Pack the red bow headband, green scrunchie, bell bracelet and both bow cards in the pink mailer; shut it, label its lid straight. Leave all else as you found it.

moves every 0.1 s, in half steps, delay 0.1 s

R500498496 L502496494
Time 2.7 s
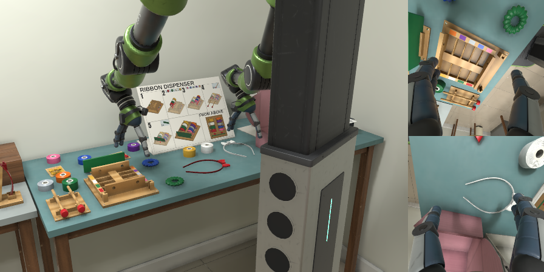C520 R541642653500600500423500564126t500425646i512574647m488574647e547567582 L436632584500600500577500436126t500575645i512426647m488426647e455541522

E509499
E533497
E567495
E601492
L500498496 E625490
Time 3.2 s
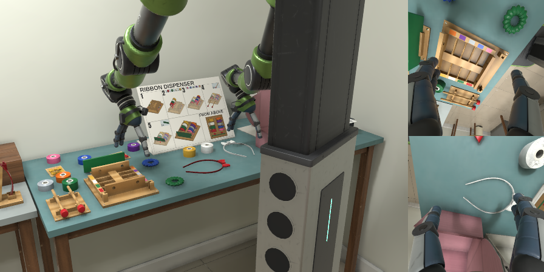C520 R541642653500600500423500564126t500425646i512574647m488574647e547567582 L436632584500600500577500436126t500575645i512426647m488426647e455542522

E635489
E628490
E606492
E571495
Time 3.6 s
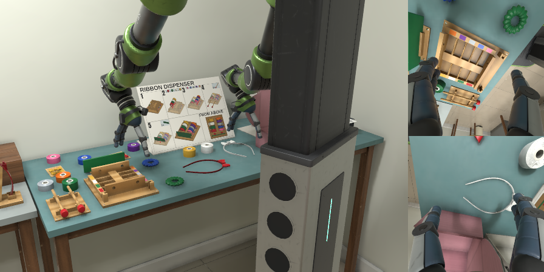C520 R541642653500600499423500564126t500425646i512574647m488574647e547567582 L436632584500600500577500436126t500575645i512426647m488426647e455541523

hold
hold
hold
hold
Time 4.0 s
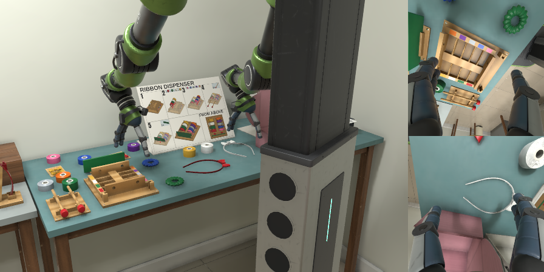C520 R541642653500600500423500564126t500425646i512574647m488574647e547567582 L436632584500600500577500436126t500575645i512426647m488426647e455541523

hold
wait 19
R477498507511486504500t500501500i500499500m500499500 L485498495510514505500t500498500i500502500m500502500
R450500509522472507500t500510500i500490500m500490500 L465498496518528511500t500490500i500510500m500510500
R412494487525454507500t500512500i500488500m500488500 L444498496526546517500t500488500i500512500m500512500
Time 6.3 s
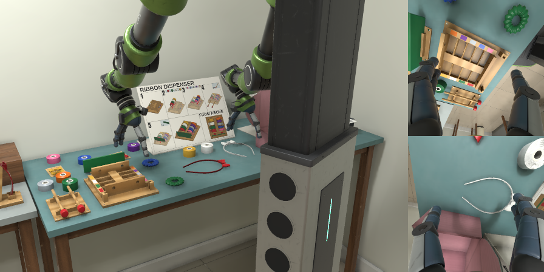C520 R540642654499600502421498562126t500426646i512573647m488573647e547568582 L435632584499600502575502434126t500574646i512427647m488427647e455541522

R384488455521446506500t500511500i500489500m500489500 L431496494528558520500t500489500i500511500m500511500
R368482427514442504500t500510499i500490499m500490499 L427492486525568523500t500489500i500511500m500511500
R360480412510440502500t500511500i500489500m500489500 L428488478521574524500t500489500i500511500m500511500
R362480405507440502500t500511500i500489500m500489500 L433484466513578524500t500489500i500511500m500511500
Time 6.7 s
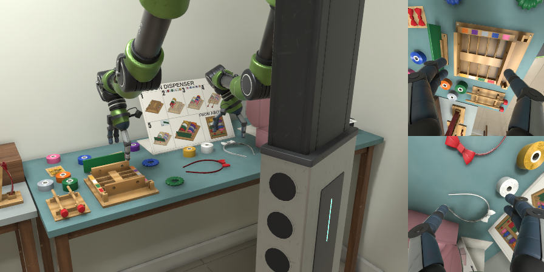C520 R522641648494599511407490537100t500440646i512558647m488558647e544572571 L424632583491598518550520416100t500559646i512442647m488442647e457551514

R362480403504442502500t500512500i500488500m500488500 L437482454505578524500t500489500i500511500m500511500
R364480398504444502500t500511497i500489496m500489496 L442480439496580522500t500489497i500511496m500511496
R365480397504444502500t500511493i500489492m500489492 L446478425489578520500t500489493i500511492m500511492
R367480393503444500500t500508493i500494495m500494495 L451474407480578517500t500491491i500508493m500508493
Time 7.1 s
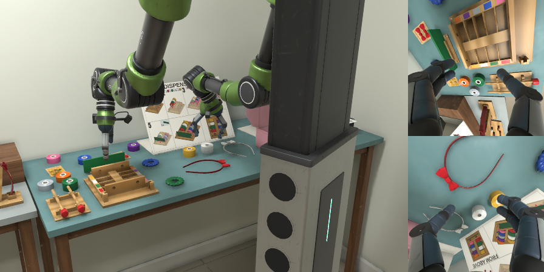C520 R501638633490599512401489505071t500455644i512543645m488543645e542575559 L414629577489596525507526404072t500546645i512456645m488456645e459559505

R369480392503444500500t500510499i500493499m500493499 L456472392475576514500t500490499i500507499m500507499
R370480390502444499500t500502497i500498496m500498496 L465470374470574508500t500498497i500502496m500502496
R370478390500444500500t500507499i500494499m500494499 L473470362464572502500t500493499i500505499m500505499
R373478388499444498500t500517494i500487497m500487497 L482470354464568495500t500483493i500513496m500513496
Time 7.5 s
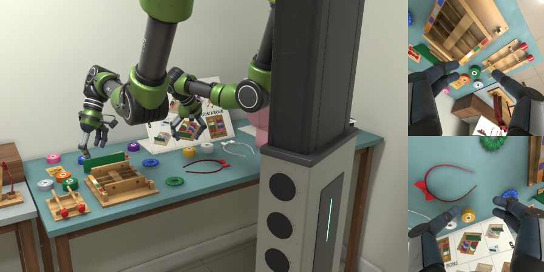C520 R480635615487599510404490475056t500463640i512536640m488536640e539576553 L407625560492598517466513407056t500537639i512464639m488464639e462566494

R375478386500444497500t500500499i500500499m500500499 L487470355467564489500t500500499i500500499m500500499
R380480387499446496500t500507497i500494497m500494497 L479474372477564491500t500493498i500506498m500506498
R386482393500448494500t500490498i500507497m500507497 L469478394485566495500t500510500i500492500m500492500
R401484411500454497500t500501498i500500499m500500499 L466482421493562498500t500499498i500500499m500500499
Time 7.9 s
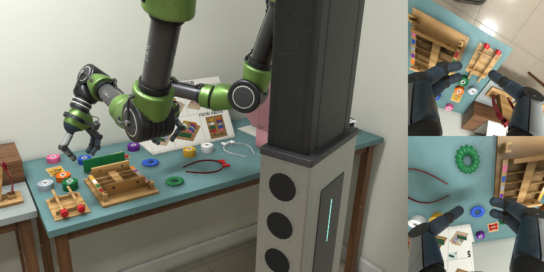C520 R461632598487599506415492448042t500471637i512530637m488530637e533575550 L405621538500600502435502424042t500529636i512470637m488470637e467572482

R421488431502462499500t500492500i500506500m500506500 L469486443496550501500t500493495i500505498m500505498
R450492458t500495499i500503499m500503499 L480490465498532501500t500489495i500509497m500509497
R473494478i500503499m500503499 Lt500508500i500495499m500495499
hold
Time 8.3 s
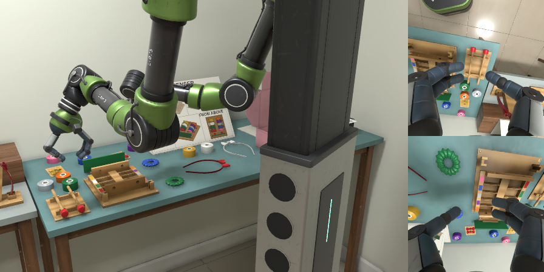C520 R449630587488599505427494432053t500464635i512535636m488535636e526573548 L400619529500600500418500443033t500523632i512473635m488473635e470575474

R500498497498498501500t500499500
hold
hold
hold
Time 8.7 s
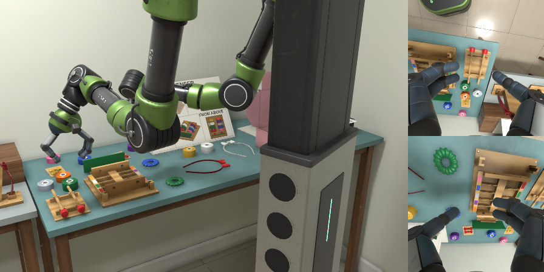C520 R448630586487599504428493431056t500463635i512536636m488536636e525573548 L400618529500600500417500444056t500537634i512464636m488464636e470575473

hold
hold
R504498499 L504498499
hold
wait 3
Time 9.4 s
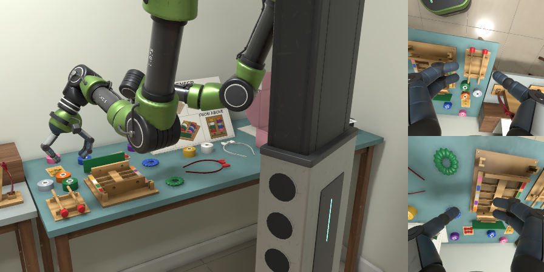C520 R448630586487599504428493431056t500463635i512536636m488536636e526573548 L400618528500600500417500444056t500537634i512464636m488464636e470575473

B502499500
B508497500
B518494500
B528491500
B536488500
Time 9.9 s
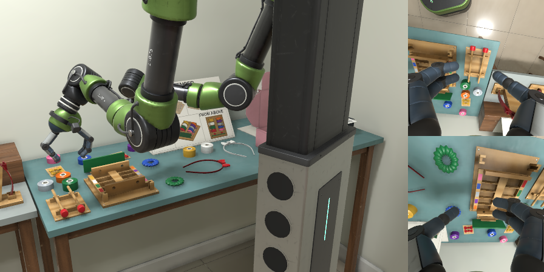C520 R447629588487599505428494431056t500463635i512536636m488536636e524573551 L399618531500600501417500444056t500537634i512464636m488464636e468575476

B543485501
B549483501
B553481501
B555481500
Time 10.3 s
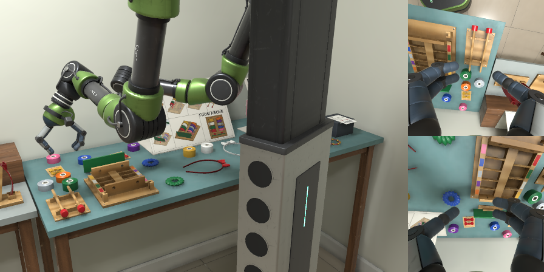C520 R437630605487599504428493431056t500463635i512536636m488536636e514573566 L389618547500600500417500444056t500537634i512464636m488464636e459575491

B555481500
B554481500
B552482501
B548484501
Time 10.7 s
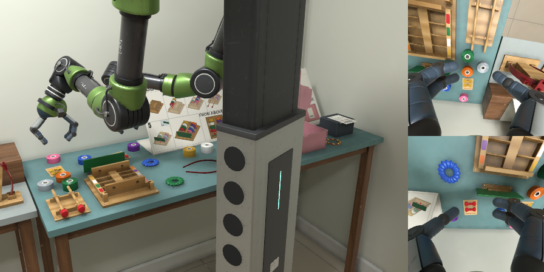C520 R424630625487599504428493431056t500463635i512536636m488536636e502573587 L376618568500600500417500444056t500537634i512464636m488464636e447575512

B542486500
B534488500
B525491500
B516494500
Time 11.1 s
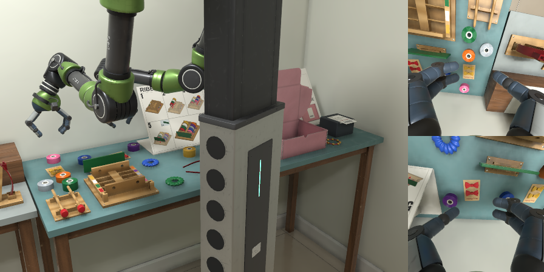C520 R414630642487599504428493431056t500463635i512536636m488536636e492573603 L366619584500600500417500444056t500537634i512464636m488464636e437575528

hold
hold
hold
hold
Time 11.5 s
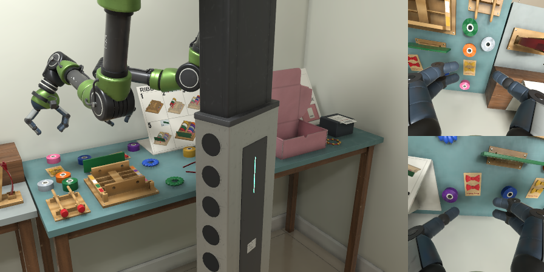C520 R412630645487599504428493431056t500463635i512536636m488536636e490573606 L365618587500600500417500444056t500537634i512464636m488464636e435575531

hold
hold
hold
hold
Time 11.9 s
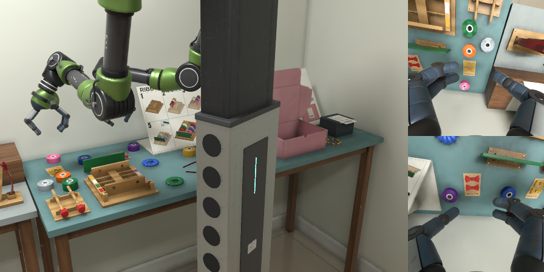C520 R412630645487599504428493431056t500463635i512536636m488536636e490573607 L364618587500600500417500444056t500537634i512464636m488464636e434575532

hold
hold
hold
hold
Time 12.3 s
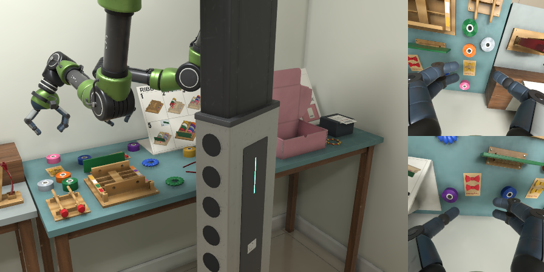C520 R412630645487599504428493431056t500463635i512536636m488536636e490573607 L364618587500600500417500444056t500537634i512464636m488464636e435575532

hold
R502504499 L502502499
R502514499e498516501 L502514499e498516501
R503532497e498534501 L503532497e498534501
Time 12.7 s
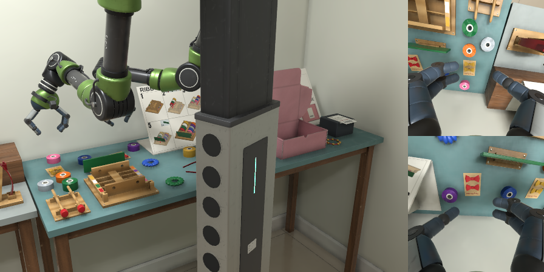C520 R412630645487599504428493431056t500463635i512536636m488536636e490573607 L364618587500600500417500444056t500537634i512464636m488464636e434575532

R504552499e498550501 L503552497e498550501
R503566500e498556501 L502566499e498556501
R501566502e498556501 L501566502e498558501
R500562500e496556501 L503562500e498558501
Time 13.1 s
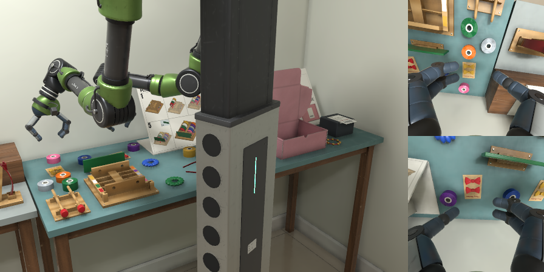C520 R412637645487599504428493431056t500463635i512536636m488536636e490579607 L364625587500600500417500444056t500537634i512464636m488464636e435581531

R502556499e497556500 L503558500e498558501
R502554499e498556501 L503556497e498556501
R503548497e498556501 L502548499e497556503
R502534499e498548501 L502534499e497546503
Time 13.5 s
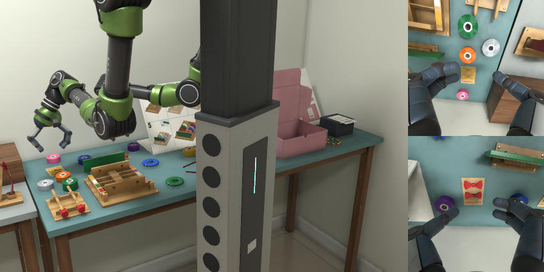C520 R412647645487599504428493431056t500463635i512536636m488536636e490588607 L364635587500600500417500444056t500537634i512464636m488464636e435591531

hold
hold
hold
hold
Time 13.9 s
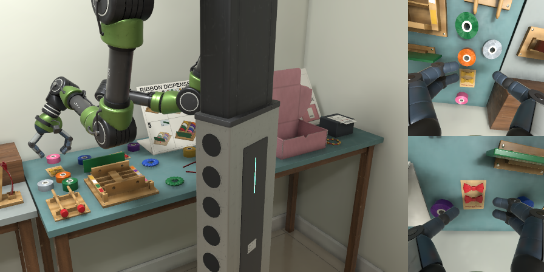C520 R412651645487599504428493431056t500463635i512536636m488536636e490594607 L364640587500600500417500444056t500537634i512464636m488464636e435596532

R498526501496506493500
R495552504494514484500
R495566507493516480500
R495566507493516482500
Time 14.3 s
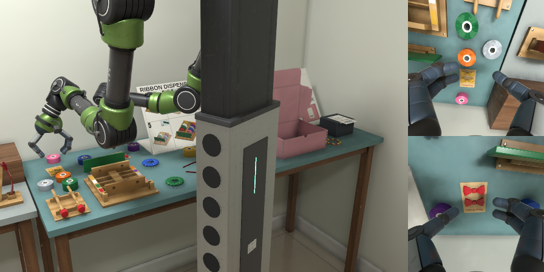C520 R412656645492600503425496434056t500463635i512536636m488536636e487593607 L365640587500600500417500444056t500537634i512464636m488464636e435596532

R498556504494510487500
R500548500496508493500
R502540499499504496500
R503536497
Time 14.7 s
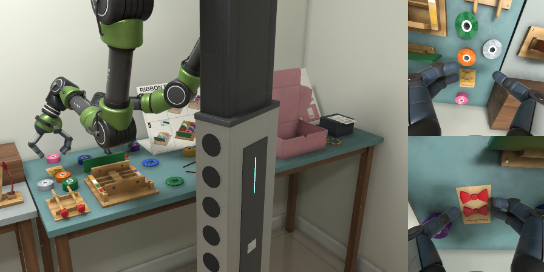C520 R411665646499600500421500439056t500463635i512536636m488536636e479589610 L364640587500600500417500444056t500537634i512464636m488464636e435597532

R502524499
R502516499
hold
Rt500501501i500501501m500501501
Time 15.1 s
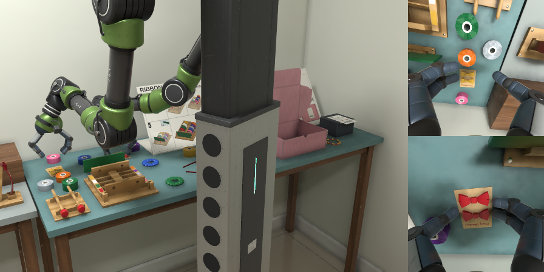C520 R411667646500600501421501439056t500462634i512535635m488535635e477588611 L365639587500600500417500444056t500537634i512464636m488464636e435596532

hold
Ri500502501m500502501
Rt500506496i500496496m500497496
Rt500507496m500495496
Rt500507496i500495496m500495496
Rt500506498i500501500m500495498
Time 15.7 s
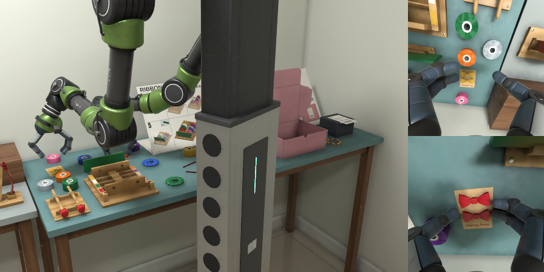C520 R411668646501600501421501439051t500465631i512532632m488533632e476588611 L365640587500600500417500444056t500537634i512464636m488464636e434596532

Rt500505500m500501500
Rt500502500i500502501
Ri500498499m500498499
Rt500503499i500496499m500496499
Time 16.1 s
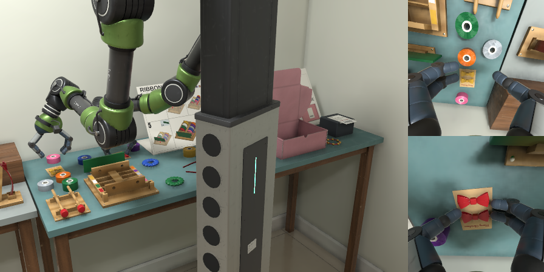C520 R411668646500600501421501439047t500468629i512532631m488532631e476588611 L364640587500600500417500444056t500537634i512464636m488464636e434596532

R503504497
R503496497t500504499i500496499m500496499
R503488497 L502498499
R503470497
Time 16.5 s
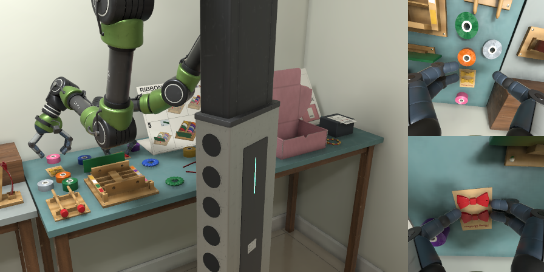C520 R411668646500600500421500439047t500467629i512531631m488531631e477588611 L364640587500600500417500444056t500537634i512464636m488464636e434597532

R502454499
R502446499
R502446499
R503460500
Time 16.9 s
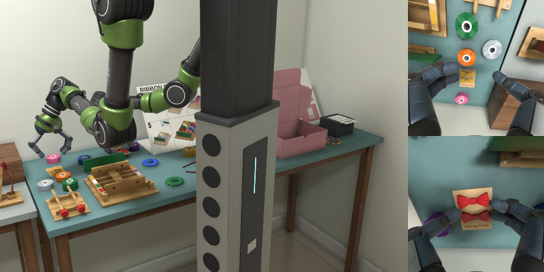C520 R411662646500600500421500439047t500467629i512531631m488531631e478589610 L364640587500600500417500444056t500537634i512464636m488464636e435597531

hold
hold
hold
hold
R505474496500484503500 L492512528
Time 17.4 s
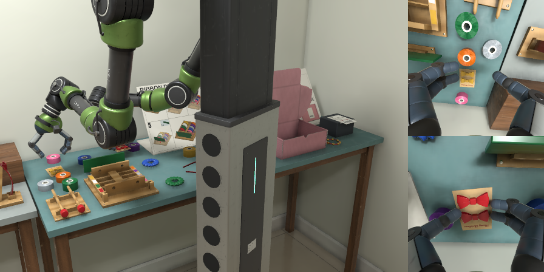C520 R411658646500600500421500439047t500467629i512531631m488531631e479589610 L364640587500600500417500444056t500537634i512464636m488464636e435597531

R516450491502468506500 L484524558
R544430478502452506500 L473538592
R578426465503444503500 L468548607
R607432452502444499500 L468564604
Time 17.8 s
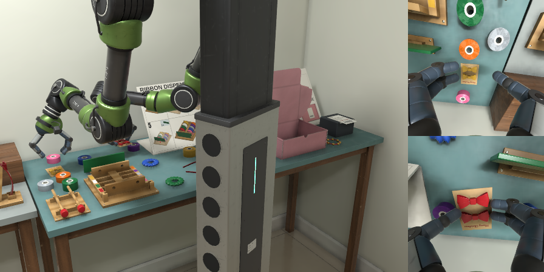C520 R414651644497600501432499427047t500467629i512531631m488531631e485592608 L361644596500600500417500444056t500537634i512464636m488464636e431595537

R626442447502448496500 L475578590
R634452445500450494500 L486584560
R639458446500448494500 L492584531
R641464449499444496500 L498572510
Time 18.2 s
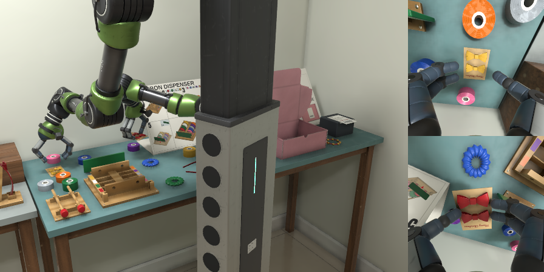C520 R433642637498600501456500410047t500467629i512531631m488531631e506599601 L357656610500600499417500444056t500537634i512464636m488464636e423588550

R643468451499442496500 L501560502
R641476452499440498500 L502550499
R634480456499440498500 L502542499
R615486462500446500500 L502528499
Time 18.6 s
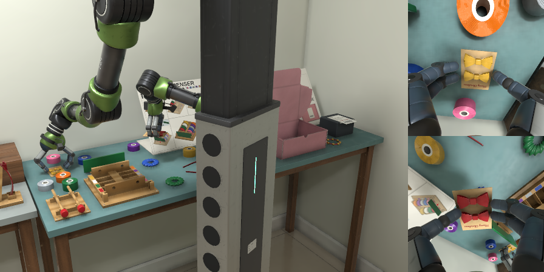C520 R455637630500600500486500401047t500467629i512531631m488531631e532599595 L357666610500600500417500444056t500537634i512464636m488464636e421585553

R590488470500458500500
R557492480500472500500
Lt500500501
hold
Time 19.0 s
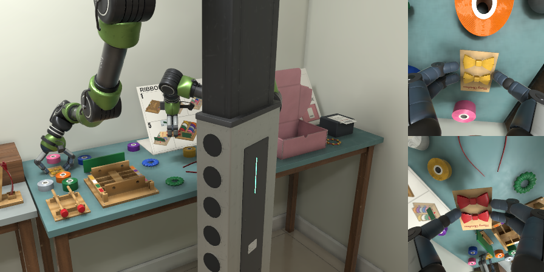C520 R469635625500600500508500400047t500467629i512531631m488531631e553594591 L357667610499600500417500444056t500537634i512464635m488464635e420584554

Li500499501m500499501
Lt500500502
Li500500502m500500502
hold
R499500498
Lt500495495i500505495m500505495
hold
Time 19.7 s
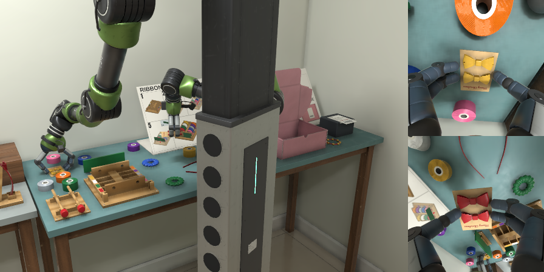C520 R470635625500600500510500400047t500467629i512531631m488531631e555593591 L357667610499600500417499444056t500537635i512464636m488464636e420584554

hold
Lt500495498i500504498m500503498
Lt500495500i500499500m500504499
Lt500499500m500499500
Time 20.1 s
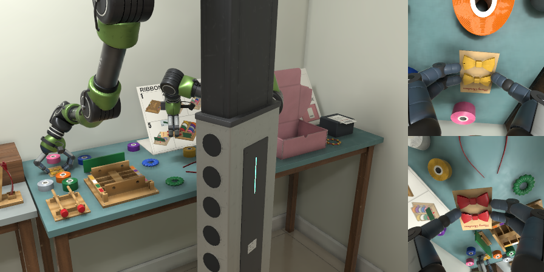C520 R470635625500600500510500400047t500467629i512531631m488531631e555593591 L356668610499600500417499444047t500533629i512469631m488469631e420584554

Lt500497499i500501500m500501500
Lt500496498i500503499m500502499
L503500497m500503499
L503492497
L503478497t500495499
L503460497
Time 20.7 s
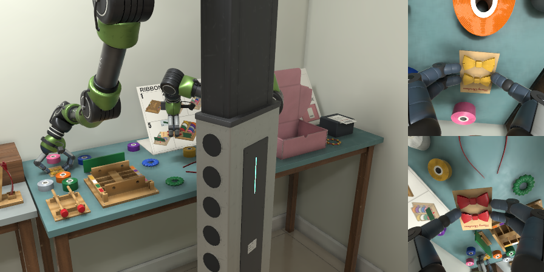C520 R470635625500600500510500400047t500467629i512531631m488531631e555593591 L357668610500600500417500444047t500532629i512468631m488469631e420584554

L502448499
L502444499
L502452499
hold
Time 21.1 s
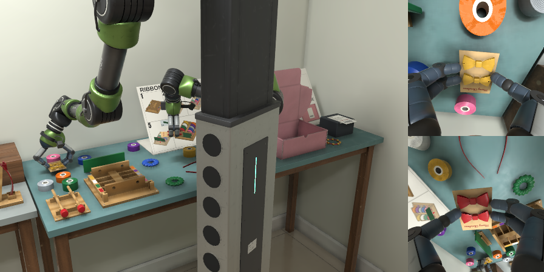C520 R470635625500600500510500400047t500467629i512531631m488531631e555593591 L357661610500600500417500444047t500532629i512468631m488468631e421586552

L500486497
L500494497
hold
hold
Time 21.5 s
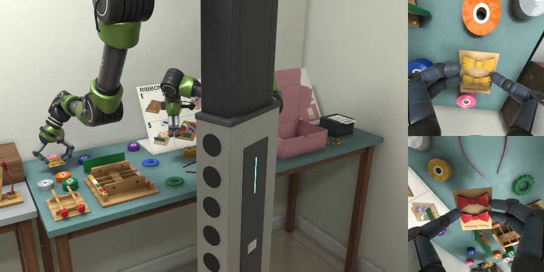C520 R470635625500600500510500400047t500467629i512531631m488531631e555593591 L357658610500600500417500444047t500532629i512468631m488468631e422587552

hold
hold
L514472501500502500500
L531448502500508500500
L565430505500516500500
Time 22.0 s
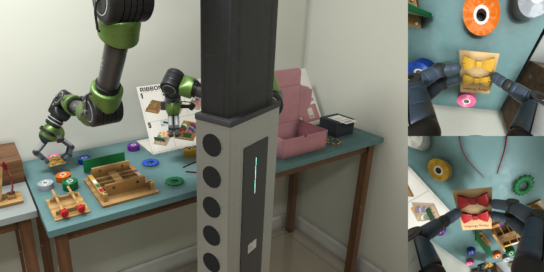C520 R470635625500600500510500400047t500467629i512531631m488531631e555593591 L357656610500600500417500444047t500532629i512468631m488468631e422587551

L595428505500526500500
L622438503500534500500
L635448500500540500500
L641460497499542498500
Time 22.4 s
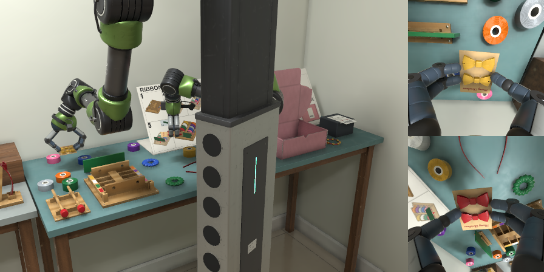C520 R470635625500600500510500400047t500467629i512531631m488531631e555593591 L372645612500600500410500456047t500532629i512468631m488468631e430591546

L642468493499544498500
L639474493499542498500
L633480491500538500500
L613484493500530500500
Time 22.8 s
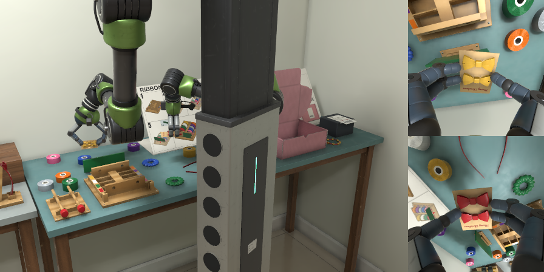C520 R470635625500600500510500400047t500467629i512531631m488531631e555593591 L394640612499600500402499478047t500532629i512468631m488468631e441596537

L590488494499522498500
L557492496
L530496498500506497500
hold
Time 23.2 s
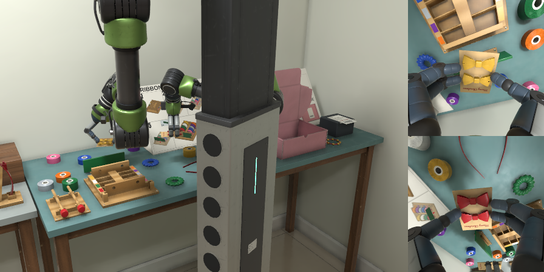C520 R470635625500600500510500400047t500467629i512531631m488531631e555593591 L407638611499600500401499490047t500532629i512468631m488468631e446598531

hold
hold
hold
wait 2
B498497499
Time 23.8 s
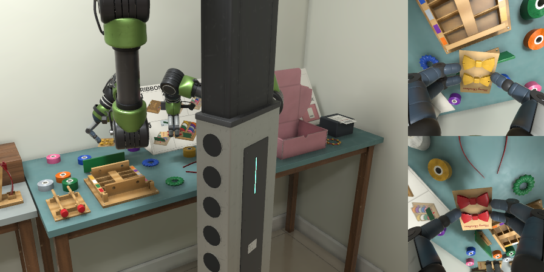C520 R470635625500600500510500400047t500467629i512531631m488531631e555593591 L408638611500600500400500490047t500532629i512468631m488468631e446598531

B494491496
B488484493
B483478490
B479472488
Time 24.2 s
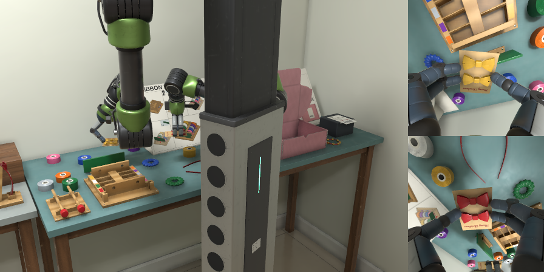C520 R475635627500600500508500400047t500467629i512531631m488531631e559593592 L413639614501600500400501492047t500532629i512468631m488468631e450598532

B475466485
B471461483
B467457481
B464452479
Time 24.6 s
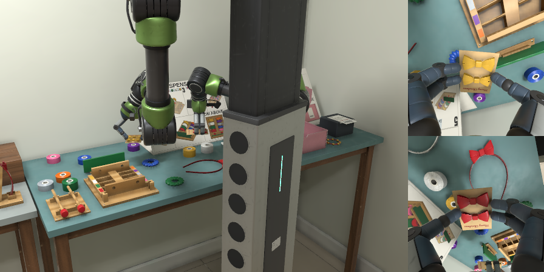C520 R498635632500600500504500400047t500467629i512531631m488531631e578593593 L435639622500600500400500496047t500532629i512468631m488468631e466598538

B461448477
B459446475
B457444474
B455442474
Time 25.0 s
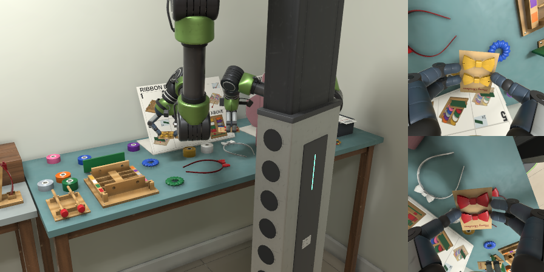C520 R530635638500600500497500400047t500467629i512531631m488531631e607593594 L467638632500600500400500503047t500532629i512468631m488468631e491598546

B455440474
B455440473
B455441473
B456443474
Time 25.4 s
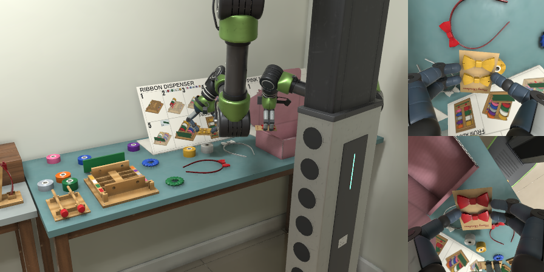C520 R568635642500600500489500401047t500467629i512531631m488531631e640593592 L505638641500600500401500511047t500532629i512468631m488468631e522598554

B458445475
B460447477
B462450478
B465454480
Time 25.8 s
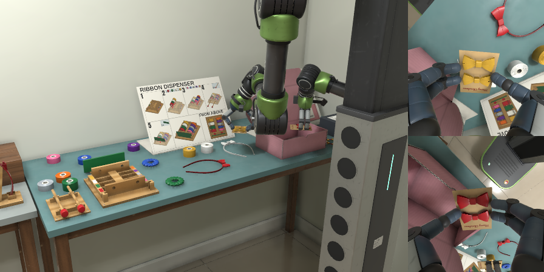C520 R603635643500600500482500402047t500467629i512531631m488531631e672593588 L540638647500600500402500518047t500532629i512468631m488468631e551598559

B469459481
B473464484
B477469486
B481475489
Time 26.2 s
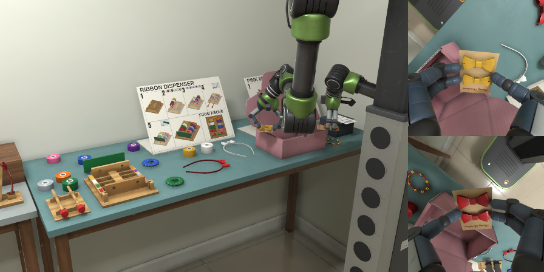C520 R629635643500600500477500403047t500467629i512531631m488531631e696593583 L566638649500600500403500523047t500532629i512468631m488468631e573598561

B486481492
B491488495
B496494497
hold
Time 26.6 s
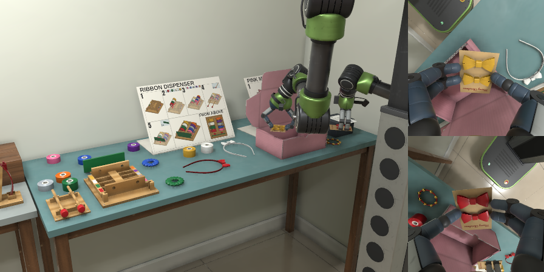C520 R640635642500600500475500403047t500467629i512531631m488531631e707593581 L577638650500600500403500525047t500532629i512468631m488468631e584598561

hold
hold
hold
hold
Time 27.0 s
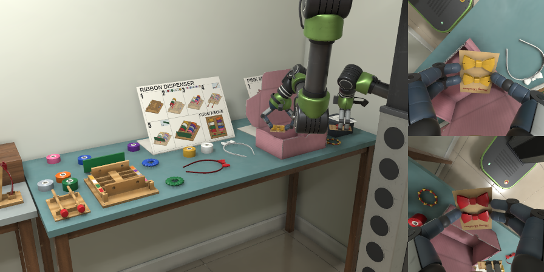C520 R639635642500600500475500403047t500467629i512531631m488531631e707593581 L576639650500600500403500525047t500532629i512468631m488468631e585598561

L520506525
L537518553
L548540582
L552562588
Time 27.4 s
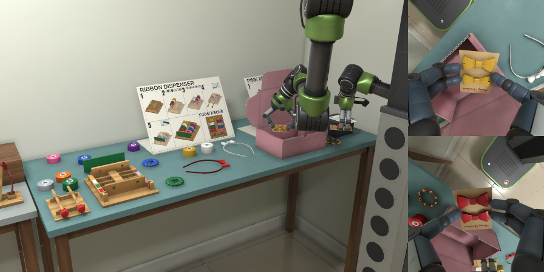C520 R639635642500600500475500403047t500467629i512531631m488531631e707593581 L580640655500600500403500525047t500532629i512468631m488468631e585597564

L538588567
L522604538
L509600512
L502584501
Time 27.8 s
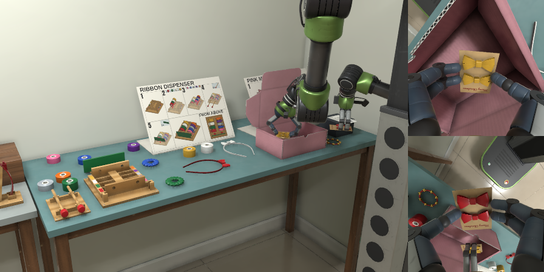C520 R639635642500600500475500403047t500467629i512531631m488531631e707593581 L585654665500600499403500525047t500532629i512468631m488468631e588594576

L499564497
L499550497
L499532497
hold
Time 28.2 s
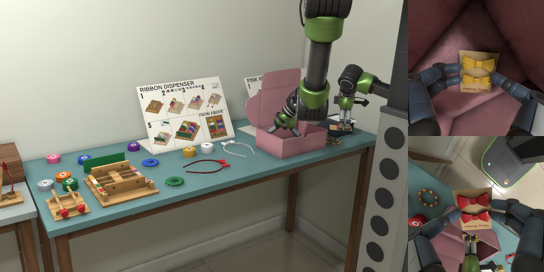C520 R639635642500600500475500403047t500467629i512531631m488531631e708593581 L585664665500600499403500525047t500532629i512468631m488468631e588593577

L499506497
hold
hold
hold
hold
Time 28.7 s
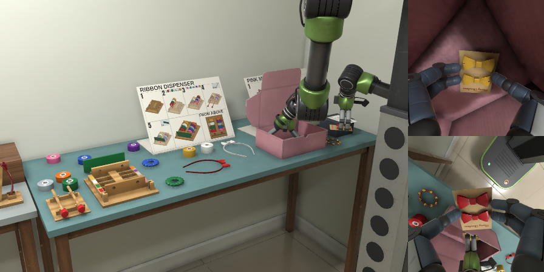C520 R639635642500600500475500403047t500467629i512531631m488531631e707593581 L585666665500600500403500525047t500532629i512468631m488468631e588593578

hold
hold
L498498499
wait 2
L499496497t500498499i500502499m500502499
L499494497t500499500i500501500m500501500
L499492497t500502501i500498502m500498502
L499488497t500503504i500497505m500497505
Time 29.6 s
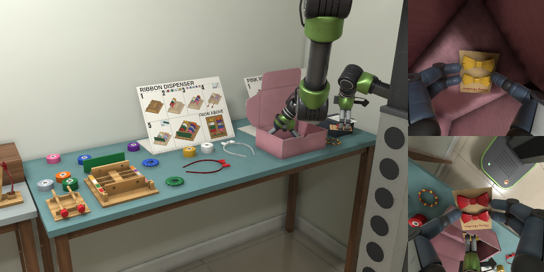C520 R639635642500600500475500403047t500467629i512531631m488531631e707593581 L585665665500600500403500525047t500532629i512468631m488468631e588593578

L499472497t500505506i500496505m500496505
L499450497500498500500i500497504m500497504
L493418496500494500500
R496500503 L482394492502488501500
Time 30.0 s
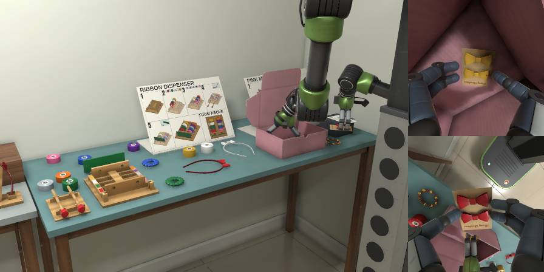C520 R639635642500600500475500403047t500467629i512531631m488531631e707593581 L585661665500600500403500525056t500537635i512464636m488464636e588593577

R478506522 L454386476500484500500
R458512547 L424396460500480500500
R432518577 L396428440500478500500
R413520598 L378458427500478500500
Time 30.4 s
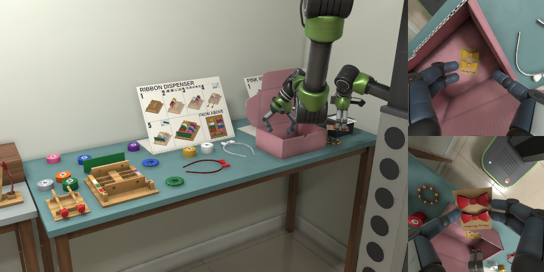C520 R636637646500600499475499403047t500467629i512531631m488531631e704595582 L578644662500600501401500516057t500537635i512464637m488464637e586594574

R404518611 L369488418497476501500
R401512616 L367506414497476501500
R401508616 L367520414499474502500
R403510616 L369526415499472502500
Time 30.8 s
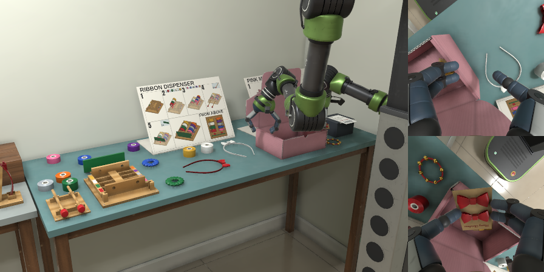C520 R620640663500600499475499403047t500467629i512531631m488531631e686599593 L557642649501600500400501503057t500537635i512464637m488464637e582597565

R412532604 L369530418499468502500
R425558589 L368532420499466502500
R451588560 L370532425499466502500
R474604531 L377532429501466503500
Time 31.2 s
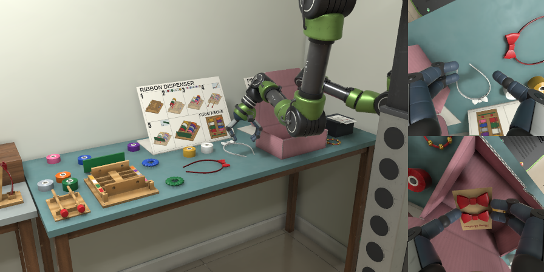C520 R606646679500600499475499403047t500467629i512531631m488531631e669599606 L537647636501600500401501486057t500537635i512464637m488464637e579599557

R491598509 L395526442501470503500
R500582500 L419520452501474503500
R502562497 L449510472
R502548497
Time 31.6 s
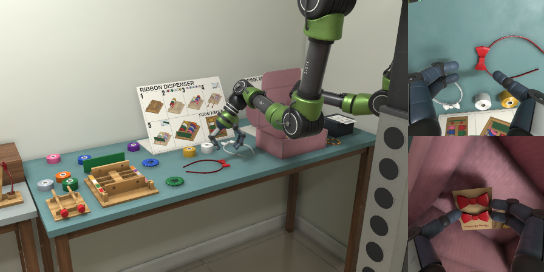C520 R604660682500600499475499403047t500467629i512531631m488531631e665598609 L521651627500600500404500471057t500537635i512464637m488464637e577599555

R501532498 L491500495
hold
L501498498500500500500
hold
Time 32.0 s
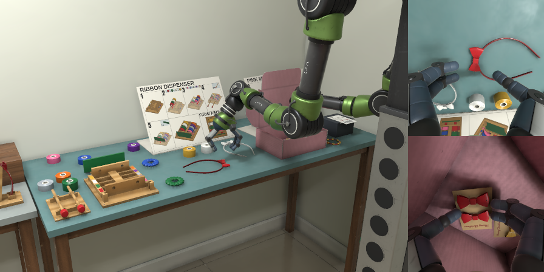C520 R604666682500600500475500403047t500467629i512531631m488531631e665598609 L518651626500600500405500469057t500537635i512464637m488464637e576599555

hold
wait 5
R501496498t500502500i500498500m500498500 L503518499t500492494i500508494m500508494
R501494498t500501500i500499500m500499500 L503538499500498500500t500498500i500501500m500501500
R501492498t500498502i500502501m500502501 L504554500t500496499i500502499m500502499
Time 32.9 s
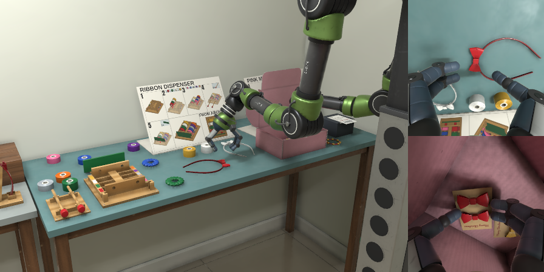C520 R604666682500600500475500403047t500467629i512531631m488531631e665598609 L519652626500600500405500469050t500534633i512467634m488467634e576599555

R503490499t500497504i500503503m500503503 L503556499t500498497i500503497m500503497
R503474499t500495506i500506506m500505506 L503550499i500503496m500503496
R504452497 L503542499i500503496m500503496
R514424492503506502500 L503534499t500497499i500502499m500502499
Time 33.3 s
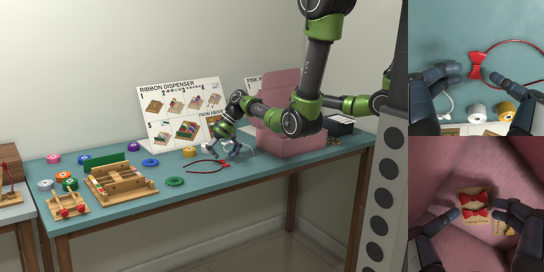C520 R604663682500600500475500403055t500463634i512535635m488535635e665598609 L519661626500600500405500468044t500531630i512470632m488470632e576599556

R527404485506510501500t500500501i500500501 L503532499t500499499i500502499m500502499
R551394474508516502500 L501530498t500497499i500503499m500503499
R574392466508520502500 L501526498t500499500i500501500m500501500
R596400460510522503500 L501518498t500497499i500502499m500502499
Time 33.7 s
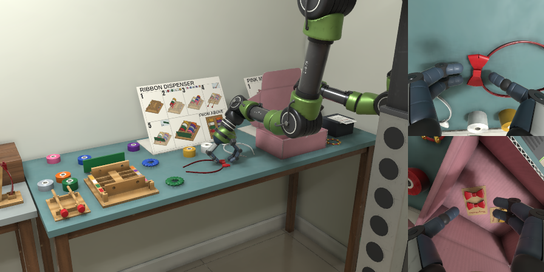C520 R609649680499600503470503405057t500462636i512537637m488536637e669599606 L519666626500600500405500468040t500529629i512472630m488472630e576599556

R610408458510524503500 Lt500499500i500501500m500501500
R621418460511526501500 Lt500497499i500502499m500503499
R629424462511528501500 Lt500500501i500500501m500500501
R631430463512528502500 Lt500498500i500502500m500502500
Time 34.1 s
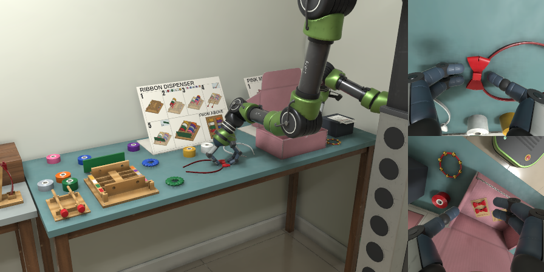C520 R625635674497600509458507410057t500463636i512536637m488536637e679600597 L519668626500600500405500468036t500527628i512473630m488474630e575598556

R632434464512528502500 Lt500501501i500500501m500500501
R628438464512528502500
R618442465512526502500
R600450469511524501500
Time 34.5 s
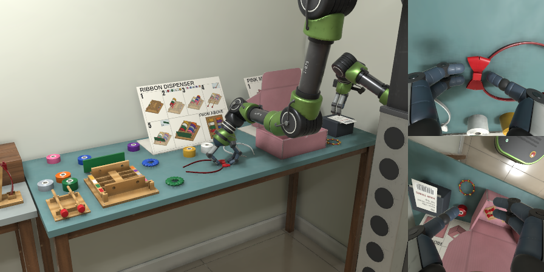C520 R646624669497599516444511418057t500463636i512536637m488536637e690598585 L519668626500600500405500468035t500526629i512474631m488474631e575598557

R576460474509518500500 Lt500502501
R549474482504512500500
hold
hold
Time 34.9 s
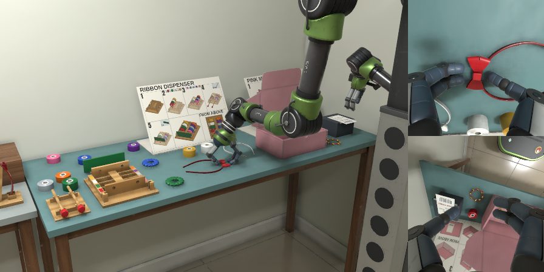C520 R658618666497598521437514424057t500463636i512536637m488536637e695595575 L519668626500600500405500468036t500527629i512474631m488474631e575598557

hold
hold
Lt500497501i500504500m500505500
Lt500495501i500505500
Lt500495500i500505500m500505500
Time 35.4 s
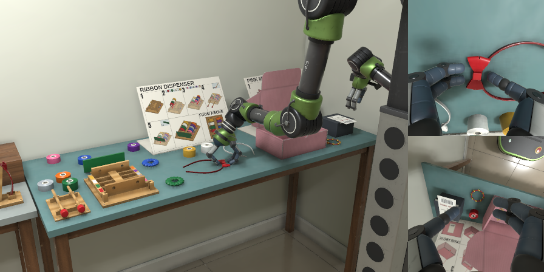C520 R658618666498598520436514424057t500463636i512536637m488536637e695595575 L519668626500600500405500468034t500526630i512475631m488476631e575598557

Lt500495500i500505500m500505500
Lt500495500i500505500m500505500
Lt500495500i500505500m500505500
Lt500495500i500505500m500505500
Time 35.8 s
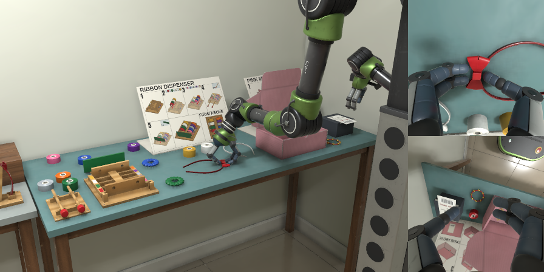C520 R658618666498598520436514424057t500463636i512536637m488536637e695595575 L519668626500600500405500468022t500520629i512481631m488482631e575598557

Lt500495500i500505500m500505500
Lt500495500i500505500m500505500
Lt500501500i500505500m500503500
Lt500498499i500502499m500502499
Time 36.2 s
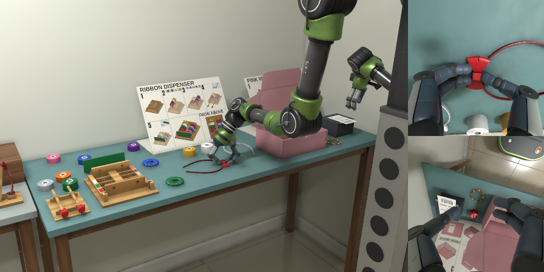C520 R658618666498598520436514424057t500463636i512536637m488536637e695595575 L519668626500600500405500468013t500516630i512485631m488486631e575598557

Lt500495497i500503497m500503497
Lt500492496i500504497m500505497
L501492498t500493496
L501482498i500505498
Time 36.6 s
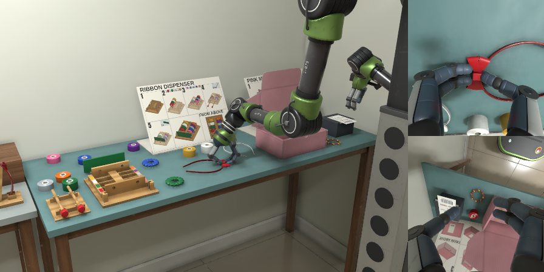C520 R658618666498598520436514424057t500463636i512536637m488536637e695595575 L519668626500600500405500468012t500515629i512486630m488486630e575598557

L501466498
L501454498
L501446498
L501446498
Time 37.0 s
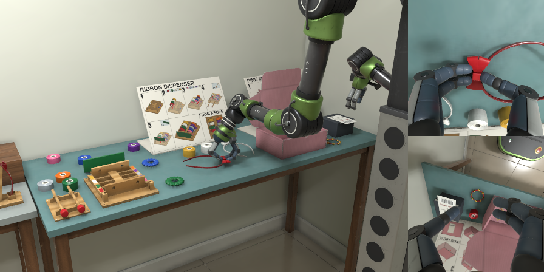C520 R658618666498598520436514424057t500463636i512536637m488536637e695595575 L519663626500600500405500468012t500515628i512486631m488486631e576599556

L500460500
hold
hold
hold
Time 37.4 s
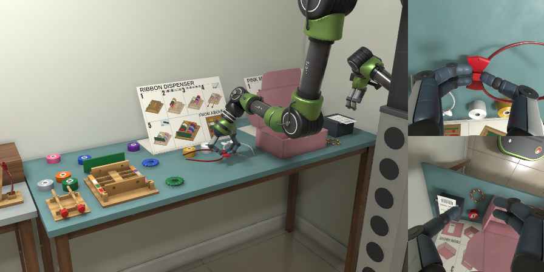C520 R658618666498598520436514424057t500463636i512536637m488536637e695595575 L519657626500600500405500468012t500515628i512486631m488486631e576599556

hold
Rt500504494i500496494m500496494 L532486504
Rt500512494i500488494m500488494 L566474514501502498500
L605460524500506496500
Rt500510498i500490498m500490498 L628452530501508494500
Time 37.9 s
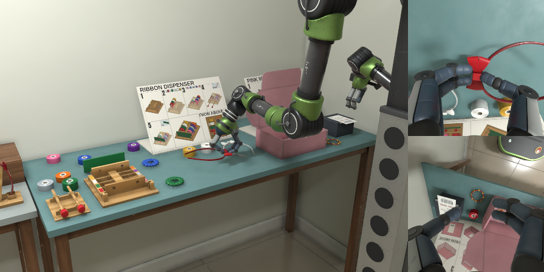C520 R658618666498598520436514424048t500467632i512532633m488532633e695595575 L522656627500600500405500468012t500515628i512486631m488486631e577599555

Rt500502499i500498499m500498499 L642448533499510493500
Rt500504499i500497499m500497499 L647448536500510491500
Rt500501499 L650450538500510491500
Rt500504499i500497499m500497499 L650454543502510492500
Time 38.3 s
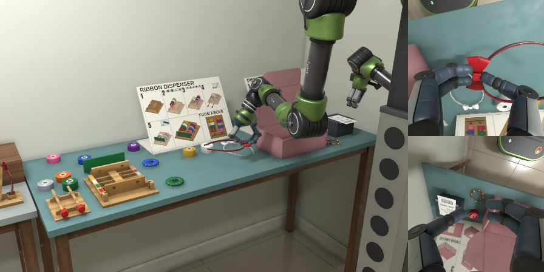C520 R658618666498598520436514424032t500475629i512524631m488524631e695595575 L543648633503600500404503473012t500515628i512486631m488486631e580599554

Rt500502500i500498500m500498500 L649458549503512490500
Ri500499500m500499500 L647462557505514491500
Rt500500501i500499501 L644464567508518490500
L643470573510520490500
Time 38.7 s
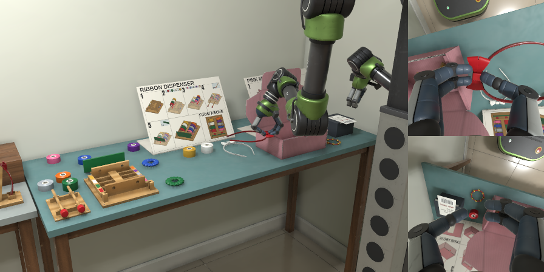C520 R658618666498598520436514424026t500478629i512522630m488522630e695595575 L566641641507600502403507479012t500515628i512486631m488486631e582598559

L640472578511520488500
L639476580510518487500
L638480581503516486500
L630492584499514486500
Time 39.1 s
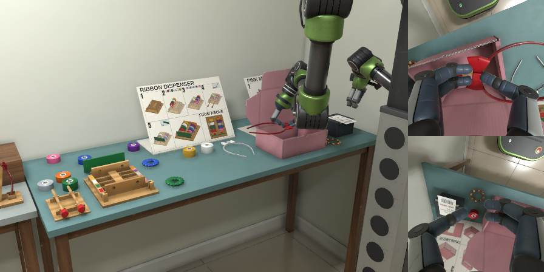C520 R658618666498598520436514424026t500478630i512521631m488522630e695595575 L588637654512599506401512489012t500515628i512486631m488486631e586596569

L594526587494514485500
L554564580492514486500t500495498i500506497m500506497
L530598558492510489500
L524612532
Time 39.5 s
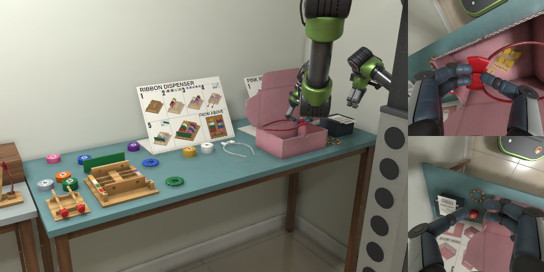C520 R658618666498598520436514424026t500478630i512521631m488522630e695595575 L605640668519598502402519497011t500515628i512486631m488486631e592590583

L522606510
L516588500
L506568497
L502550497503500499500
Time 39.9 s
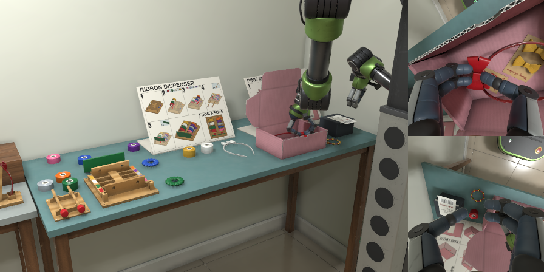C520 R658618666498598520436514424026t500478630i512521631m488522630e695595575 L608656672522598499402522499011t500515629i512486630m488487631e594587589

L499534497
hold
hold
hold
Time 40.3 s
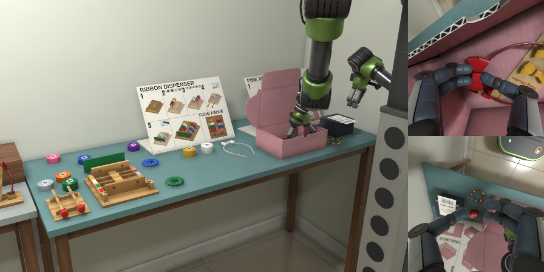C520 R658618666498598520436514424026t500478630i512521631m488522630e695595575 L609663672522597500403522499011t500514628i512486631m488487631e594586590

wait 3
R497498496 L497498496
hold
L497500496
L497500496
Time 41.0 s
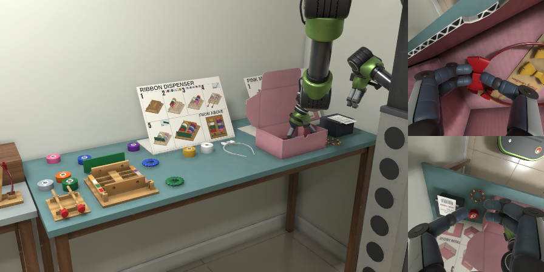C520 R658618666498598520436514424026t500478630i512521631m488522630e695595575 L609663672522597500403522499011t500514628i512486631m488486631e594586590

Lt500496499m500506496
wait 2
R492520507497484498500 Lt500498499i500503498m500503498
R485544515493468496500 Lt500500499i500501500m500501500
R476572523490448494500 L498498499t500502500i500499500m500498500
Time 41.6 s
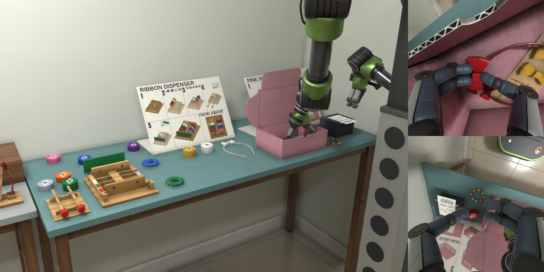C520 R658618666498598520437514423026t500478630i512521631m488522630e695595575 L608663672522598500403522499011t500514628i512486631m488486631e594586590

R470588529488436493500 L498494499t500503500i500497500m500497500
R467598534486426492500 L492474498t500504500i500496500m500496500
R466602536484424491500 L485450494t500508501i500491500m500491500
R466602536486424492500 L465424485500496500500
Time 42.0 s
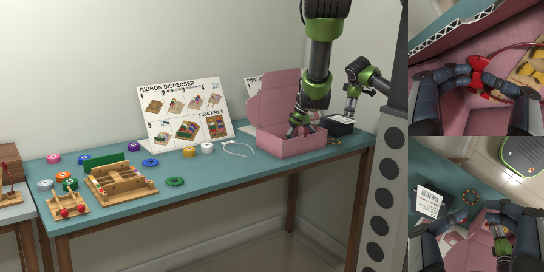C520 R654631670497599512464510407026t500478630i512521631m488522630e692595574 L608663672522597500403522499017t500518628i512484631m488484631e594587589

R467596534486428492500 L442408472499492502500
R473580528490440494500 L412410453499486502500
R478562522491452495500 L388420438498484503500
R486538513497470498500 L371438423496480503500
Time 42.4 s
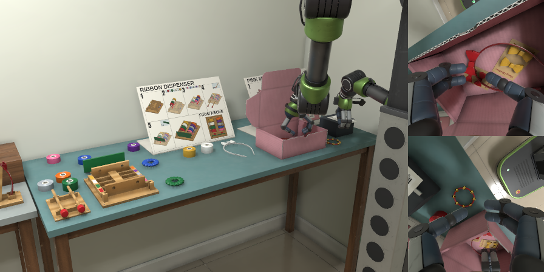C520 R649647675499600502503502400026t500478630i512521631m488522630e687597579 L601650669522598501403522496031t500524629i512476631m488476631e590590584

R493520505498484499500 L362452419496478503500
L358466414495476504500
L356476413495474504500
L356484413495472504500
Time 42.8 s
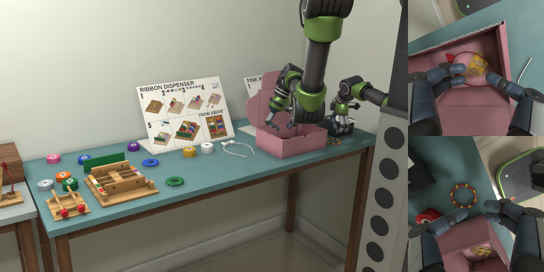C520 R647652677500600500516500401026t500478630i512521631m488522630e686598581 L580641657521598502403521484031t500524629i512476631m488476631e583595573

L353492414497470505500
L355498415496468507500
L354502412496466507500
L356506413493464508500
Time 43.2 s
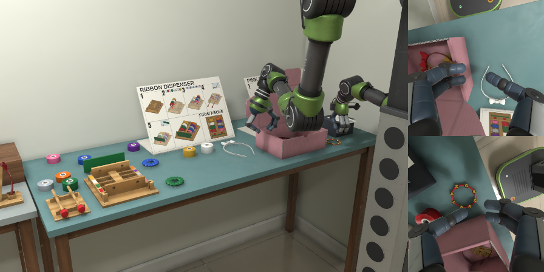C520 R647652677500600500516500401026t500478630i512521631m488522630e686598581 L558640643518598504407518469031t500524629i512476631m488476631e579597563

L356508413493462508500
L356514413493460508500
L355516415495458509500
L356518413495456509500
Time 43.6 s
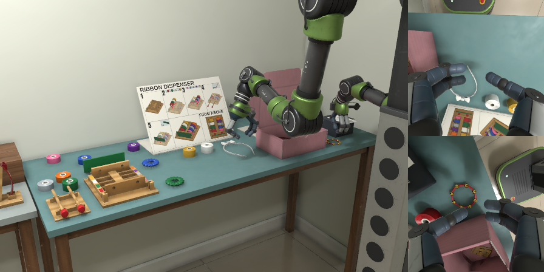C520 R647652677500600500516500401026t500478630i512521631m488522630e686598581 L535641629514599504414515450031t500524629i512476631m488476631e576598558

L356520413495454509500
L356522413493452508500
L355522415492448510500
L357524416492446510500
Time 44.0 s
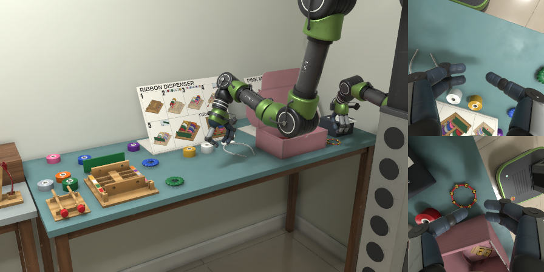C520 R647652677500600500516500401026t500478630i512521631m488522630e686598581 L513644616510599504429510431032t500524629i512476631m488476631e572598557

L357524416492444510500
L360524418492444510500
L367522421493446512500
R501498498 L387518432494452510500
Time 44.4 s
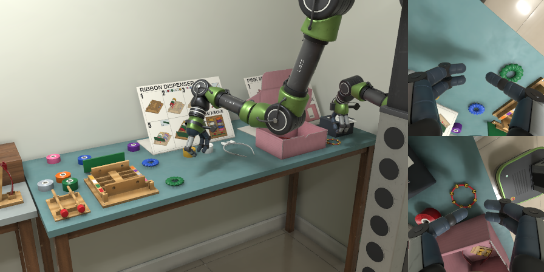C520 R647652677500600500516500401026t500478630i512521631m488522630e686598581 L490648602505600503452505413032t500524629i512476631m488476631e562596560

L412514444495462509500
L444508464497476505500
hold
L490500492499494502500
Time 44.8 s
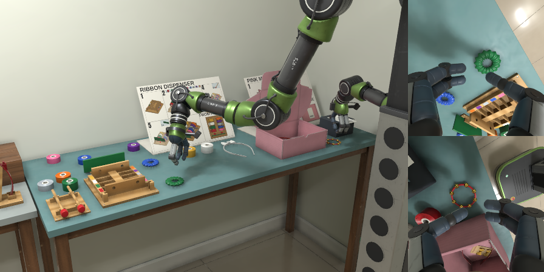C520 R647652677500600500516500401026t500478630i512521631m488522630e686598581 L475651592501600501473501404032t500524629i512476631m488476631e552593562

L499498497499498502500
L501498498
hold
hold
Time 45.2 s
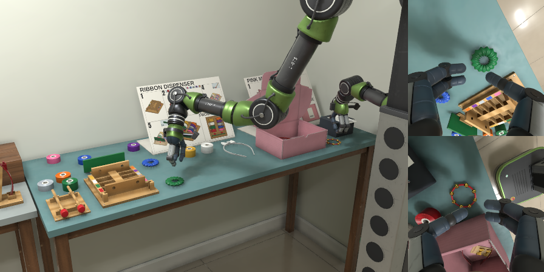C520 R647652677500600500516500401026t500478630i512521631m488522630e686598581 L473651591500600500475500403032t500524629i512476631m488476631e551592562

hold
R503500499 L503498502
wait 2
R503500499
L503498499
hold
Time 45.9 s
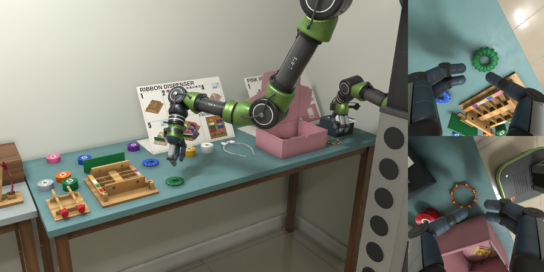C520 R647652677500600500516500401026t500478630i512521631m488522630e686598581 L474651592500600500475500403032t500524629i512476631m488476631e551592563

hold
R502524501 L503524499
R502548501 L503548499
R502564501 L503562499
R502562501 L501560498
R500554500 L501552498
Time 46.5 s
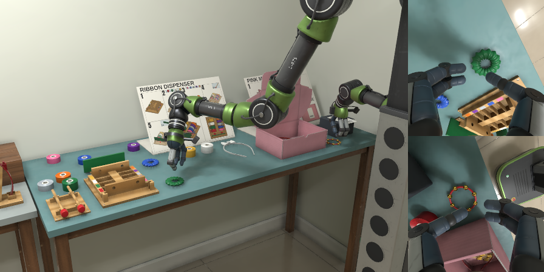C520 R647657677500600500516500401026t500478630i512521631m488522630e686598582 L474657592500600500475500403032t500524629i512476631m488476631e551592563

R500546500 L501546498
R501540498 L503540499
R501536498 L503534499
R503526499 L503524499
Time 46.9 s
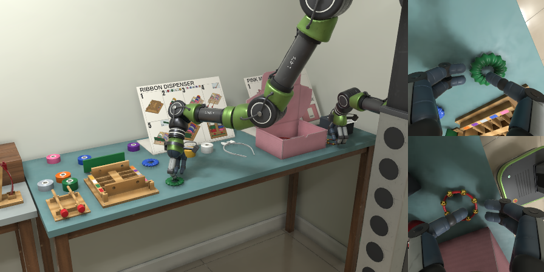C520 R647665678500600500516500401026t500478630i512521631m488522630e685598582 L474665592500600500475500403032t500524629i512476631m488476631e550591564

hold
hold
hold
hold
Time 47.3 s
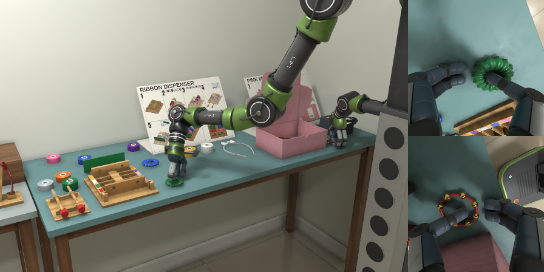C520 R647668678500600500516500401025t500479629i512521631m488522630e685598583 L474668592500600500475500403031t500524629i512476631m488476631e549591564

Rt500504501i500495500m500496501 Lt500501500
Lt500501501
Ri500495499m500495500
Rt500505501i500495500m500495500
Ri500495500m500495500
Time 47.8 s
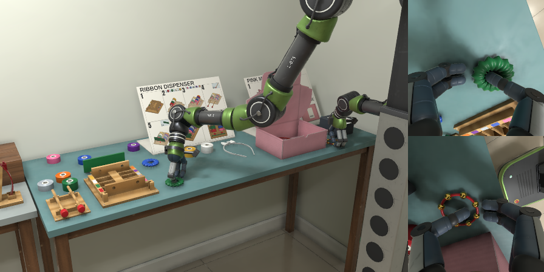C520 R647668678500600501516501401018t500482629i512517631m488518631e685598583 L474668592500600500475500403032t500525629i512476631m488476631e549591564

Rt500505500i500495500m500495500
Rt500505500i500495500m500495500
Rt500505500i500495500m500495500 Lt500501500
Rt500504501i500495500m500495500
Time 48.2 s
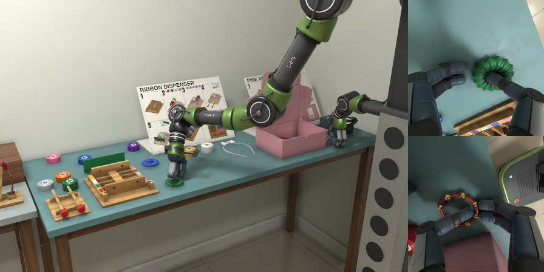C520 R647668678500600501516501401008t500487629i512511631m488513631e685598583 L474668592500600500475500403032t500525630i512476631m488476631e549591564

Rt500504501i500495500m500495500
Rt500499500i500499499m500499499
Rt500502498i500498498m500498498
Rt500504497i500497497m500497497
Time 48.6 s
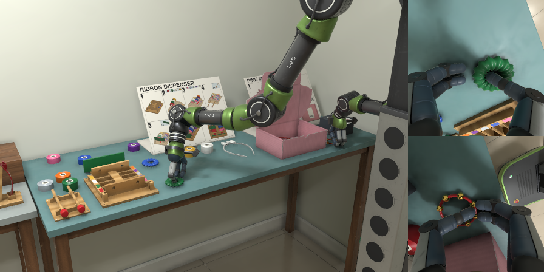C520 R647668678500600501516501401002t500490629i512508631m488509631e685598583 L474668592500600500475500403032t500525629i512476631m488476631e549591564

Rt500506496i500496497m500496497
R502498497t500505498
R502490497m500496498
R502476497
R501460498
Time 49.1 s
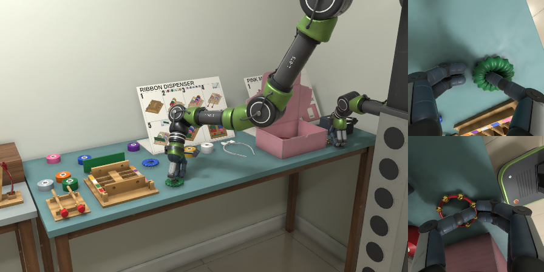C520 R647668678500600500516500401000t500491628i512508630m488509630e685598583 L474668592500600500475500403032t500525629i512476631m488476631e549591564

R501448498
R500444500
R500452500
hold
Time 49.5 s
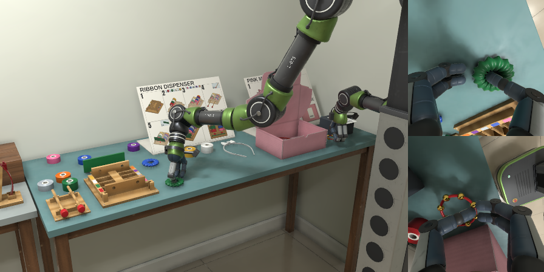C520 R647662677500600500516500401000t500491628i512508630m488509630e686598582 L474668592500600500475500403032t500525629i512476631m488476631e549591564

R503484499
R503494499
Lt500500501
hold
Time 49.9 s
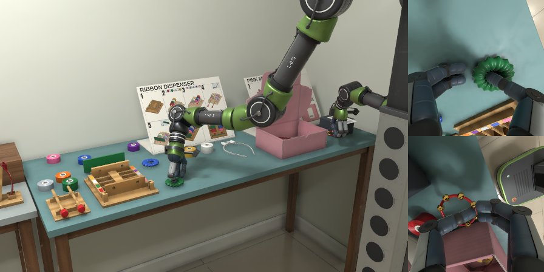C520 R647658678500600500516500401000t500491628i512508630m488509630e686598582 L474668592500600500475500403032t500525629i512476631m488476631e549591564

hold
R495468502500496500500 Lt500495500i500506500m500506500
R484436505500494500500 Lt500494500
R456406510500490500500 Lm500506499
R428400510500488500500 Lt500499499i500506499m500506499
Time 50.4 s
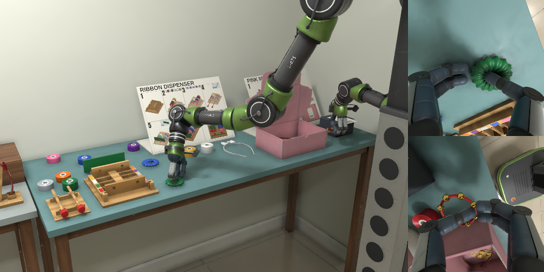C520 R645652678500600500518500402000t500491628i512508630m488509630e685598582 L474668592500600500475500403024t500521630i512480631m488480631e549591564

R396416502500484500500 Lt500501500i500506500m500506500
R372440491500484500500 Lm500505500
R360466477499482502500 Lt500501500i500505500m500505500
R354484467499482502500 Li500505500m500505500
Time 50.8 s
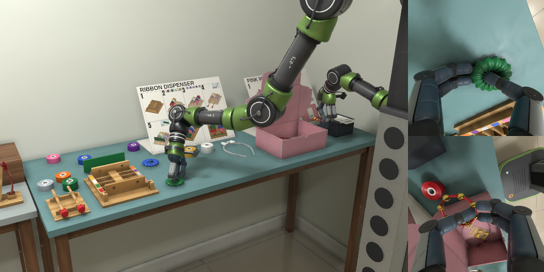C520 R629640678501600501526500403000t500491628i512508630m488509630e683599590 L474668592500600500475500403018t500521630i512486631m488486631e549591564

R351494458499480502500 Li500506500m500501500
R351500456499480502500 Lt500497499i500501499m500501499
R352502454499478502500 Lt500494498i500501498m500501498
R355508451499476502500 Lm500502498
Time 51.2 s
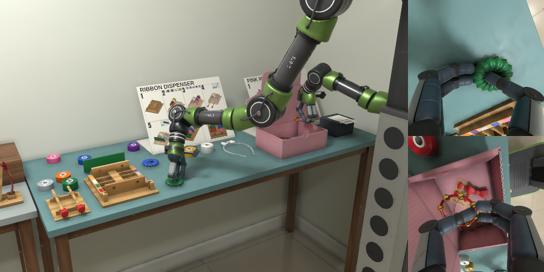C520 R606639672500600500536500407000t500491628i512508630m488509630e678600599 L474668592500600500475500403016t500522629i512489631m488488631e549591564

R363526454499476502500 Li500502498m500503499
R379550458499476502500 Li500503498m500503499
R415578471499482502500 L503490499
R454596484 L503480499
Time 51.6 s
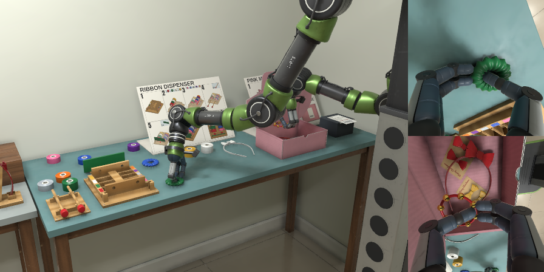C520 R585644664501600500548500412000t500491628i512508630m488509630e668599605 L474668592500600500475500403015t500520629i512488630m488488630e549591564

R483594493 L503464499
R499580497501498503500t500505497i500497499 L503452499
R504562497 L503446499
R504548500 L503446499
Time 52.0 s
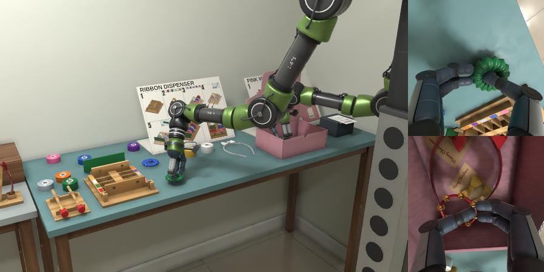C520 R580658663500600500551500414000t500491628i512508630m488509630e665599606 L474663592500600500475500403014t500519629i512488630m488488630e550592563

R503532499 L501460498
hold
hold
hold
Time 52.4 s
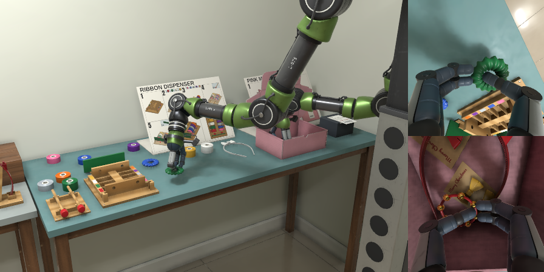C520 R581663663500600500551500414000t500491628i512508630m488509630e665599606 L474657592500600500475500403014t500519629i512488630m488488630e551592563

hold
hold
hold
Rt500502498i500498499m500498499
Rt500500501i500499500m500499500
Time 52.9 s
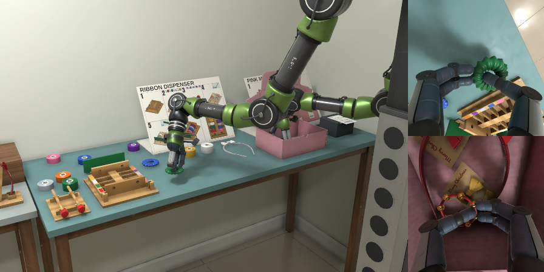C520 R581663663500600500551500414000t500491628i512508630m488509630e665599606 L474657592500600500475500403013t500519629i512488630m488489630e551592563

Rt500498500i500502500m500502500
Rt500497500i500503500m500503500
Rt500496499i500505500m500504500
Rt500492500i500509500m500508500
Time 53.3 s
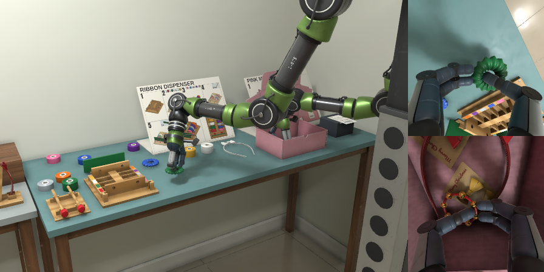C520 R581663663500600500551500414005t500489628i512510631m488511630e665599606 L474657592500600500475500403013t500519629i512488630m488489630e551592563

Rt500489501i500511500m500510500
Rm500509500
hold
Li500502500m500503499
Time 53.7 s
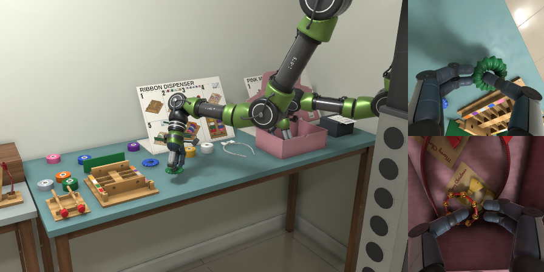C520 R581663663500600500551500414025t500478629i512520631m488520630e665599606 L474657592500600500475500403013t500519629i512488630m488489630e551592563

hold
R503498499
R503486499 Lt500496499
R503462499500502500500 Lt500496498i500502499
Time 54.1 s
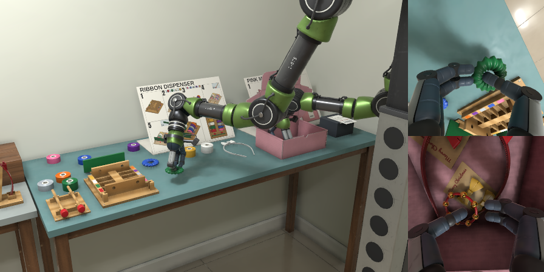C520 R581663663500600500551500414027t500477629i512522631m488522631e665599606 L474657592500600500475500403013t500519629i512489630m488489630e551592563

R505444498502518501500
R509432496503542502500
R517432491506566501500
R525432484509588500500
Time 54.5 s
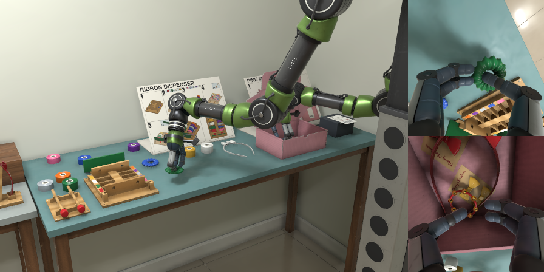C520 R581655663499600501540501408027t500477629i512522631m488522631e665599605 L474657592500600500475500403012t500518629i512489630m488489630e551592563

R534434480509600500500
R543436476510606499500
R552440472511608497500
R559446469511610497500
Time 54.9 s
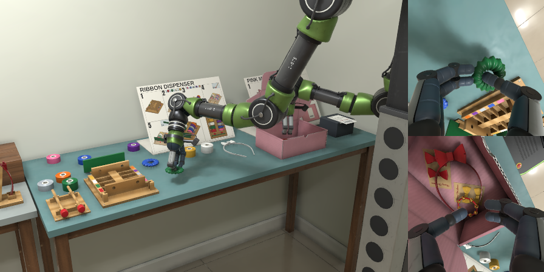C520 R586645660501600506489506401027t500477629i512522631m488522631e664598605 L474657592500600500475500403012t500518629i512489630m488489630e551592563

R544450488517606507500
R512450523526594528500
R490454559533586544500
R486462582532582557500
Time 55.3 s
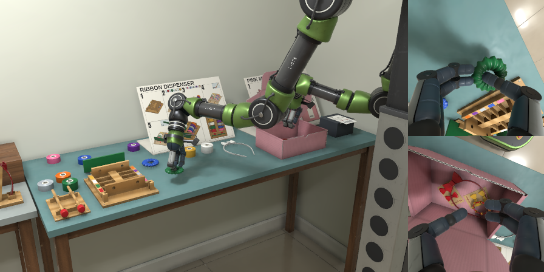C520 R592637660498599515438511423027t500477629i512522631m488522631e661598605 L474657592500600500475500403012t500518629i512489630m488489630e551592563

R500472587525582562500
R515482584516582566500
R525490571505584569500 L515486506500508500500
R528496557498584570500 L537468520500522500500
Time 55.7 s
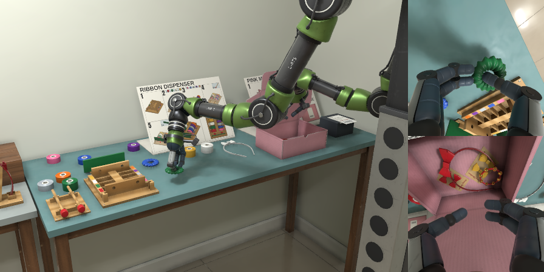C520 R590633673477592533410492458027t500477629i512522631m488522631e661598607 L474657592500600500475500403012t500518629i512489630m488489630e551592563

R528500541489584569500 L565456539500540500500
R526500528483582568500 L595452555500552500500
R524500518476582567500 L616458567500558500500
R521498512470582566500 L626466575500560500500
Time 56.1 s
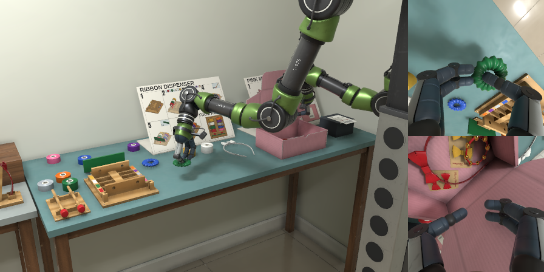C520 R593633680461582542410456502027t500477629i512522631m488522631e666599607 L483651598500600500455500410013t500519629i512489630m488489630e558595561

R520496505465582563500 L631474578500558500500
R519494499460582560500 L633480579500556500500
R520492493455582555500 L634484577500552500500
R522490489450582552500 L634484577501550498500
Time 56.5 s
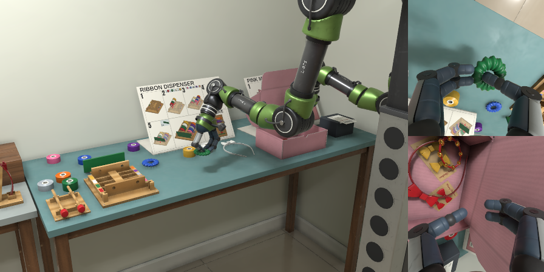C520 R596632681454576546440435548027t500477629i512522631m488522631e670599606 L503647611499600499430499429013t500519629i512489630m488489630e570598558

R527488485446582548500 L634486577501546498500
R529484484442580546500 L635486578501542498500
R531478485437578543500 L636488576501540498500
R534472485434576541500 L636488576501538498500
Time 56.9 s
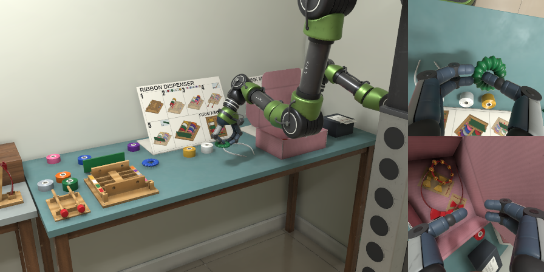C520 R600630679455578544486445583027t500477629i512522631m488522631e674600604 L524645624499600499414499448012t500519629i512489630m488489630e576599556

R536464485430574539500 L634486575501536498500
R537456486427572537500 L634486577501532498500
R538446489422568537500 L634486577501530498500
R542436491420564538500 L636486576501528498500
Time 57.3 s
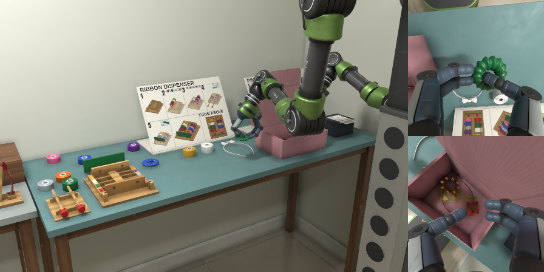C520 R605625677454583531531482593027t500477629i512522631m488522631e675600603 L545643636499600499406499466013t500519629i512489630m488489630e579598558

R547424499418560537500 L636484576501528498500
R558410507415556537500 L636484576501526498500
R580402522415556533500 L634486577501524498500
R610396541417558529500 L634488577501522498500
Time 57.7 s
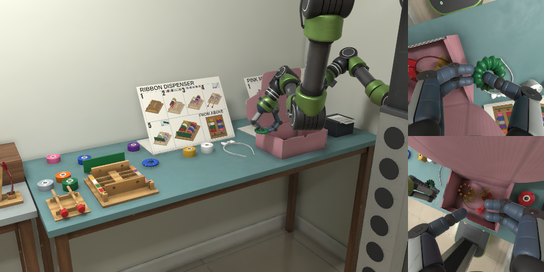C520 R613613677445583510559530575027t500477629i512522631m488522631e676600605 L566641649499600500402499481013t500519629i512489630m488489630e582597566

R641406547428564517500 L634492577501520498500
R667426538439572503500 L634494575501518498500
R660452516450578488500 L631508573501518498500
R628474491457584478500 L624528569501516498500
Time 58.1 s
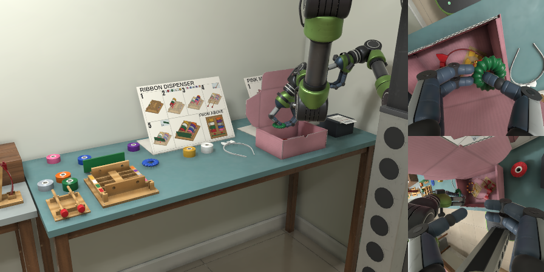C520 R634599684440580499575557533027t500477629i512522631m488522631e678599611 L586640662499600500400499491013t500519629i512489630m488489630e588593577

R578482491468592480500 L600556556501514498500
R530476512481600489500 L563582535
R502474526493588496500 L531584515
R494478524500558500500 L510560503
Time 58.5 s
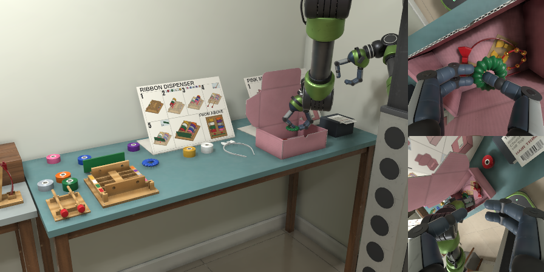C520 R647596686450586512584552482027t500477629i512522631m488522631e679600603 L601649671499600499400499498013t500519629i512489630m488489630e595587588

Li500502500m500504498
hold
hold
hold
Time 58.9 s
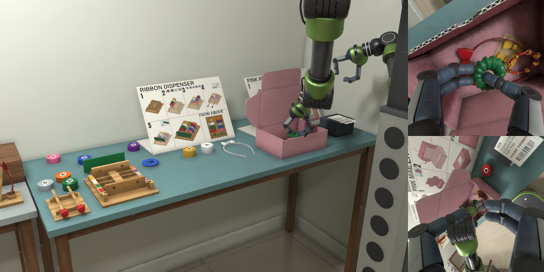C520 R646594688452585521579552467027t500477629i512522631m488522631e678600598 L602654672500600500400500499013t500519629i512489631m488489630e596586590

hold
hold
hold
R496498495 L496500495
hold
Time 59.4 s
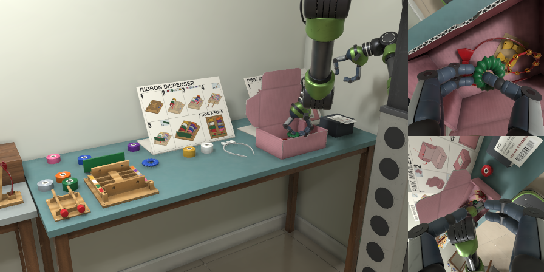C520 R646594688453585521579552467027t500477629i512522631m488522631e678600597 L602654672500600500400500499012t500519629i512489631m488490630e596586589

R496498495 L496498495
hold
hold
hold
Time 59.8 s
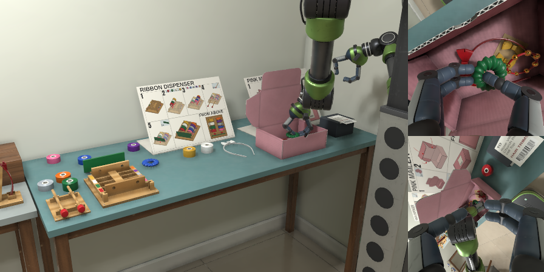C520 R646594688453585521579552468027t500477629i512522631m488522631e678600597 L602654671500600500400500499012t500519629i512489631m488490630e596587589

R490486517503534504500 L499516497
R482476536503566506500 L499534497
R476466546505586507500 L499544497
R476464546505586507500 L499542497
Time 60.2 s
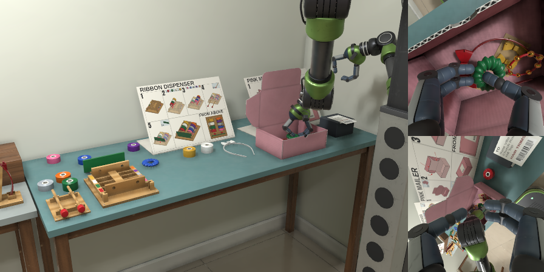C520 R644592692456585530571553453027t500477629i512522631m488522631e678600595 L602657671500600500400500499012t500519629i512489631m488490630e596586589

R480468539508574507500 L499528497
R484472532508558507500
R489480519507536504500
hold
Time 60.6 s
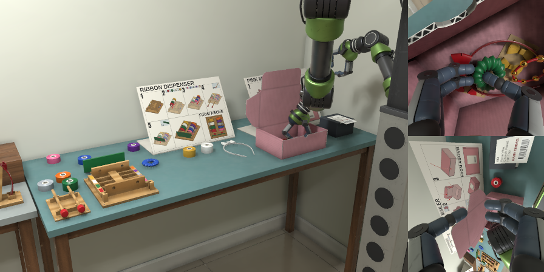C520 R642588699469583547546556431027t500477629i512522631m488522631e679599590 L601662671500600500400500499012t500519629i512489631m488490630e596585591

R497494501
hold
hold
hold
Rt500498502i500502502m500502502
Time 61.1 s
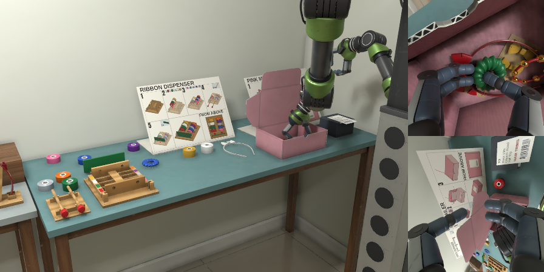C520 R641587700471582549542557430027t500477629i512522631m488522631e680599590 L602662671500600500400500499012t500519629i512489631m488490630e596585591

Rt500486512i500513511m500513511
Rt500467518i500532517m500532517
Rt500456514i500541514m500540514
Rt500462505i500536506m500535506 Lt500497499i500502499
hold
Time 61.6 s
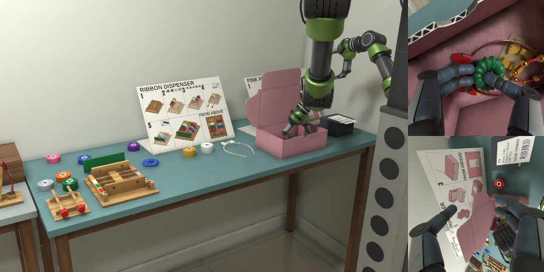C520 R641587700471582549542557430084t500448647i512549647m488549647e680599590 L601662671500600500400500499012t500519629i512489631m488490630e596585591

Rt500490498i500513498m500513498
Rm500507499
hold
R504496500506498490500t500509500i500491500m500490500 Lt500498499i500501499m500501499
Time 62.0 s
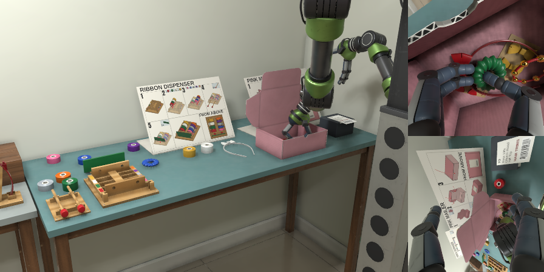C520 R641587700471582549542557430126t500425645i512572647m488572647e680599590 L601662671500600500400500499013t500519629i512489631m488490630e596585591

R517496507516494472500t500513500i500488500m500488500 Lt500501500i500501500m500501500
R528490516527486447500t500512500i500489500m500489500 Lt500502500i500498500m500498500
R536484525539478426500t500511499i500490499m500490499 Lt500503500i500497500m500497500
R536472529546472409500t500512500i500489500m500489500 L498486499t500504500i500495500m500495500
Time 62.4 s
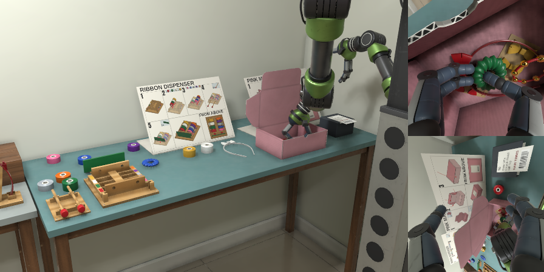C520 R644587701479582554551556435108t500436646i512562647m488562647e680599590 L601662671500600500400500499014t500521630i512489631m488489630e596585591

R534460530551470400500t500512500i500489500m500489500 L498462499t500506500i500489500m500489500
R525448530553468397500t500512500i500488500m500488500 L491432495503504499500i500491500
R514438528555466398500t500512500i500488500m500488500 L477402487509510496500t500501500
R502428526555464398500t500512500i500488500m500488500 L454384476517518494500t500498500
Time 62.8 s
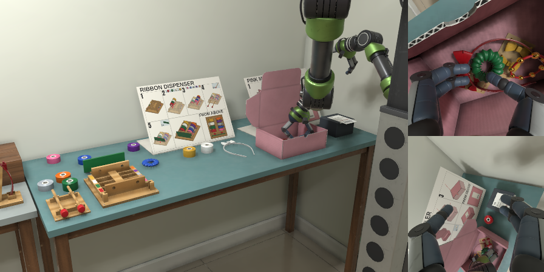C520 R650581707507567573583536459083t500450646i512550647m488550647e680599590 L601658672500600500400500499029t500526630i512480631m488481630e596586589

R487422523555464398500t500512500i500488500m500488500 L429374467525526491500t500497500
R474418518555464398500t500512500i500488500m500488500 L406372459531532490500
R461416513557464399500t500512500i500488500m500488500 L391376453536538488500
R449416506556462400500t500512500i500488500m500488500 L381380454539542487500
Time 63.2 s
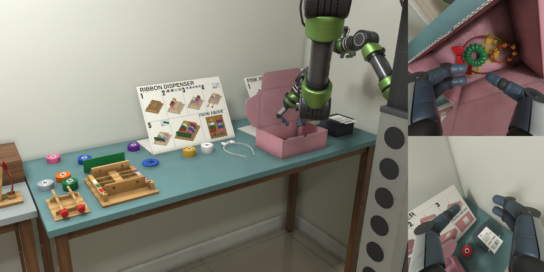C520 R649569712519534592598494482055t500464646i512536647m488536647e681599591 L593639668505599512401504511029t500524630i512478631m488477630e590594576

R436416499556462400500t500502500i500499500m500499500 L375384458542546487500
R425420490556462400500t500505499i500496499m500496499 L367388467544546488500
R416426483558462400500t500501500i500498500m500498500 L362396476544544488500
R406434475558462400500t500505499i500495499m500495499 L357404485541540488500
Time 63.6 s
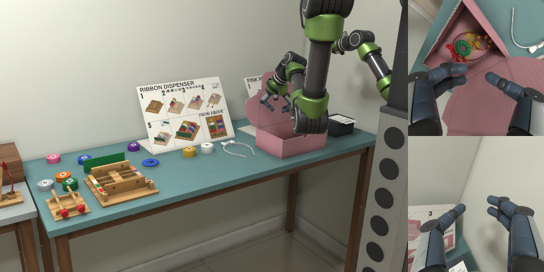C520 R640556713507495600585447492039t500472645i512528647m488528647e681600592 L574621662517594530407506535029t500524630i512478631m488477630e582598559

R398444469558462400500t500507498i500494499m500494499 L357414494535534490500
R395454462557462401500t500501500i500499500m500499500 L368428498529528493500
R392466456557462401500t500503500i500498500m500498500 L387444501524520495500
R390478450557462401500t500498502i500499501m500499501 L419462501515514497500
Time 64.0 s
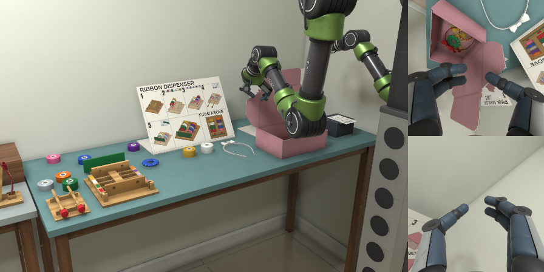C520 R624545708476468592549414482027t500479644i512523646m488523646e681600594 L553607660530585543416503554029t500524630i512478631m488477630e578599555

R392490444560462401500t500502500i500498500m500498500 L453478501
R396502440560462401500t500499500i500499500m500499500
R402516438560462401500t500499500
R408528439560462401500
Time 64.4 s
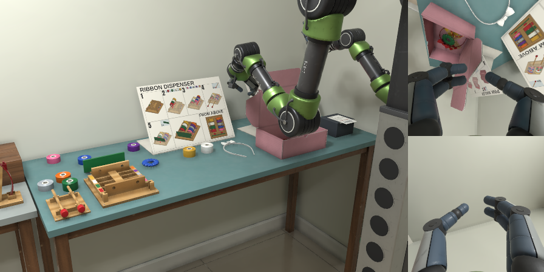C520 R606543700440463571506409458026t500478645i512522646m488522646e680600596 L542602661534582546419500559029t500524630i512478631m488477630e574598558

R414540441560464401500 L501498498
R424548444560464401500
R434556445559464402500
R447562452559464402500
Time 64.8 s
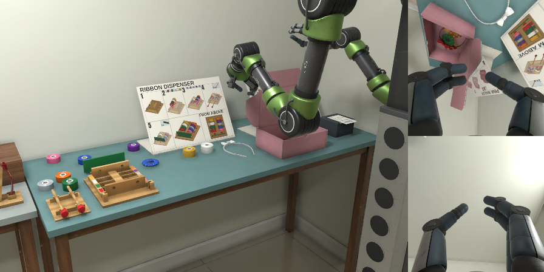C520 R592549690413483546475434429028t500477645i512522646m488522646e678600598 L542602661534582546419500559029t500524630i512478631m488477630e574598558

R458568456560464401500
R470568463562464402500
R482568471562466402500
R493568480562466402500
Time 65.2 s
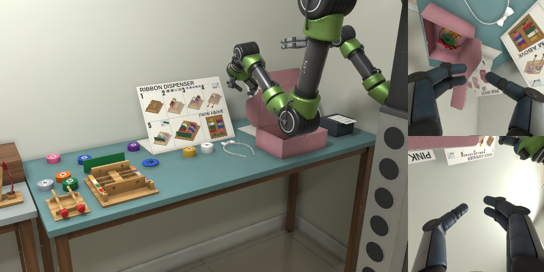C520 R584560682406520529467478408028t500477645i512522646m488522646e676600601 L542602661534582546419500559029t500524630i512478631m488477630e574598558

R502564488562468402500
R514558496561468399500
R520550505561468399500
R527540513560470401500
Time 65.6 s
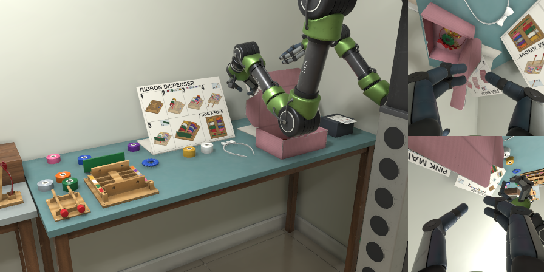C520 R583571679422557526486525404028t500477645i512522646m488522646e673600603 L542602661534582546419500559029t500524630i512478631m488477630e574598558

R533528519559470402500
R534518521554474411500
R532508520547476423500
R523502515534482443500
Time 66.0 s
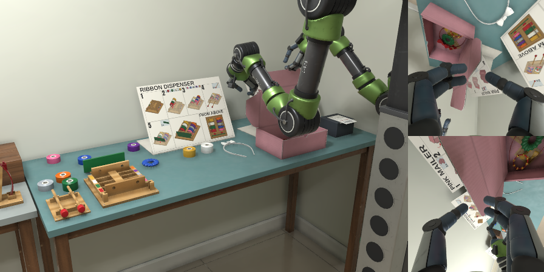C520 R588577682454579539522553418028t500477645i512522646m488522646e669599606 L542602661534582546419500559029t500524630i512478631m488477630e574598558

R515498511521490466500
R506506510
R496522516
R489540524
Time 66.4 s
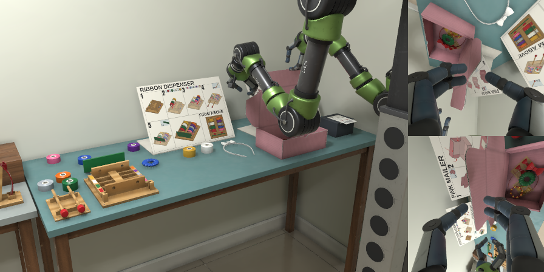C520 R591578685470582549542557429028t500477645i512522646m488522646e668599606 L542602661534582546419500559029t500524630i512478631m488477630e574598558

R483552530
R483554530
R484548528
R489536519
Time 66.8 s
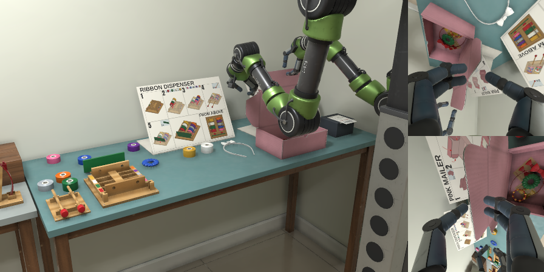C520 R589585689471582549542557430028t500477645i512522646m488522646e668599606 L542602661534582546419500559029t500524630i512478631m488477630e574598558

R494520510
R498508503
hold
hold
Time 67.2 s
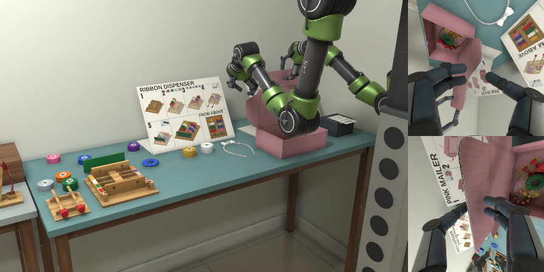C520 R587590692471582549542557430028t500477645i512522646m488522646e669599606 L542602661534582546419500559029t500524630i512478631m488477630e574598558

hold
hold
R503498499
R504498500 L505500498
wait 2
L503498499
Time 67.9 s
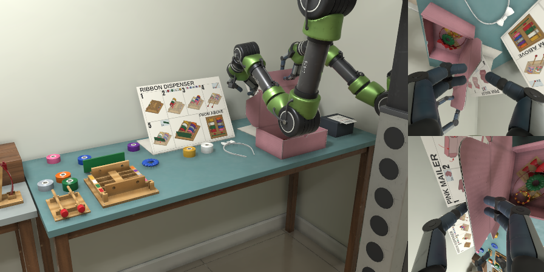C520 R588590692471582549542558430028t500477645i512522646m488522646e669599606 L542602661534582546419500559029t500524630i512478631m488477630e574598558

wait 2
Lt500502502i500498502m500498502
Lt500513511i500487510m500487511
Lt500532517i500468517m500469517
Lt500543514i500460514m500460514
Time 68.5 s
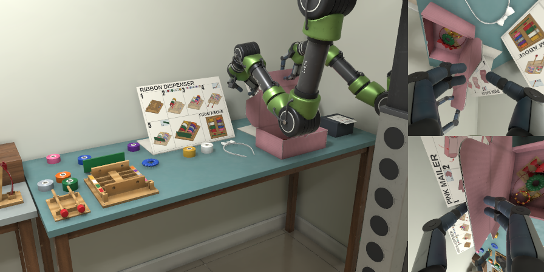C520 R588590693470582549542558430028t500477645i512522646m488522646e669599606 L543602661534582546419500559035t500527633i512475634m488474634e574598558

Lt500537506i500465507m500465507
Lt500522500m500480501
Lt500510498i500488498m500488498
Lt500504499
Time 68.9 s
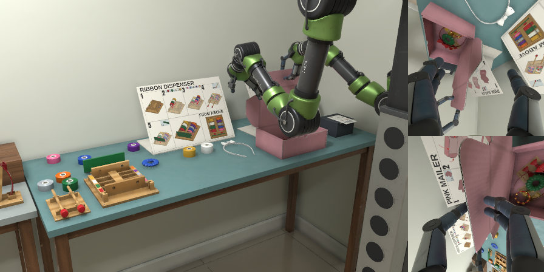C520 R588590692470582549542558430028t500477645i512522646m488522646e669599606 L543602661534582546419500559122t500571646i512432648m488432648e574598558

Li500496499m500496499
Rt500505500i500496500m500496500 L503498499t500492500i500507500m500508500
L504498500t500488500i500512500m500512500
Ri500496500m500496500 L506498501500498500500t500488500m500512500
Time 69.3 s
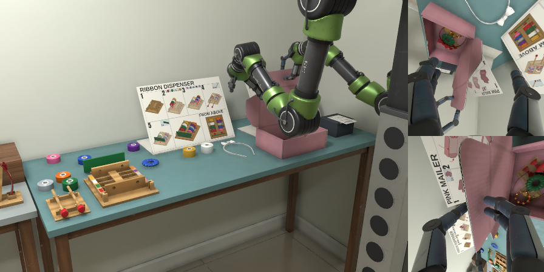C520 R588590692470582549542558430027t500478645i512521646m488521646e669599606 L543602661534582546419500559126t500573646i512428647m488428647e574598558

Rt500505500i500496500m500496500 Lt500489499i500510499m500510499
R503500499t500505500i500496500m500496500 Lt500489500i500511500m500511500
Ri500496500m500496500 Lt500489500i500511500m500511500
Rt500505500i500496500m500496500 Lt500488500i500512500m500512500
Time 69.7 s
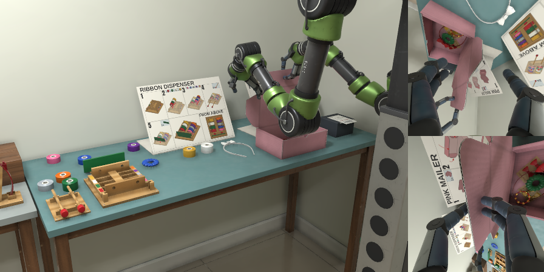C520 R588590693470582549542558430015t500484645i512516646m488516646e669599606 L543602661534582547419500558097t500558645i512443647m488444647e574598558

Rt500505500i500496500m500496500 Lt500488500i500511500m500512500
R510502487509500505500t500505500i500496500m500496500 Lt500489500i500511500m500512500
R524508465523500513500t500505500i500496500m500496500 Lt500488500i500512500m500512500
R536516447537500520500t500501500i500499500m500499500 Lt500488500i500512500m500512500
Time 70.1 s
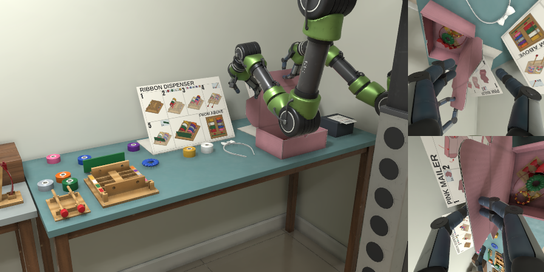C520 R588590692470581550542558430006t500489646i512513646m488512647e669599605 L543602661533582547419500558070t500544646i512456647m488458647e574598558

R541524438544500524500t500507496i500496498m500496498 Lt500488500i500512500m500512500
R541532438545500525500t500513493i500493497m500493497 Lt500488500i500512500m500512500
R535536446542498523500t500517491i500490496m500490496 Lt500495500i500504500m500503500
R527542456538498521500 L502500501t500494499i500505499m500505499
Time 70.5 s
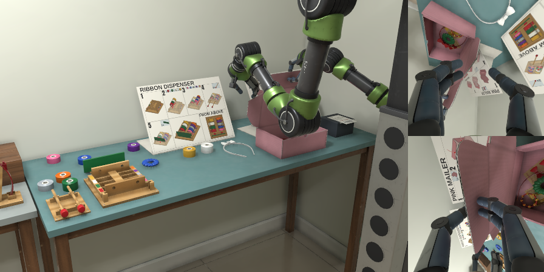C520 R594592685462565565532576443003t500490645i512510646m488510646e687599592 L543602661534582547419500558043t500530646i512470647m488471647e574598558

R521546462536496518500 Lt500496500i500506500m500505500
R519552467536498518500t500514493i500493497m500493497 Lt500494498i500505499m500505499
R516560472538498519500i500495498m500495498 Lt500498500i500504500m500503500
R514564476538498521500 Lt500495499i500504499m500504499
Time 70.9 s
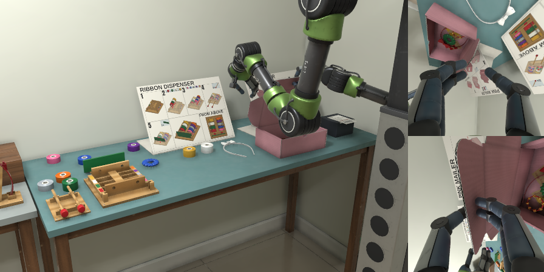C520 R598596678455546577523589460000t500490645i512506644m488506644e700596585 L543602661533582547419500558030t500524645i512476647m488477646e574598558

R508566482544496524500 Lt500500501i500501500m500501500
R501570489551496528500 Lt500496499i500504499m500504499
R495570497554496530500 Lt500502501i500499501m500499501
R488564505554496530500
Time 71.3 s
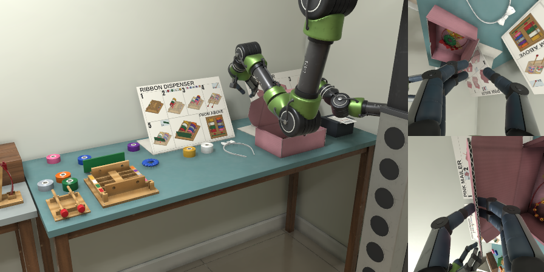C520 R600605676451522584511597480000t500492643i512507644m488507645e703595585 L543602661533582547419500558025t500521645i512479646m488479646e574598558

R487552507544496524500
R488534505529496514500t500512495i500493497m500493497 Li500499500
R493518501
hold
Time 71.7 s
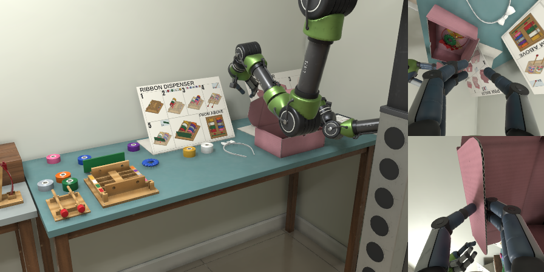C520 R599613677449493586496600506000t500493643i512509645m488509645e693598589 L543602661533582547419500558027t500523646i512478647m488478647e574598558

R499504497500500500500
hold
hold
hold
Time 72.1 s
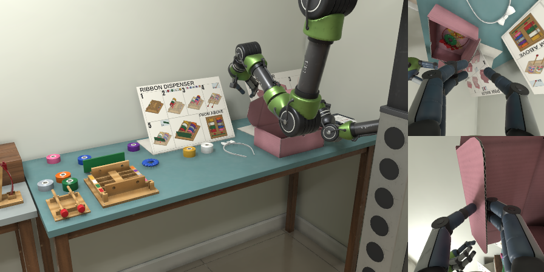C520 R598614677449491585495600508000t500493643i512509645m488509646e692598590 L544602661533582547419500558028t500523646i512478647m488478647e574598558

Rt500511495i500492496m500491496
R501498498500500500500
hold
hold
hold
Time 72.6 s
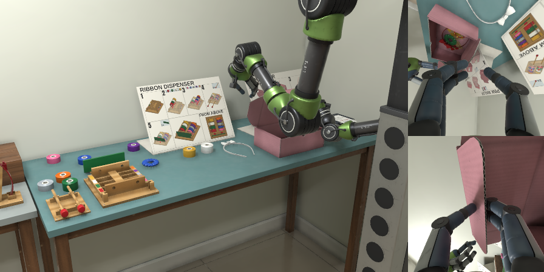C520 R598613677449491585495600508000t500493643i512509645m488509646e692598590 L543602661533582547419500558028t500523646i512478647m488478647e574598558

hold
Rt500508497i500494498m500494497
R498504499t500502499i500498499m500498499
R498506499t500499500i500501500m500501500
Rt500498500i500502500m500502500
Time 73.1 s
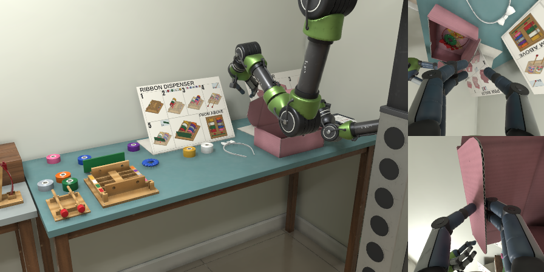C520 R598613677449490585495600508000t500492644i512509646m488509646e692598590 L543602661533582547419500558028t500523646i512478647m488478647e574598558

Rt500498500i500504500m500504500
Rt500497499i500505500m500506500
Rt500491500i500510501m500510501
Rt500490500i500509501m500509501
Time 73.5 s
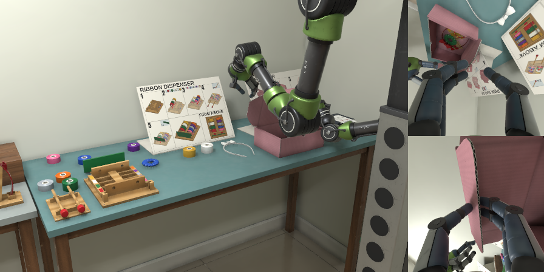C520 R598614677449491585495600508011t500485645i512513645m488513646e691598590 L543602661533582547419500558028t500523646i512478647m488478647e574598558

Rt500491501i500507501m500507501
Rt500494500i500504500
R502496497497500498500i500502500
R509478491483502490500t500501500 L501500498
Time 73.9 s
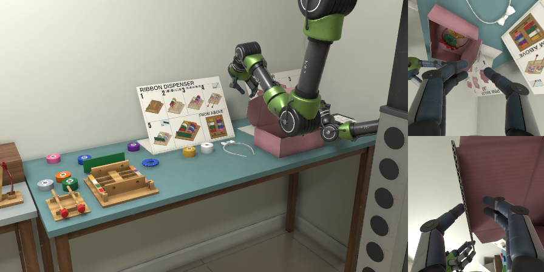C520 R598614677449491585495600508032t500472646i512521646m488521647e691598590 L543602661533582547419500558028t500523646i512478647m488478647e574598558

R519454478467504481500t500503500
R535422453452504475500t500505500 L501500498
R545402436444502473500t500505499
R546396450444496480500t500505499
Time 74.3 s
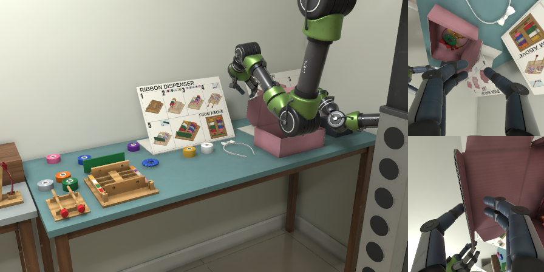C520 R601607674451511587505599490031t500473646i512522646m488521647e700596586 L543602661534582547419500558028t500523646i512478647m488478647e574598558

R540402481448494491500
R535410511449494501500
R532426525456494505500
R529446530462494506500t500500501
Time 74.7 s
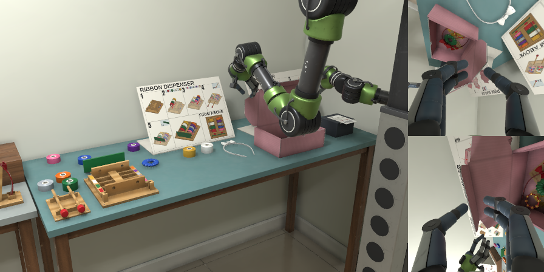C520 R608593672451539578511591461027t500477645i512522646m488521647e713591580 L543602661533582547419500558028t500523646i512478647m488478647e574598558

R530462533469496506500 L501500498
R531470535472496505500
R531474538474498506500
R530476540474498506500
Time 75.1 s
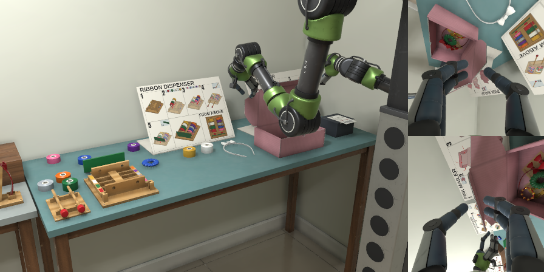C520 R613588677449552568511583445027t500477646i512522646m488521647e708591574 L543603661533582547419500558028t500523646i512478647m488478647e574598558

R532484545472498505500 L503504502502502501500
R536492550468496505500 L510514508507502504500
R538498555464494503500 L515522511510502506500
R539500558463494505500 L518528512512502507500
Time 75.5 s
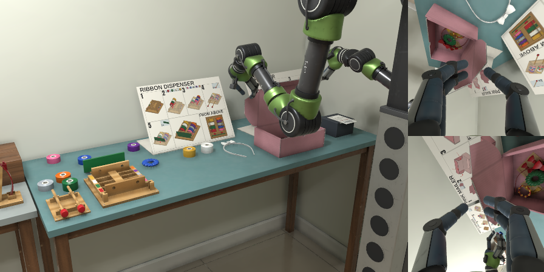C520 R618586685447561559509573432027t500477646i512522646m488521647e697594573 L544604662533582548419498559028t500523646i512478647m488478647e575598558

R542506565459494504500 L520532518512502507500
R555522586445494508500 L524544527510502506500
R566540603431492509500 L528554536509502505500
R567562610422492509500 L528558536
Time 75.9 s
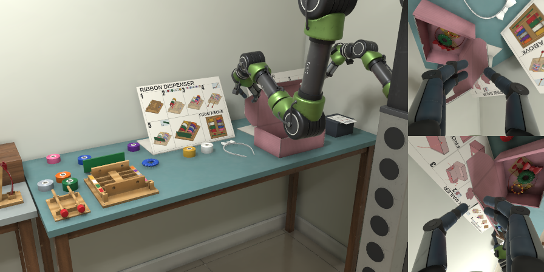C520 R625589696444572541509554416027t500477646i512522646m488521647e684598584 L547609666531580552420492560028t500523646i512478647m488478647e577599554

R554576601423492510500 L525556530
R521586573436494508500 L518536521
R489586544454496504500
R461584517474498502500
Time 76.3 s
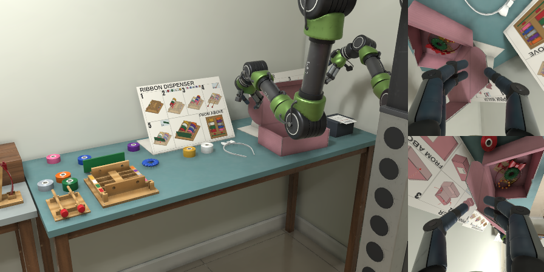C520 R631601711439579508511518402027t500477646i512522646m488521647e676599611 L550617671530579553420490560028t500523646i512478647m488478647e578599554

R445578504
R445572499
R453558499
R470538500
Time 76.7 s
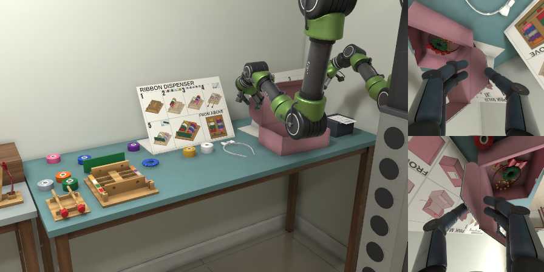C520 R623613712439579501512510401027t500477646i512522646m488521647e675598614 L550617671530579553420490560028t500523646i512478647m488478647e578599553

R485520498
hold
hold
hold
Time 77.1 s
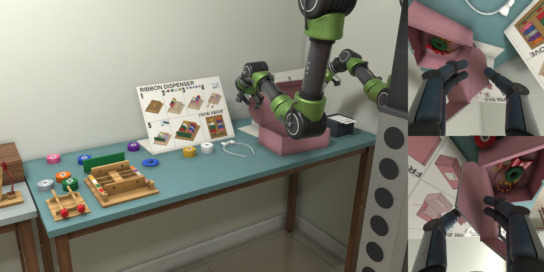C520 R621617712439579501512510401027t500477646i512522646m488521647e675599613 L550617671530579553420490560028t500523646i512478647m488478647e578599554

hold
R511498501497504498500 L488494518495508497500
R520498505494508499500 L479490534490516494500
R530496508492510498500 L488490546490518494500
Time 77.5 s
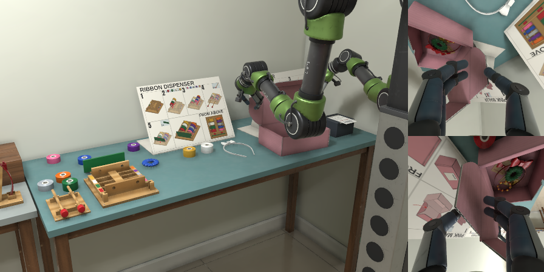C520 R621617712439579501511510401027t500477646i512522646m488521647e675599613 L550617672531580552421491561028t500523646i512478647m488478647e578599554

R534498510491512495500 L510496544491514495500
R533498507491512495500 L532502534
R529496505493510496500 L542502523
R521496503 L534500512
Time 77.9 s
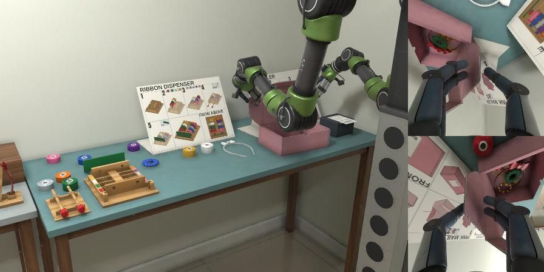C520 R626617714441581501505505400027t500477646i512522646m488521647e675598614 L551617679537581545426496567028t500523646i512478647m488478647e574597564

R512496500498504499500 L520500505
L506500501500500500500
hold
hold
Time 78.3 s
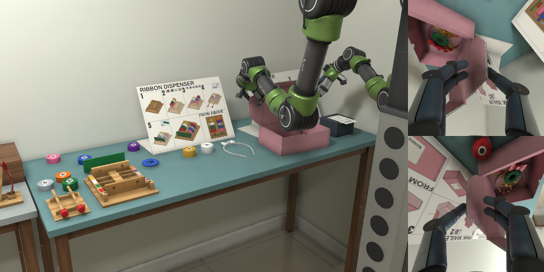C520 R628617714441581501503503400027t500477646i512522646m488521647e675598615 L554617680537581545426496567028t500523646i512478647m488478647e575597565

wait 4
L500498496
hold
hold
hold
Rt500505500i500496500m500496500 Lt500495500i500504500m500505500
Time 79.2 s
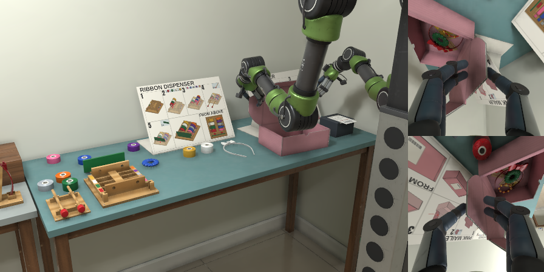C520 R628617714441581501502503400027t500477646i512522646m488521647e675598615 L554617680537581545426496567028t500523646i512478647m488478647e575597565

Rt500506500m500495500 Lt500494500i500505500
Rt500506500i500496500m500495500 L501500498i500505500m500506500
Rt500506500i500496500m500495500 Lt500494500i500505500m500506500
Rt500506500i500496500m500495500 Lt500494500i500505500m500506500
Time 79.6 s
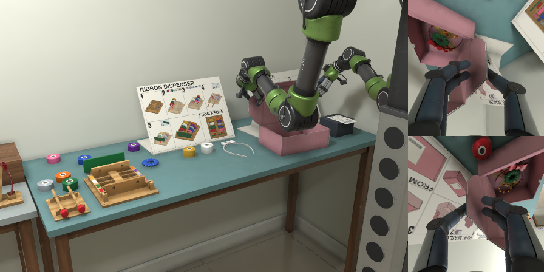C520 R628617714441581501502503400017t500483646i512518646m488517647e675598615 L554617680537581545426496567018t500518646i512482647m488483647e575597565

Rt500506500i500496501m500495500 Lt500494500i500505500m500506500
Rt500506500i500496501m500495500 Lt500494500i500505500m500506500
Rt500506500i500495500m500495500 Lt500494500i500505500m500501500
Rt500501500i500494500m500499500 Lt500499499i500505500
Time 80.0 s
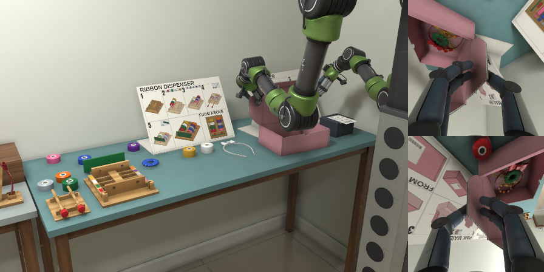C520 R628617714441581501502503400007t500489646i512514647m488512647e675598615 L554617680537581545426496567006t500512646i512488647m488488648e575597565

Rt500500499i500494499 Lt500500499i500505500m500500499
Ri500494500 Li500505500
Rt500505498i500498499m500496499 Lt500497499i500501499m500504499
Rt500510496i500496497m500492497 Lt500491497i500504498m500507498
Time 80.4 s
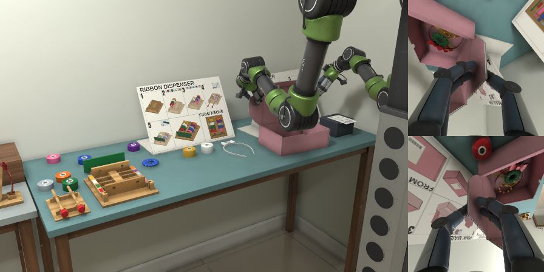C520 R628617714441581501502503400004t500489646i512507647m488512647e675598615 L554617680537581545426497567004t500511645i512493647m488488647e575597565

Rt500515494i500493496m500489496 Lt500486494i500507496m500511496
Rt500515493i500492496m500487494 Lt500486494i500508496m500512495
Rt500513494 Li500508496m500513495
Rm500487494
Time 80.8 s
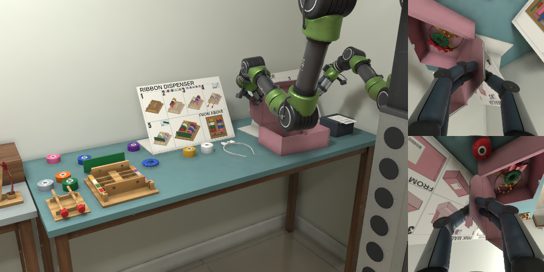C520 R628617714441581501503503400000t500493645i512506645m488512647e675598615 L554617680537581545426497567000t500508645i512494645m488489647e575597565

R498498499m500487495
hold
R498500499
R500500496500504500500 L502500497500496500500
R504498481500518500500 L511500485500482500500
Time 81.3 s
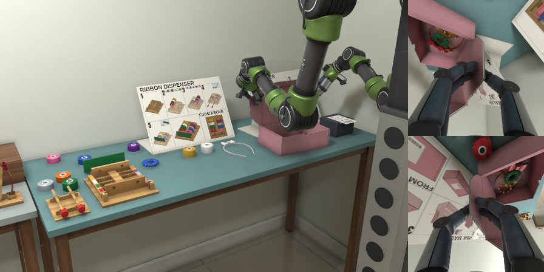C520 R628617715441581501503503400000t500493645i512506645m488511647e675598615 L554617680537581545426497568000t500508645i512495645m488489647e575597565

R505498466499534502500 L521500471498466499500
R502500451499550502500 L533498461499450497500
R495500442499558502500 L543498460501442498500
R486500439499562502500 L550498468501436498500
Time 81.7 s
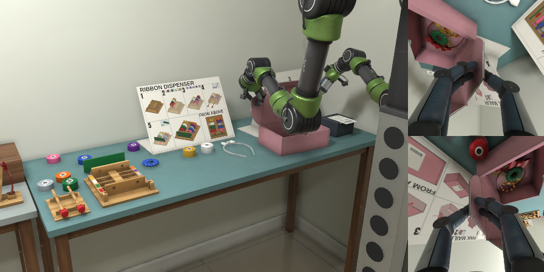C520 R629617711442581509489503401000t500492645i512505645m488511647e676599608 L556617677531581549418497557000t500508645i512495645m488490647e577598560

R475500442499564502500 L556500478503436499500
R465500448498564503500i500491496m500492496 L559500492504436497500i500508496m500508496
R459500454502562505500i500488494m500495498 L561500497505436498500
R464506454511556509500i500485493m500498499 L559504496513442501500
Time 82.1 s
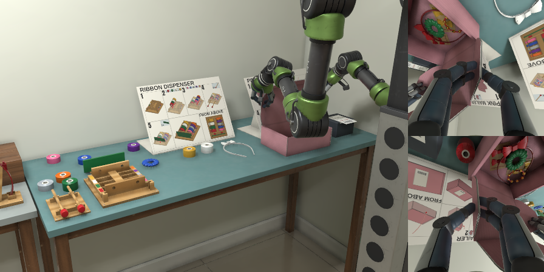C520 R627617703448581527456502410000t500492645i512509647m488505645e679600596 L563618673513581557403498526000t500508645i512494645m488492646e581599555

R473514450522546514500 L555512487524452506500i500511495m500506497
R490526444535530519500i500486494 L548524472537468512500m500504499
R505536441546514524500 L540534458548484517500i500515493m500502499
R513544441555504524500m500501500 L533544450556494522500
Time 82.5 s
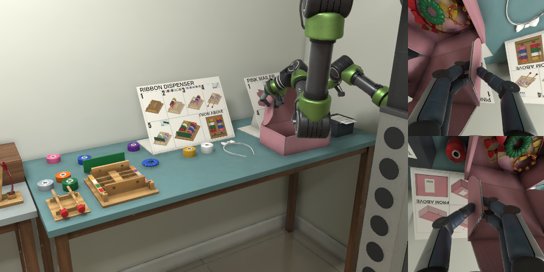C520 R623619697453574548432505427000t500491645i512511647m488504645e685599588 L571619672494575566400494497000t500508645i512491646m488495645e584599552

R514550442558498523500i500484493 L528552449559500526500
R512556445560496524500 L525558452559502526500m500501500
R512562450559494526500t500512495m500495498 L524564456559504526500
R509568455559494526500 L521568462559504526500
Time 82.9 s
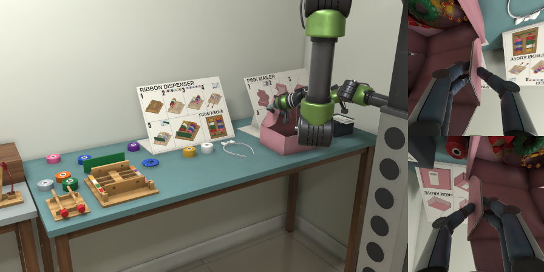C520 R626625690448550569428517433000t500491645i512511647m488505645e699594575 L575625665482550585402483489000t500508645i512491646m488495645e581600536

R507570458558494523500i500483492m500494498 L519570465559504526500
R502566464556494522500 L517568470554504526500
R499556469550494521500 L515560477549506523500
R496538479535494515500 L511542484534506517500
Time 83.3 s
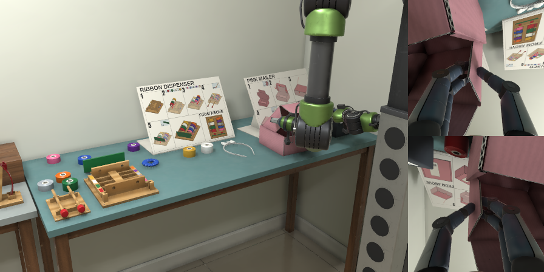C520 R629635684443520579425527439000t500491645i512510647m488503644e703593574 L577635660477519595405474483000t500508645i512490647m488495645e579599533

Rt500513494m500497498 Li500517492m500499500
hold
R497502494i500485492 Lt500488494i500516492m500506497
hold
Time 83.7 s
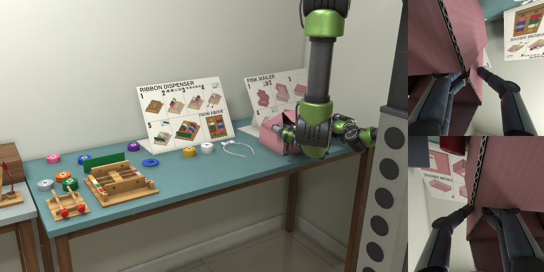C520 R629640682440504580424529442000t500490646i512510647m488503644e700594577 L578639658478503598407470480000t500509645i512491647m488494645e580600537

hold
R497500498t500510496i500488495m500498499 Lt500490496i500511495m500502499
Rt500503499i500496499m500499500 L501504498t500496499i500504499m500501500
R498498499t500499500i500501500m500501500 L499502497t500501500i500499500m500499500
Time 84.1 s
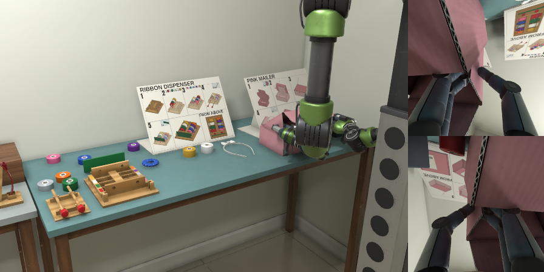C520 R629640682440504580424529441000t500490645i512511647m488503644e700594577 L579639658479503598407470480000t500511645i512492646m488497644e581600537

R500498500t500498500i500502500m500502500 Lt500502500i500497500m500497500
Rt500497500i500503500m500504500 L497500498t500502500i500496500m500496500
R502498501t500497499i500504499m500505500 L497500498t500503499i500495500m500494500
R502498501t500489499i500512499m500514501 Lt500512500i500486500m500485502
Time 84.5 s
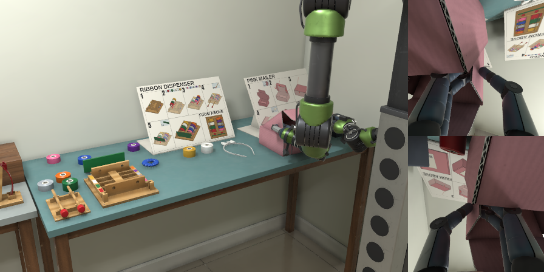C520 R629639682440504580425530441006t500486646i512513648m488506644e700595577 L578639658479503598407469481005t500514646i512489647m488494644e580600537

R508496498499500497500t500489499i500513499m500514502 L498498492498498499500t500519500i500476499m500477502
R527490481488498493500t500490499i500512499m500512502 L503490465485498494500t500517500i500472498m500478502
R552480460471498486500t500497500i500508499 L508480431471496486500i500475498
R582468436454496479500t500501500i500503500 L516468394454494479500i500483498
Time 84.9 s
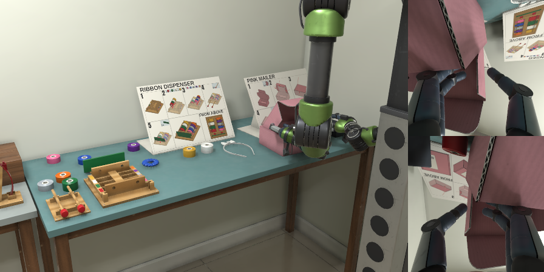C520 R631639681439508579426530440031t500474645i512525646m488519646e701594575 L578639656478507597406470481044t500531646i512467646m488473646e580599535

R598458419442496477500i500497501m500502501 L521456372444496478500i500498500m500497500
R584458423440504492500i500495501 L525444381440506489500i500507502
R559464439443516507500 L525432402439518503500i500510502
R523480463446528523500 L528414445440532517500
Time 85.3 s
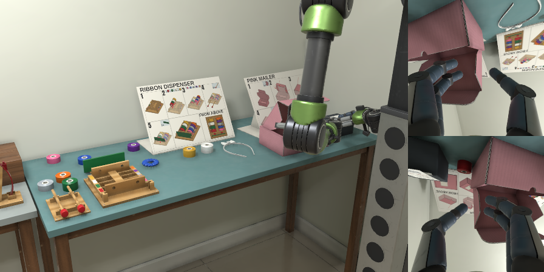C520 R645634670442536573428518433029t500476645i512524647m488522647e708583554 L582633637479537591404475488052t500533645i512461646m488468646e569596519

R497500480444538531500 L537396484442540525500
R477512492441542536500 L546382524441546531500i500502500
R465518497440544538500 L553378553442550534500
R460516498440546538500 L554382580442552534500
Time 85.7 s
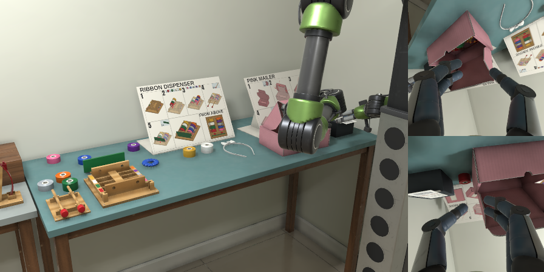C520 R646633667449549571415488448029t500476645i512522647m488522647e716581556 L588618634491563577408465518049t500533645i512467646m488468646e565593513

R457514499440546538500 L554390601444552535500
R456510501440546538500 L551404618443552537500
R457510503442546539500 L547418629443552537500
R458506506442546539500 L539434632444550535500
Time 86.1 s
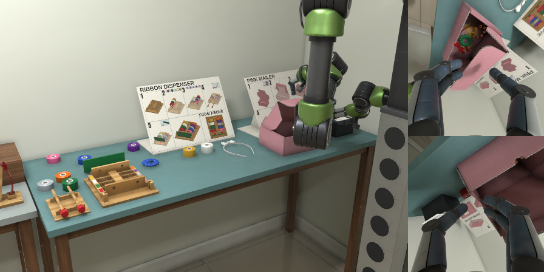C520 R640636667456561566412458480029t500476645i512522647m488522647e712587566 L597602650496583555425461553049t500533645i512467646m488468646e579599534

R459506507443546537500 L529448628445550533500
R460504505443546537500 L518472604452544528500
R461504504443546537500 L509498574460536523500
R462506502443548537500 L505512540473524515500
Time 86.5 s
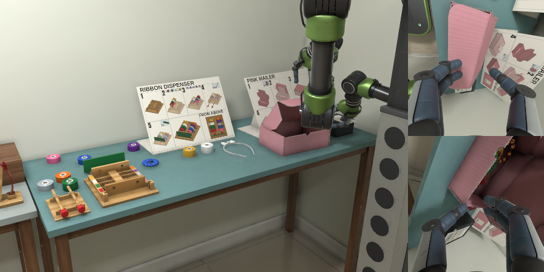C520 R634637667458572556422440517028t500476645i512522647m488522647e701593573 L601595669492595529448471580049t500533645i512467646m488468646e591596568

R465510501443548537500
R472516501445546538500 L501504503
R479522500447544537500
R488524500455538532500
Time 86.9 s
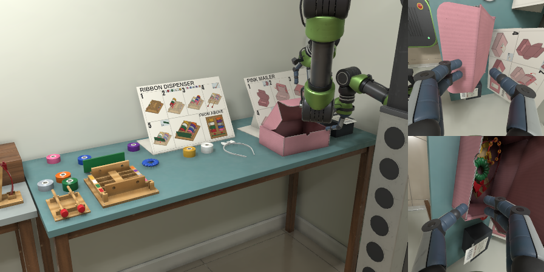C520 R628640667456579543443438554028t500476645i512522647m488522647e690597580 L601597672489597521456476586049t500533645i512467646m488468646e593593576

R493522501463530525500
R497516501474520518500
hold
hold
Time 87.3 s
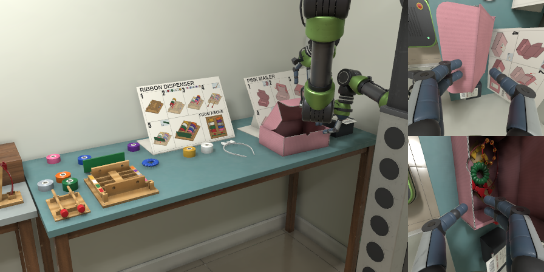C520 R627643667452580535462445574028t500476645i512522647m488522647e685598584 L601597672489597521456476586049t500533645i512467646m488468646e593593576

hold
hold
R499520497 L508512477512498507500
R499540497500498500500 L513524461524496514500
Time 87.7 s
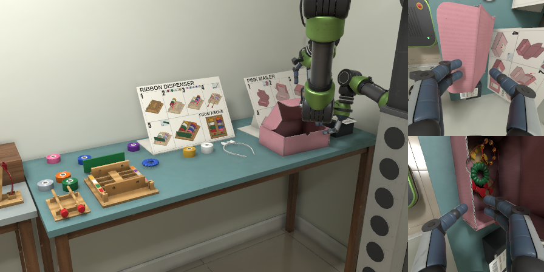C520 R627643667451580534463445575028t500476645i512522647m488522647e685598584 L601597672489597522456476586049t500533645i512467646m488468646e593593576

R500554496 L515540456526498515500
R500552496 L510546466519498511500
R502538497 L505552480513500505500
L500558491
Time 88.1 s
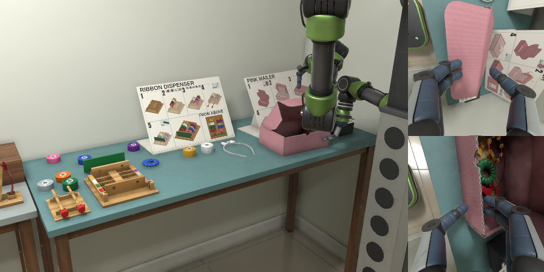C520 R627651667451580534462446575028t500476645i512522647m488522647e685598584 L603603667482593533457463582049t500533645i512467646m488468646e592597565

L498560499505500503500
L499560502505500503500
L496558507505500503500
L493558512
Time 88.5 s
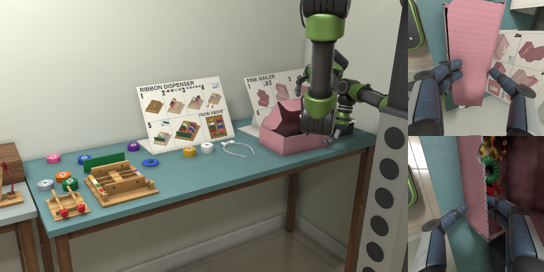C520 R627653667451580534462446575028t500476645i512522647m488522647e685598584 L603612667481591536457460581049t500533645i512467646m488468646e590598559

L490554517498500499500m500499500
L488556521490500494500
L489552516484500491500
R500496500i500499499 L491548511486500492500
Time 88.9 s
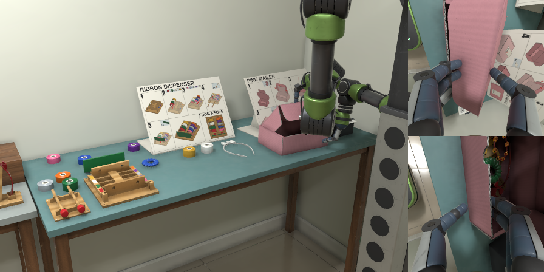C520 R627653667451580534462446575029t500476645i512523647m488522647e685598584 L602621670482592534457462582050t500534645i512467646m488466646e589598558

R504474500i500498499 L499544497498500499500m500502500
R514450503 L506540485512500507500t500497500i500503500
R547432506506500501500 L510542474523500513500t500493499i500504500m500504500
R586432509512500502500 L512544470526500515500
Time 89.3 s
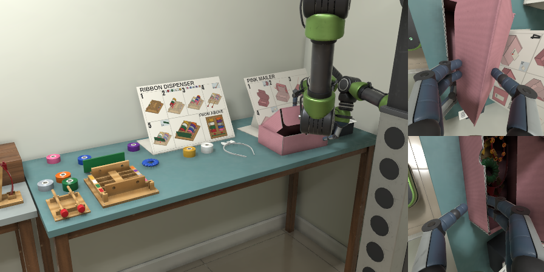C520 R628649668451580534462446575028t500476645i512522647m488521647e685598584 L602627670482592533457462582051t500536645i512468646m488467646e589598559

R624444507515504502500 L512546470531500515500t500493499
R644460509518506501500i500501500 L512544475531500515500t500500501i500499500m500499500
R643478534525508500500 L511542476532500516500i500499500m500499500
R633490565537512500500 L509540480531502515500i500499500
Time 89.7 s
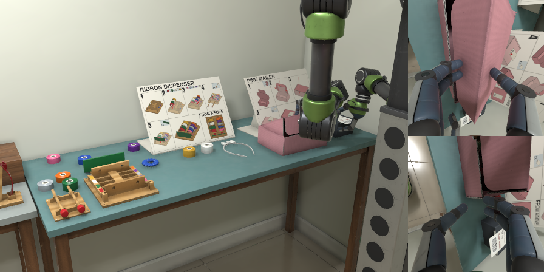C520 R646640670450576541465439571028t500476645i512521646m488521647e682597577 L603634667474584547460447574050t500535646i512468646m488468646e587599551

R627496585547516501500 L505528487524502511500
R624498585556518502500
R611500571555518501500 Lt500497499
R590502552547516501500 L499502497
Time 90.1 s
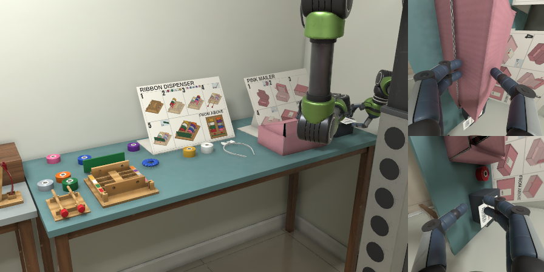C520 R666639684452562561471422556028t500476645i512521646m488522647e675597575 L604638665470577557464436568051t500535646i512467646m488467646e585600547

R559502533532512500500 Lm500500501
Lt500497499
Li500501500
hold
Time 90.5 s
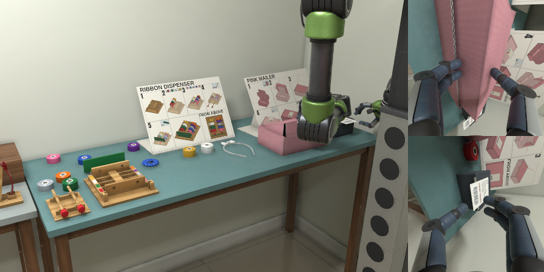C520 R675639690455550574475414544028t500476645i512521646m488522647e670596574 L604638665470577557464436568050t500534645i512467646m488467647e585600546

hold
Lm500501500
R500500500 L500500500498500499500t500501500i500498501m500498500
R497512514502498501500 L498500503485498494500m500497500
R491524532 L498500508473498487500t500501500
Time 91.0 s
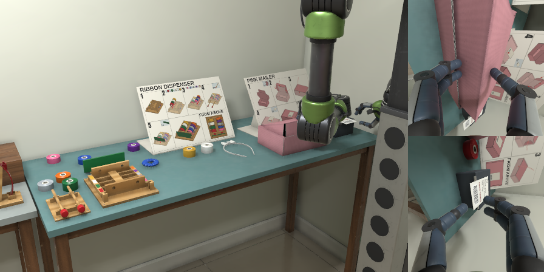C520 R675639690456550574475414543028t500476645i512521646m488522647e670596574 L604638665470577556464436568052t500535645i512466647m488466647e585600546

R483536548 L499498511461496480500t500501500
R476542555 L501498510455498477500i500499499
R476540551 L501500507453500474500
R477534542 L503502504451500473500
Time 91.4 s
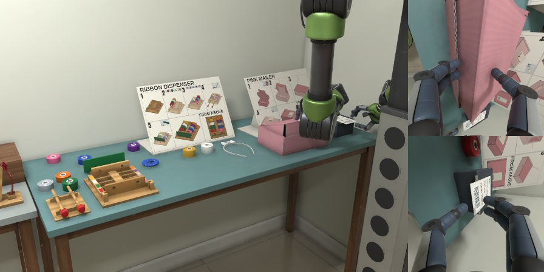C520 R673645697455549574475413542028t500476645i512521646m488522647e673597579 L604638666478589540457455578055t500537645i512465647m488464647e587599551

R484522525 L503504499449500472500t500500501
L502506497448500473500
R496502503 L500512496448500473500
L501516498450500474500
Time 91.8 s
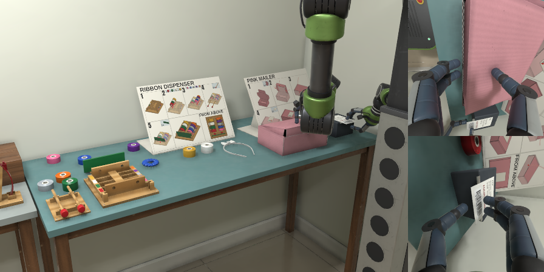C520 R670649702455550574475413543028t500476645i512521646m488522647e675598583 L605639666492599514452484586056t500537646i512464646m488464647e589598560

L501520498456500476500
L499520497465500481500t500498500
L499514497477502487500
Lt500497499
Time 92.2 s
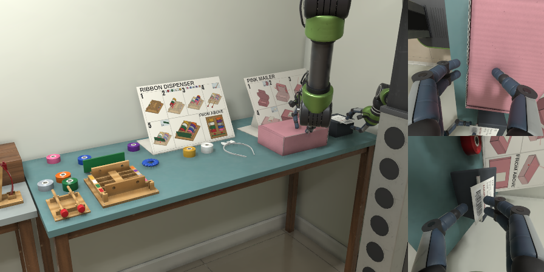C520 R670649702455550574475413543028t500476645i512521646m488522647e675598583 L605642665505600492452509587057t500538646i512464646m488464647e590595570

R499498497
L501508494497500498500
hold
hold
Rt500503501i500497501m500495500 L495480493496492495500t500495500i500504500m500505499
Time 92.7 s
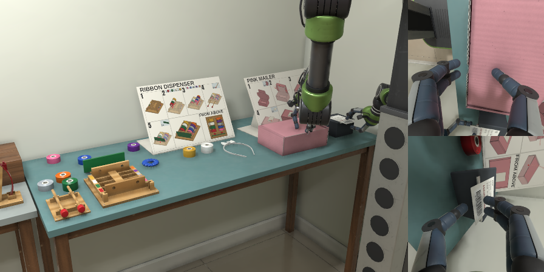C520 R670649702455550574475413543028t500476645i512521646m488522647e675598583 L605642666506599489452513587056t500537645i512464646m488464647e590595573

Rt500504501i500496501m500494500 L489456491493482492500t500488500i500512500m500513499
Rt500504500i500496500 L472442493492464482500
Rt500506500i500494500m500494500 L456444496490448474500t500489500i500512500m500512500
Rt500506500i500494500m500494500 L443460503487436470500t500499500i500501500m500501500
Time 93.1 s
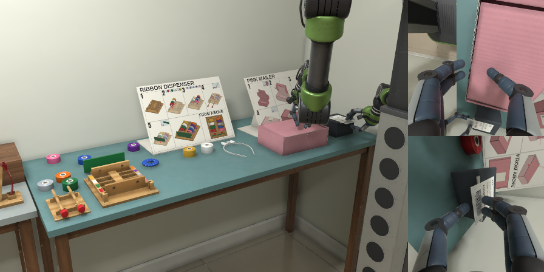C520 R670649702455550574475413543020t500480646i512518647m488516647e675599583 L603637665513598487444518581036t500527645i512474646m488475646e589594574

Rt500505500m500494500 L438476513485430466500t500495499i500504499m500504499
R499496497t500506500i500494500m500494500 L438488525485428466500t500496500i500504500m500503500
Rt500506500i500494500m500494500 L437496531485428464500t500496500
Rt500506500i500494500m500494500 L438498534485428464500t500497501
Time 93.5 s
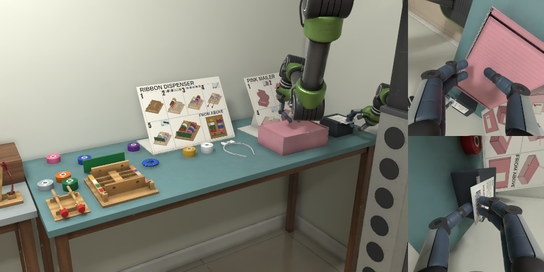C520 R670649702455550574475413543007t500487646i512512647m488510647e675598583 L594633667536593489423536553026t500522645i512479646m488479646e585593578

Rt500506500i500494500 L439498532485428464500t500497499i500503499m500503499
Rt500502499i500498499m500497499 L438496529485428466500t500499500i500501500m500501500
R500496496t500506497i500496498m500494497 L436494528485428466500t500497499i500503499m500503499
R505482487t500510494i500492496m500490495 L438492525486430467500t500502501i500499501m500499501
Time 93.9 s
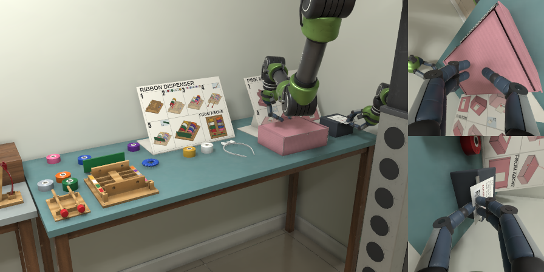C520 R670648702455549574475413542001t500490646i512508647m488508648e675598583 L585632672555583501418554518021t500519645i512481646m488481646e579590583

R513466477t500513493i500490495m500488494 L440490521486434467500t500497499i500503499m500502499
R519450465t500511494 L450490516488446473500t500501501i500499501m500499501
R522432460i500490496m500488495 L460492510491456479500
R522410460503500502500t500509496 L476494505t500502501
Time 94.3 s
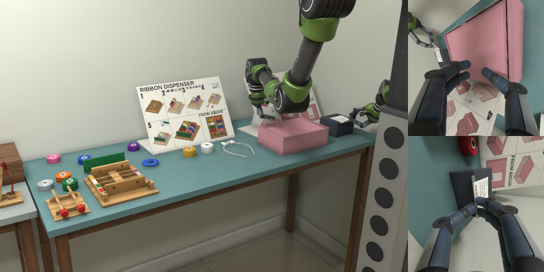C520 R672643699455550574475413543000t500494644i512506646m488506646e674598581 L576631676566573516428568486020t500519645i512482646m488482646e573589586

R518390464 L487496502497486494500
R505374471505500503500m500490495
R485370482
R448384494503500502500
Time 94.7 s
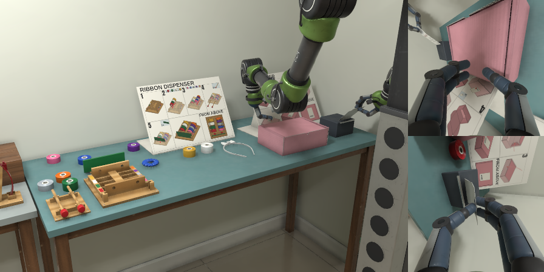C520 R674626693455548575475412541000t500493644i512506646m488505646e672597577 L574631677568571521432571479022t500520645i512481647m488481647e571588586

R409406502503500502500
R379436503
R362460501503500502500
R355480493503500502500
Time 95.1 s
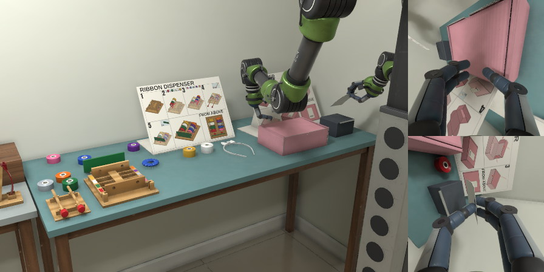C520 R661612694455547576476412540000t500493644i512506646m488505646e675597576 L574631677568571521432571479022t500520645i512481647m488481647e571588586

R351496483503500502500
R352508474503500502500
R353516468503500502500
R354522462503500504500
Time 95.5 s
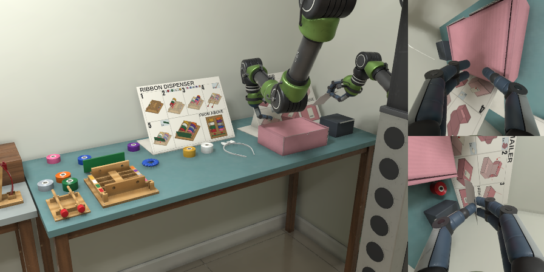C520 R638611691455546577477411539000t500493644i512506646m488505646e684597577 L574631677568571521432571479022t500520645i512481647m488481647e571588586

R357526457503500504500
R359528453503500504500
R364530452503500502500
R381526454503500502500
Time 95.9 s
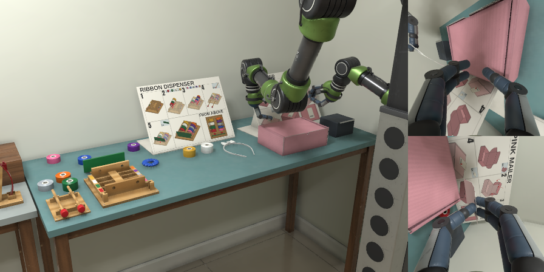C520 R616615685456544578478410538000t500493644i512506646m488505646e690598583 L574631677567571521432571479022t500520645i512481647m488481647e571588586

R404520463503500502500
R439512473
hold
R488502493
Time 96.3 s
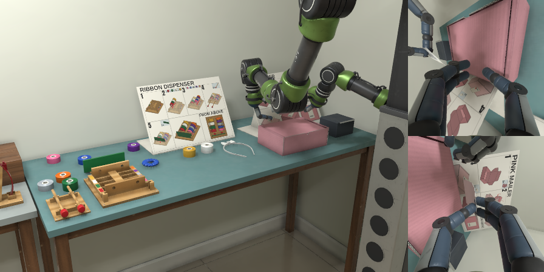C520 R601619679456542579479409536000t500493644i512506646m488505646e689599590 L574631677568571521432571479022t500520645i512481647m488481647e571588586

R497500496
hold
hold
R502520497t500509497i500490495m500490495
R501540494
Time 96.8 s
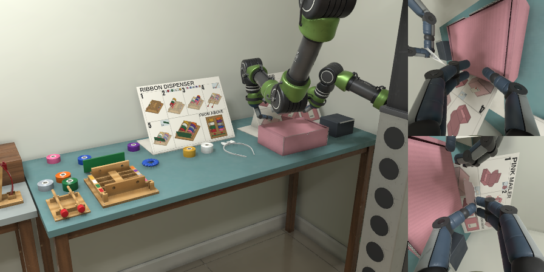C520 R600619679455542579479409536000t500493644i512506646m488505646e689599590 L574631677568571521432571479022t500520645i512481647m488481647e571588586

R503558490498502499500
R506560485497502498500 L503500502
R508558482493500496500 L522506514
R509552480487500495500 L542514531
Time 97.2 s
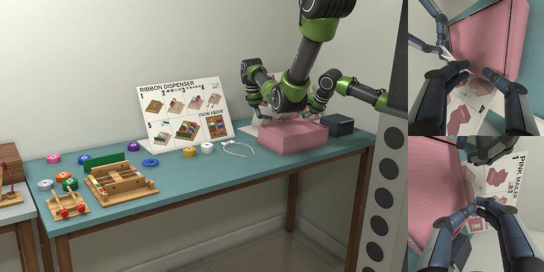C520 R601626678456543579479410537000t500493645i512506646m488505646e690599589 L574631677568571521432571479022t500520645i512481647m488481647e571588586

R509548480480500491500 L564520545
R510544483473500487500 L575526551
R509540484470500483500 L569528548
R508534486470500483500 L556530536
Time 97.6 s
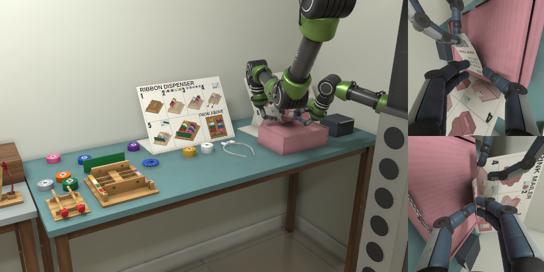C520 R602635675458551575475414545000t500493645i512506646m488505646e690599590 L582633683568571520432571479022t500520645i512481647m488481647e573586591

R504524489479500488500 L541532525
R502510492488500493500 L531534518
L524534514
L520532509
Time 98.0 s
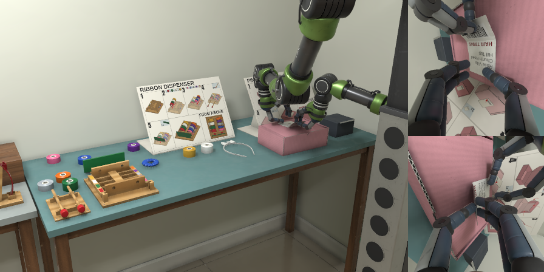C520 R603639673462563568469423555000t500493645i512506646m488505646e686599592 L589639689568571520432571479022t500520645i512481647m488481647e575583596

L514522503
hold
L505512498t500508503
Lt500510504
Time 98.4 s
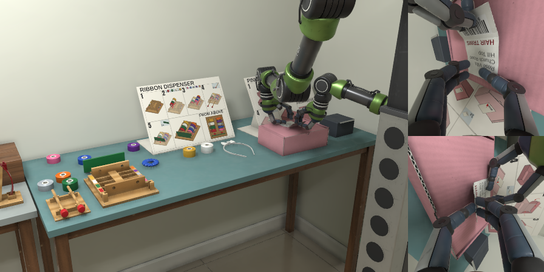C520 R603639673463564567469423556000t500493645i512506646m488505646e686599592 L591642690567571521432571479015t500513643i512481647m488481647e576582597

Lt500512504
Lt500514505
Rt500507497i500492496m500492496 Lt500516505
Rt500502499i500497499m500497499 Lt500517505
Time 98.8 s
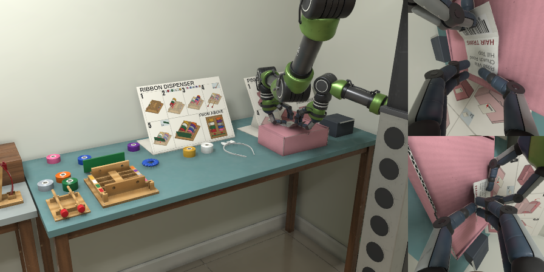C520 R603639673463564567469423556000t500493645i512506646m488505646e686599592 L592642691567571521432570479015t500513643i512481647m488481647e576582597

Rt500499500i500501500m500501500 Lt500518505
Rt500498500i500502500m500502500 Lt500520505
Rt500497500i500504500m500504500 Lt500521506
Rt500495500i500505500m500505500 Lt500522506
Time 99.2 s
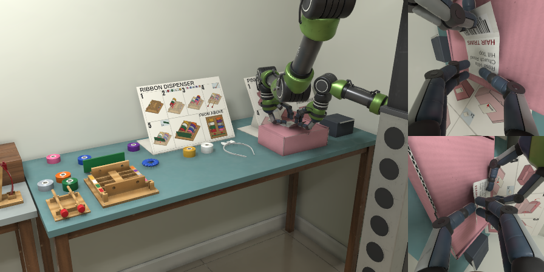C520 R603639673463564567469423556000t500492645i512507646m488506647e686599592 L592641691567571521432570479016t500514643i512481647m488481647e576582597

Rt500491500i500508500m500509500 Lt500523505
Rt500490500 L502514497t500523505
Rt500491500 Lt500524505
Lt500525505
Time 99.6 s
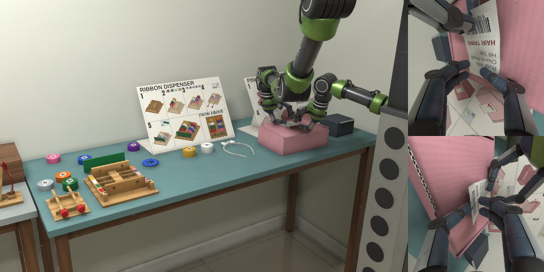C520 R603639673463564567469423556013t500484645i512514646m488514646e686599592 L592641691567571521432570479017t500515644i512481647m488481647e576582598

Lt500526504
R503498495t500499501 Lt500527504
R505498491 Lt500527504
R506496490t500501501 L500516496500500500500t500528504
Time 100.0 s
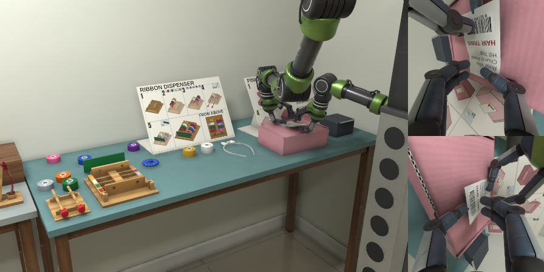C520 R603639673463564567469423556020t500479645i512515646m488516647e686599592 L592641691567571521432571479018t500516645i512481647m488481647e576582598

R508496486 Lt500528504
R511494481t500501500 Lt500529504
R516492475t500501499
R527488467497498498500t500501499 Lt500530504
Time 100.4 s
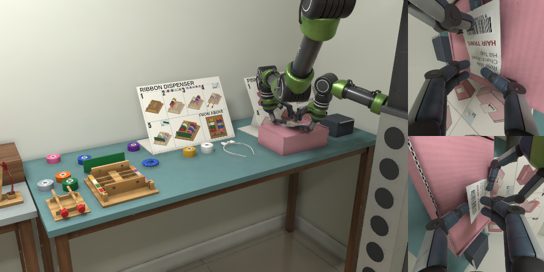C520 R604639672462564567469423555018t500480647i512516646m488516647e687599592 L592641691567571521432570479019t500517645i512481647m488481647e576582597

R546484466495496497500t500501499 Lt500531504
R569484495490492494500t500501499
R581488536484488491500t500502500 Lt500530503
R582496559483486490500
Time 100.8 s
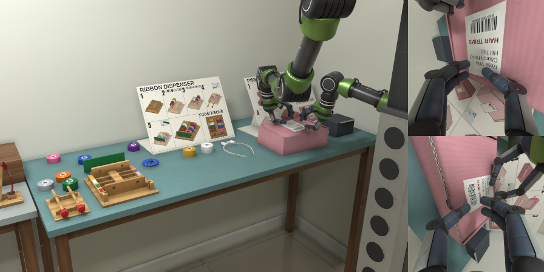C520 R610637668462565565467424556017t500481646i512516646m488516647e691598588 L592640691567571522432571480021t500519645i512481647m488481647e576582597

R571502562485488489500t500501500 Lt500529503
R549514552489490491500
R527526542 L498520495
R508534530
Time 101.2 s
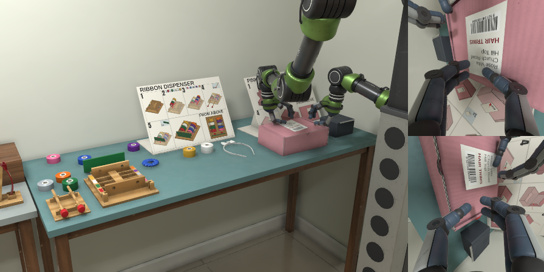C520 R621637677461572557459431560015t500483646i512516646m488516647e686599588 L592640691567571521432571480022t500520645i512481647m488481647e576582597

R498536524 Lt500530503
R497526514
R496516507
hold
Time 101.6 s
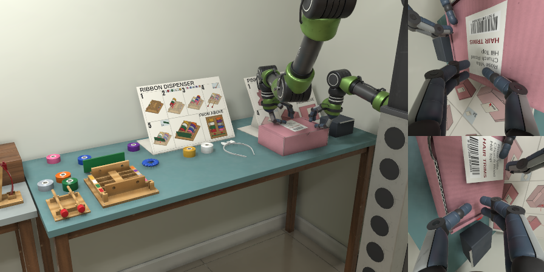C520 R622642681461574555457433560014t500485645i512516646m488516647e684599590 L592640691567571522432571480022t500520645i512481647m488481647e576582597

Rt500496501
hold
Rt500495502
Rt500494502 L499522493
Rt500493503 L506520485
L516518475498502499500
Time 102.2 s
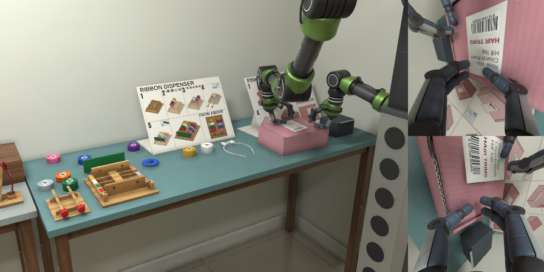C520 R622642681462574555457433560012t500486644i512516646m488516647e683599590 L592640691567571522432571480022t500520645i512481647m488481647e576582597

Rt500492503 L526520453
Rt500492503 L537522429
R499506502500500500500t500491503 L546524413494502499500t500526504
L548522410
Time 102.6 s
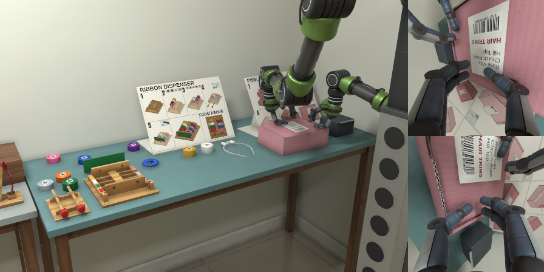C520 R622642681462574555457433561013t500486644i512516646m488516647e683599590 L595640687567571522432571481025t500523645i512481647m488481647e578585592

Rt500490503 L543522414t500525504
L538524423t500524503
Rt500489504 L530524441t500522503
L520524463
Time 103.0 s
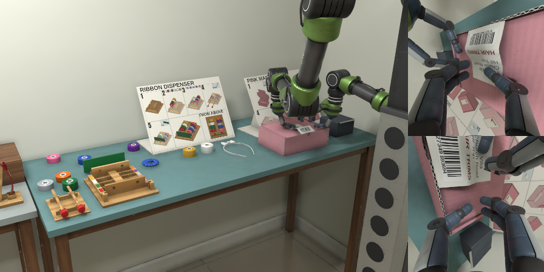C520 R622642681462574555457433561013t500485645i512516646m488516647e683599590 L601640676567571522431570481025t500523647i512481647m488481647e581591581

L509522489t500522503
Rt500488503 L501520510t500522503
Rt500488503 L490520534t500521503
L479518557
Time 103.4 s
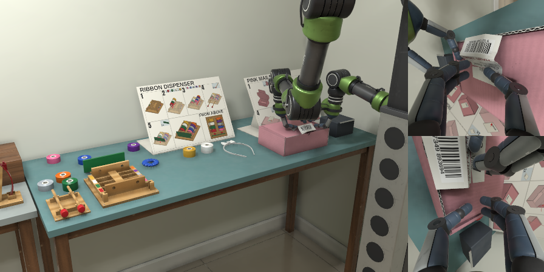C520 R622642681462574555457433560014t500485645i512516646m488516647e683599590 L603640673567571521431570481024t500522646i512481647m488481647e581592579

Rt500487503 L471516576t500521503
L463516582
L461516582
L460516576t500522503
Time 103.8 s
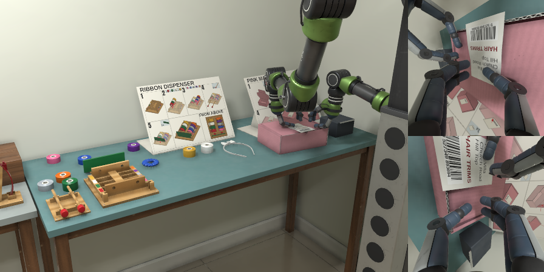C520 R622642681461574555457433560015t500484645i512516646m488516647e683599590 L599640683568571520432571480022t500520646i512481647m488481647e579587590

Rt500487503 L466514561t500523503
L473514544
L481514526t500524503
L487514516
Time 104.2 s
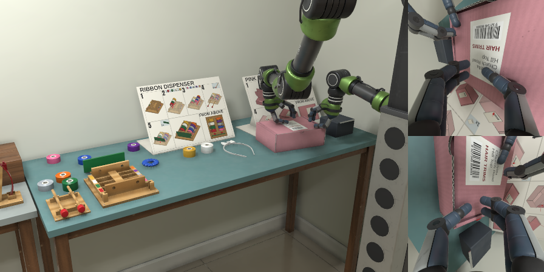C520 R622642681461574555458432560015t500484645i512516646m488516647e683599591 L594640692568570519432571480021t500519646i512481647m488481647e577580600

Lt500524502
Rt500487503
Rt500486503
Lt500525503
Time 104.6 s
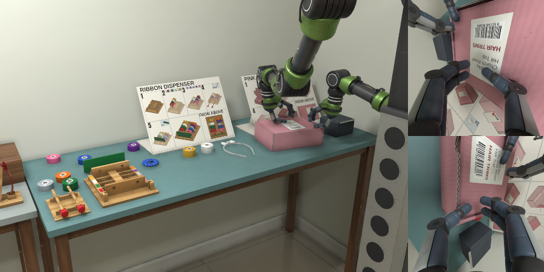C520 R622642681461574555458432560015t500484645i512516646m488516647e683599591 L593641694568570520432571480021t500519645i512481647m488481647e576579602

R501504498t500482502i500504500m500504500 L493508501t500529502i500496500m500496500
R505484498t500472501i500513500m500512500 L491486495t500538500i500488500m500489500
R513458498t500467500i500514500m500514500 L485462485t500540499i500489500m500489500
R541436496 L471448449
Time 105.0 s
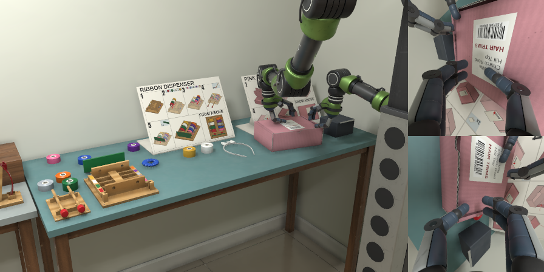C520 R622640682461574555458432560030t500475646i512522646m488522647e683599591 L593639694568571520432571480036t500528645i512475647m488475647e576579602

R572426494t500479499i500506500 L459448413
R599420496502500501500t500489499 L449450382t500516499
R609420497506500501500t500510500 L447454365t500503500
R609426501509500500500t500516500 L446458360t500493502
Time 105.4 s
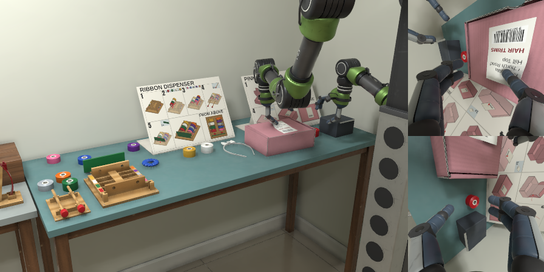C520 R632629682461574555458433561063t500450645i512530646m488530647e684599588 L587631683567571520432570480071t500557644i512470647m488470647e575586591

R604434506509500500500t500516500 L443462360t500488502
R588446506507502499500 L436460368506500501500t500485501
R570458507507502499500 L431460372511500501500t500483500
R544474504t500502500 L433460378512500502500t500486500
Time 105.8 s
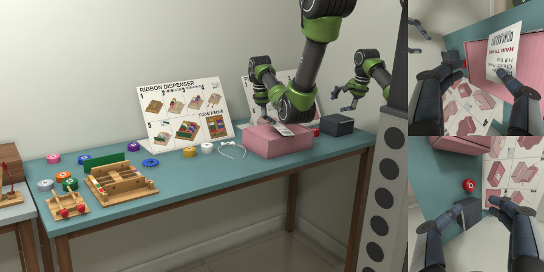C520 R648619683460571558458430558046t500467645i512530646m488530647e682598583 L579625662567571522432570481058t500544646i512470647m488470647e575594574

L437464383510500503500t500490500
R510494499 L449470398
L462476420503500502500t500497499
L476486448
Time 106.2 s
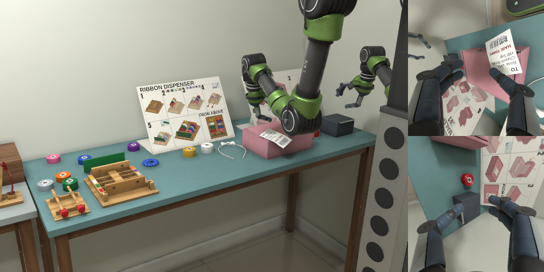C520 R652617684461570559458429557045t500468645i512530646m488530647e681598583 L569620644566571526431570484046t500533646i512470647m488470647e576598559

hold
hold
L500498496
hold
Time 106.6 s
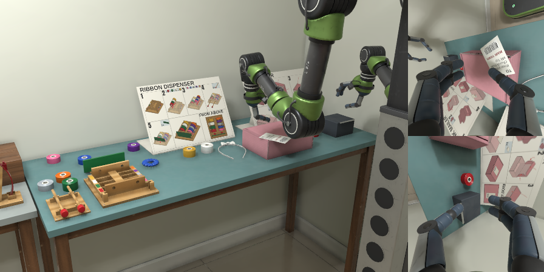C520 R652617684461570559458429557045t500468645i512530646m488530647e681598583 L567618640565571526430570485045t500531645i512470647m488470647e577599555

hold
R484498491503498502500t500505500i500495500m500495500 L498506529503500506500
R466500483508498502500 L497516563504498514500
R448506466505496503500t500505500m500495500 L502534599495498518500
R440514448501494503500t500505500i500495500m500495500 L510548618484496521500
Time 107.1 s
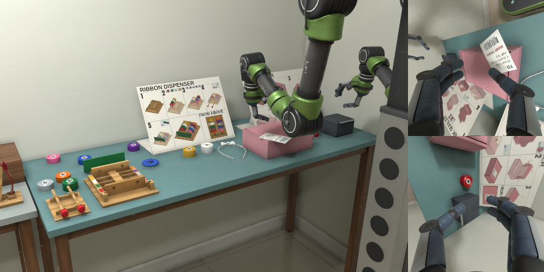C520 R649617683460569560458428555037t500472645i512527646m488527647e681598581 L567620645563573527428568485045t500531645i512470647m488470647e576598557

R435520436498492503500t500502500i500499500m500499500 L513554629477494524500
R430524429500490504500t500506499i500495499m500495499 L513554629477494524500
R428526428503488506500t500502500i500499500m500498500 L511550612483494523500
R427526425505486507500t500506498i500495499m500495499 L508546589489496516500
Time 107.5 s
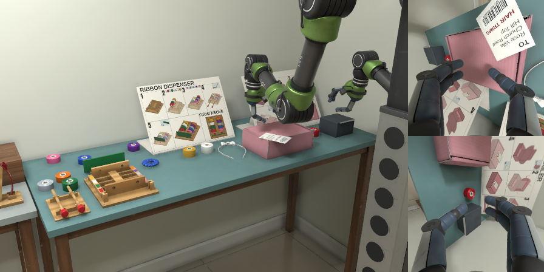C520 R639620673457568559457427553029t500477645i512523646m488523646e687596575 L568629665553582519421557476045t500531645i512470647m488470647e574594575

R431528423507484508500t500501500i500499500m500499500 L505544560493496512500
R432530421506482510500t500499501m500500501 L504544539
R436534418508480511500i500501501 L502544524
R438536418508478511500 L503542515
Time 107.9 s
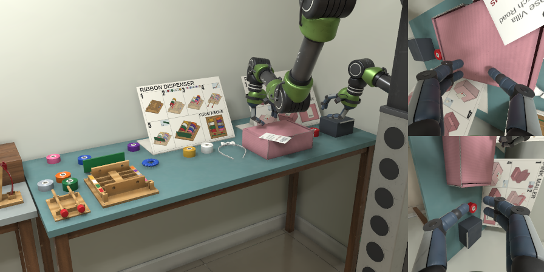C520 R628624661449564557456424547026t500478645i512521646m488521647e698593571 L568636675548586516418551472045t500531645i512470647m488470647e573588587

R439538416508478511500 L511530509
R441538417509476512500 L524518502
R444536416509476512500 L535510499t500502501
R446536420509476512500 L543508497t500503502
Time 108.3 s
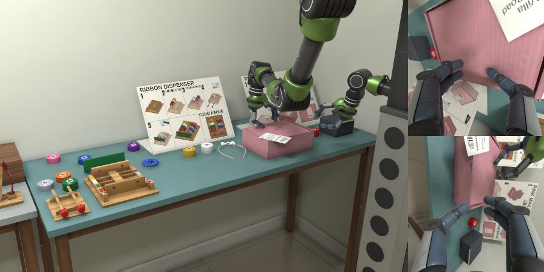C520 R618630648439559554456419538028t500477646i512522647m488522647e710590571 L570640677547587517418550472042t500529644i512470647m488470647e574588588

R451532427508478511500 L545508498t500505502
R457530433506480510500 L546508496
R465522444506484510500 L544508495t500506502
R472516457505486507500 L540508495t500507502
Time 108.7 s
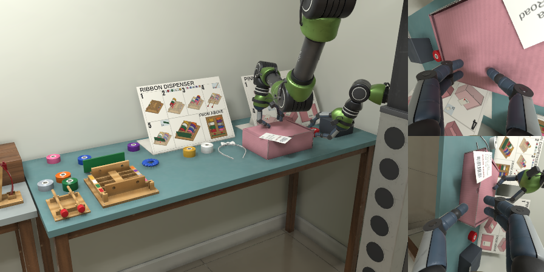C520 R610635637430553549457415530028t500477646i512522647m488522647e720588579 L576640678546587517418549472042t500528645i512470647m488470647e576588588

R482510471 L531508494
Lt500507502
Lt500507501
Lt500507501
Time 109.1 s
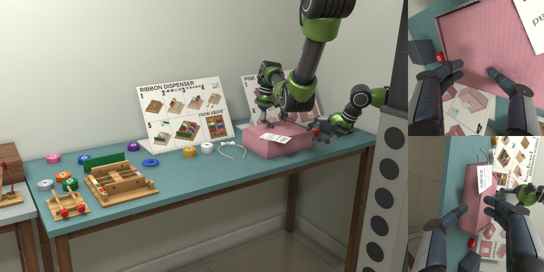C520 R608637632427550546457413526028t500477646i512522647m488522647e722587584 L579639678546587517417549472044t500530646i512470647m488470647e578588588

Lt500507501
Lt500507501
L504506493
L488488489
L465470485
L429466476
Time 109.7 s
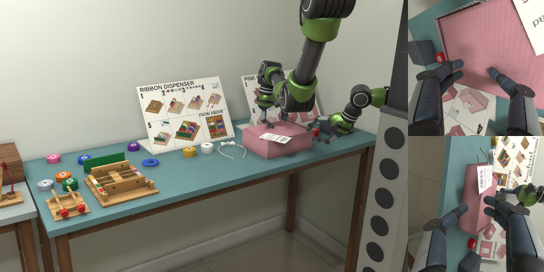C520 R608637632427550546457413526028t500477646i512522647m488522647e722587584 L579639677547587516418549472046t500533646i512470647m488470647e578588587

L400472470t500500501
L382484462t500496500
L375494458t500495499
L380502461
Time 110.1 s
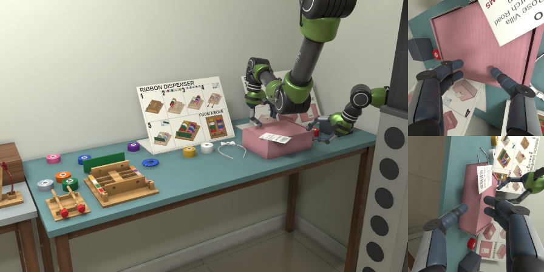C520 R608637632427550546457413526028t500477646i512522647m488522647e722587584 L564635673548586517418550472048t500535647i512470647m488470647e573589585

L391514465
L424536476499500502500
L458556486
L490560494
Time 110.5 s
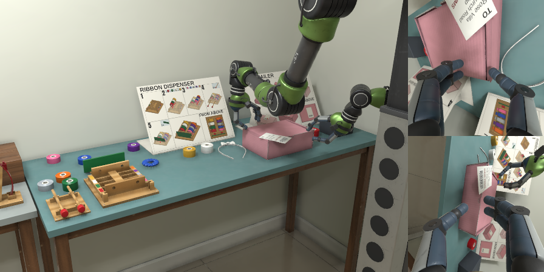C520 R607637632427550546457413526028t500477646i512522647m488522647e722587584 L548638667548586516418551472045t500532645i512470647m488470647e567589583

L510552499
L529534502
L539518504
L547506506
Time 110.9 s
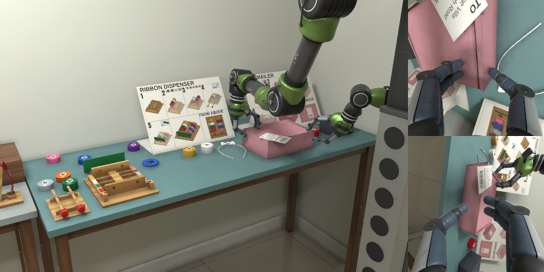C520 R607637632427550546457413526028t500477646i512522647m488522647e722587584 L550646667547587516418550472045t500532645i512470647m488470647e568590582

L550500505
L552500506t500499500
L550502505
L537508503
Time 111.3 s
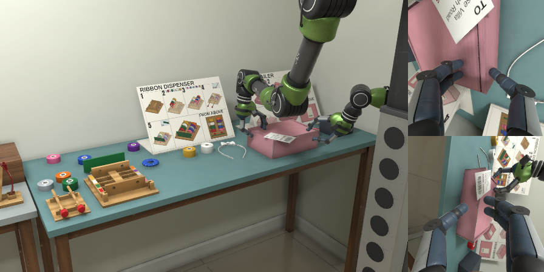C520 R607637632427550546457413526028t500477646i512522647m488522647e722587584 L557646669547587516418550472046t500533645i512470647m488470647e570590582

L525514500
hold
Lt500499500
hold
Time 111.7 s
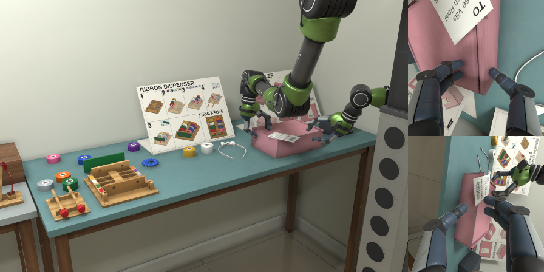C520 R608637632427550546457413526028t500477646i512522647m488522647e722587584 L561647669547587517418550472046t500532645i512469647m488469647e572591582

hold
hold
R480508512 Lt500499500m500502500
R457520524
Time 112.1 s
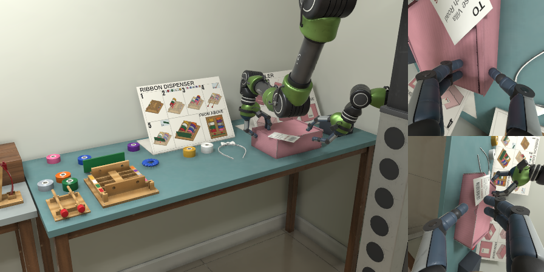C520 R607637632427550546457413526028t500477646i512522647m488522647e722587584 L561647669548586517418551472046t500532645i512469647m488469646e572591582

R438532537
R435540539
R440540538
R451536530
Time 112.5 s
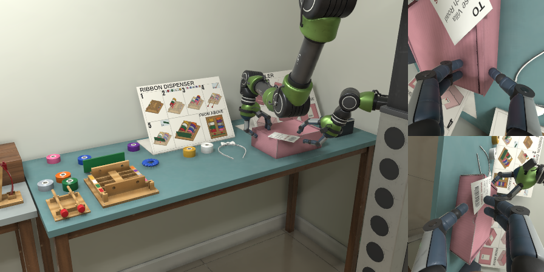C520 R598642637427550546457413526028t500477646i512522647m488522647e713592585 L561647669548586517418551472046t500532645i512469647m488468646e572591582

R468524521 Lm500503500
hold
hold
Li500501499
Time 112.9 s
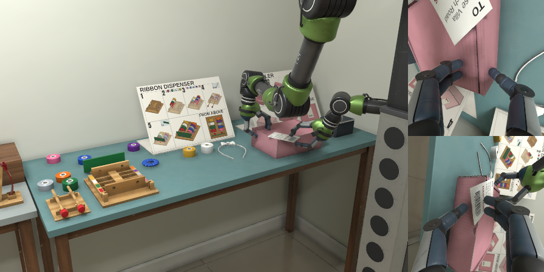C520 R593646641427550546457413526028t500477646i512522647m488522647e706595587 L561647669548586517418551472046t500532645i512469647m488468646e572591582

Li500502500
Lm500504501
Rt500505500i500495500m500494500
Rt500506500
Rt500506500i500495500m500494500 Lt500498500
Rt500506500i500494500m500493500 Lm500504500
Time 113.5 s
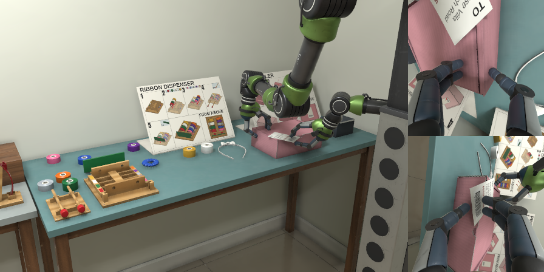C520 R593646641427550546457413526019t500481646i512518647m488517647e706595587 L561647669548586517418551472046t500532645i512470647m488469647e572591582

Rt500506500i500495500m500494500
Rt500506500i500494500m500493500
Rt500506500i500494500m500493500
Rt500506500i500494500m500493500
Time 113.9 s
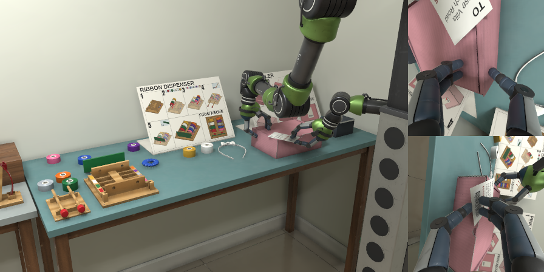C520 R593646641427550546457413526006t500488646i512513647m488510647e706595587 L561647669548586517418551472045t500532646i512470647m488469647e572591582

Rt500506499i500494499m500495499
Ri500497500m500498499 Lt500499500m500505500
Rt500506497i500496498m500494497
Rt500510495i500492496m500489495
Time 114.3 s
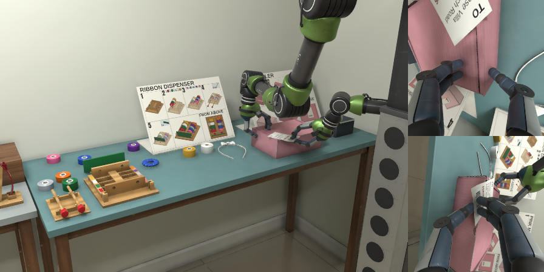C520 R593646641427550546457413526000t500491646i512509647m488508648e706595587 L561647669548586517418551472045t500532646i512470647m488469647e572591582

Rt500513493i500489495m500486494 Li500501499
hold
hold
hold
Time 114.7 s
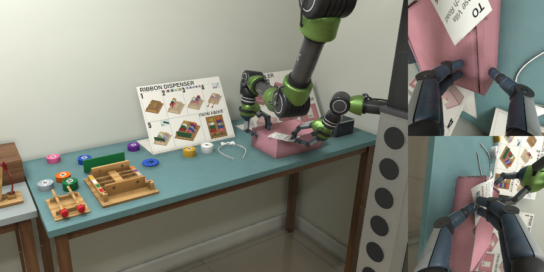C520 R593646641426550546458413526000t500493645i512508647m488507647e706595587 L561647669548586517418551472045t500532646i512470646m488469647e572591582

Rt500511495 Li500499501
R503500499 Lm500505499
R504498497
R511486492 Lm500506499
R519474486
R526464482
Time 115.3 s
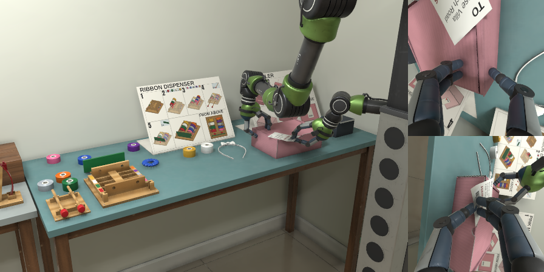C520 R593645641426550546458413526000t500493645i512508646m488507647e706595587 L561647669548586517418551472046t500532646i512469647m488469646e572591582

R527454481
R529438482501500503500
R528422483503502504500
R526406490503504504500
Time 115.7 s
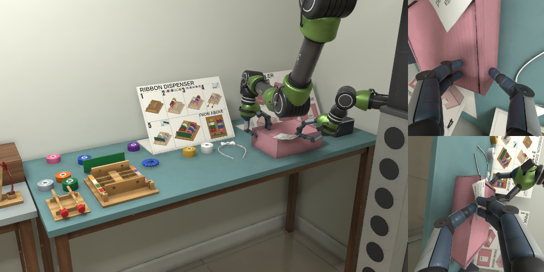C520 R597639638427550546458413526000t500494644i512508646m488506647e711593586 L561647669548586517418551472046t500532646i512469647m488469646e572591582

R520402502504508505500
R506414535504520505500 Lm500507500
R491436570506532506500
R476460601506542506500
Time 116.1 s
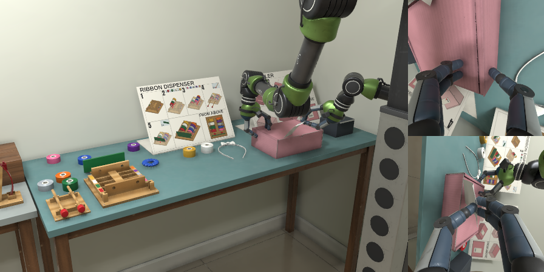C520 R601624638427548550460412526000t500494644i512508646m488506647e714591585 L561647669548586517418551472046t500532646i512469647m488469646e572591582

R467478617504546505500
R464490622504548505500
R466494618504548505500
R470496603503542502500
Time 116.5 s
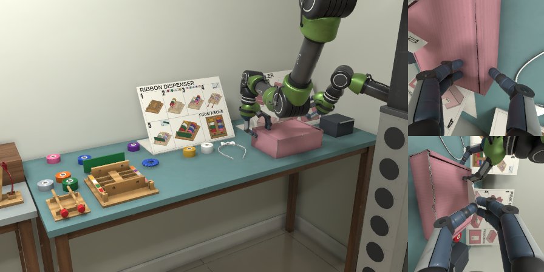C520 R596619655440544566470410532000t500494644i512508646m488506647e701596588 L561647669548586517418551472046t500532646i512469647m488469647e572591582

R478496581503534502500t500509496i500490495m500489495
R485498551
Lt500498499
L502508497
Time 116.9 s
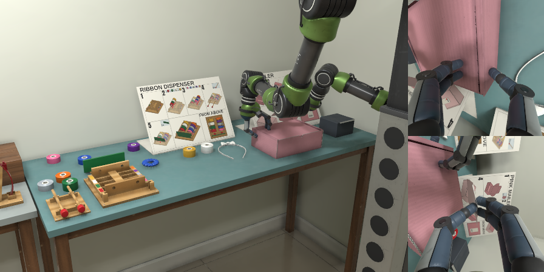C520 R592619670453542578478409536000t500494644i512507646m488506647e688599593 L561647669548586517418551472046t500532646i512469647m488469647e572591581

R501498503500502500500
hold
Lt500498500
R501502498 L502506497
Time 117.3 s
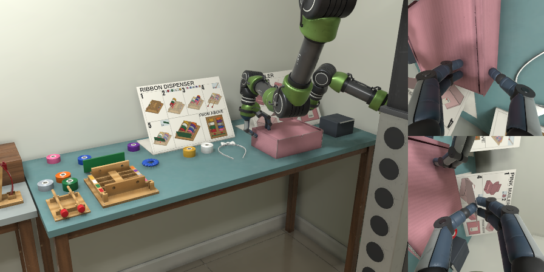C520 R592619671455542579479409536000t500494644i512507646m488506647e687599594 L561647669548586517418551472046t500532645i512469647m488469647e572591581

R503518495 L498498495497502501500m500508499
R508536490 L495486493
R511550485 L493460492
R513554480498500499500 L497430494499502502500
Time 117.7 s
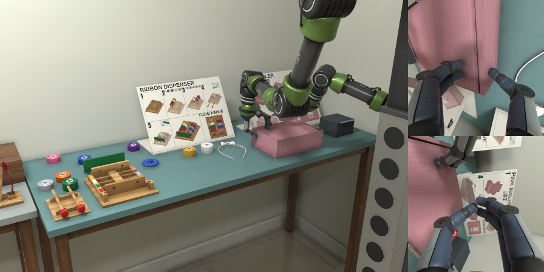C520 R592621671455542579479409536000t500494644i512507646m488506647e687599593 L561647669548586516418551473044t500531645i512469647m488471647e572591581

R515552477497498498500 L519414506t500501500m500497500
R516548475493498496500 L548418520m500494501
R515544477488500493500 L582442537
R513542480480500491500 L605468550
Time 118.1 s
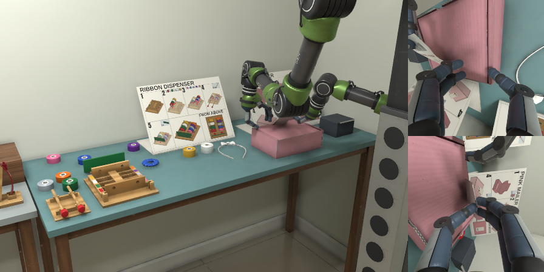C520 R594629668455544578478410538000t500494644i512507646m488506647e691599592 L562636670547587516418550473042t500531645i512469647m488473646e572590583

R509538484475500488500 L616486555m500498500
R508536486474500485500 L616494555
R505530487474500485500 L600504547
R504524489479500488500 L579514535
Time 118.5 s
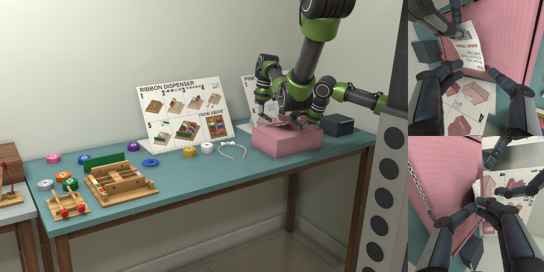C520 R596636665458555572473416548000t500494644i512507646m488506647e690599592 L579632678547587515418550473045t500531645i512469647m488470647e577587589

R502512492486500492500 L554528523
L533536514
L518542505
L509540500
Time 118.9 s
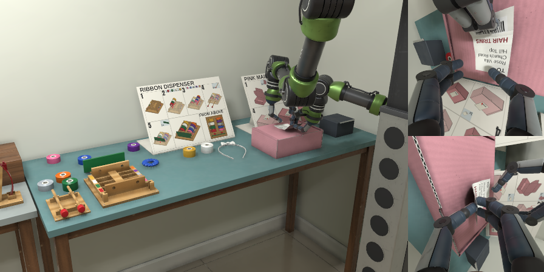C520 R596639664461564567468423555000t500494644i512507646m488506647e687599593 L589636684548587515418550473045t500531645i512469647m488470647e581585594

L504530500
hold
Lt500503501
Lt500505502
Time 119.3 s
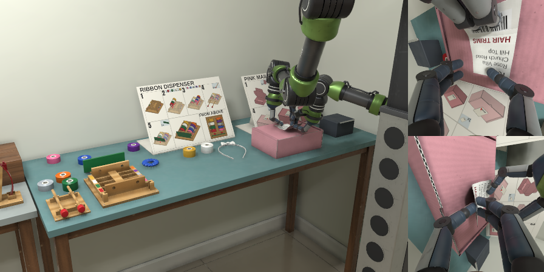C520 R596639664462564567468423555000t500494645i512507646m488506647e687599594 L590640684547587516418550473042t500528644i512469647m488470647e581585594

Lt500506502
L504508497t500507503
Lt500508503
Rt500508496i500490495m500488494 Lt500509503
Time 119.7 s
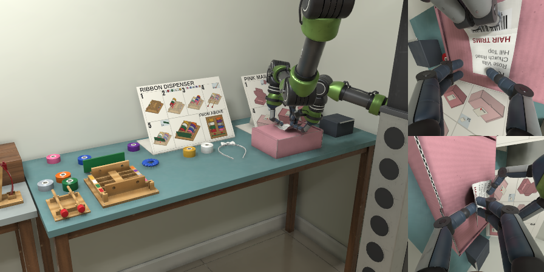C520 R596639664462564567468423555000t500494645i512507646m488506647e686599594 L590640684547587516417549473041t500527644i512469647m488470647e581584594

R500500500 Lt500510502
R502502501
Lt500511502
Lt500512502
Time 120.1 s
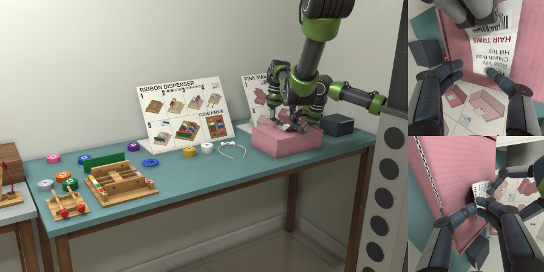C520 R596639664461564567468423555000t500494644i512507646m488505647e686599594 L590640684547587516417549473042t500528645i512469647m488470647e581585594

hold
Lt500513502
Lt500514502
hold
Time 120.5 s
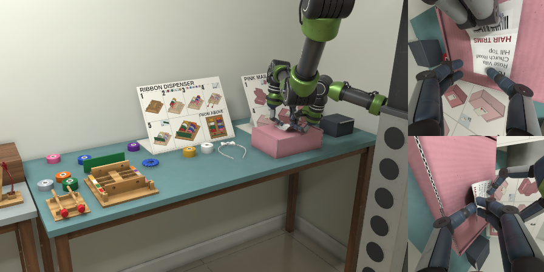C520 R596640664461564567468423555000t500494644i512507646m488505647e686599594 L590640684547587516417549473042t500528645i512469647m488470647e581585594

Rt500504499i500495498m500494498 Lt500515502
Rt500501500i500499500m500499500
Rt500498500i500502500m500502500 Lt500515502
Rt500497500i500503500m500503500 Lt500516502
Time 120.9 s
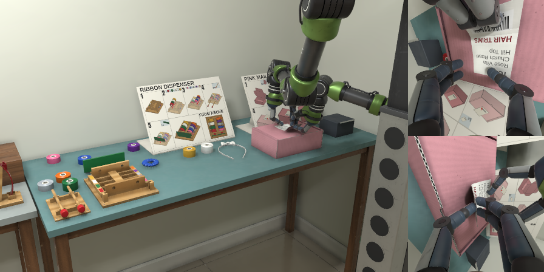C520 R596640664461564567468423555000t500493645i512507646m488506647e686599594 L591639684547587516417550473043t500529645i512469647m488470647e581584594

Rt500496500i500504500m500504500
Rt500492500i500508500m500509500 Lt500516502
Rt500491500i500506500 Lt500517502
Rt500491500
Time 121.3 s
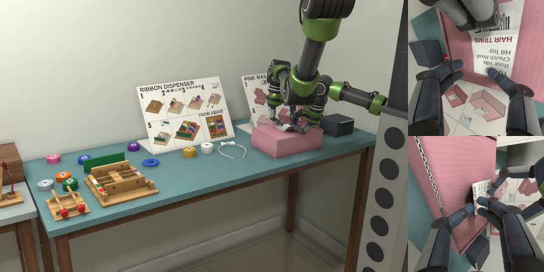C520 R597640664461564567468423555005t500489645i512511646m488510647e686599594 L591639684547587516417550473043t500530645i512469647m488470647e581584594

Rt500493501 Lt500517502
Rt500495501i500501501
R501498498 Lt500518502
R503498495t500499500
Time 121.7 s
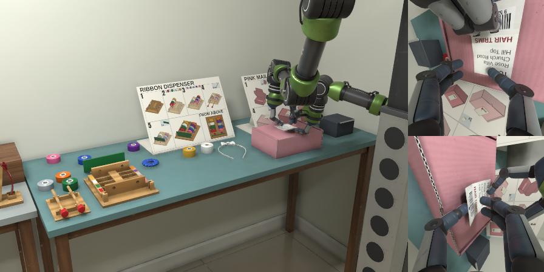C520 R597640664461564567468423555019t500480645i512515646m488516647e686599594 L591639684547587516417550473044t500530645i512469647m488470647e581584594

R505496491t500501500
R507496488 Lt500518501
R511494481t500502500
R513492473t500502500 Lt500519501
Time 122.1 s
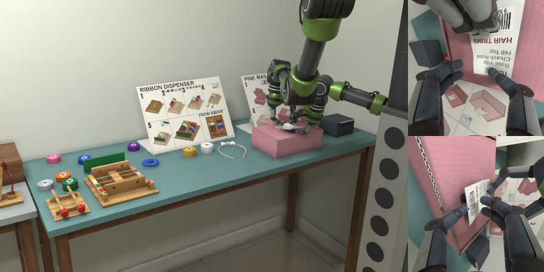C520 R597639664461564567468423555019t500480646i512516647m488516647e687599593 L591639684547587516417549473044t500530645i512469647m488470647e581584594

R524490470497498498500
R540486470495498497500t500501499
R562484491491494495500t500501499
R583484528486490492500
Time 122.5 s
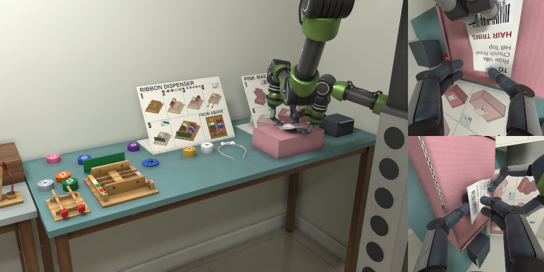C520 R599638661461564566467423555017t500482646i512516647m488516647e690599592 L591639684547587516417549473045t500531645i512469647m488470647e581585594

R593490559485488489500t500501499 Lt500518502
R586496571485488489500 Lt500514502
R566508567487490490500 Lt500513502
R541520553490492492500
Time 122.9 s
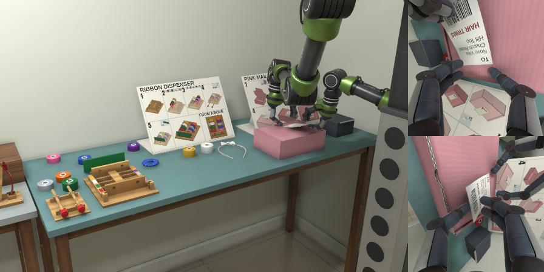C520 R613636667461570559461429559016t500483645i512516647m488516647e690598587 L591639684546587516417549473048t500534646i512469647m488470647e581584594

R521530541 Lt500512502
R505534528
R498530520
R498520512
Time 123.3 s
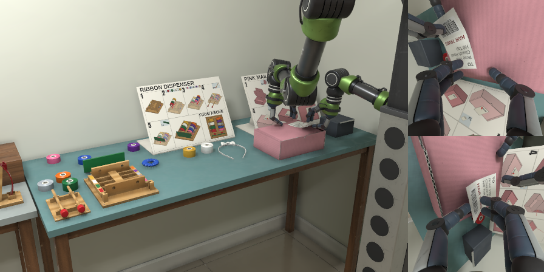C520 R617640674460574554457433560016t500483645i512516647m488516647e686599589 L590639684546587516417549473046t500532646i512469647m488470647e581584594

hold
Rt500498501 Lt500512501
Rt500497502
Rt500496502 Lt500511501
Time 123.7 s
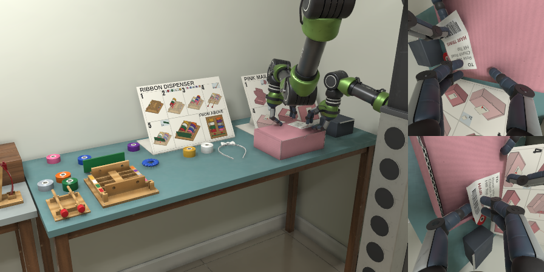C520 R618642675461574554456433560014t500485644i512516647m488516647e685599589 L590639685546587516417549473047t500533646i512469647m488470647e581584594

hold
R498502503503500502500i500494500m500494500 L502510492
R499494502506498506500 L501498494497498496500t500511501
R500488500510498508500i500494500m500494500 L499484493
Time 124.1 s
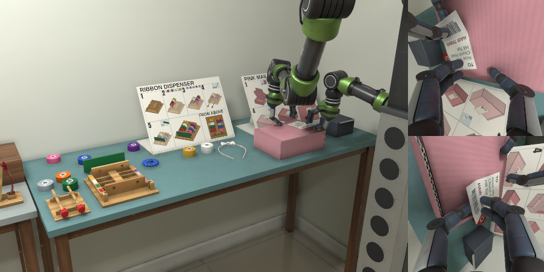C520 R617642675461574554456433560013t500485644i512515647m488515647e685599589 L590639685546587516417549473046t500533646i512469647m488470647e581584594

R500482500511496509500i500494499m500494499 L496470491499496497500t500510501
R502478497513496510500i500494500m500494500 L487462486t500507501
R503476495513496510500t500501500i500499500m500499500 L476462477500496500500t500497500
R502468492516498511500t500506498i500497498m500497498 L462470465t500491499
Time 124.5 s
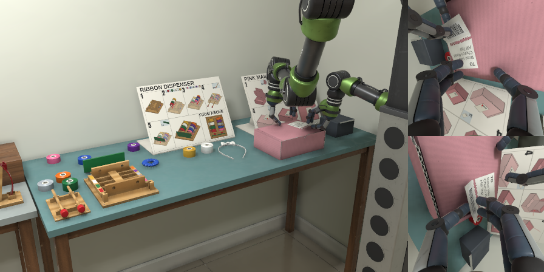C520 R617640676457570557458428556009t500482646i512508647m488508647e687599587 L590636684547587516418550472056t500542647i512469647m488470647e581585593

R502454492520498513500t500504500i500497500m500497500 L449482456500498500500t500490499
R498440492525498516500t500505500m500497500 L439490450t500493499
R491426491528500520500t500503501 L435496448
R475424488528502520500t500504500i500499500 L435498448
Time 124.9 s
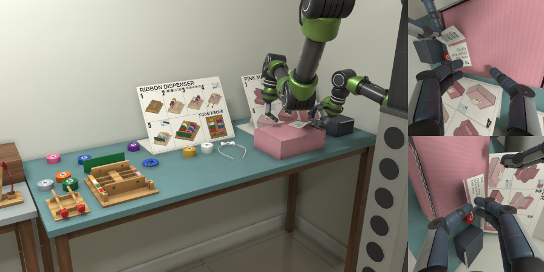C520 R618634675452561563463421548002t500486645i512505647m488505647e691597582 L583632678547587517418550471047t500533646i512469647m488470647e579588589

R451430482524506518500t500505500 L437498449
R423444478520510513500t500505500 L444498453
R401462472513512510500t500505500 L453498460
R398476473508512507500t500502499i500498499m500498499 L468500471
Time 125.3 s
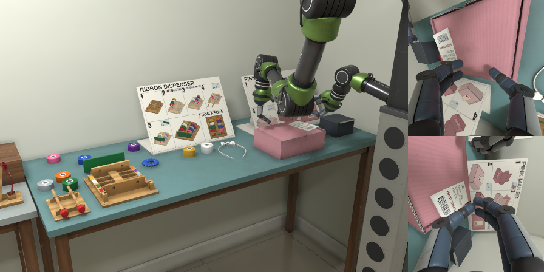C520 R611622673448547571472412538000t500491645i512504647m488504647e696596581 L573632670547587517418550471046t500532646i512469647m488470647e576591582

R408484476504512505500t500506497i500495498m500495498 L480500482
R433490481503508502500t500510495i500492496m500491496 L491500491
R461494487t500509496m500493497
Rt500501499i500499499m500499499
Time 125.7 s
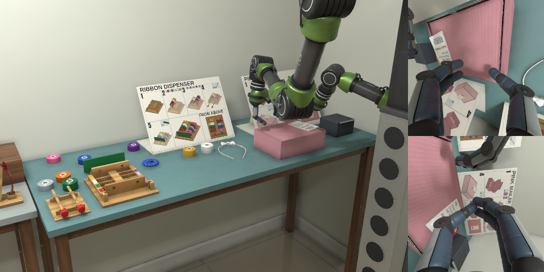C520 R597619670452543577477410536000t500494644i512502646m488502646e692598590 L569632667547587517418550471046t500532646i512469647m488470647e575592579

R496498495t500499500
Rt500501500m500499500
Rt500501500i500499500m500499500
hold
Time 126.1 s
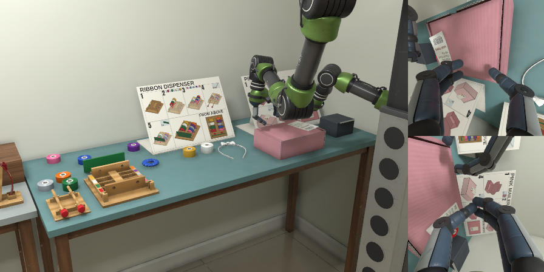C520 R595619669452542577477409536000t500494645i512503646m488503646e691599591 L569632667547587517418550471046t500532646i512469647m488470647e575592579

hold
R533510507497494498500 L524500514
R569522516494486494500t500497500i500503500m500503500 L550500530
R607536525489478491500t500491500i500511500m500511500 L580500549
R629542531485472489500t500486501i500516501m500516501 L601500561
R640546532485470489500i500515501m500515501 L612498567
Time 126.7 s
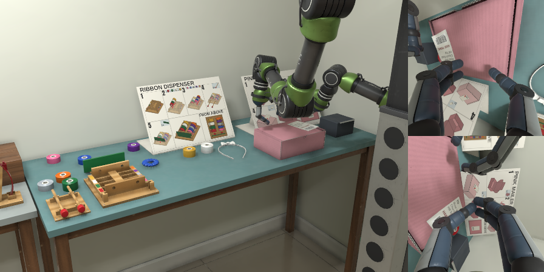C520 R602622671449546573473411537000t500491645i512505646m488505646e694598586 L574632670547587517418550471046t500532646i512469647m488470647e576591582

R638548531486470488500 L615500569
R616554526490474490500i500504500m500504500 L610500566
R590560520491480491500 L602502564
R556570515494488494500 L584506551
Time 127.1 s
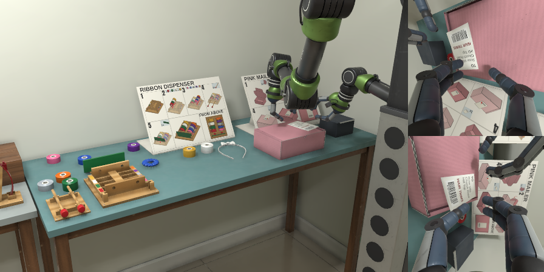C520 R623630677441554560462416538023t500479646i512520647m488520647e691596575 L592632682547587517418550471046t500532646i512469647m488470647e582586592

R533574511 L565514539
R510568510 L544522524
R498554512 L528530516
R487534516 L517534507
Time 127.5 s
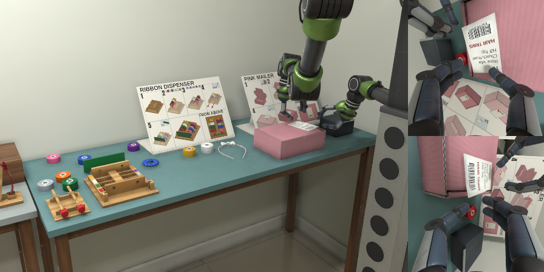C520 R630641679439557555458418538023t500479646i512520647m488520647e687596574 L603634690547587517418550471046t500532646i512469647m488470647e586581599

R480518519 L508532502
R483506514 L503522499
R489500508 L501512498
hold
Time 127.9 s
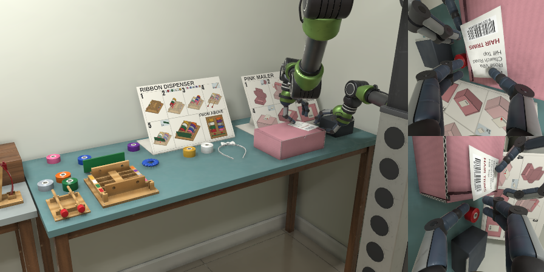C520 R628645682439557555458418538023t500479646i512520647m488520647e686597578 L606639691547587517418550471045t500531646i512469647m488470647e587580600

hold
Lt500502500
hold
R498500499498500499500 Lt500503501
R494498499493508492500
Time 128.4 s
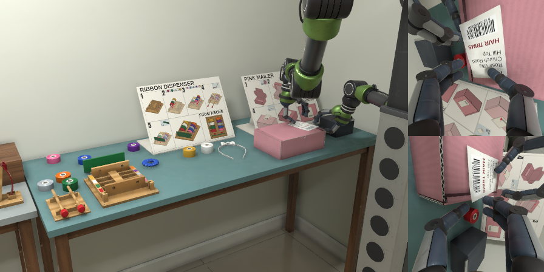C520 R627645682439557555458418538023t500479646i512520647m488520647e686597578 L606639691546587517418549471043t500530645i512469647m488470647e587580601

R488496498487514486500 Lt500504501
R485494498485518485500
R485492498488516489500 Lt500504501
R489490499492510493500
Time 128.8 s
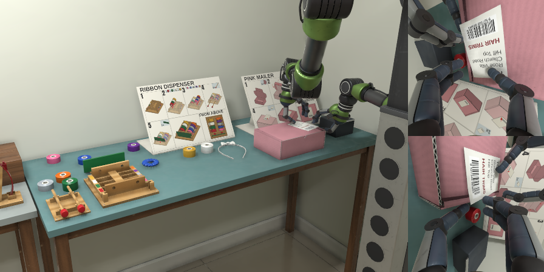C520 R626645682446563555456422545023t500479646i512520647m488520647e686598582 L606639691546587517418549471044t500530645i512469647m488470647e587580601

R494486499 Lt500505501
R498484499
R497482501
R497482501 Lt500505501
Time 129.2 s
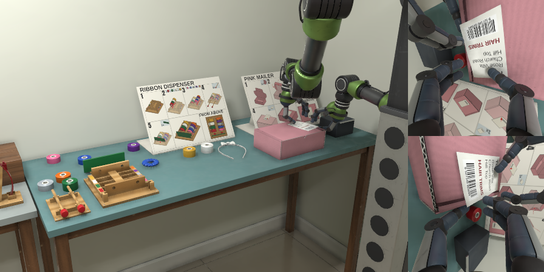C520 R625644682450567555455425549023t500479646i512520647m488520647e686598584 L606639691546587517418549471044t500530645i512469647m488470647e587580601

R496482500
R494484499 Lt500505501
R492486498 Lt500506501
R489488499
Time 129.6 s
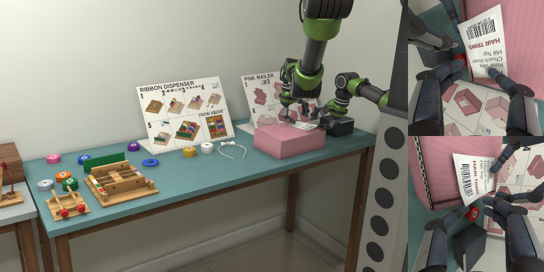C520 R625641683450567555455425549023t500479646i512520647m488520647e685598585 L606639691546587517418549471044t500531645i512469647m488470647e587580601

R488490498
R482490495
R477492492t500501499
R474496485500502500500
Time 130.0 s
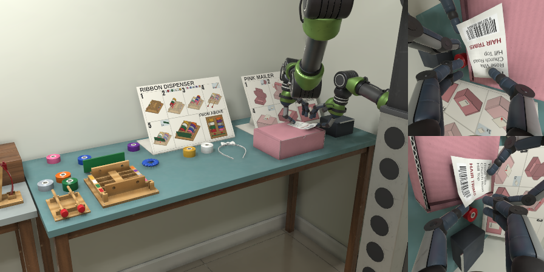C520 R623640683450567555455425549024t500479646i512520647m488520647e685599586 L606639691546587517418549471045t500531645i512469647m488470647e587580601

R472498480
R472498475
R472498475
R478500478
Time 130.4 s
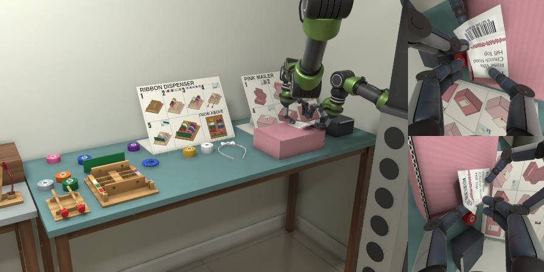C520 R619639680451567556456425550023t500479645i512520647m488520647e686599586 L606639691546587517418549471045t500531645i512469647m488470647e587580601

R482500483 Lt500506502
R488500489
hold
Lt500506501
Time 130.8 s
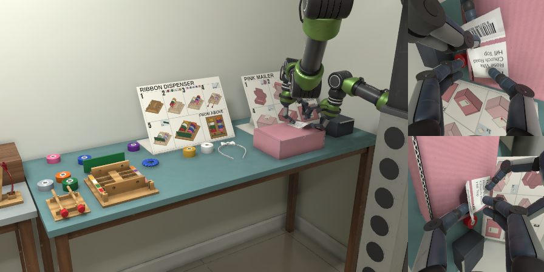C520 R616639677451567556456425550023t500479645i512520647m488520647e687599586 L606639691546587517418549471045t500531646i512469647m488470647e587580601

hold
hold
hold
R499500497t500503501i500495500m500495500 L495484493
R500500496t500504501i500494500m500494500 L486462488
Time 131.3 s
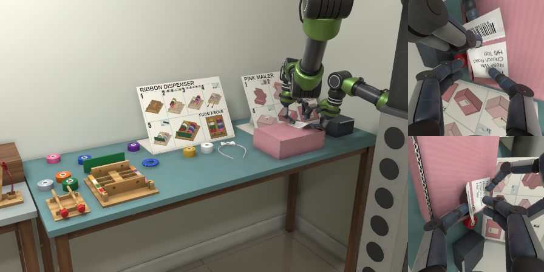C520 R615639677450567556456425550023t500479645i512520647m488520647e687599586 L606639691546587517418549471045t500531646i512469647m488470647e587580601

R501502494 L455454470
R502502492t500506500i500494500m500494500 L422460452t500498499
R500504491t500506500i500494500m500494500 L389476431t500496499
R500504491t500506500i500494500m500494500 L373490420t500495499
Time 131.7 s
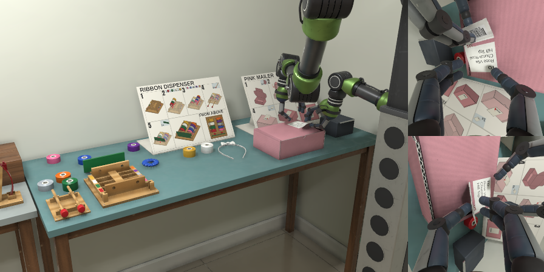C520 R616640677450567556456425550011t500485646i512513647m488513647e688598586 L599633687547587517418550471049t500536646i512469647m488470647e585582597

R500506491t500506500i500494500m500494500 L364496415
R502506492t500506500i500494500m500494500 L362500414
Rt500502499i500498499m500498499 L368500417
R503504495t500505498i500496498m500496498 L378504423
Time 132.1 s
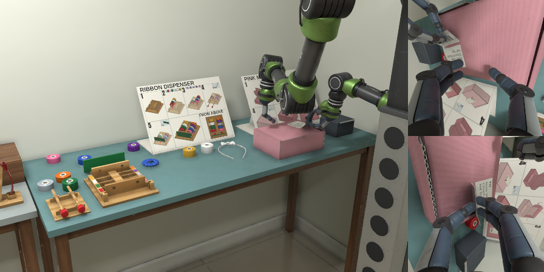C520 R616641676450567556456425550000t500491646i512507648m488507647e688598585 L578632674547587517419550471045t500532646i512469647m488470647e578589586

Rt500509496i500493497m500493497 L402520438
Rt500512494i500491496m500491496 L431538455
Rt500511495 L462556474
R501496498 L486566488
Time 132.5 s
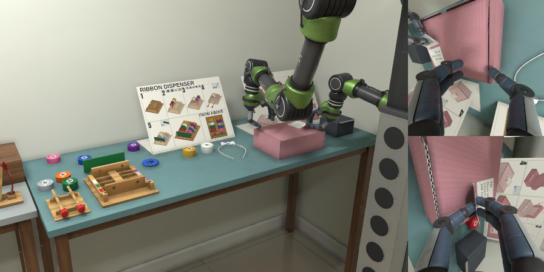C520 R616641675450567556456425550000t500492645i512506647m488506646e688598585 L563636664547587517419550471045t500532646i512469647m488470647e573593578

R497480501 L499568497
R495462504 L504562500
R492448507 L504542500
R491440509502500501500
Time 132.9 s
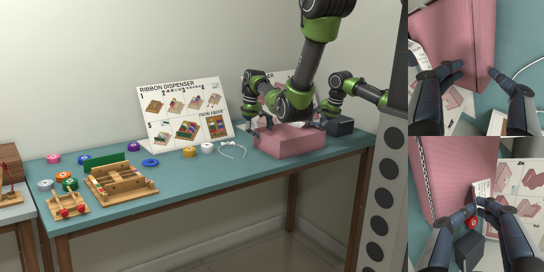C520 R616638676451567556456425550000t500493645i512506646m488505646e688598585 L562646664547587517418550471045t500532646i512469647m488470647e573593576

R490434510505500503500
R489426512508500507500
R489422512511500509500 Lm500504500
R485418510514502512500 L499504497i500505499
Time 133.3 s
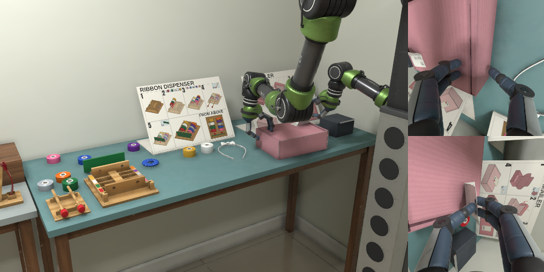C520 R614628677449564557457424548000t500492645i512506647m488505646e686599588 L562647664547586517419551471050t500532646i512465647m488464647e573593576

R468428496519506515500 Li500507499m500509499
R448446478521512516500
R425474458523518517500 Li500505499m500507499
R411498446523522517500 Lm500507499
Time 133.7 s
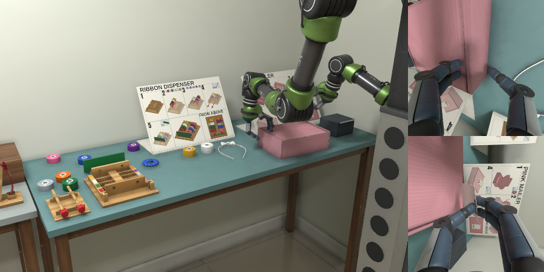C520 R608617677447555565465416542000t500493645i512506647m488505646e687599588 L562648664547586518419551471048t500532646i512467647m488466647e573593576

R414512445519520515500 Li500505499m500508499
R427516450516518513500 Li500506500
R451510466 Lm500509500
Lm500509499
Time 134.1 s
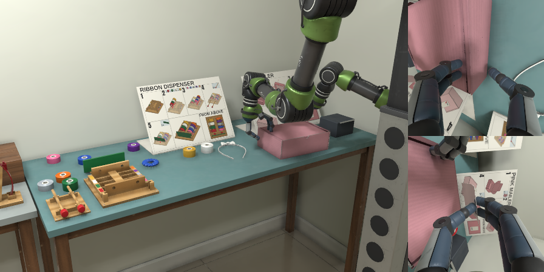C520 R596618669452544576476410537000t500493645i512506647m488505646e691599591 L562648664547586518419551471047t500532646i512468647m488467647e573593576

Li500506499m500509499
Li500506499m500510499
Li500507499
Lm500510498
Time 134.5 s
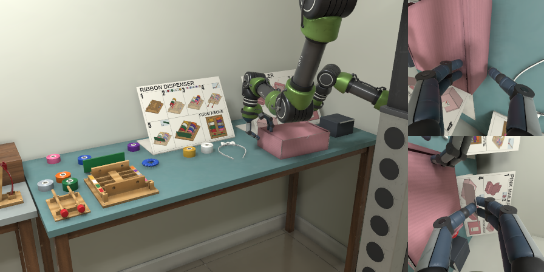C520 R594619668452542577478409536000t500493645i512506647m488505646e691599592 L562647664548586518419551471047t500532646i512468647m488467647e573593576

R501504498 Lm500511498
R512518495499500502500
R523534492498502503500 Li500507499m500511498
R531548490
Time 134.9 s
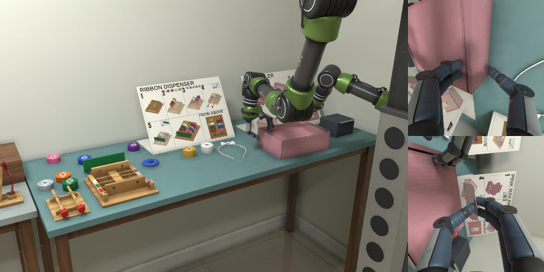C520 R594620667452542577478409536000t500493645i512506647m488505646e691599592 L562647664548586518419551471046t500532646i512469647m488468647e573593576

R533556486496502503500
R529558482493502501500 Lm500512498
R522556478489502499500
R514552478483500493500
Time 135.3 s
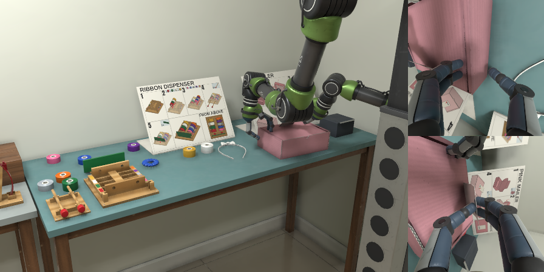C520 R599629666452544576480410539000t500493645i512506647m488505646e697597588 L562647664548586518419551471046t500532646i512469647m488468647e573593576

R509546480476500489500
R507542483468500484500
R506538485464500482500
R504532489466500483500 Lm500512498
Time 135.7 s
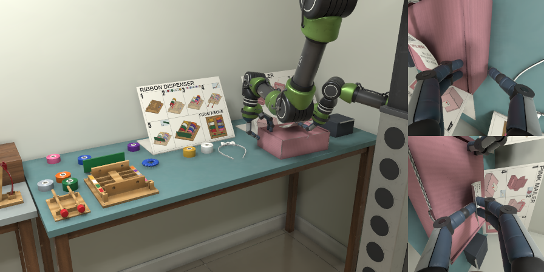C520 R601637663456556570475417550000t500493645i512506646m488505646e696597588 L562647664548586518419551471046t500532646i512469647m488469647e573593576

R503524490471500486500 Li500507498m500513497
R501514494
hold
R499502497497500498500 Li500506499
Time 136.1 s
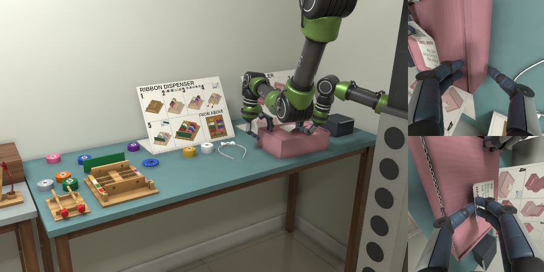C520 R602641661460568561469427561000t500493645i512506646m488505646e690599590 L562647664548586518419551472045t500532646i512470646m488469646e573593576

hold
hold
Li500505500m500512498
hold
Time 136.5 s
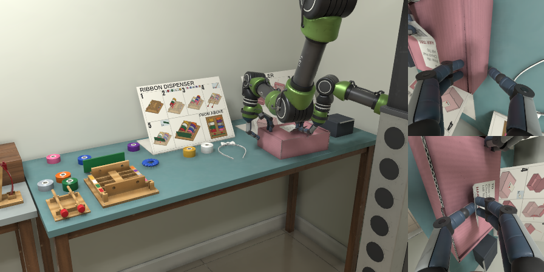C520 R602641661460569561469428562000t500493645i512506646m488505646e690599591 L562647664548586518419551472045t500532646i512471646m488470646e573593576

Li500504500
R500498496
hold
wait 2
Li500503500
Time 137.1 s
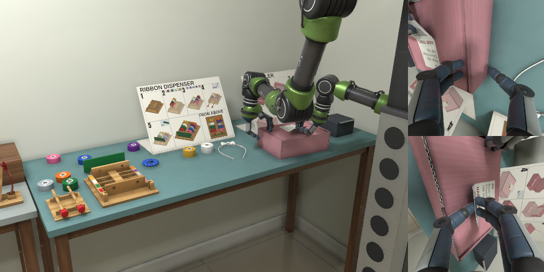C520 R602641661460569561469428562000t500493645i512506646m488505646e690599591 L562647664548586518419551472044t500532646i512471646m488470646e573593576

L497496496m500511499
L498464495497506501500
L508432498497510501500
L534410512499514502500i500498500m500503499
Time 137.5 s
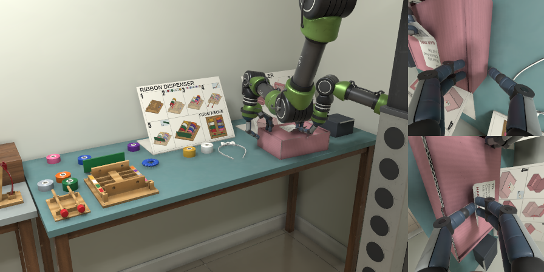C520 R602641661460569560469428562000t500493645i512506646m488505646e690599591 L562645663548586516418551472040t500532646i512473646m488477646e573593576

L569414527499512502500i500497500m500493501
L605440542m500491501
L627468552500506500500i500498500m500492501
L634486556
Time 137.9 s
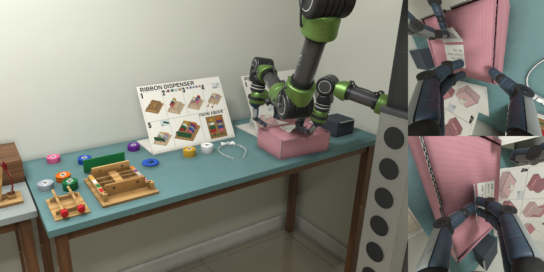C520 R602641661460569560469428562000t500493645i512506646m488505646e690599591 L572633668548587513416550477043t500532646i512470646m488473646e575592580

L624498553
L600508542
L572518531m500499500
L545530518
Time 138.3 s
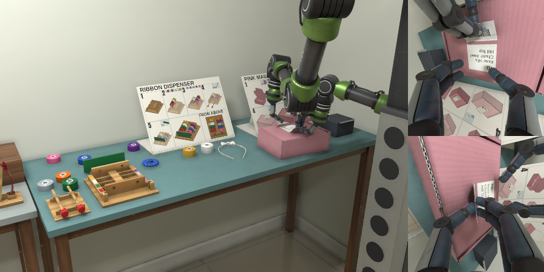C520 R602641661460569560469428562000t500493645i512506646m488505646e690599591 L591633677548587513416549478045t500532646i512470646m488470646e581588587

L525538509
L512544502
L506540501
L503528499
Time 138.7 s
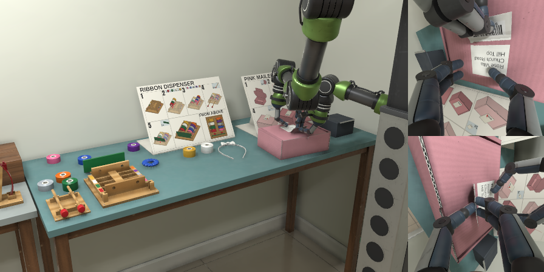C520 R602641661460569560469428562000t500493645i512506646m488505646e690599591 L595639679548587513416550478044t500531645i512470646m488470646e583587589

hold
Lt500506501
Lt500508502
Lt500509502
Lt500510503
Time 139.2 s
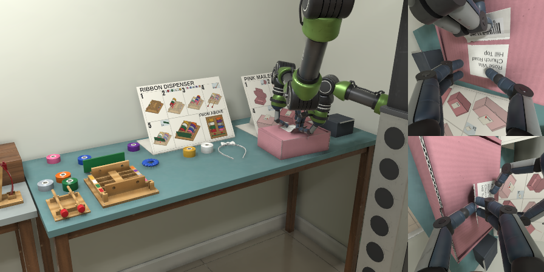C520 R602641661460569561469428562000t500493645i512506646m488505646e690599591 L595640679547587513416549478039t500526643i512470646m488470646e583587590

R498498499498500499500t500506497i500494497m500495498 L504514497t500512503
R499498502495500497500t500501500i500499500m500499500 L502518497t500513503
R498496503491500495500t500499500i500501500m500501500 L502522497t500514504
R497498505488500493500t500498500i500503500m500503500 Lt500515504
R497500505484500491500t500497500i500504500m500504500 L502522497t500516504
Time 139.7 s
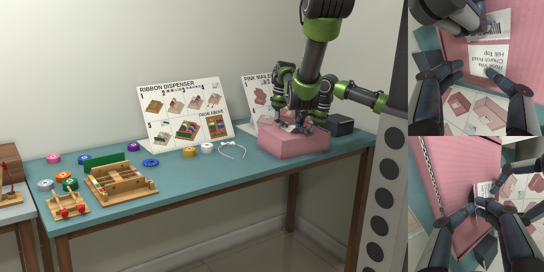C520 R602641661461571559468429563000t500492645i512506647m488506647e689599591 L595640679547587513416549478039t500526644i512470646m488470646e583587590

R498500503483500493500t500494500i500506500m500506500 Lt500518504
R500500500485500494500t500490500i500508500m500508500 Lt500520504
R501500498t500490500 Lt500522504
R504500493495500497500t500492500 Lt500523504
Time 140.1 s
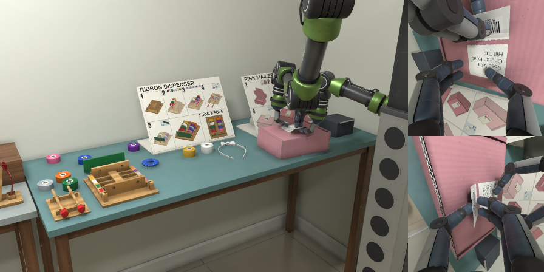C520 R602641661464577553465436569008t500486645i512512646m488511646e684599594 L595640679547587514416549478038t500525644i512470646m488470646e583587590

R507500488 Lt500524504
R507498483 Lt500526504
R509496480 Lt500527503
R511494476t500498500 Lt500528503
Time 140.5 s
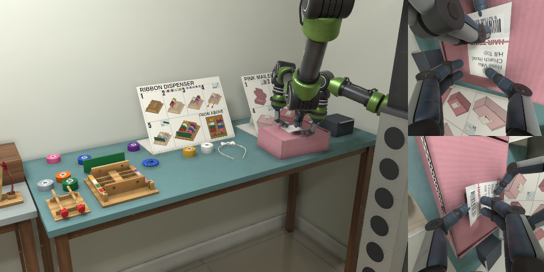C520 R602641661465578552465438570018t500481645i512516646m488515646e684599594 L595640679547587513416549478039t500525644i512470646m488470646e583587590

R512494475 Lt500529503
R513492473 Lt500530502
Rt500499499
Lt500531502
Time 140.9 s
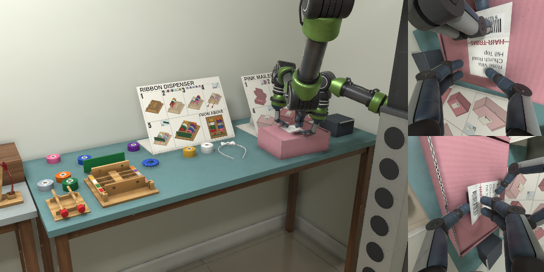C520 R603641659465578552465437569017t500481646i512516646m488515646e686599593 L595640679547587513416549477039t500526645i512470646m488470646e583587590

R504496493t500502500 Lt500530501
Rt500503500 Lt500530501
hold
hold
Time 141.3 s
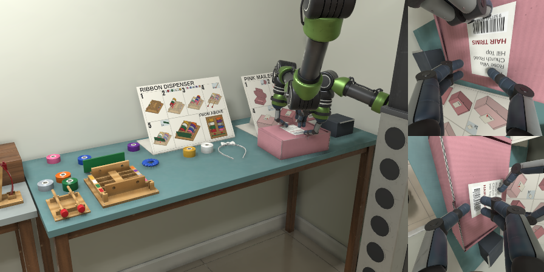C520 R604640656465578552465438570017t500481645i512516646m488515646e687599592 L595640680547587514415549478043t500530645i512470646m488470646e583587590

hold
hold
R498502503
R497502505 Lt500530501
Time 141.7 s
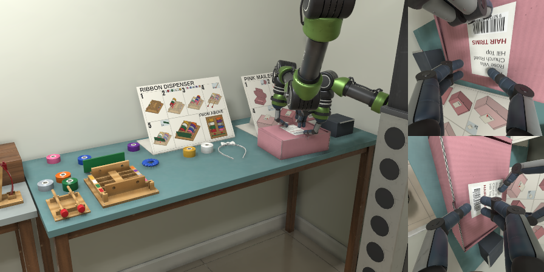C520 R604640656465578552464438570016t500483645i512516646m488515646e687599592 L595640680547587514415549478043t500530645i512470646m488470646e583587590

hold
hold
hold
R499496502t500499500i500502500m500502500 L499526493
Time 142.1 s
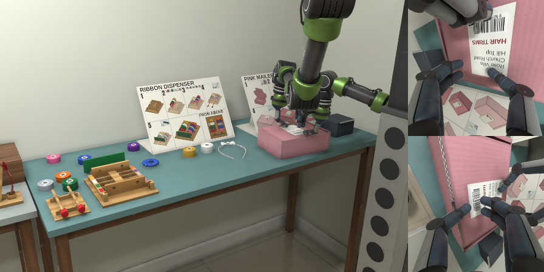C520 R604640657465578552464438570016t500483645i512516646m488515646e687599592 L595639680547587514415549478043t500530645i512470646m488470646e583587590

R510470499t500490500i500510500m500510500 L499512493
R525444500502498501500t500483500i500517500m500517500 L499496493
R556428520507498504500 L501484494t500530500
R583428544513498505500t500491500m500510500 L504476497
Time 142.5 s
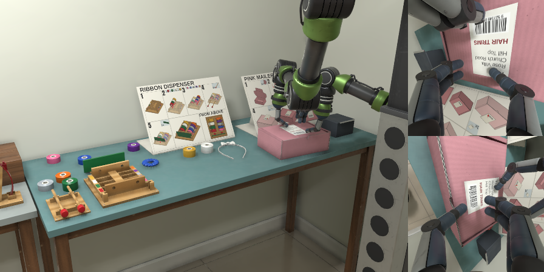C520 R606635657465578552464438570037t500472645i512526647m488526646e687599592 L596638680547587513416549478048t500535646i512470646m488470646e583587590

R606432564516498504500 L523480508t500521499
R620440572517496503500 L543492517t500511499
R627444573518496501500 L544516520t500501500
R632448571517498498500 L533538514t500492501
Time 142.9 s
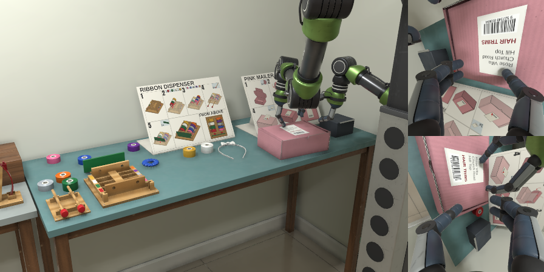C520 R622625667461573556465432564049t500466645i512533647m488533646e690598585 L599636681548587513416549478071t500557646i512470646m488470646e584586591

R633452565514498496500 L518542505t500487501
R630458559510498494500 Lt500485501
R614468550507498495500 Lt500485501
R592474540 Lt500488500
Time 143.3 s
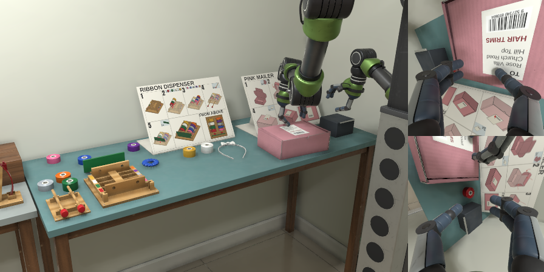C520 R642617677460569560463428558049t500466645i512533647m488533646e686597579 L601638683545588513415547477054t500540645i512470646m488470646e586584594

R559484526 Lt500493501
R532490513502500497500 Lt500498501
hold
Lt500505502
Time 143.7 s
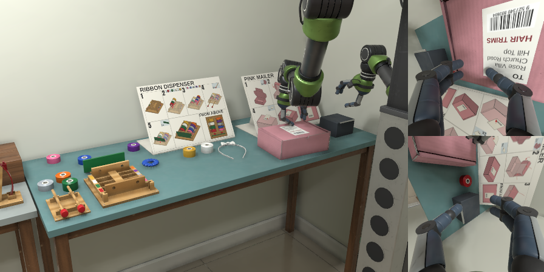C520 R651614682461569561462427557049t500466645i512533647m488533646e681598580 L602640683547587513415549478039t500526645i512470646m488470646e586585594

Lt500506502
Lt500508502
L503510495t500509502
Lt500510502
R501500498 Lt500511502
Lt500512502
Lt500513502
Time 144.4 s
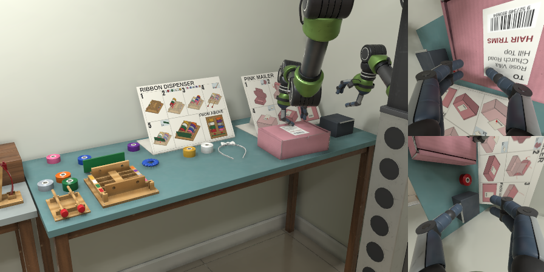C520 R652614682462569561461428557049t500466645i512533647m488533646e681598580 L602640683547587513416549478040t500527645i512470646m488470646e586585594

Lt500513502
R499500497 Lt500514502
Lt500515502
Lt500515502
Lt500516502
L500500491t500517502
L502480488t500517502
L508470470t500517502
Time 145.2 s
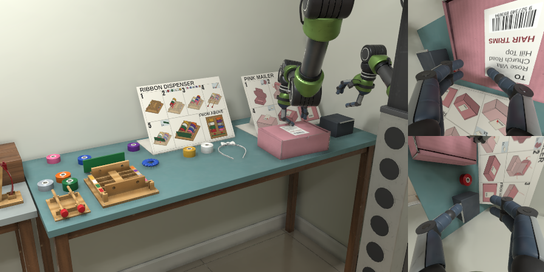C520 R652614682462569561461428557049t500466645i512533647m488533646e681598580 L603639683548587513416550478043t500530645i512470646m488470646e586585594

L520472444
R500496496 L525494434t500504500
L522528444t500491499
L513542464t500488499
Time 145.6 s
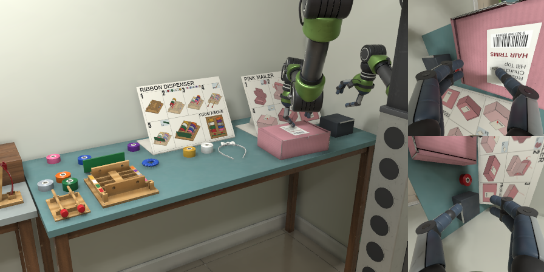C520 R651614682462569561461428557049t500466645i512533647m488533646e681598580 L606636676548587513416550478057t500544647i512470646m488470646e586588588

L507536483t500489499
L503512490t500495499
L505482491
L514466476t500503501
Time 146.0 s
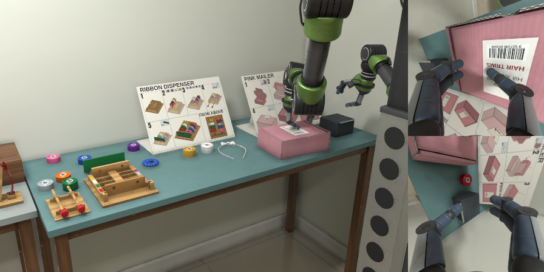C520 R651614682462569561461428557049t500466645i512533647m488533646e681598580 L606640673548587513416549478041t500528644i512470646m488470646e587590584

L526464450t500503501
L530492439
L523528446
L513546468
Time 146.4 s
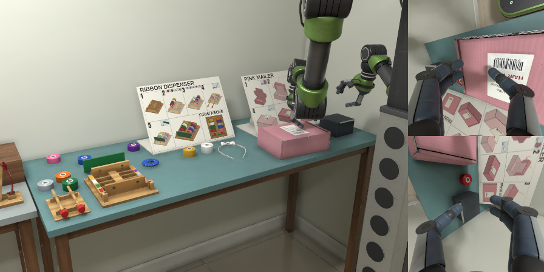C520 R652614682462569561461428557049t500466645i512533647m488533646e681598580 L610637667548587513416550478044t500531645i512470646m488470646e587592580

L503538486
L498506495
L497478494t500504501
L481462485
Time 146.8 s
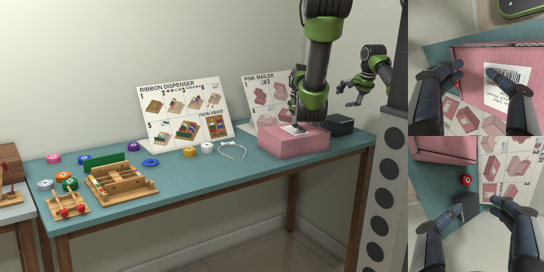C520 R651614682462569561461428557049t500466645i512533647m488533646e681598580 L611640664548587513416550478041t500527644i512470646m488470646e587593576

L453462474t500505501
L440490469t500501500
L449530472
L469546482
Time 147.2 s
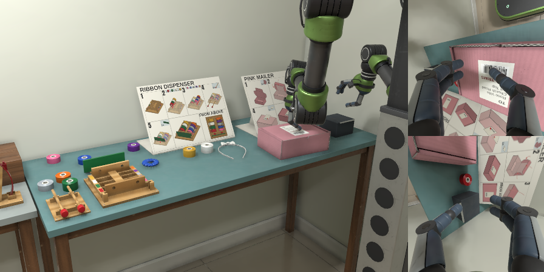C520 R652614682462569561461428557049t500466645i512533647m488533646e681598580 L605636661548587513416550478046t500532646i512470646m488470646e586595573

L486538492
L494506499
L498476503
L491462520t500506502
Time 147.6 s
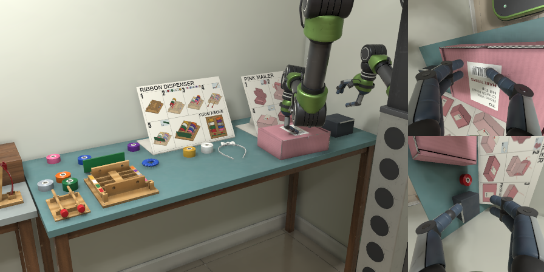C520 R652614682462569561461428557049t500466645i512533647m488533646e681598580 L602640659548587513416550478040t500527644i512470646m488470646e584595571

L478462547t500505501
L472490555t500501500
L477526545
L485542526
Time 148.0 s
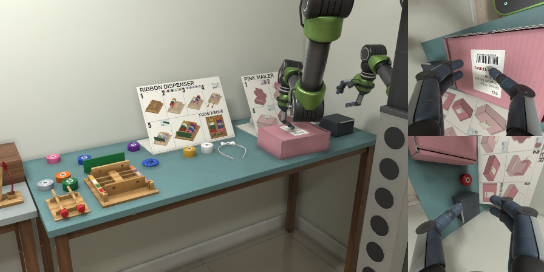C520 R652614682462569561461428557049t500466645i512533647m488533646e681598580 L599637666548587513416550478046t500532645i512470646m488470646e584593577

L494534510
L498504503
L498476503
L491464520t500506502
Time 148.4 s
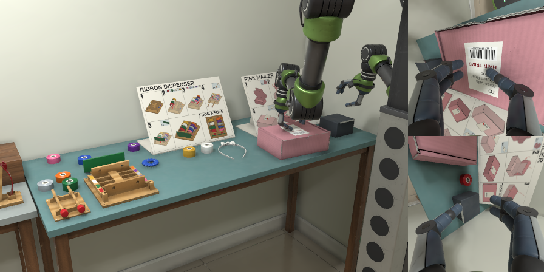C520 R652614682462569562461427557049t500466645i512533647m488533646e681598580 L597640668548587513416550478041t500527644i512470646m488470646e583592579

L478464547
L473490556t500501500
L477524545
L486540524t500499500
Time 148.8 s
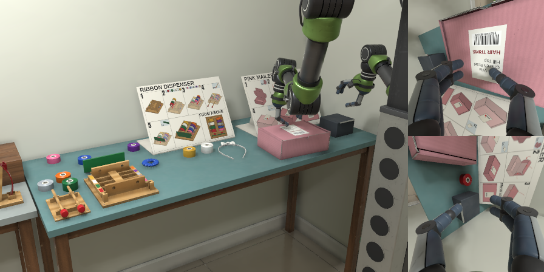C520 R652614682462569561461428557049t500466645i512533647m488533646e681598580 L594636675548587513416550478046t500532645i512470646m488470646e583590585

L493534508
L497508501
L500488500t500505501
L501468498t500507502
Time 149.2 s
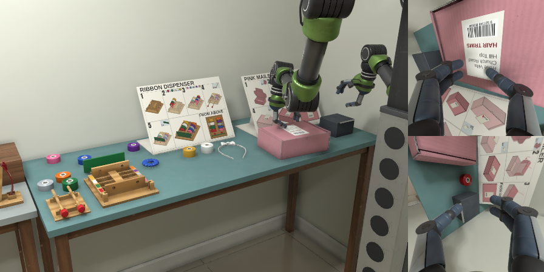C520 R652614681462569562461427557049t500466645i512533647m488533646e681598580 L593640677548587513416550478040t500527644i512470646m488470646e582588588

L498450495
L498448492
R500498496 L498464492t500499500
hold
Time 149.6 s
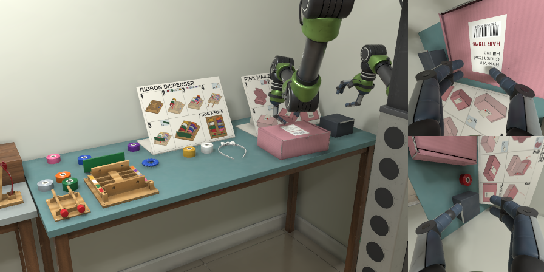C520 R652614682462569561461428557049t500466645i512533647m488533646e681598580 L593634677548587513416550478046t500533646i512470646m488470646e582588588

L499492497
hold
hold
hold
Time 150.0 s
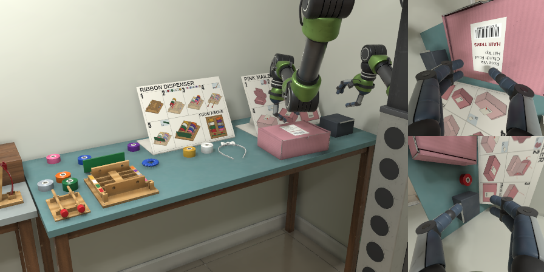C520 R652614682462569561461428557049t500466645i512533647m488533646e681598580 L593632677548587513416550478045t500532646i512470646m488470646e582588588

L469498485500498500500
L436498471500496500500
L395498455500494500500
L370498446500494500500
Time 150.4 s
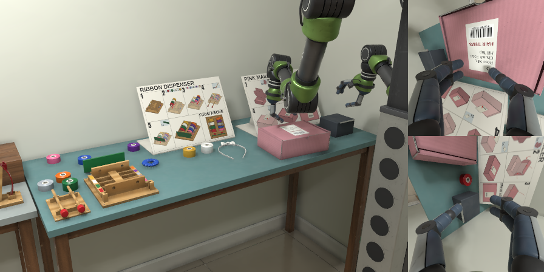C520 R652614682461569561461428557049t500466645i512533647m488533646e681598580 L587632675548587513416550477045t500532646i512470646m488470646e581589587

L355500440500492500500
L352502438
L352510436500494500500
L354520433500494500500
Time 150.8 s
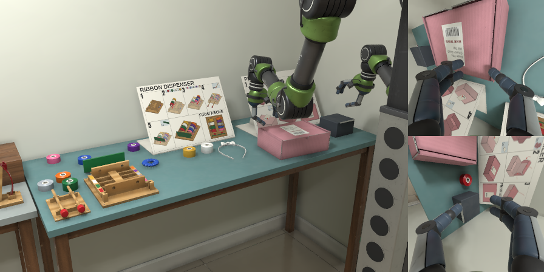C520 R651614682462569561461428557049t500466645i512533647m488533646e681598580 L565632665548586515418550474045t500532646i512470646m488470646e574592580

L360536431
L364550428
L369560427
L377564429
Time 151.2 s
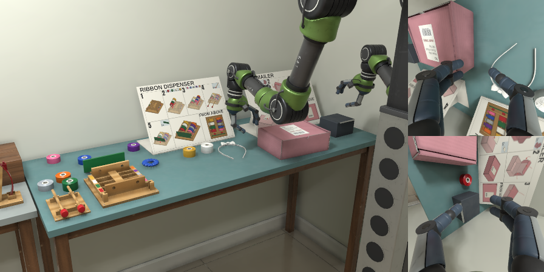C520 R652614682462569561461428557049t500466645i512533647m488533646e681598580 L543638654548586516419551472045t500532646i512470646m488470646e569593574

L394564439
L417564451
L445564467
L468564480
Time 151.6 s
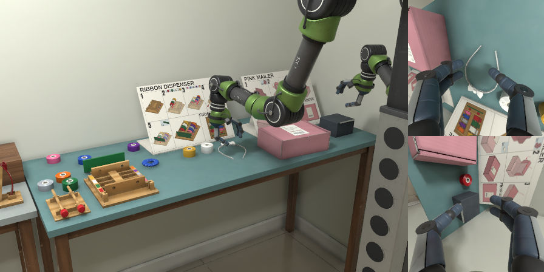C520 R651614682462569561461428557049t500466645i512533647m488533646e681598580 L527648645548586516419551472045t500532646i512470646m488470646e564594570

L485562489
L496556495
L510538503
L522520510
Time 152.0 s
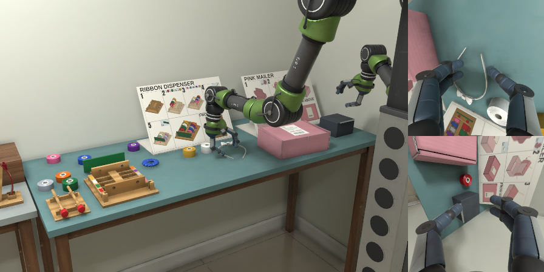C520 R651614682462569561461428557049t500466645i512533647m488533646e681598580 L524658643548586516418551472045t500532646i512470646m488470646e563594570

L532506516
L536502518
L538500519
L538500519
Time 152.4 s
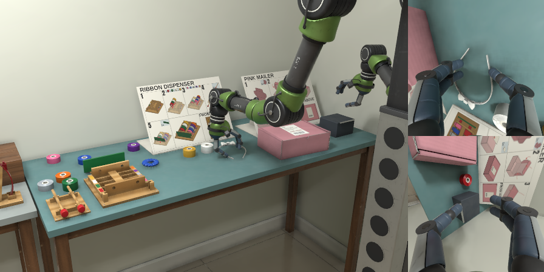C520 R651614682462569561461428557049t500466645i512533647m488533646e681598580 L529660646548587516418550472045t500532646i512470646m488470646e564594570

L536498518
L532494516
L520478509
L508458498
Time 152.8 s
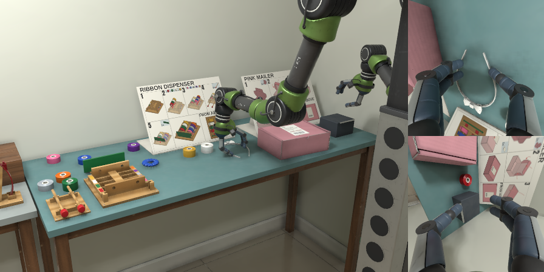C520 R651614682462569561461428557049t500466645i512533647m488533646e681598580 L534660649547587516418550472045t500532646i512470646m488470646e566594571

L500438488503500495500
L502426480504500489500
L513410473508500477500
L526400466511500465500
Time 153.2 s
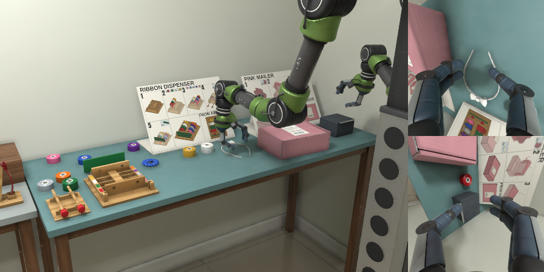C520 R651614682462569561461428557049t500466645i512533647m488533646e681598580 L535650648550585518420553472045t500532646i512470646m488470646e566594569

L534394459513502457500
L538396457514502455500
L535408462513502461500
L528426470510500466500
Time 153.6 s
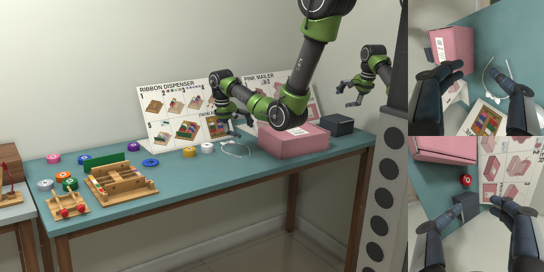C520 R651614682462569561461428557049t500466645i512533647m488533646e681598580 L540634642566571523433570477045t500532646i512470646m488470646e566596565

L520452481
hold
L505490496501502494500
hold
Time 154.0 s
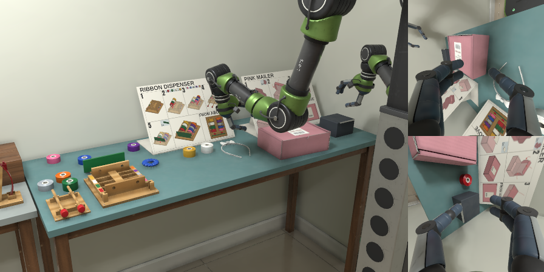C520 R651614682462569561461428557049t500466645i512533647m488533646e681598580 L543626639574562526441578479045t500532646i512470646m488470646e566596563

hold
hold
hold
hold
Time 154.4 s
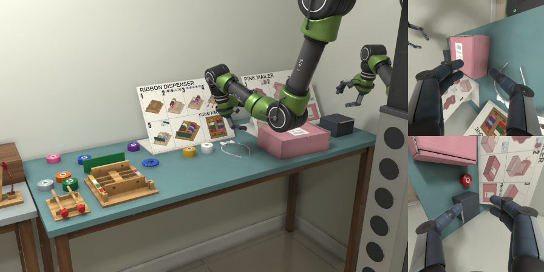C520 R651614682462569561461428557049t500466645i512533647m488533646e681598580 L543626639575561525442579480045t500532646i512470646m488470646e565596563

hold
hold
hold
hold
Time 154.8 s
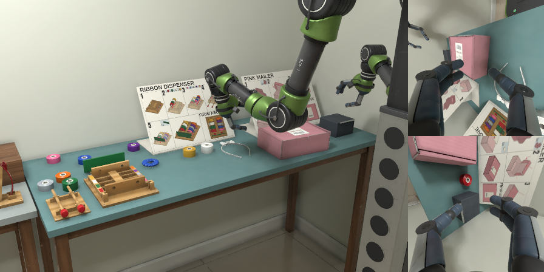C520 R651614682462569561461428557049t500466645i512533647m488533646e681598580 L543626639575561525442579480045t500532646i512470646m488470646e565596563

hold
hold
hold
hold
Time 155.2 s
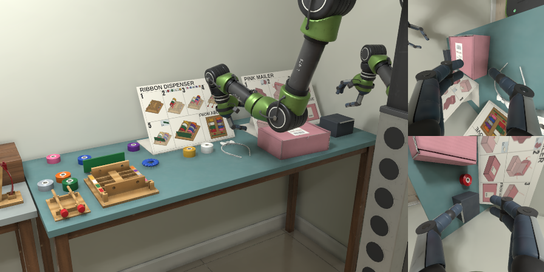C520 R651614682462569561461428557049t500466645i512533647m488533646e681598580 L543626639575561525442579480045t500532646i512470646m488470646e565596563

done
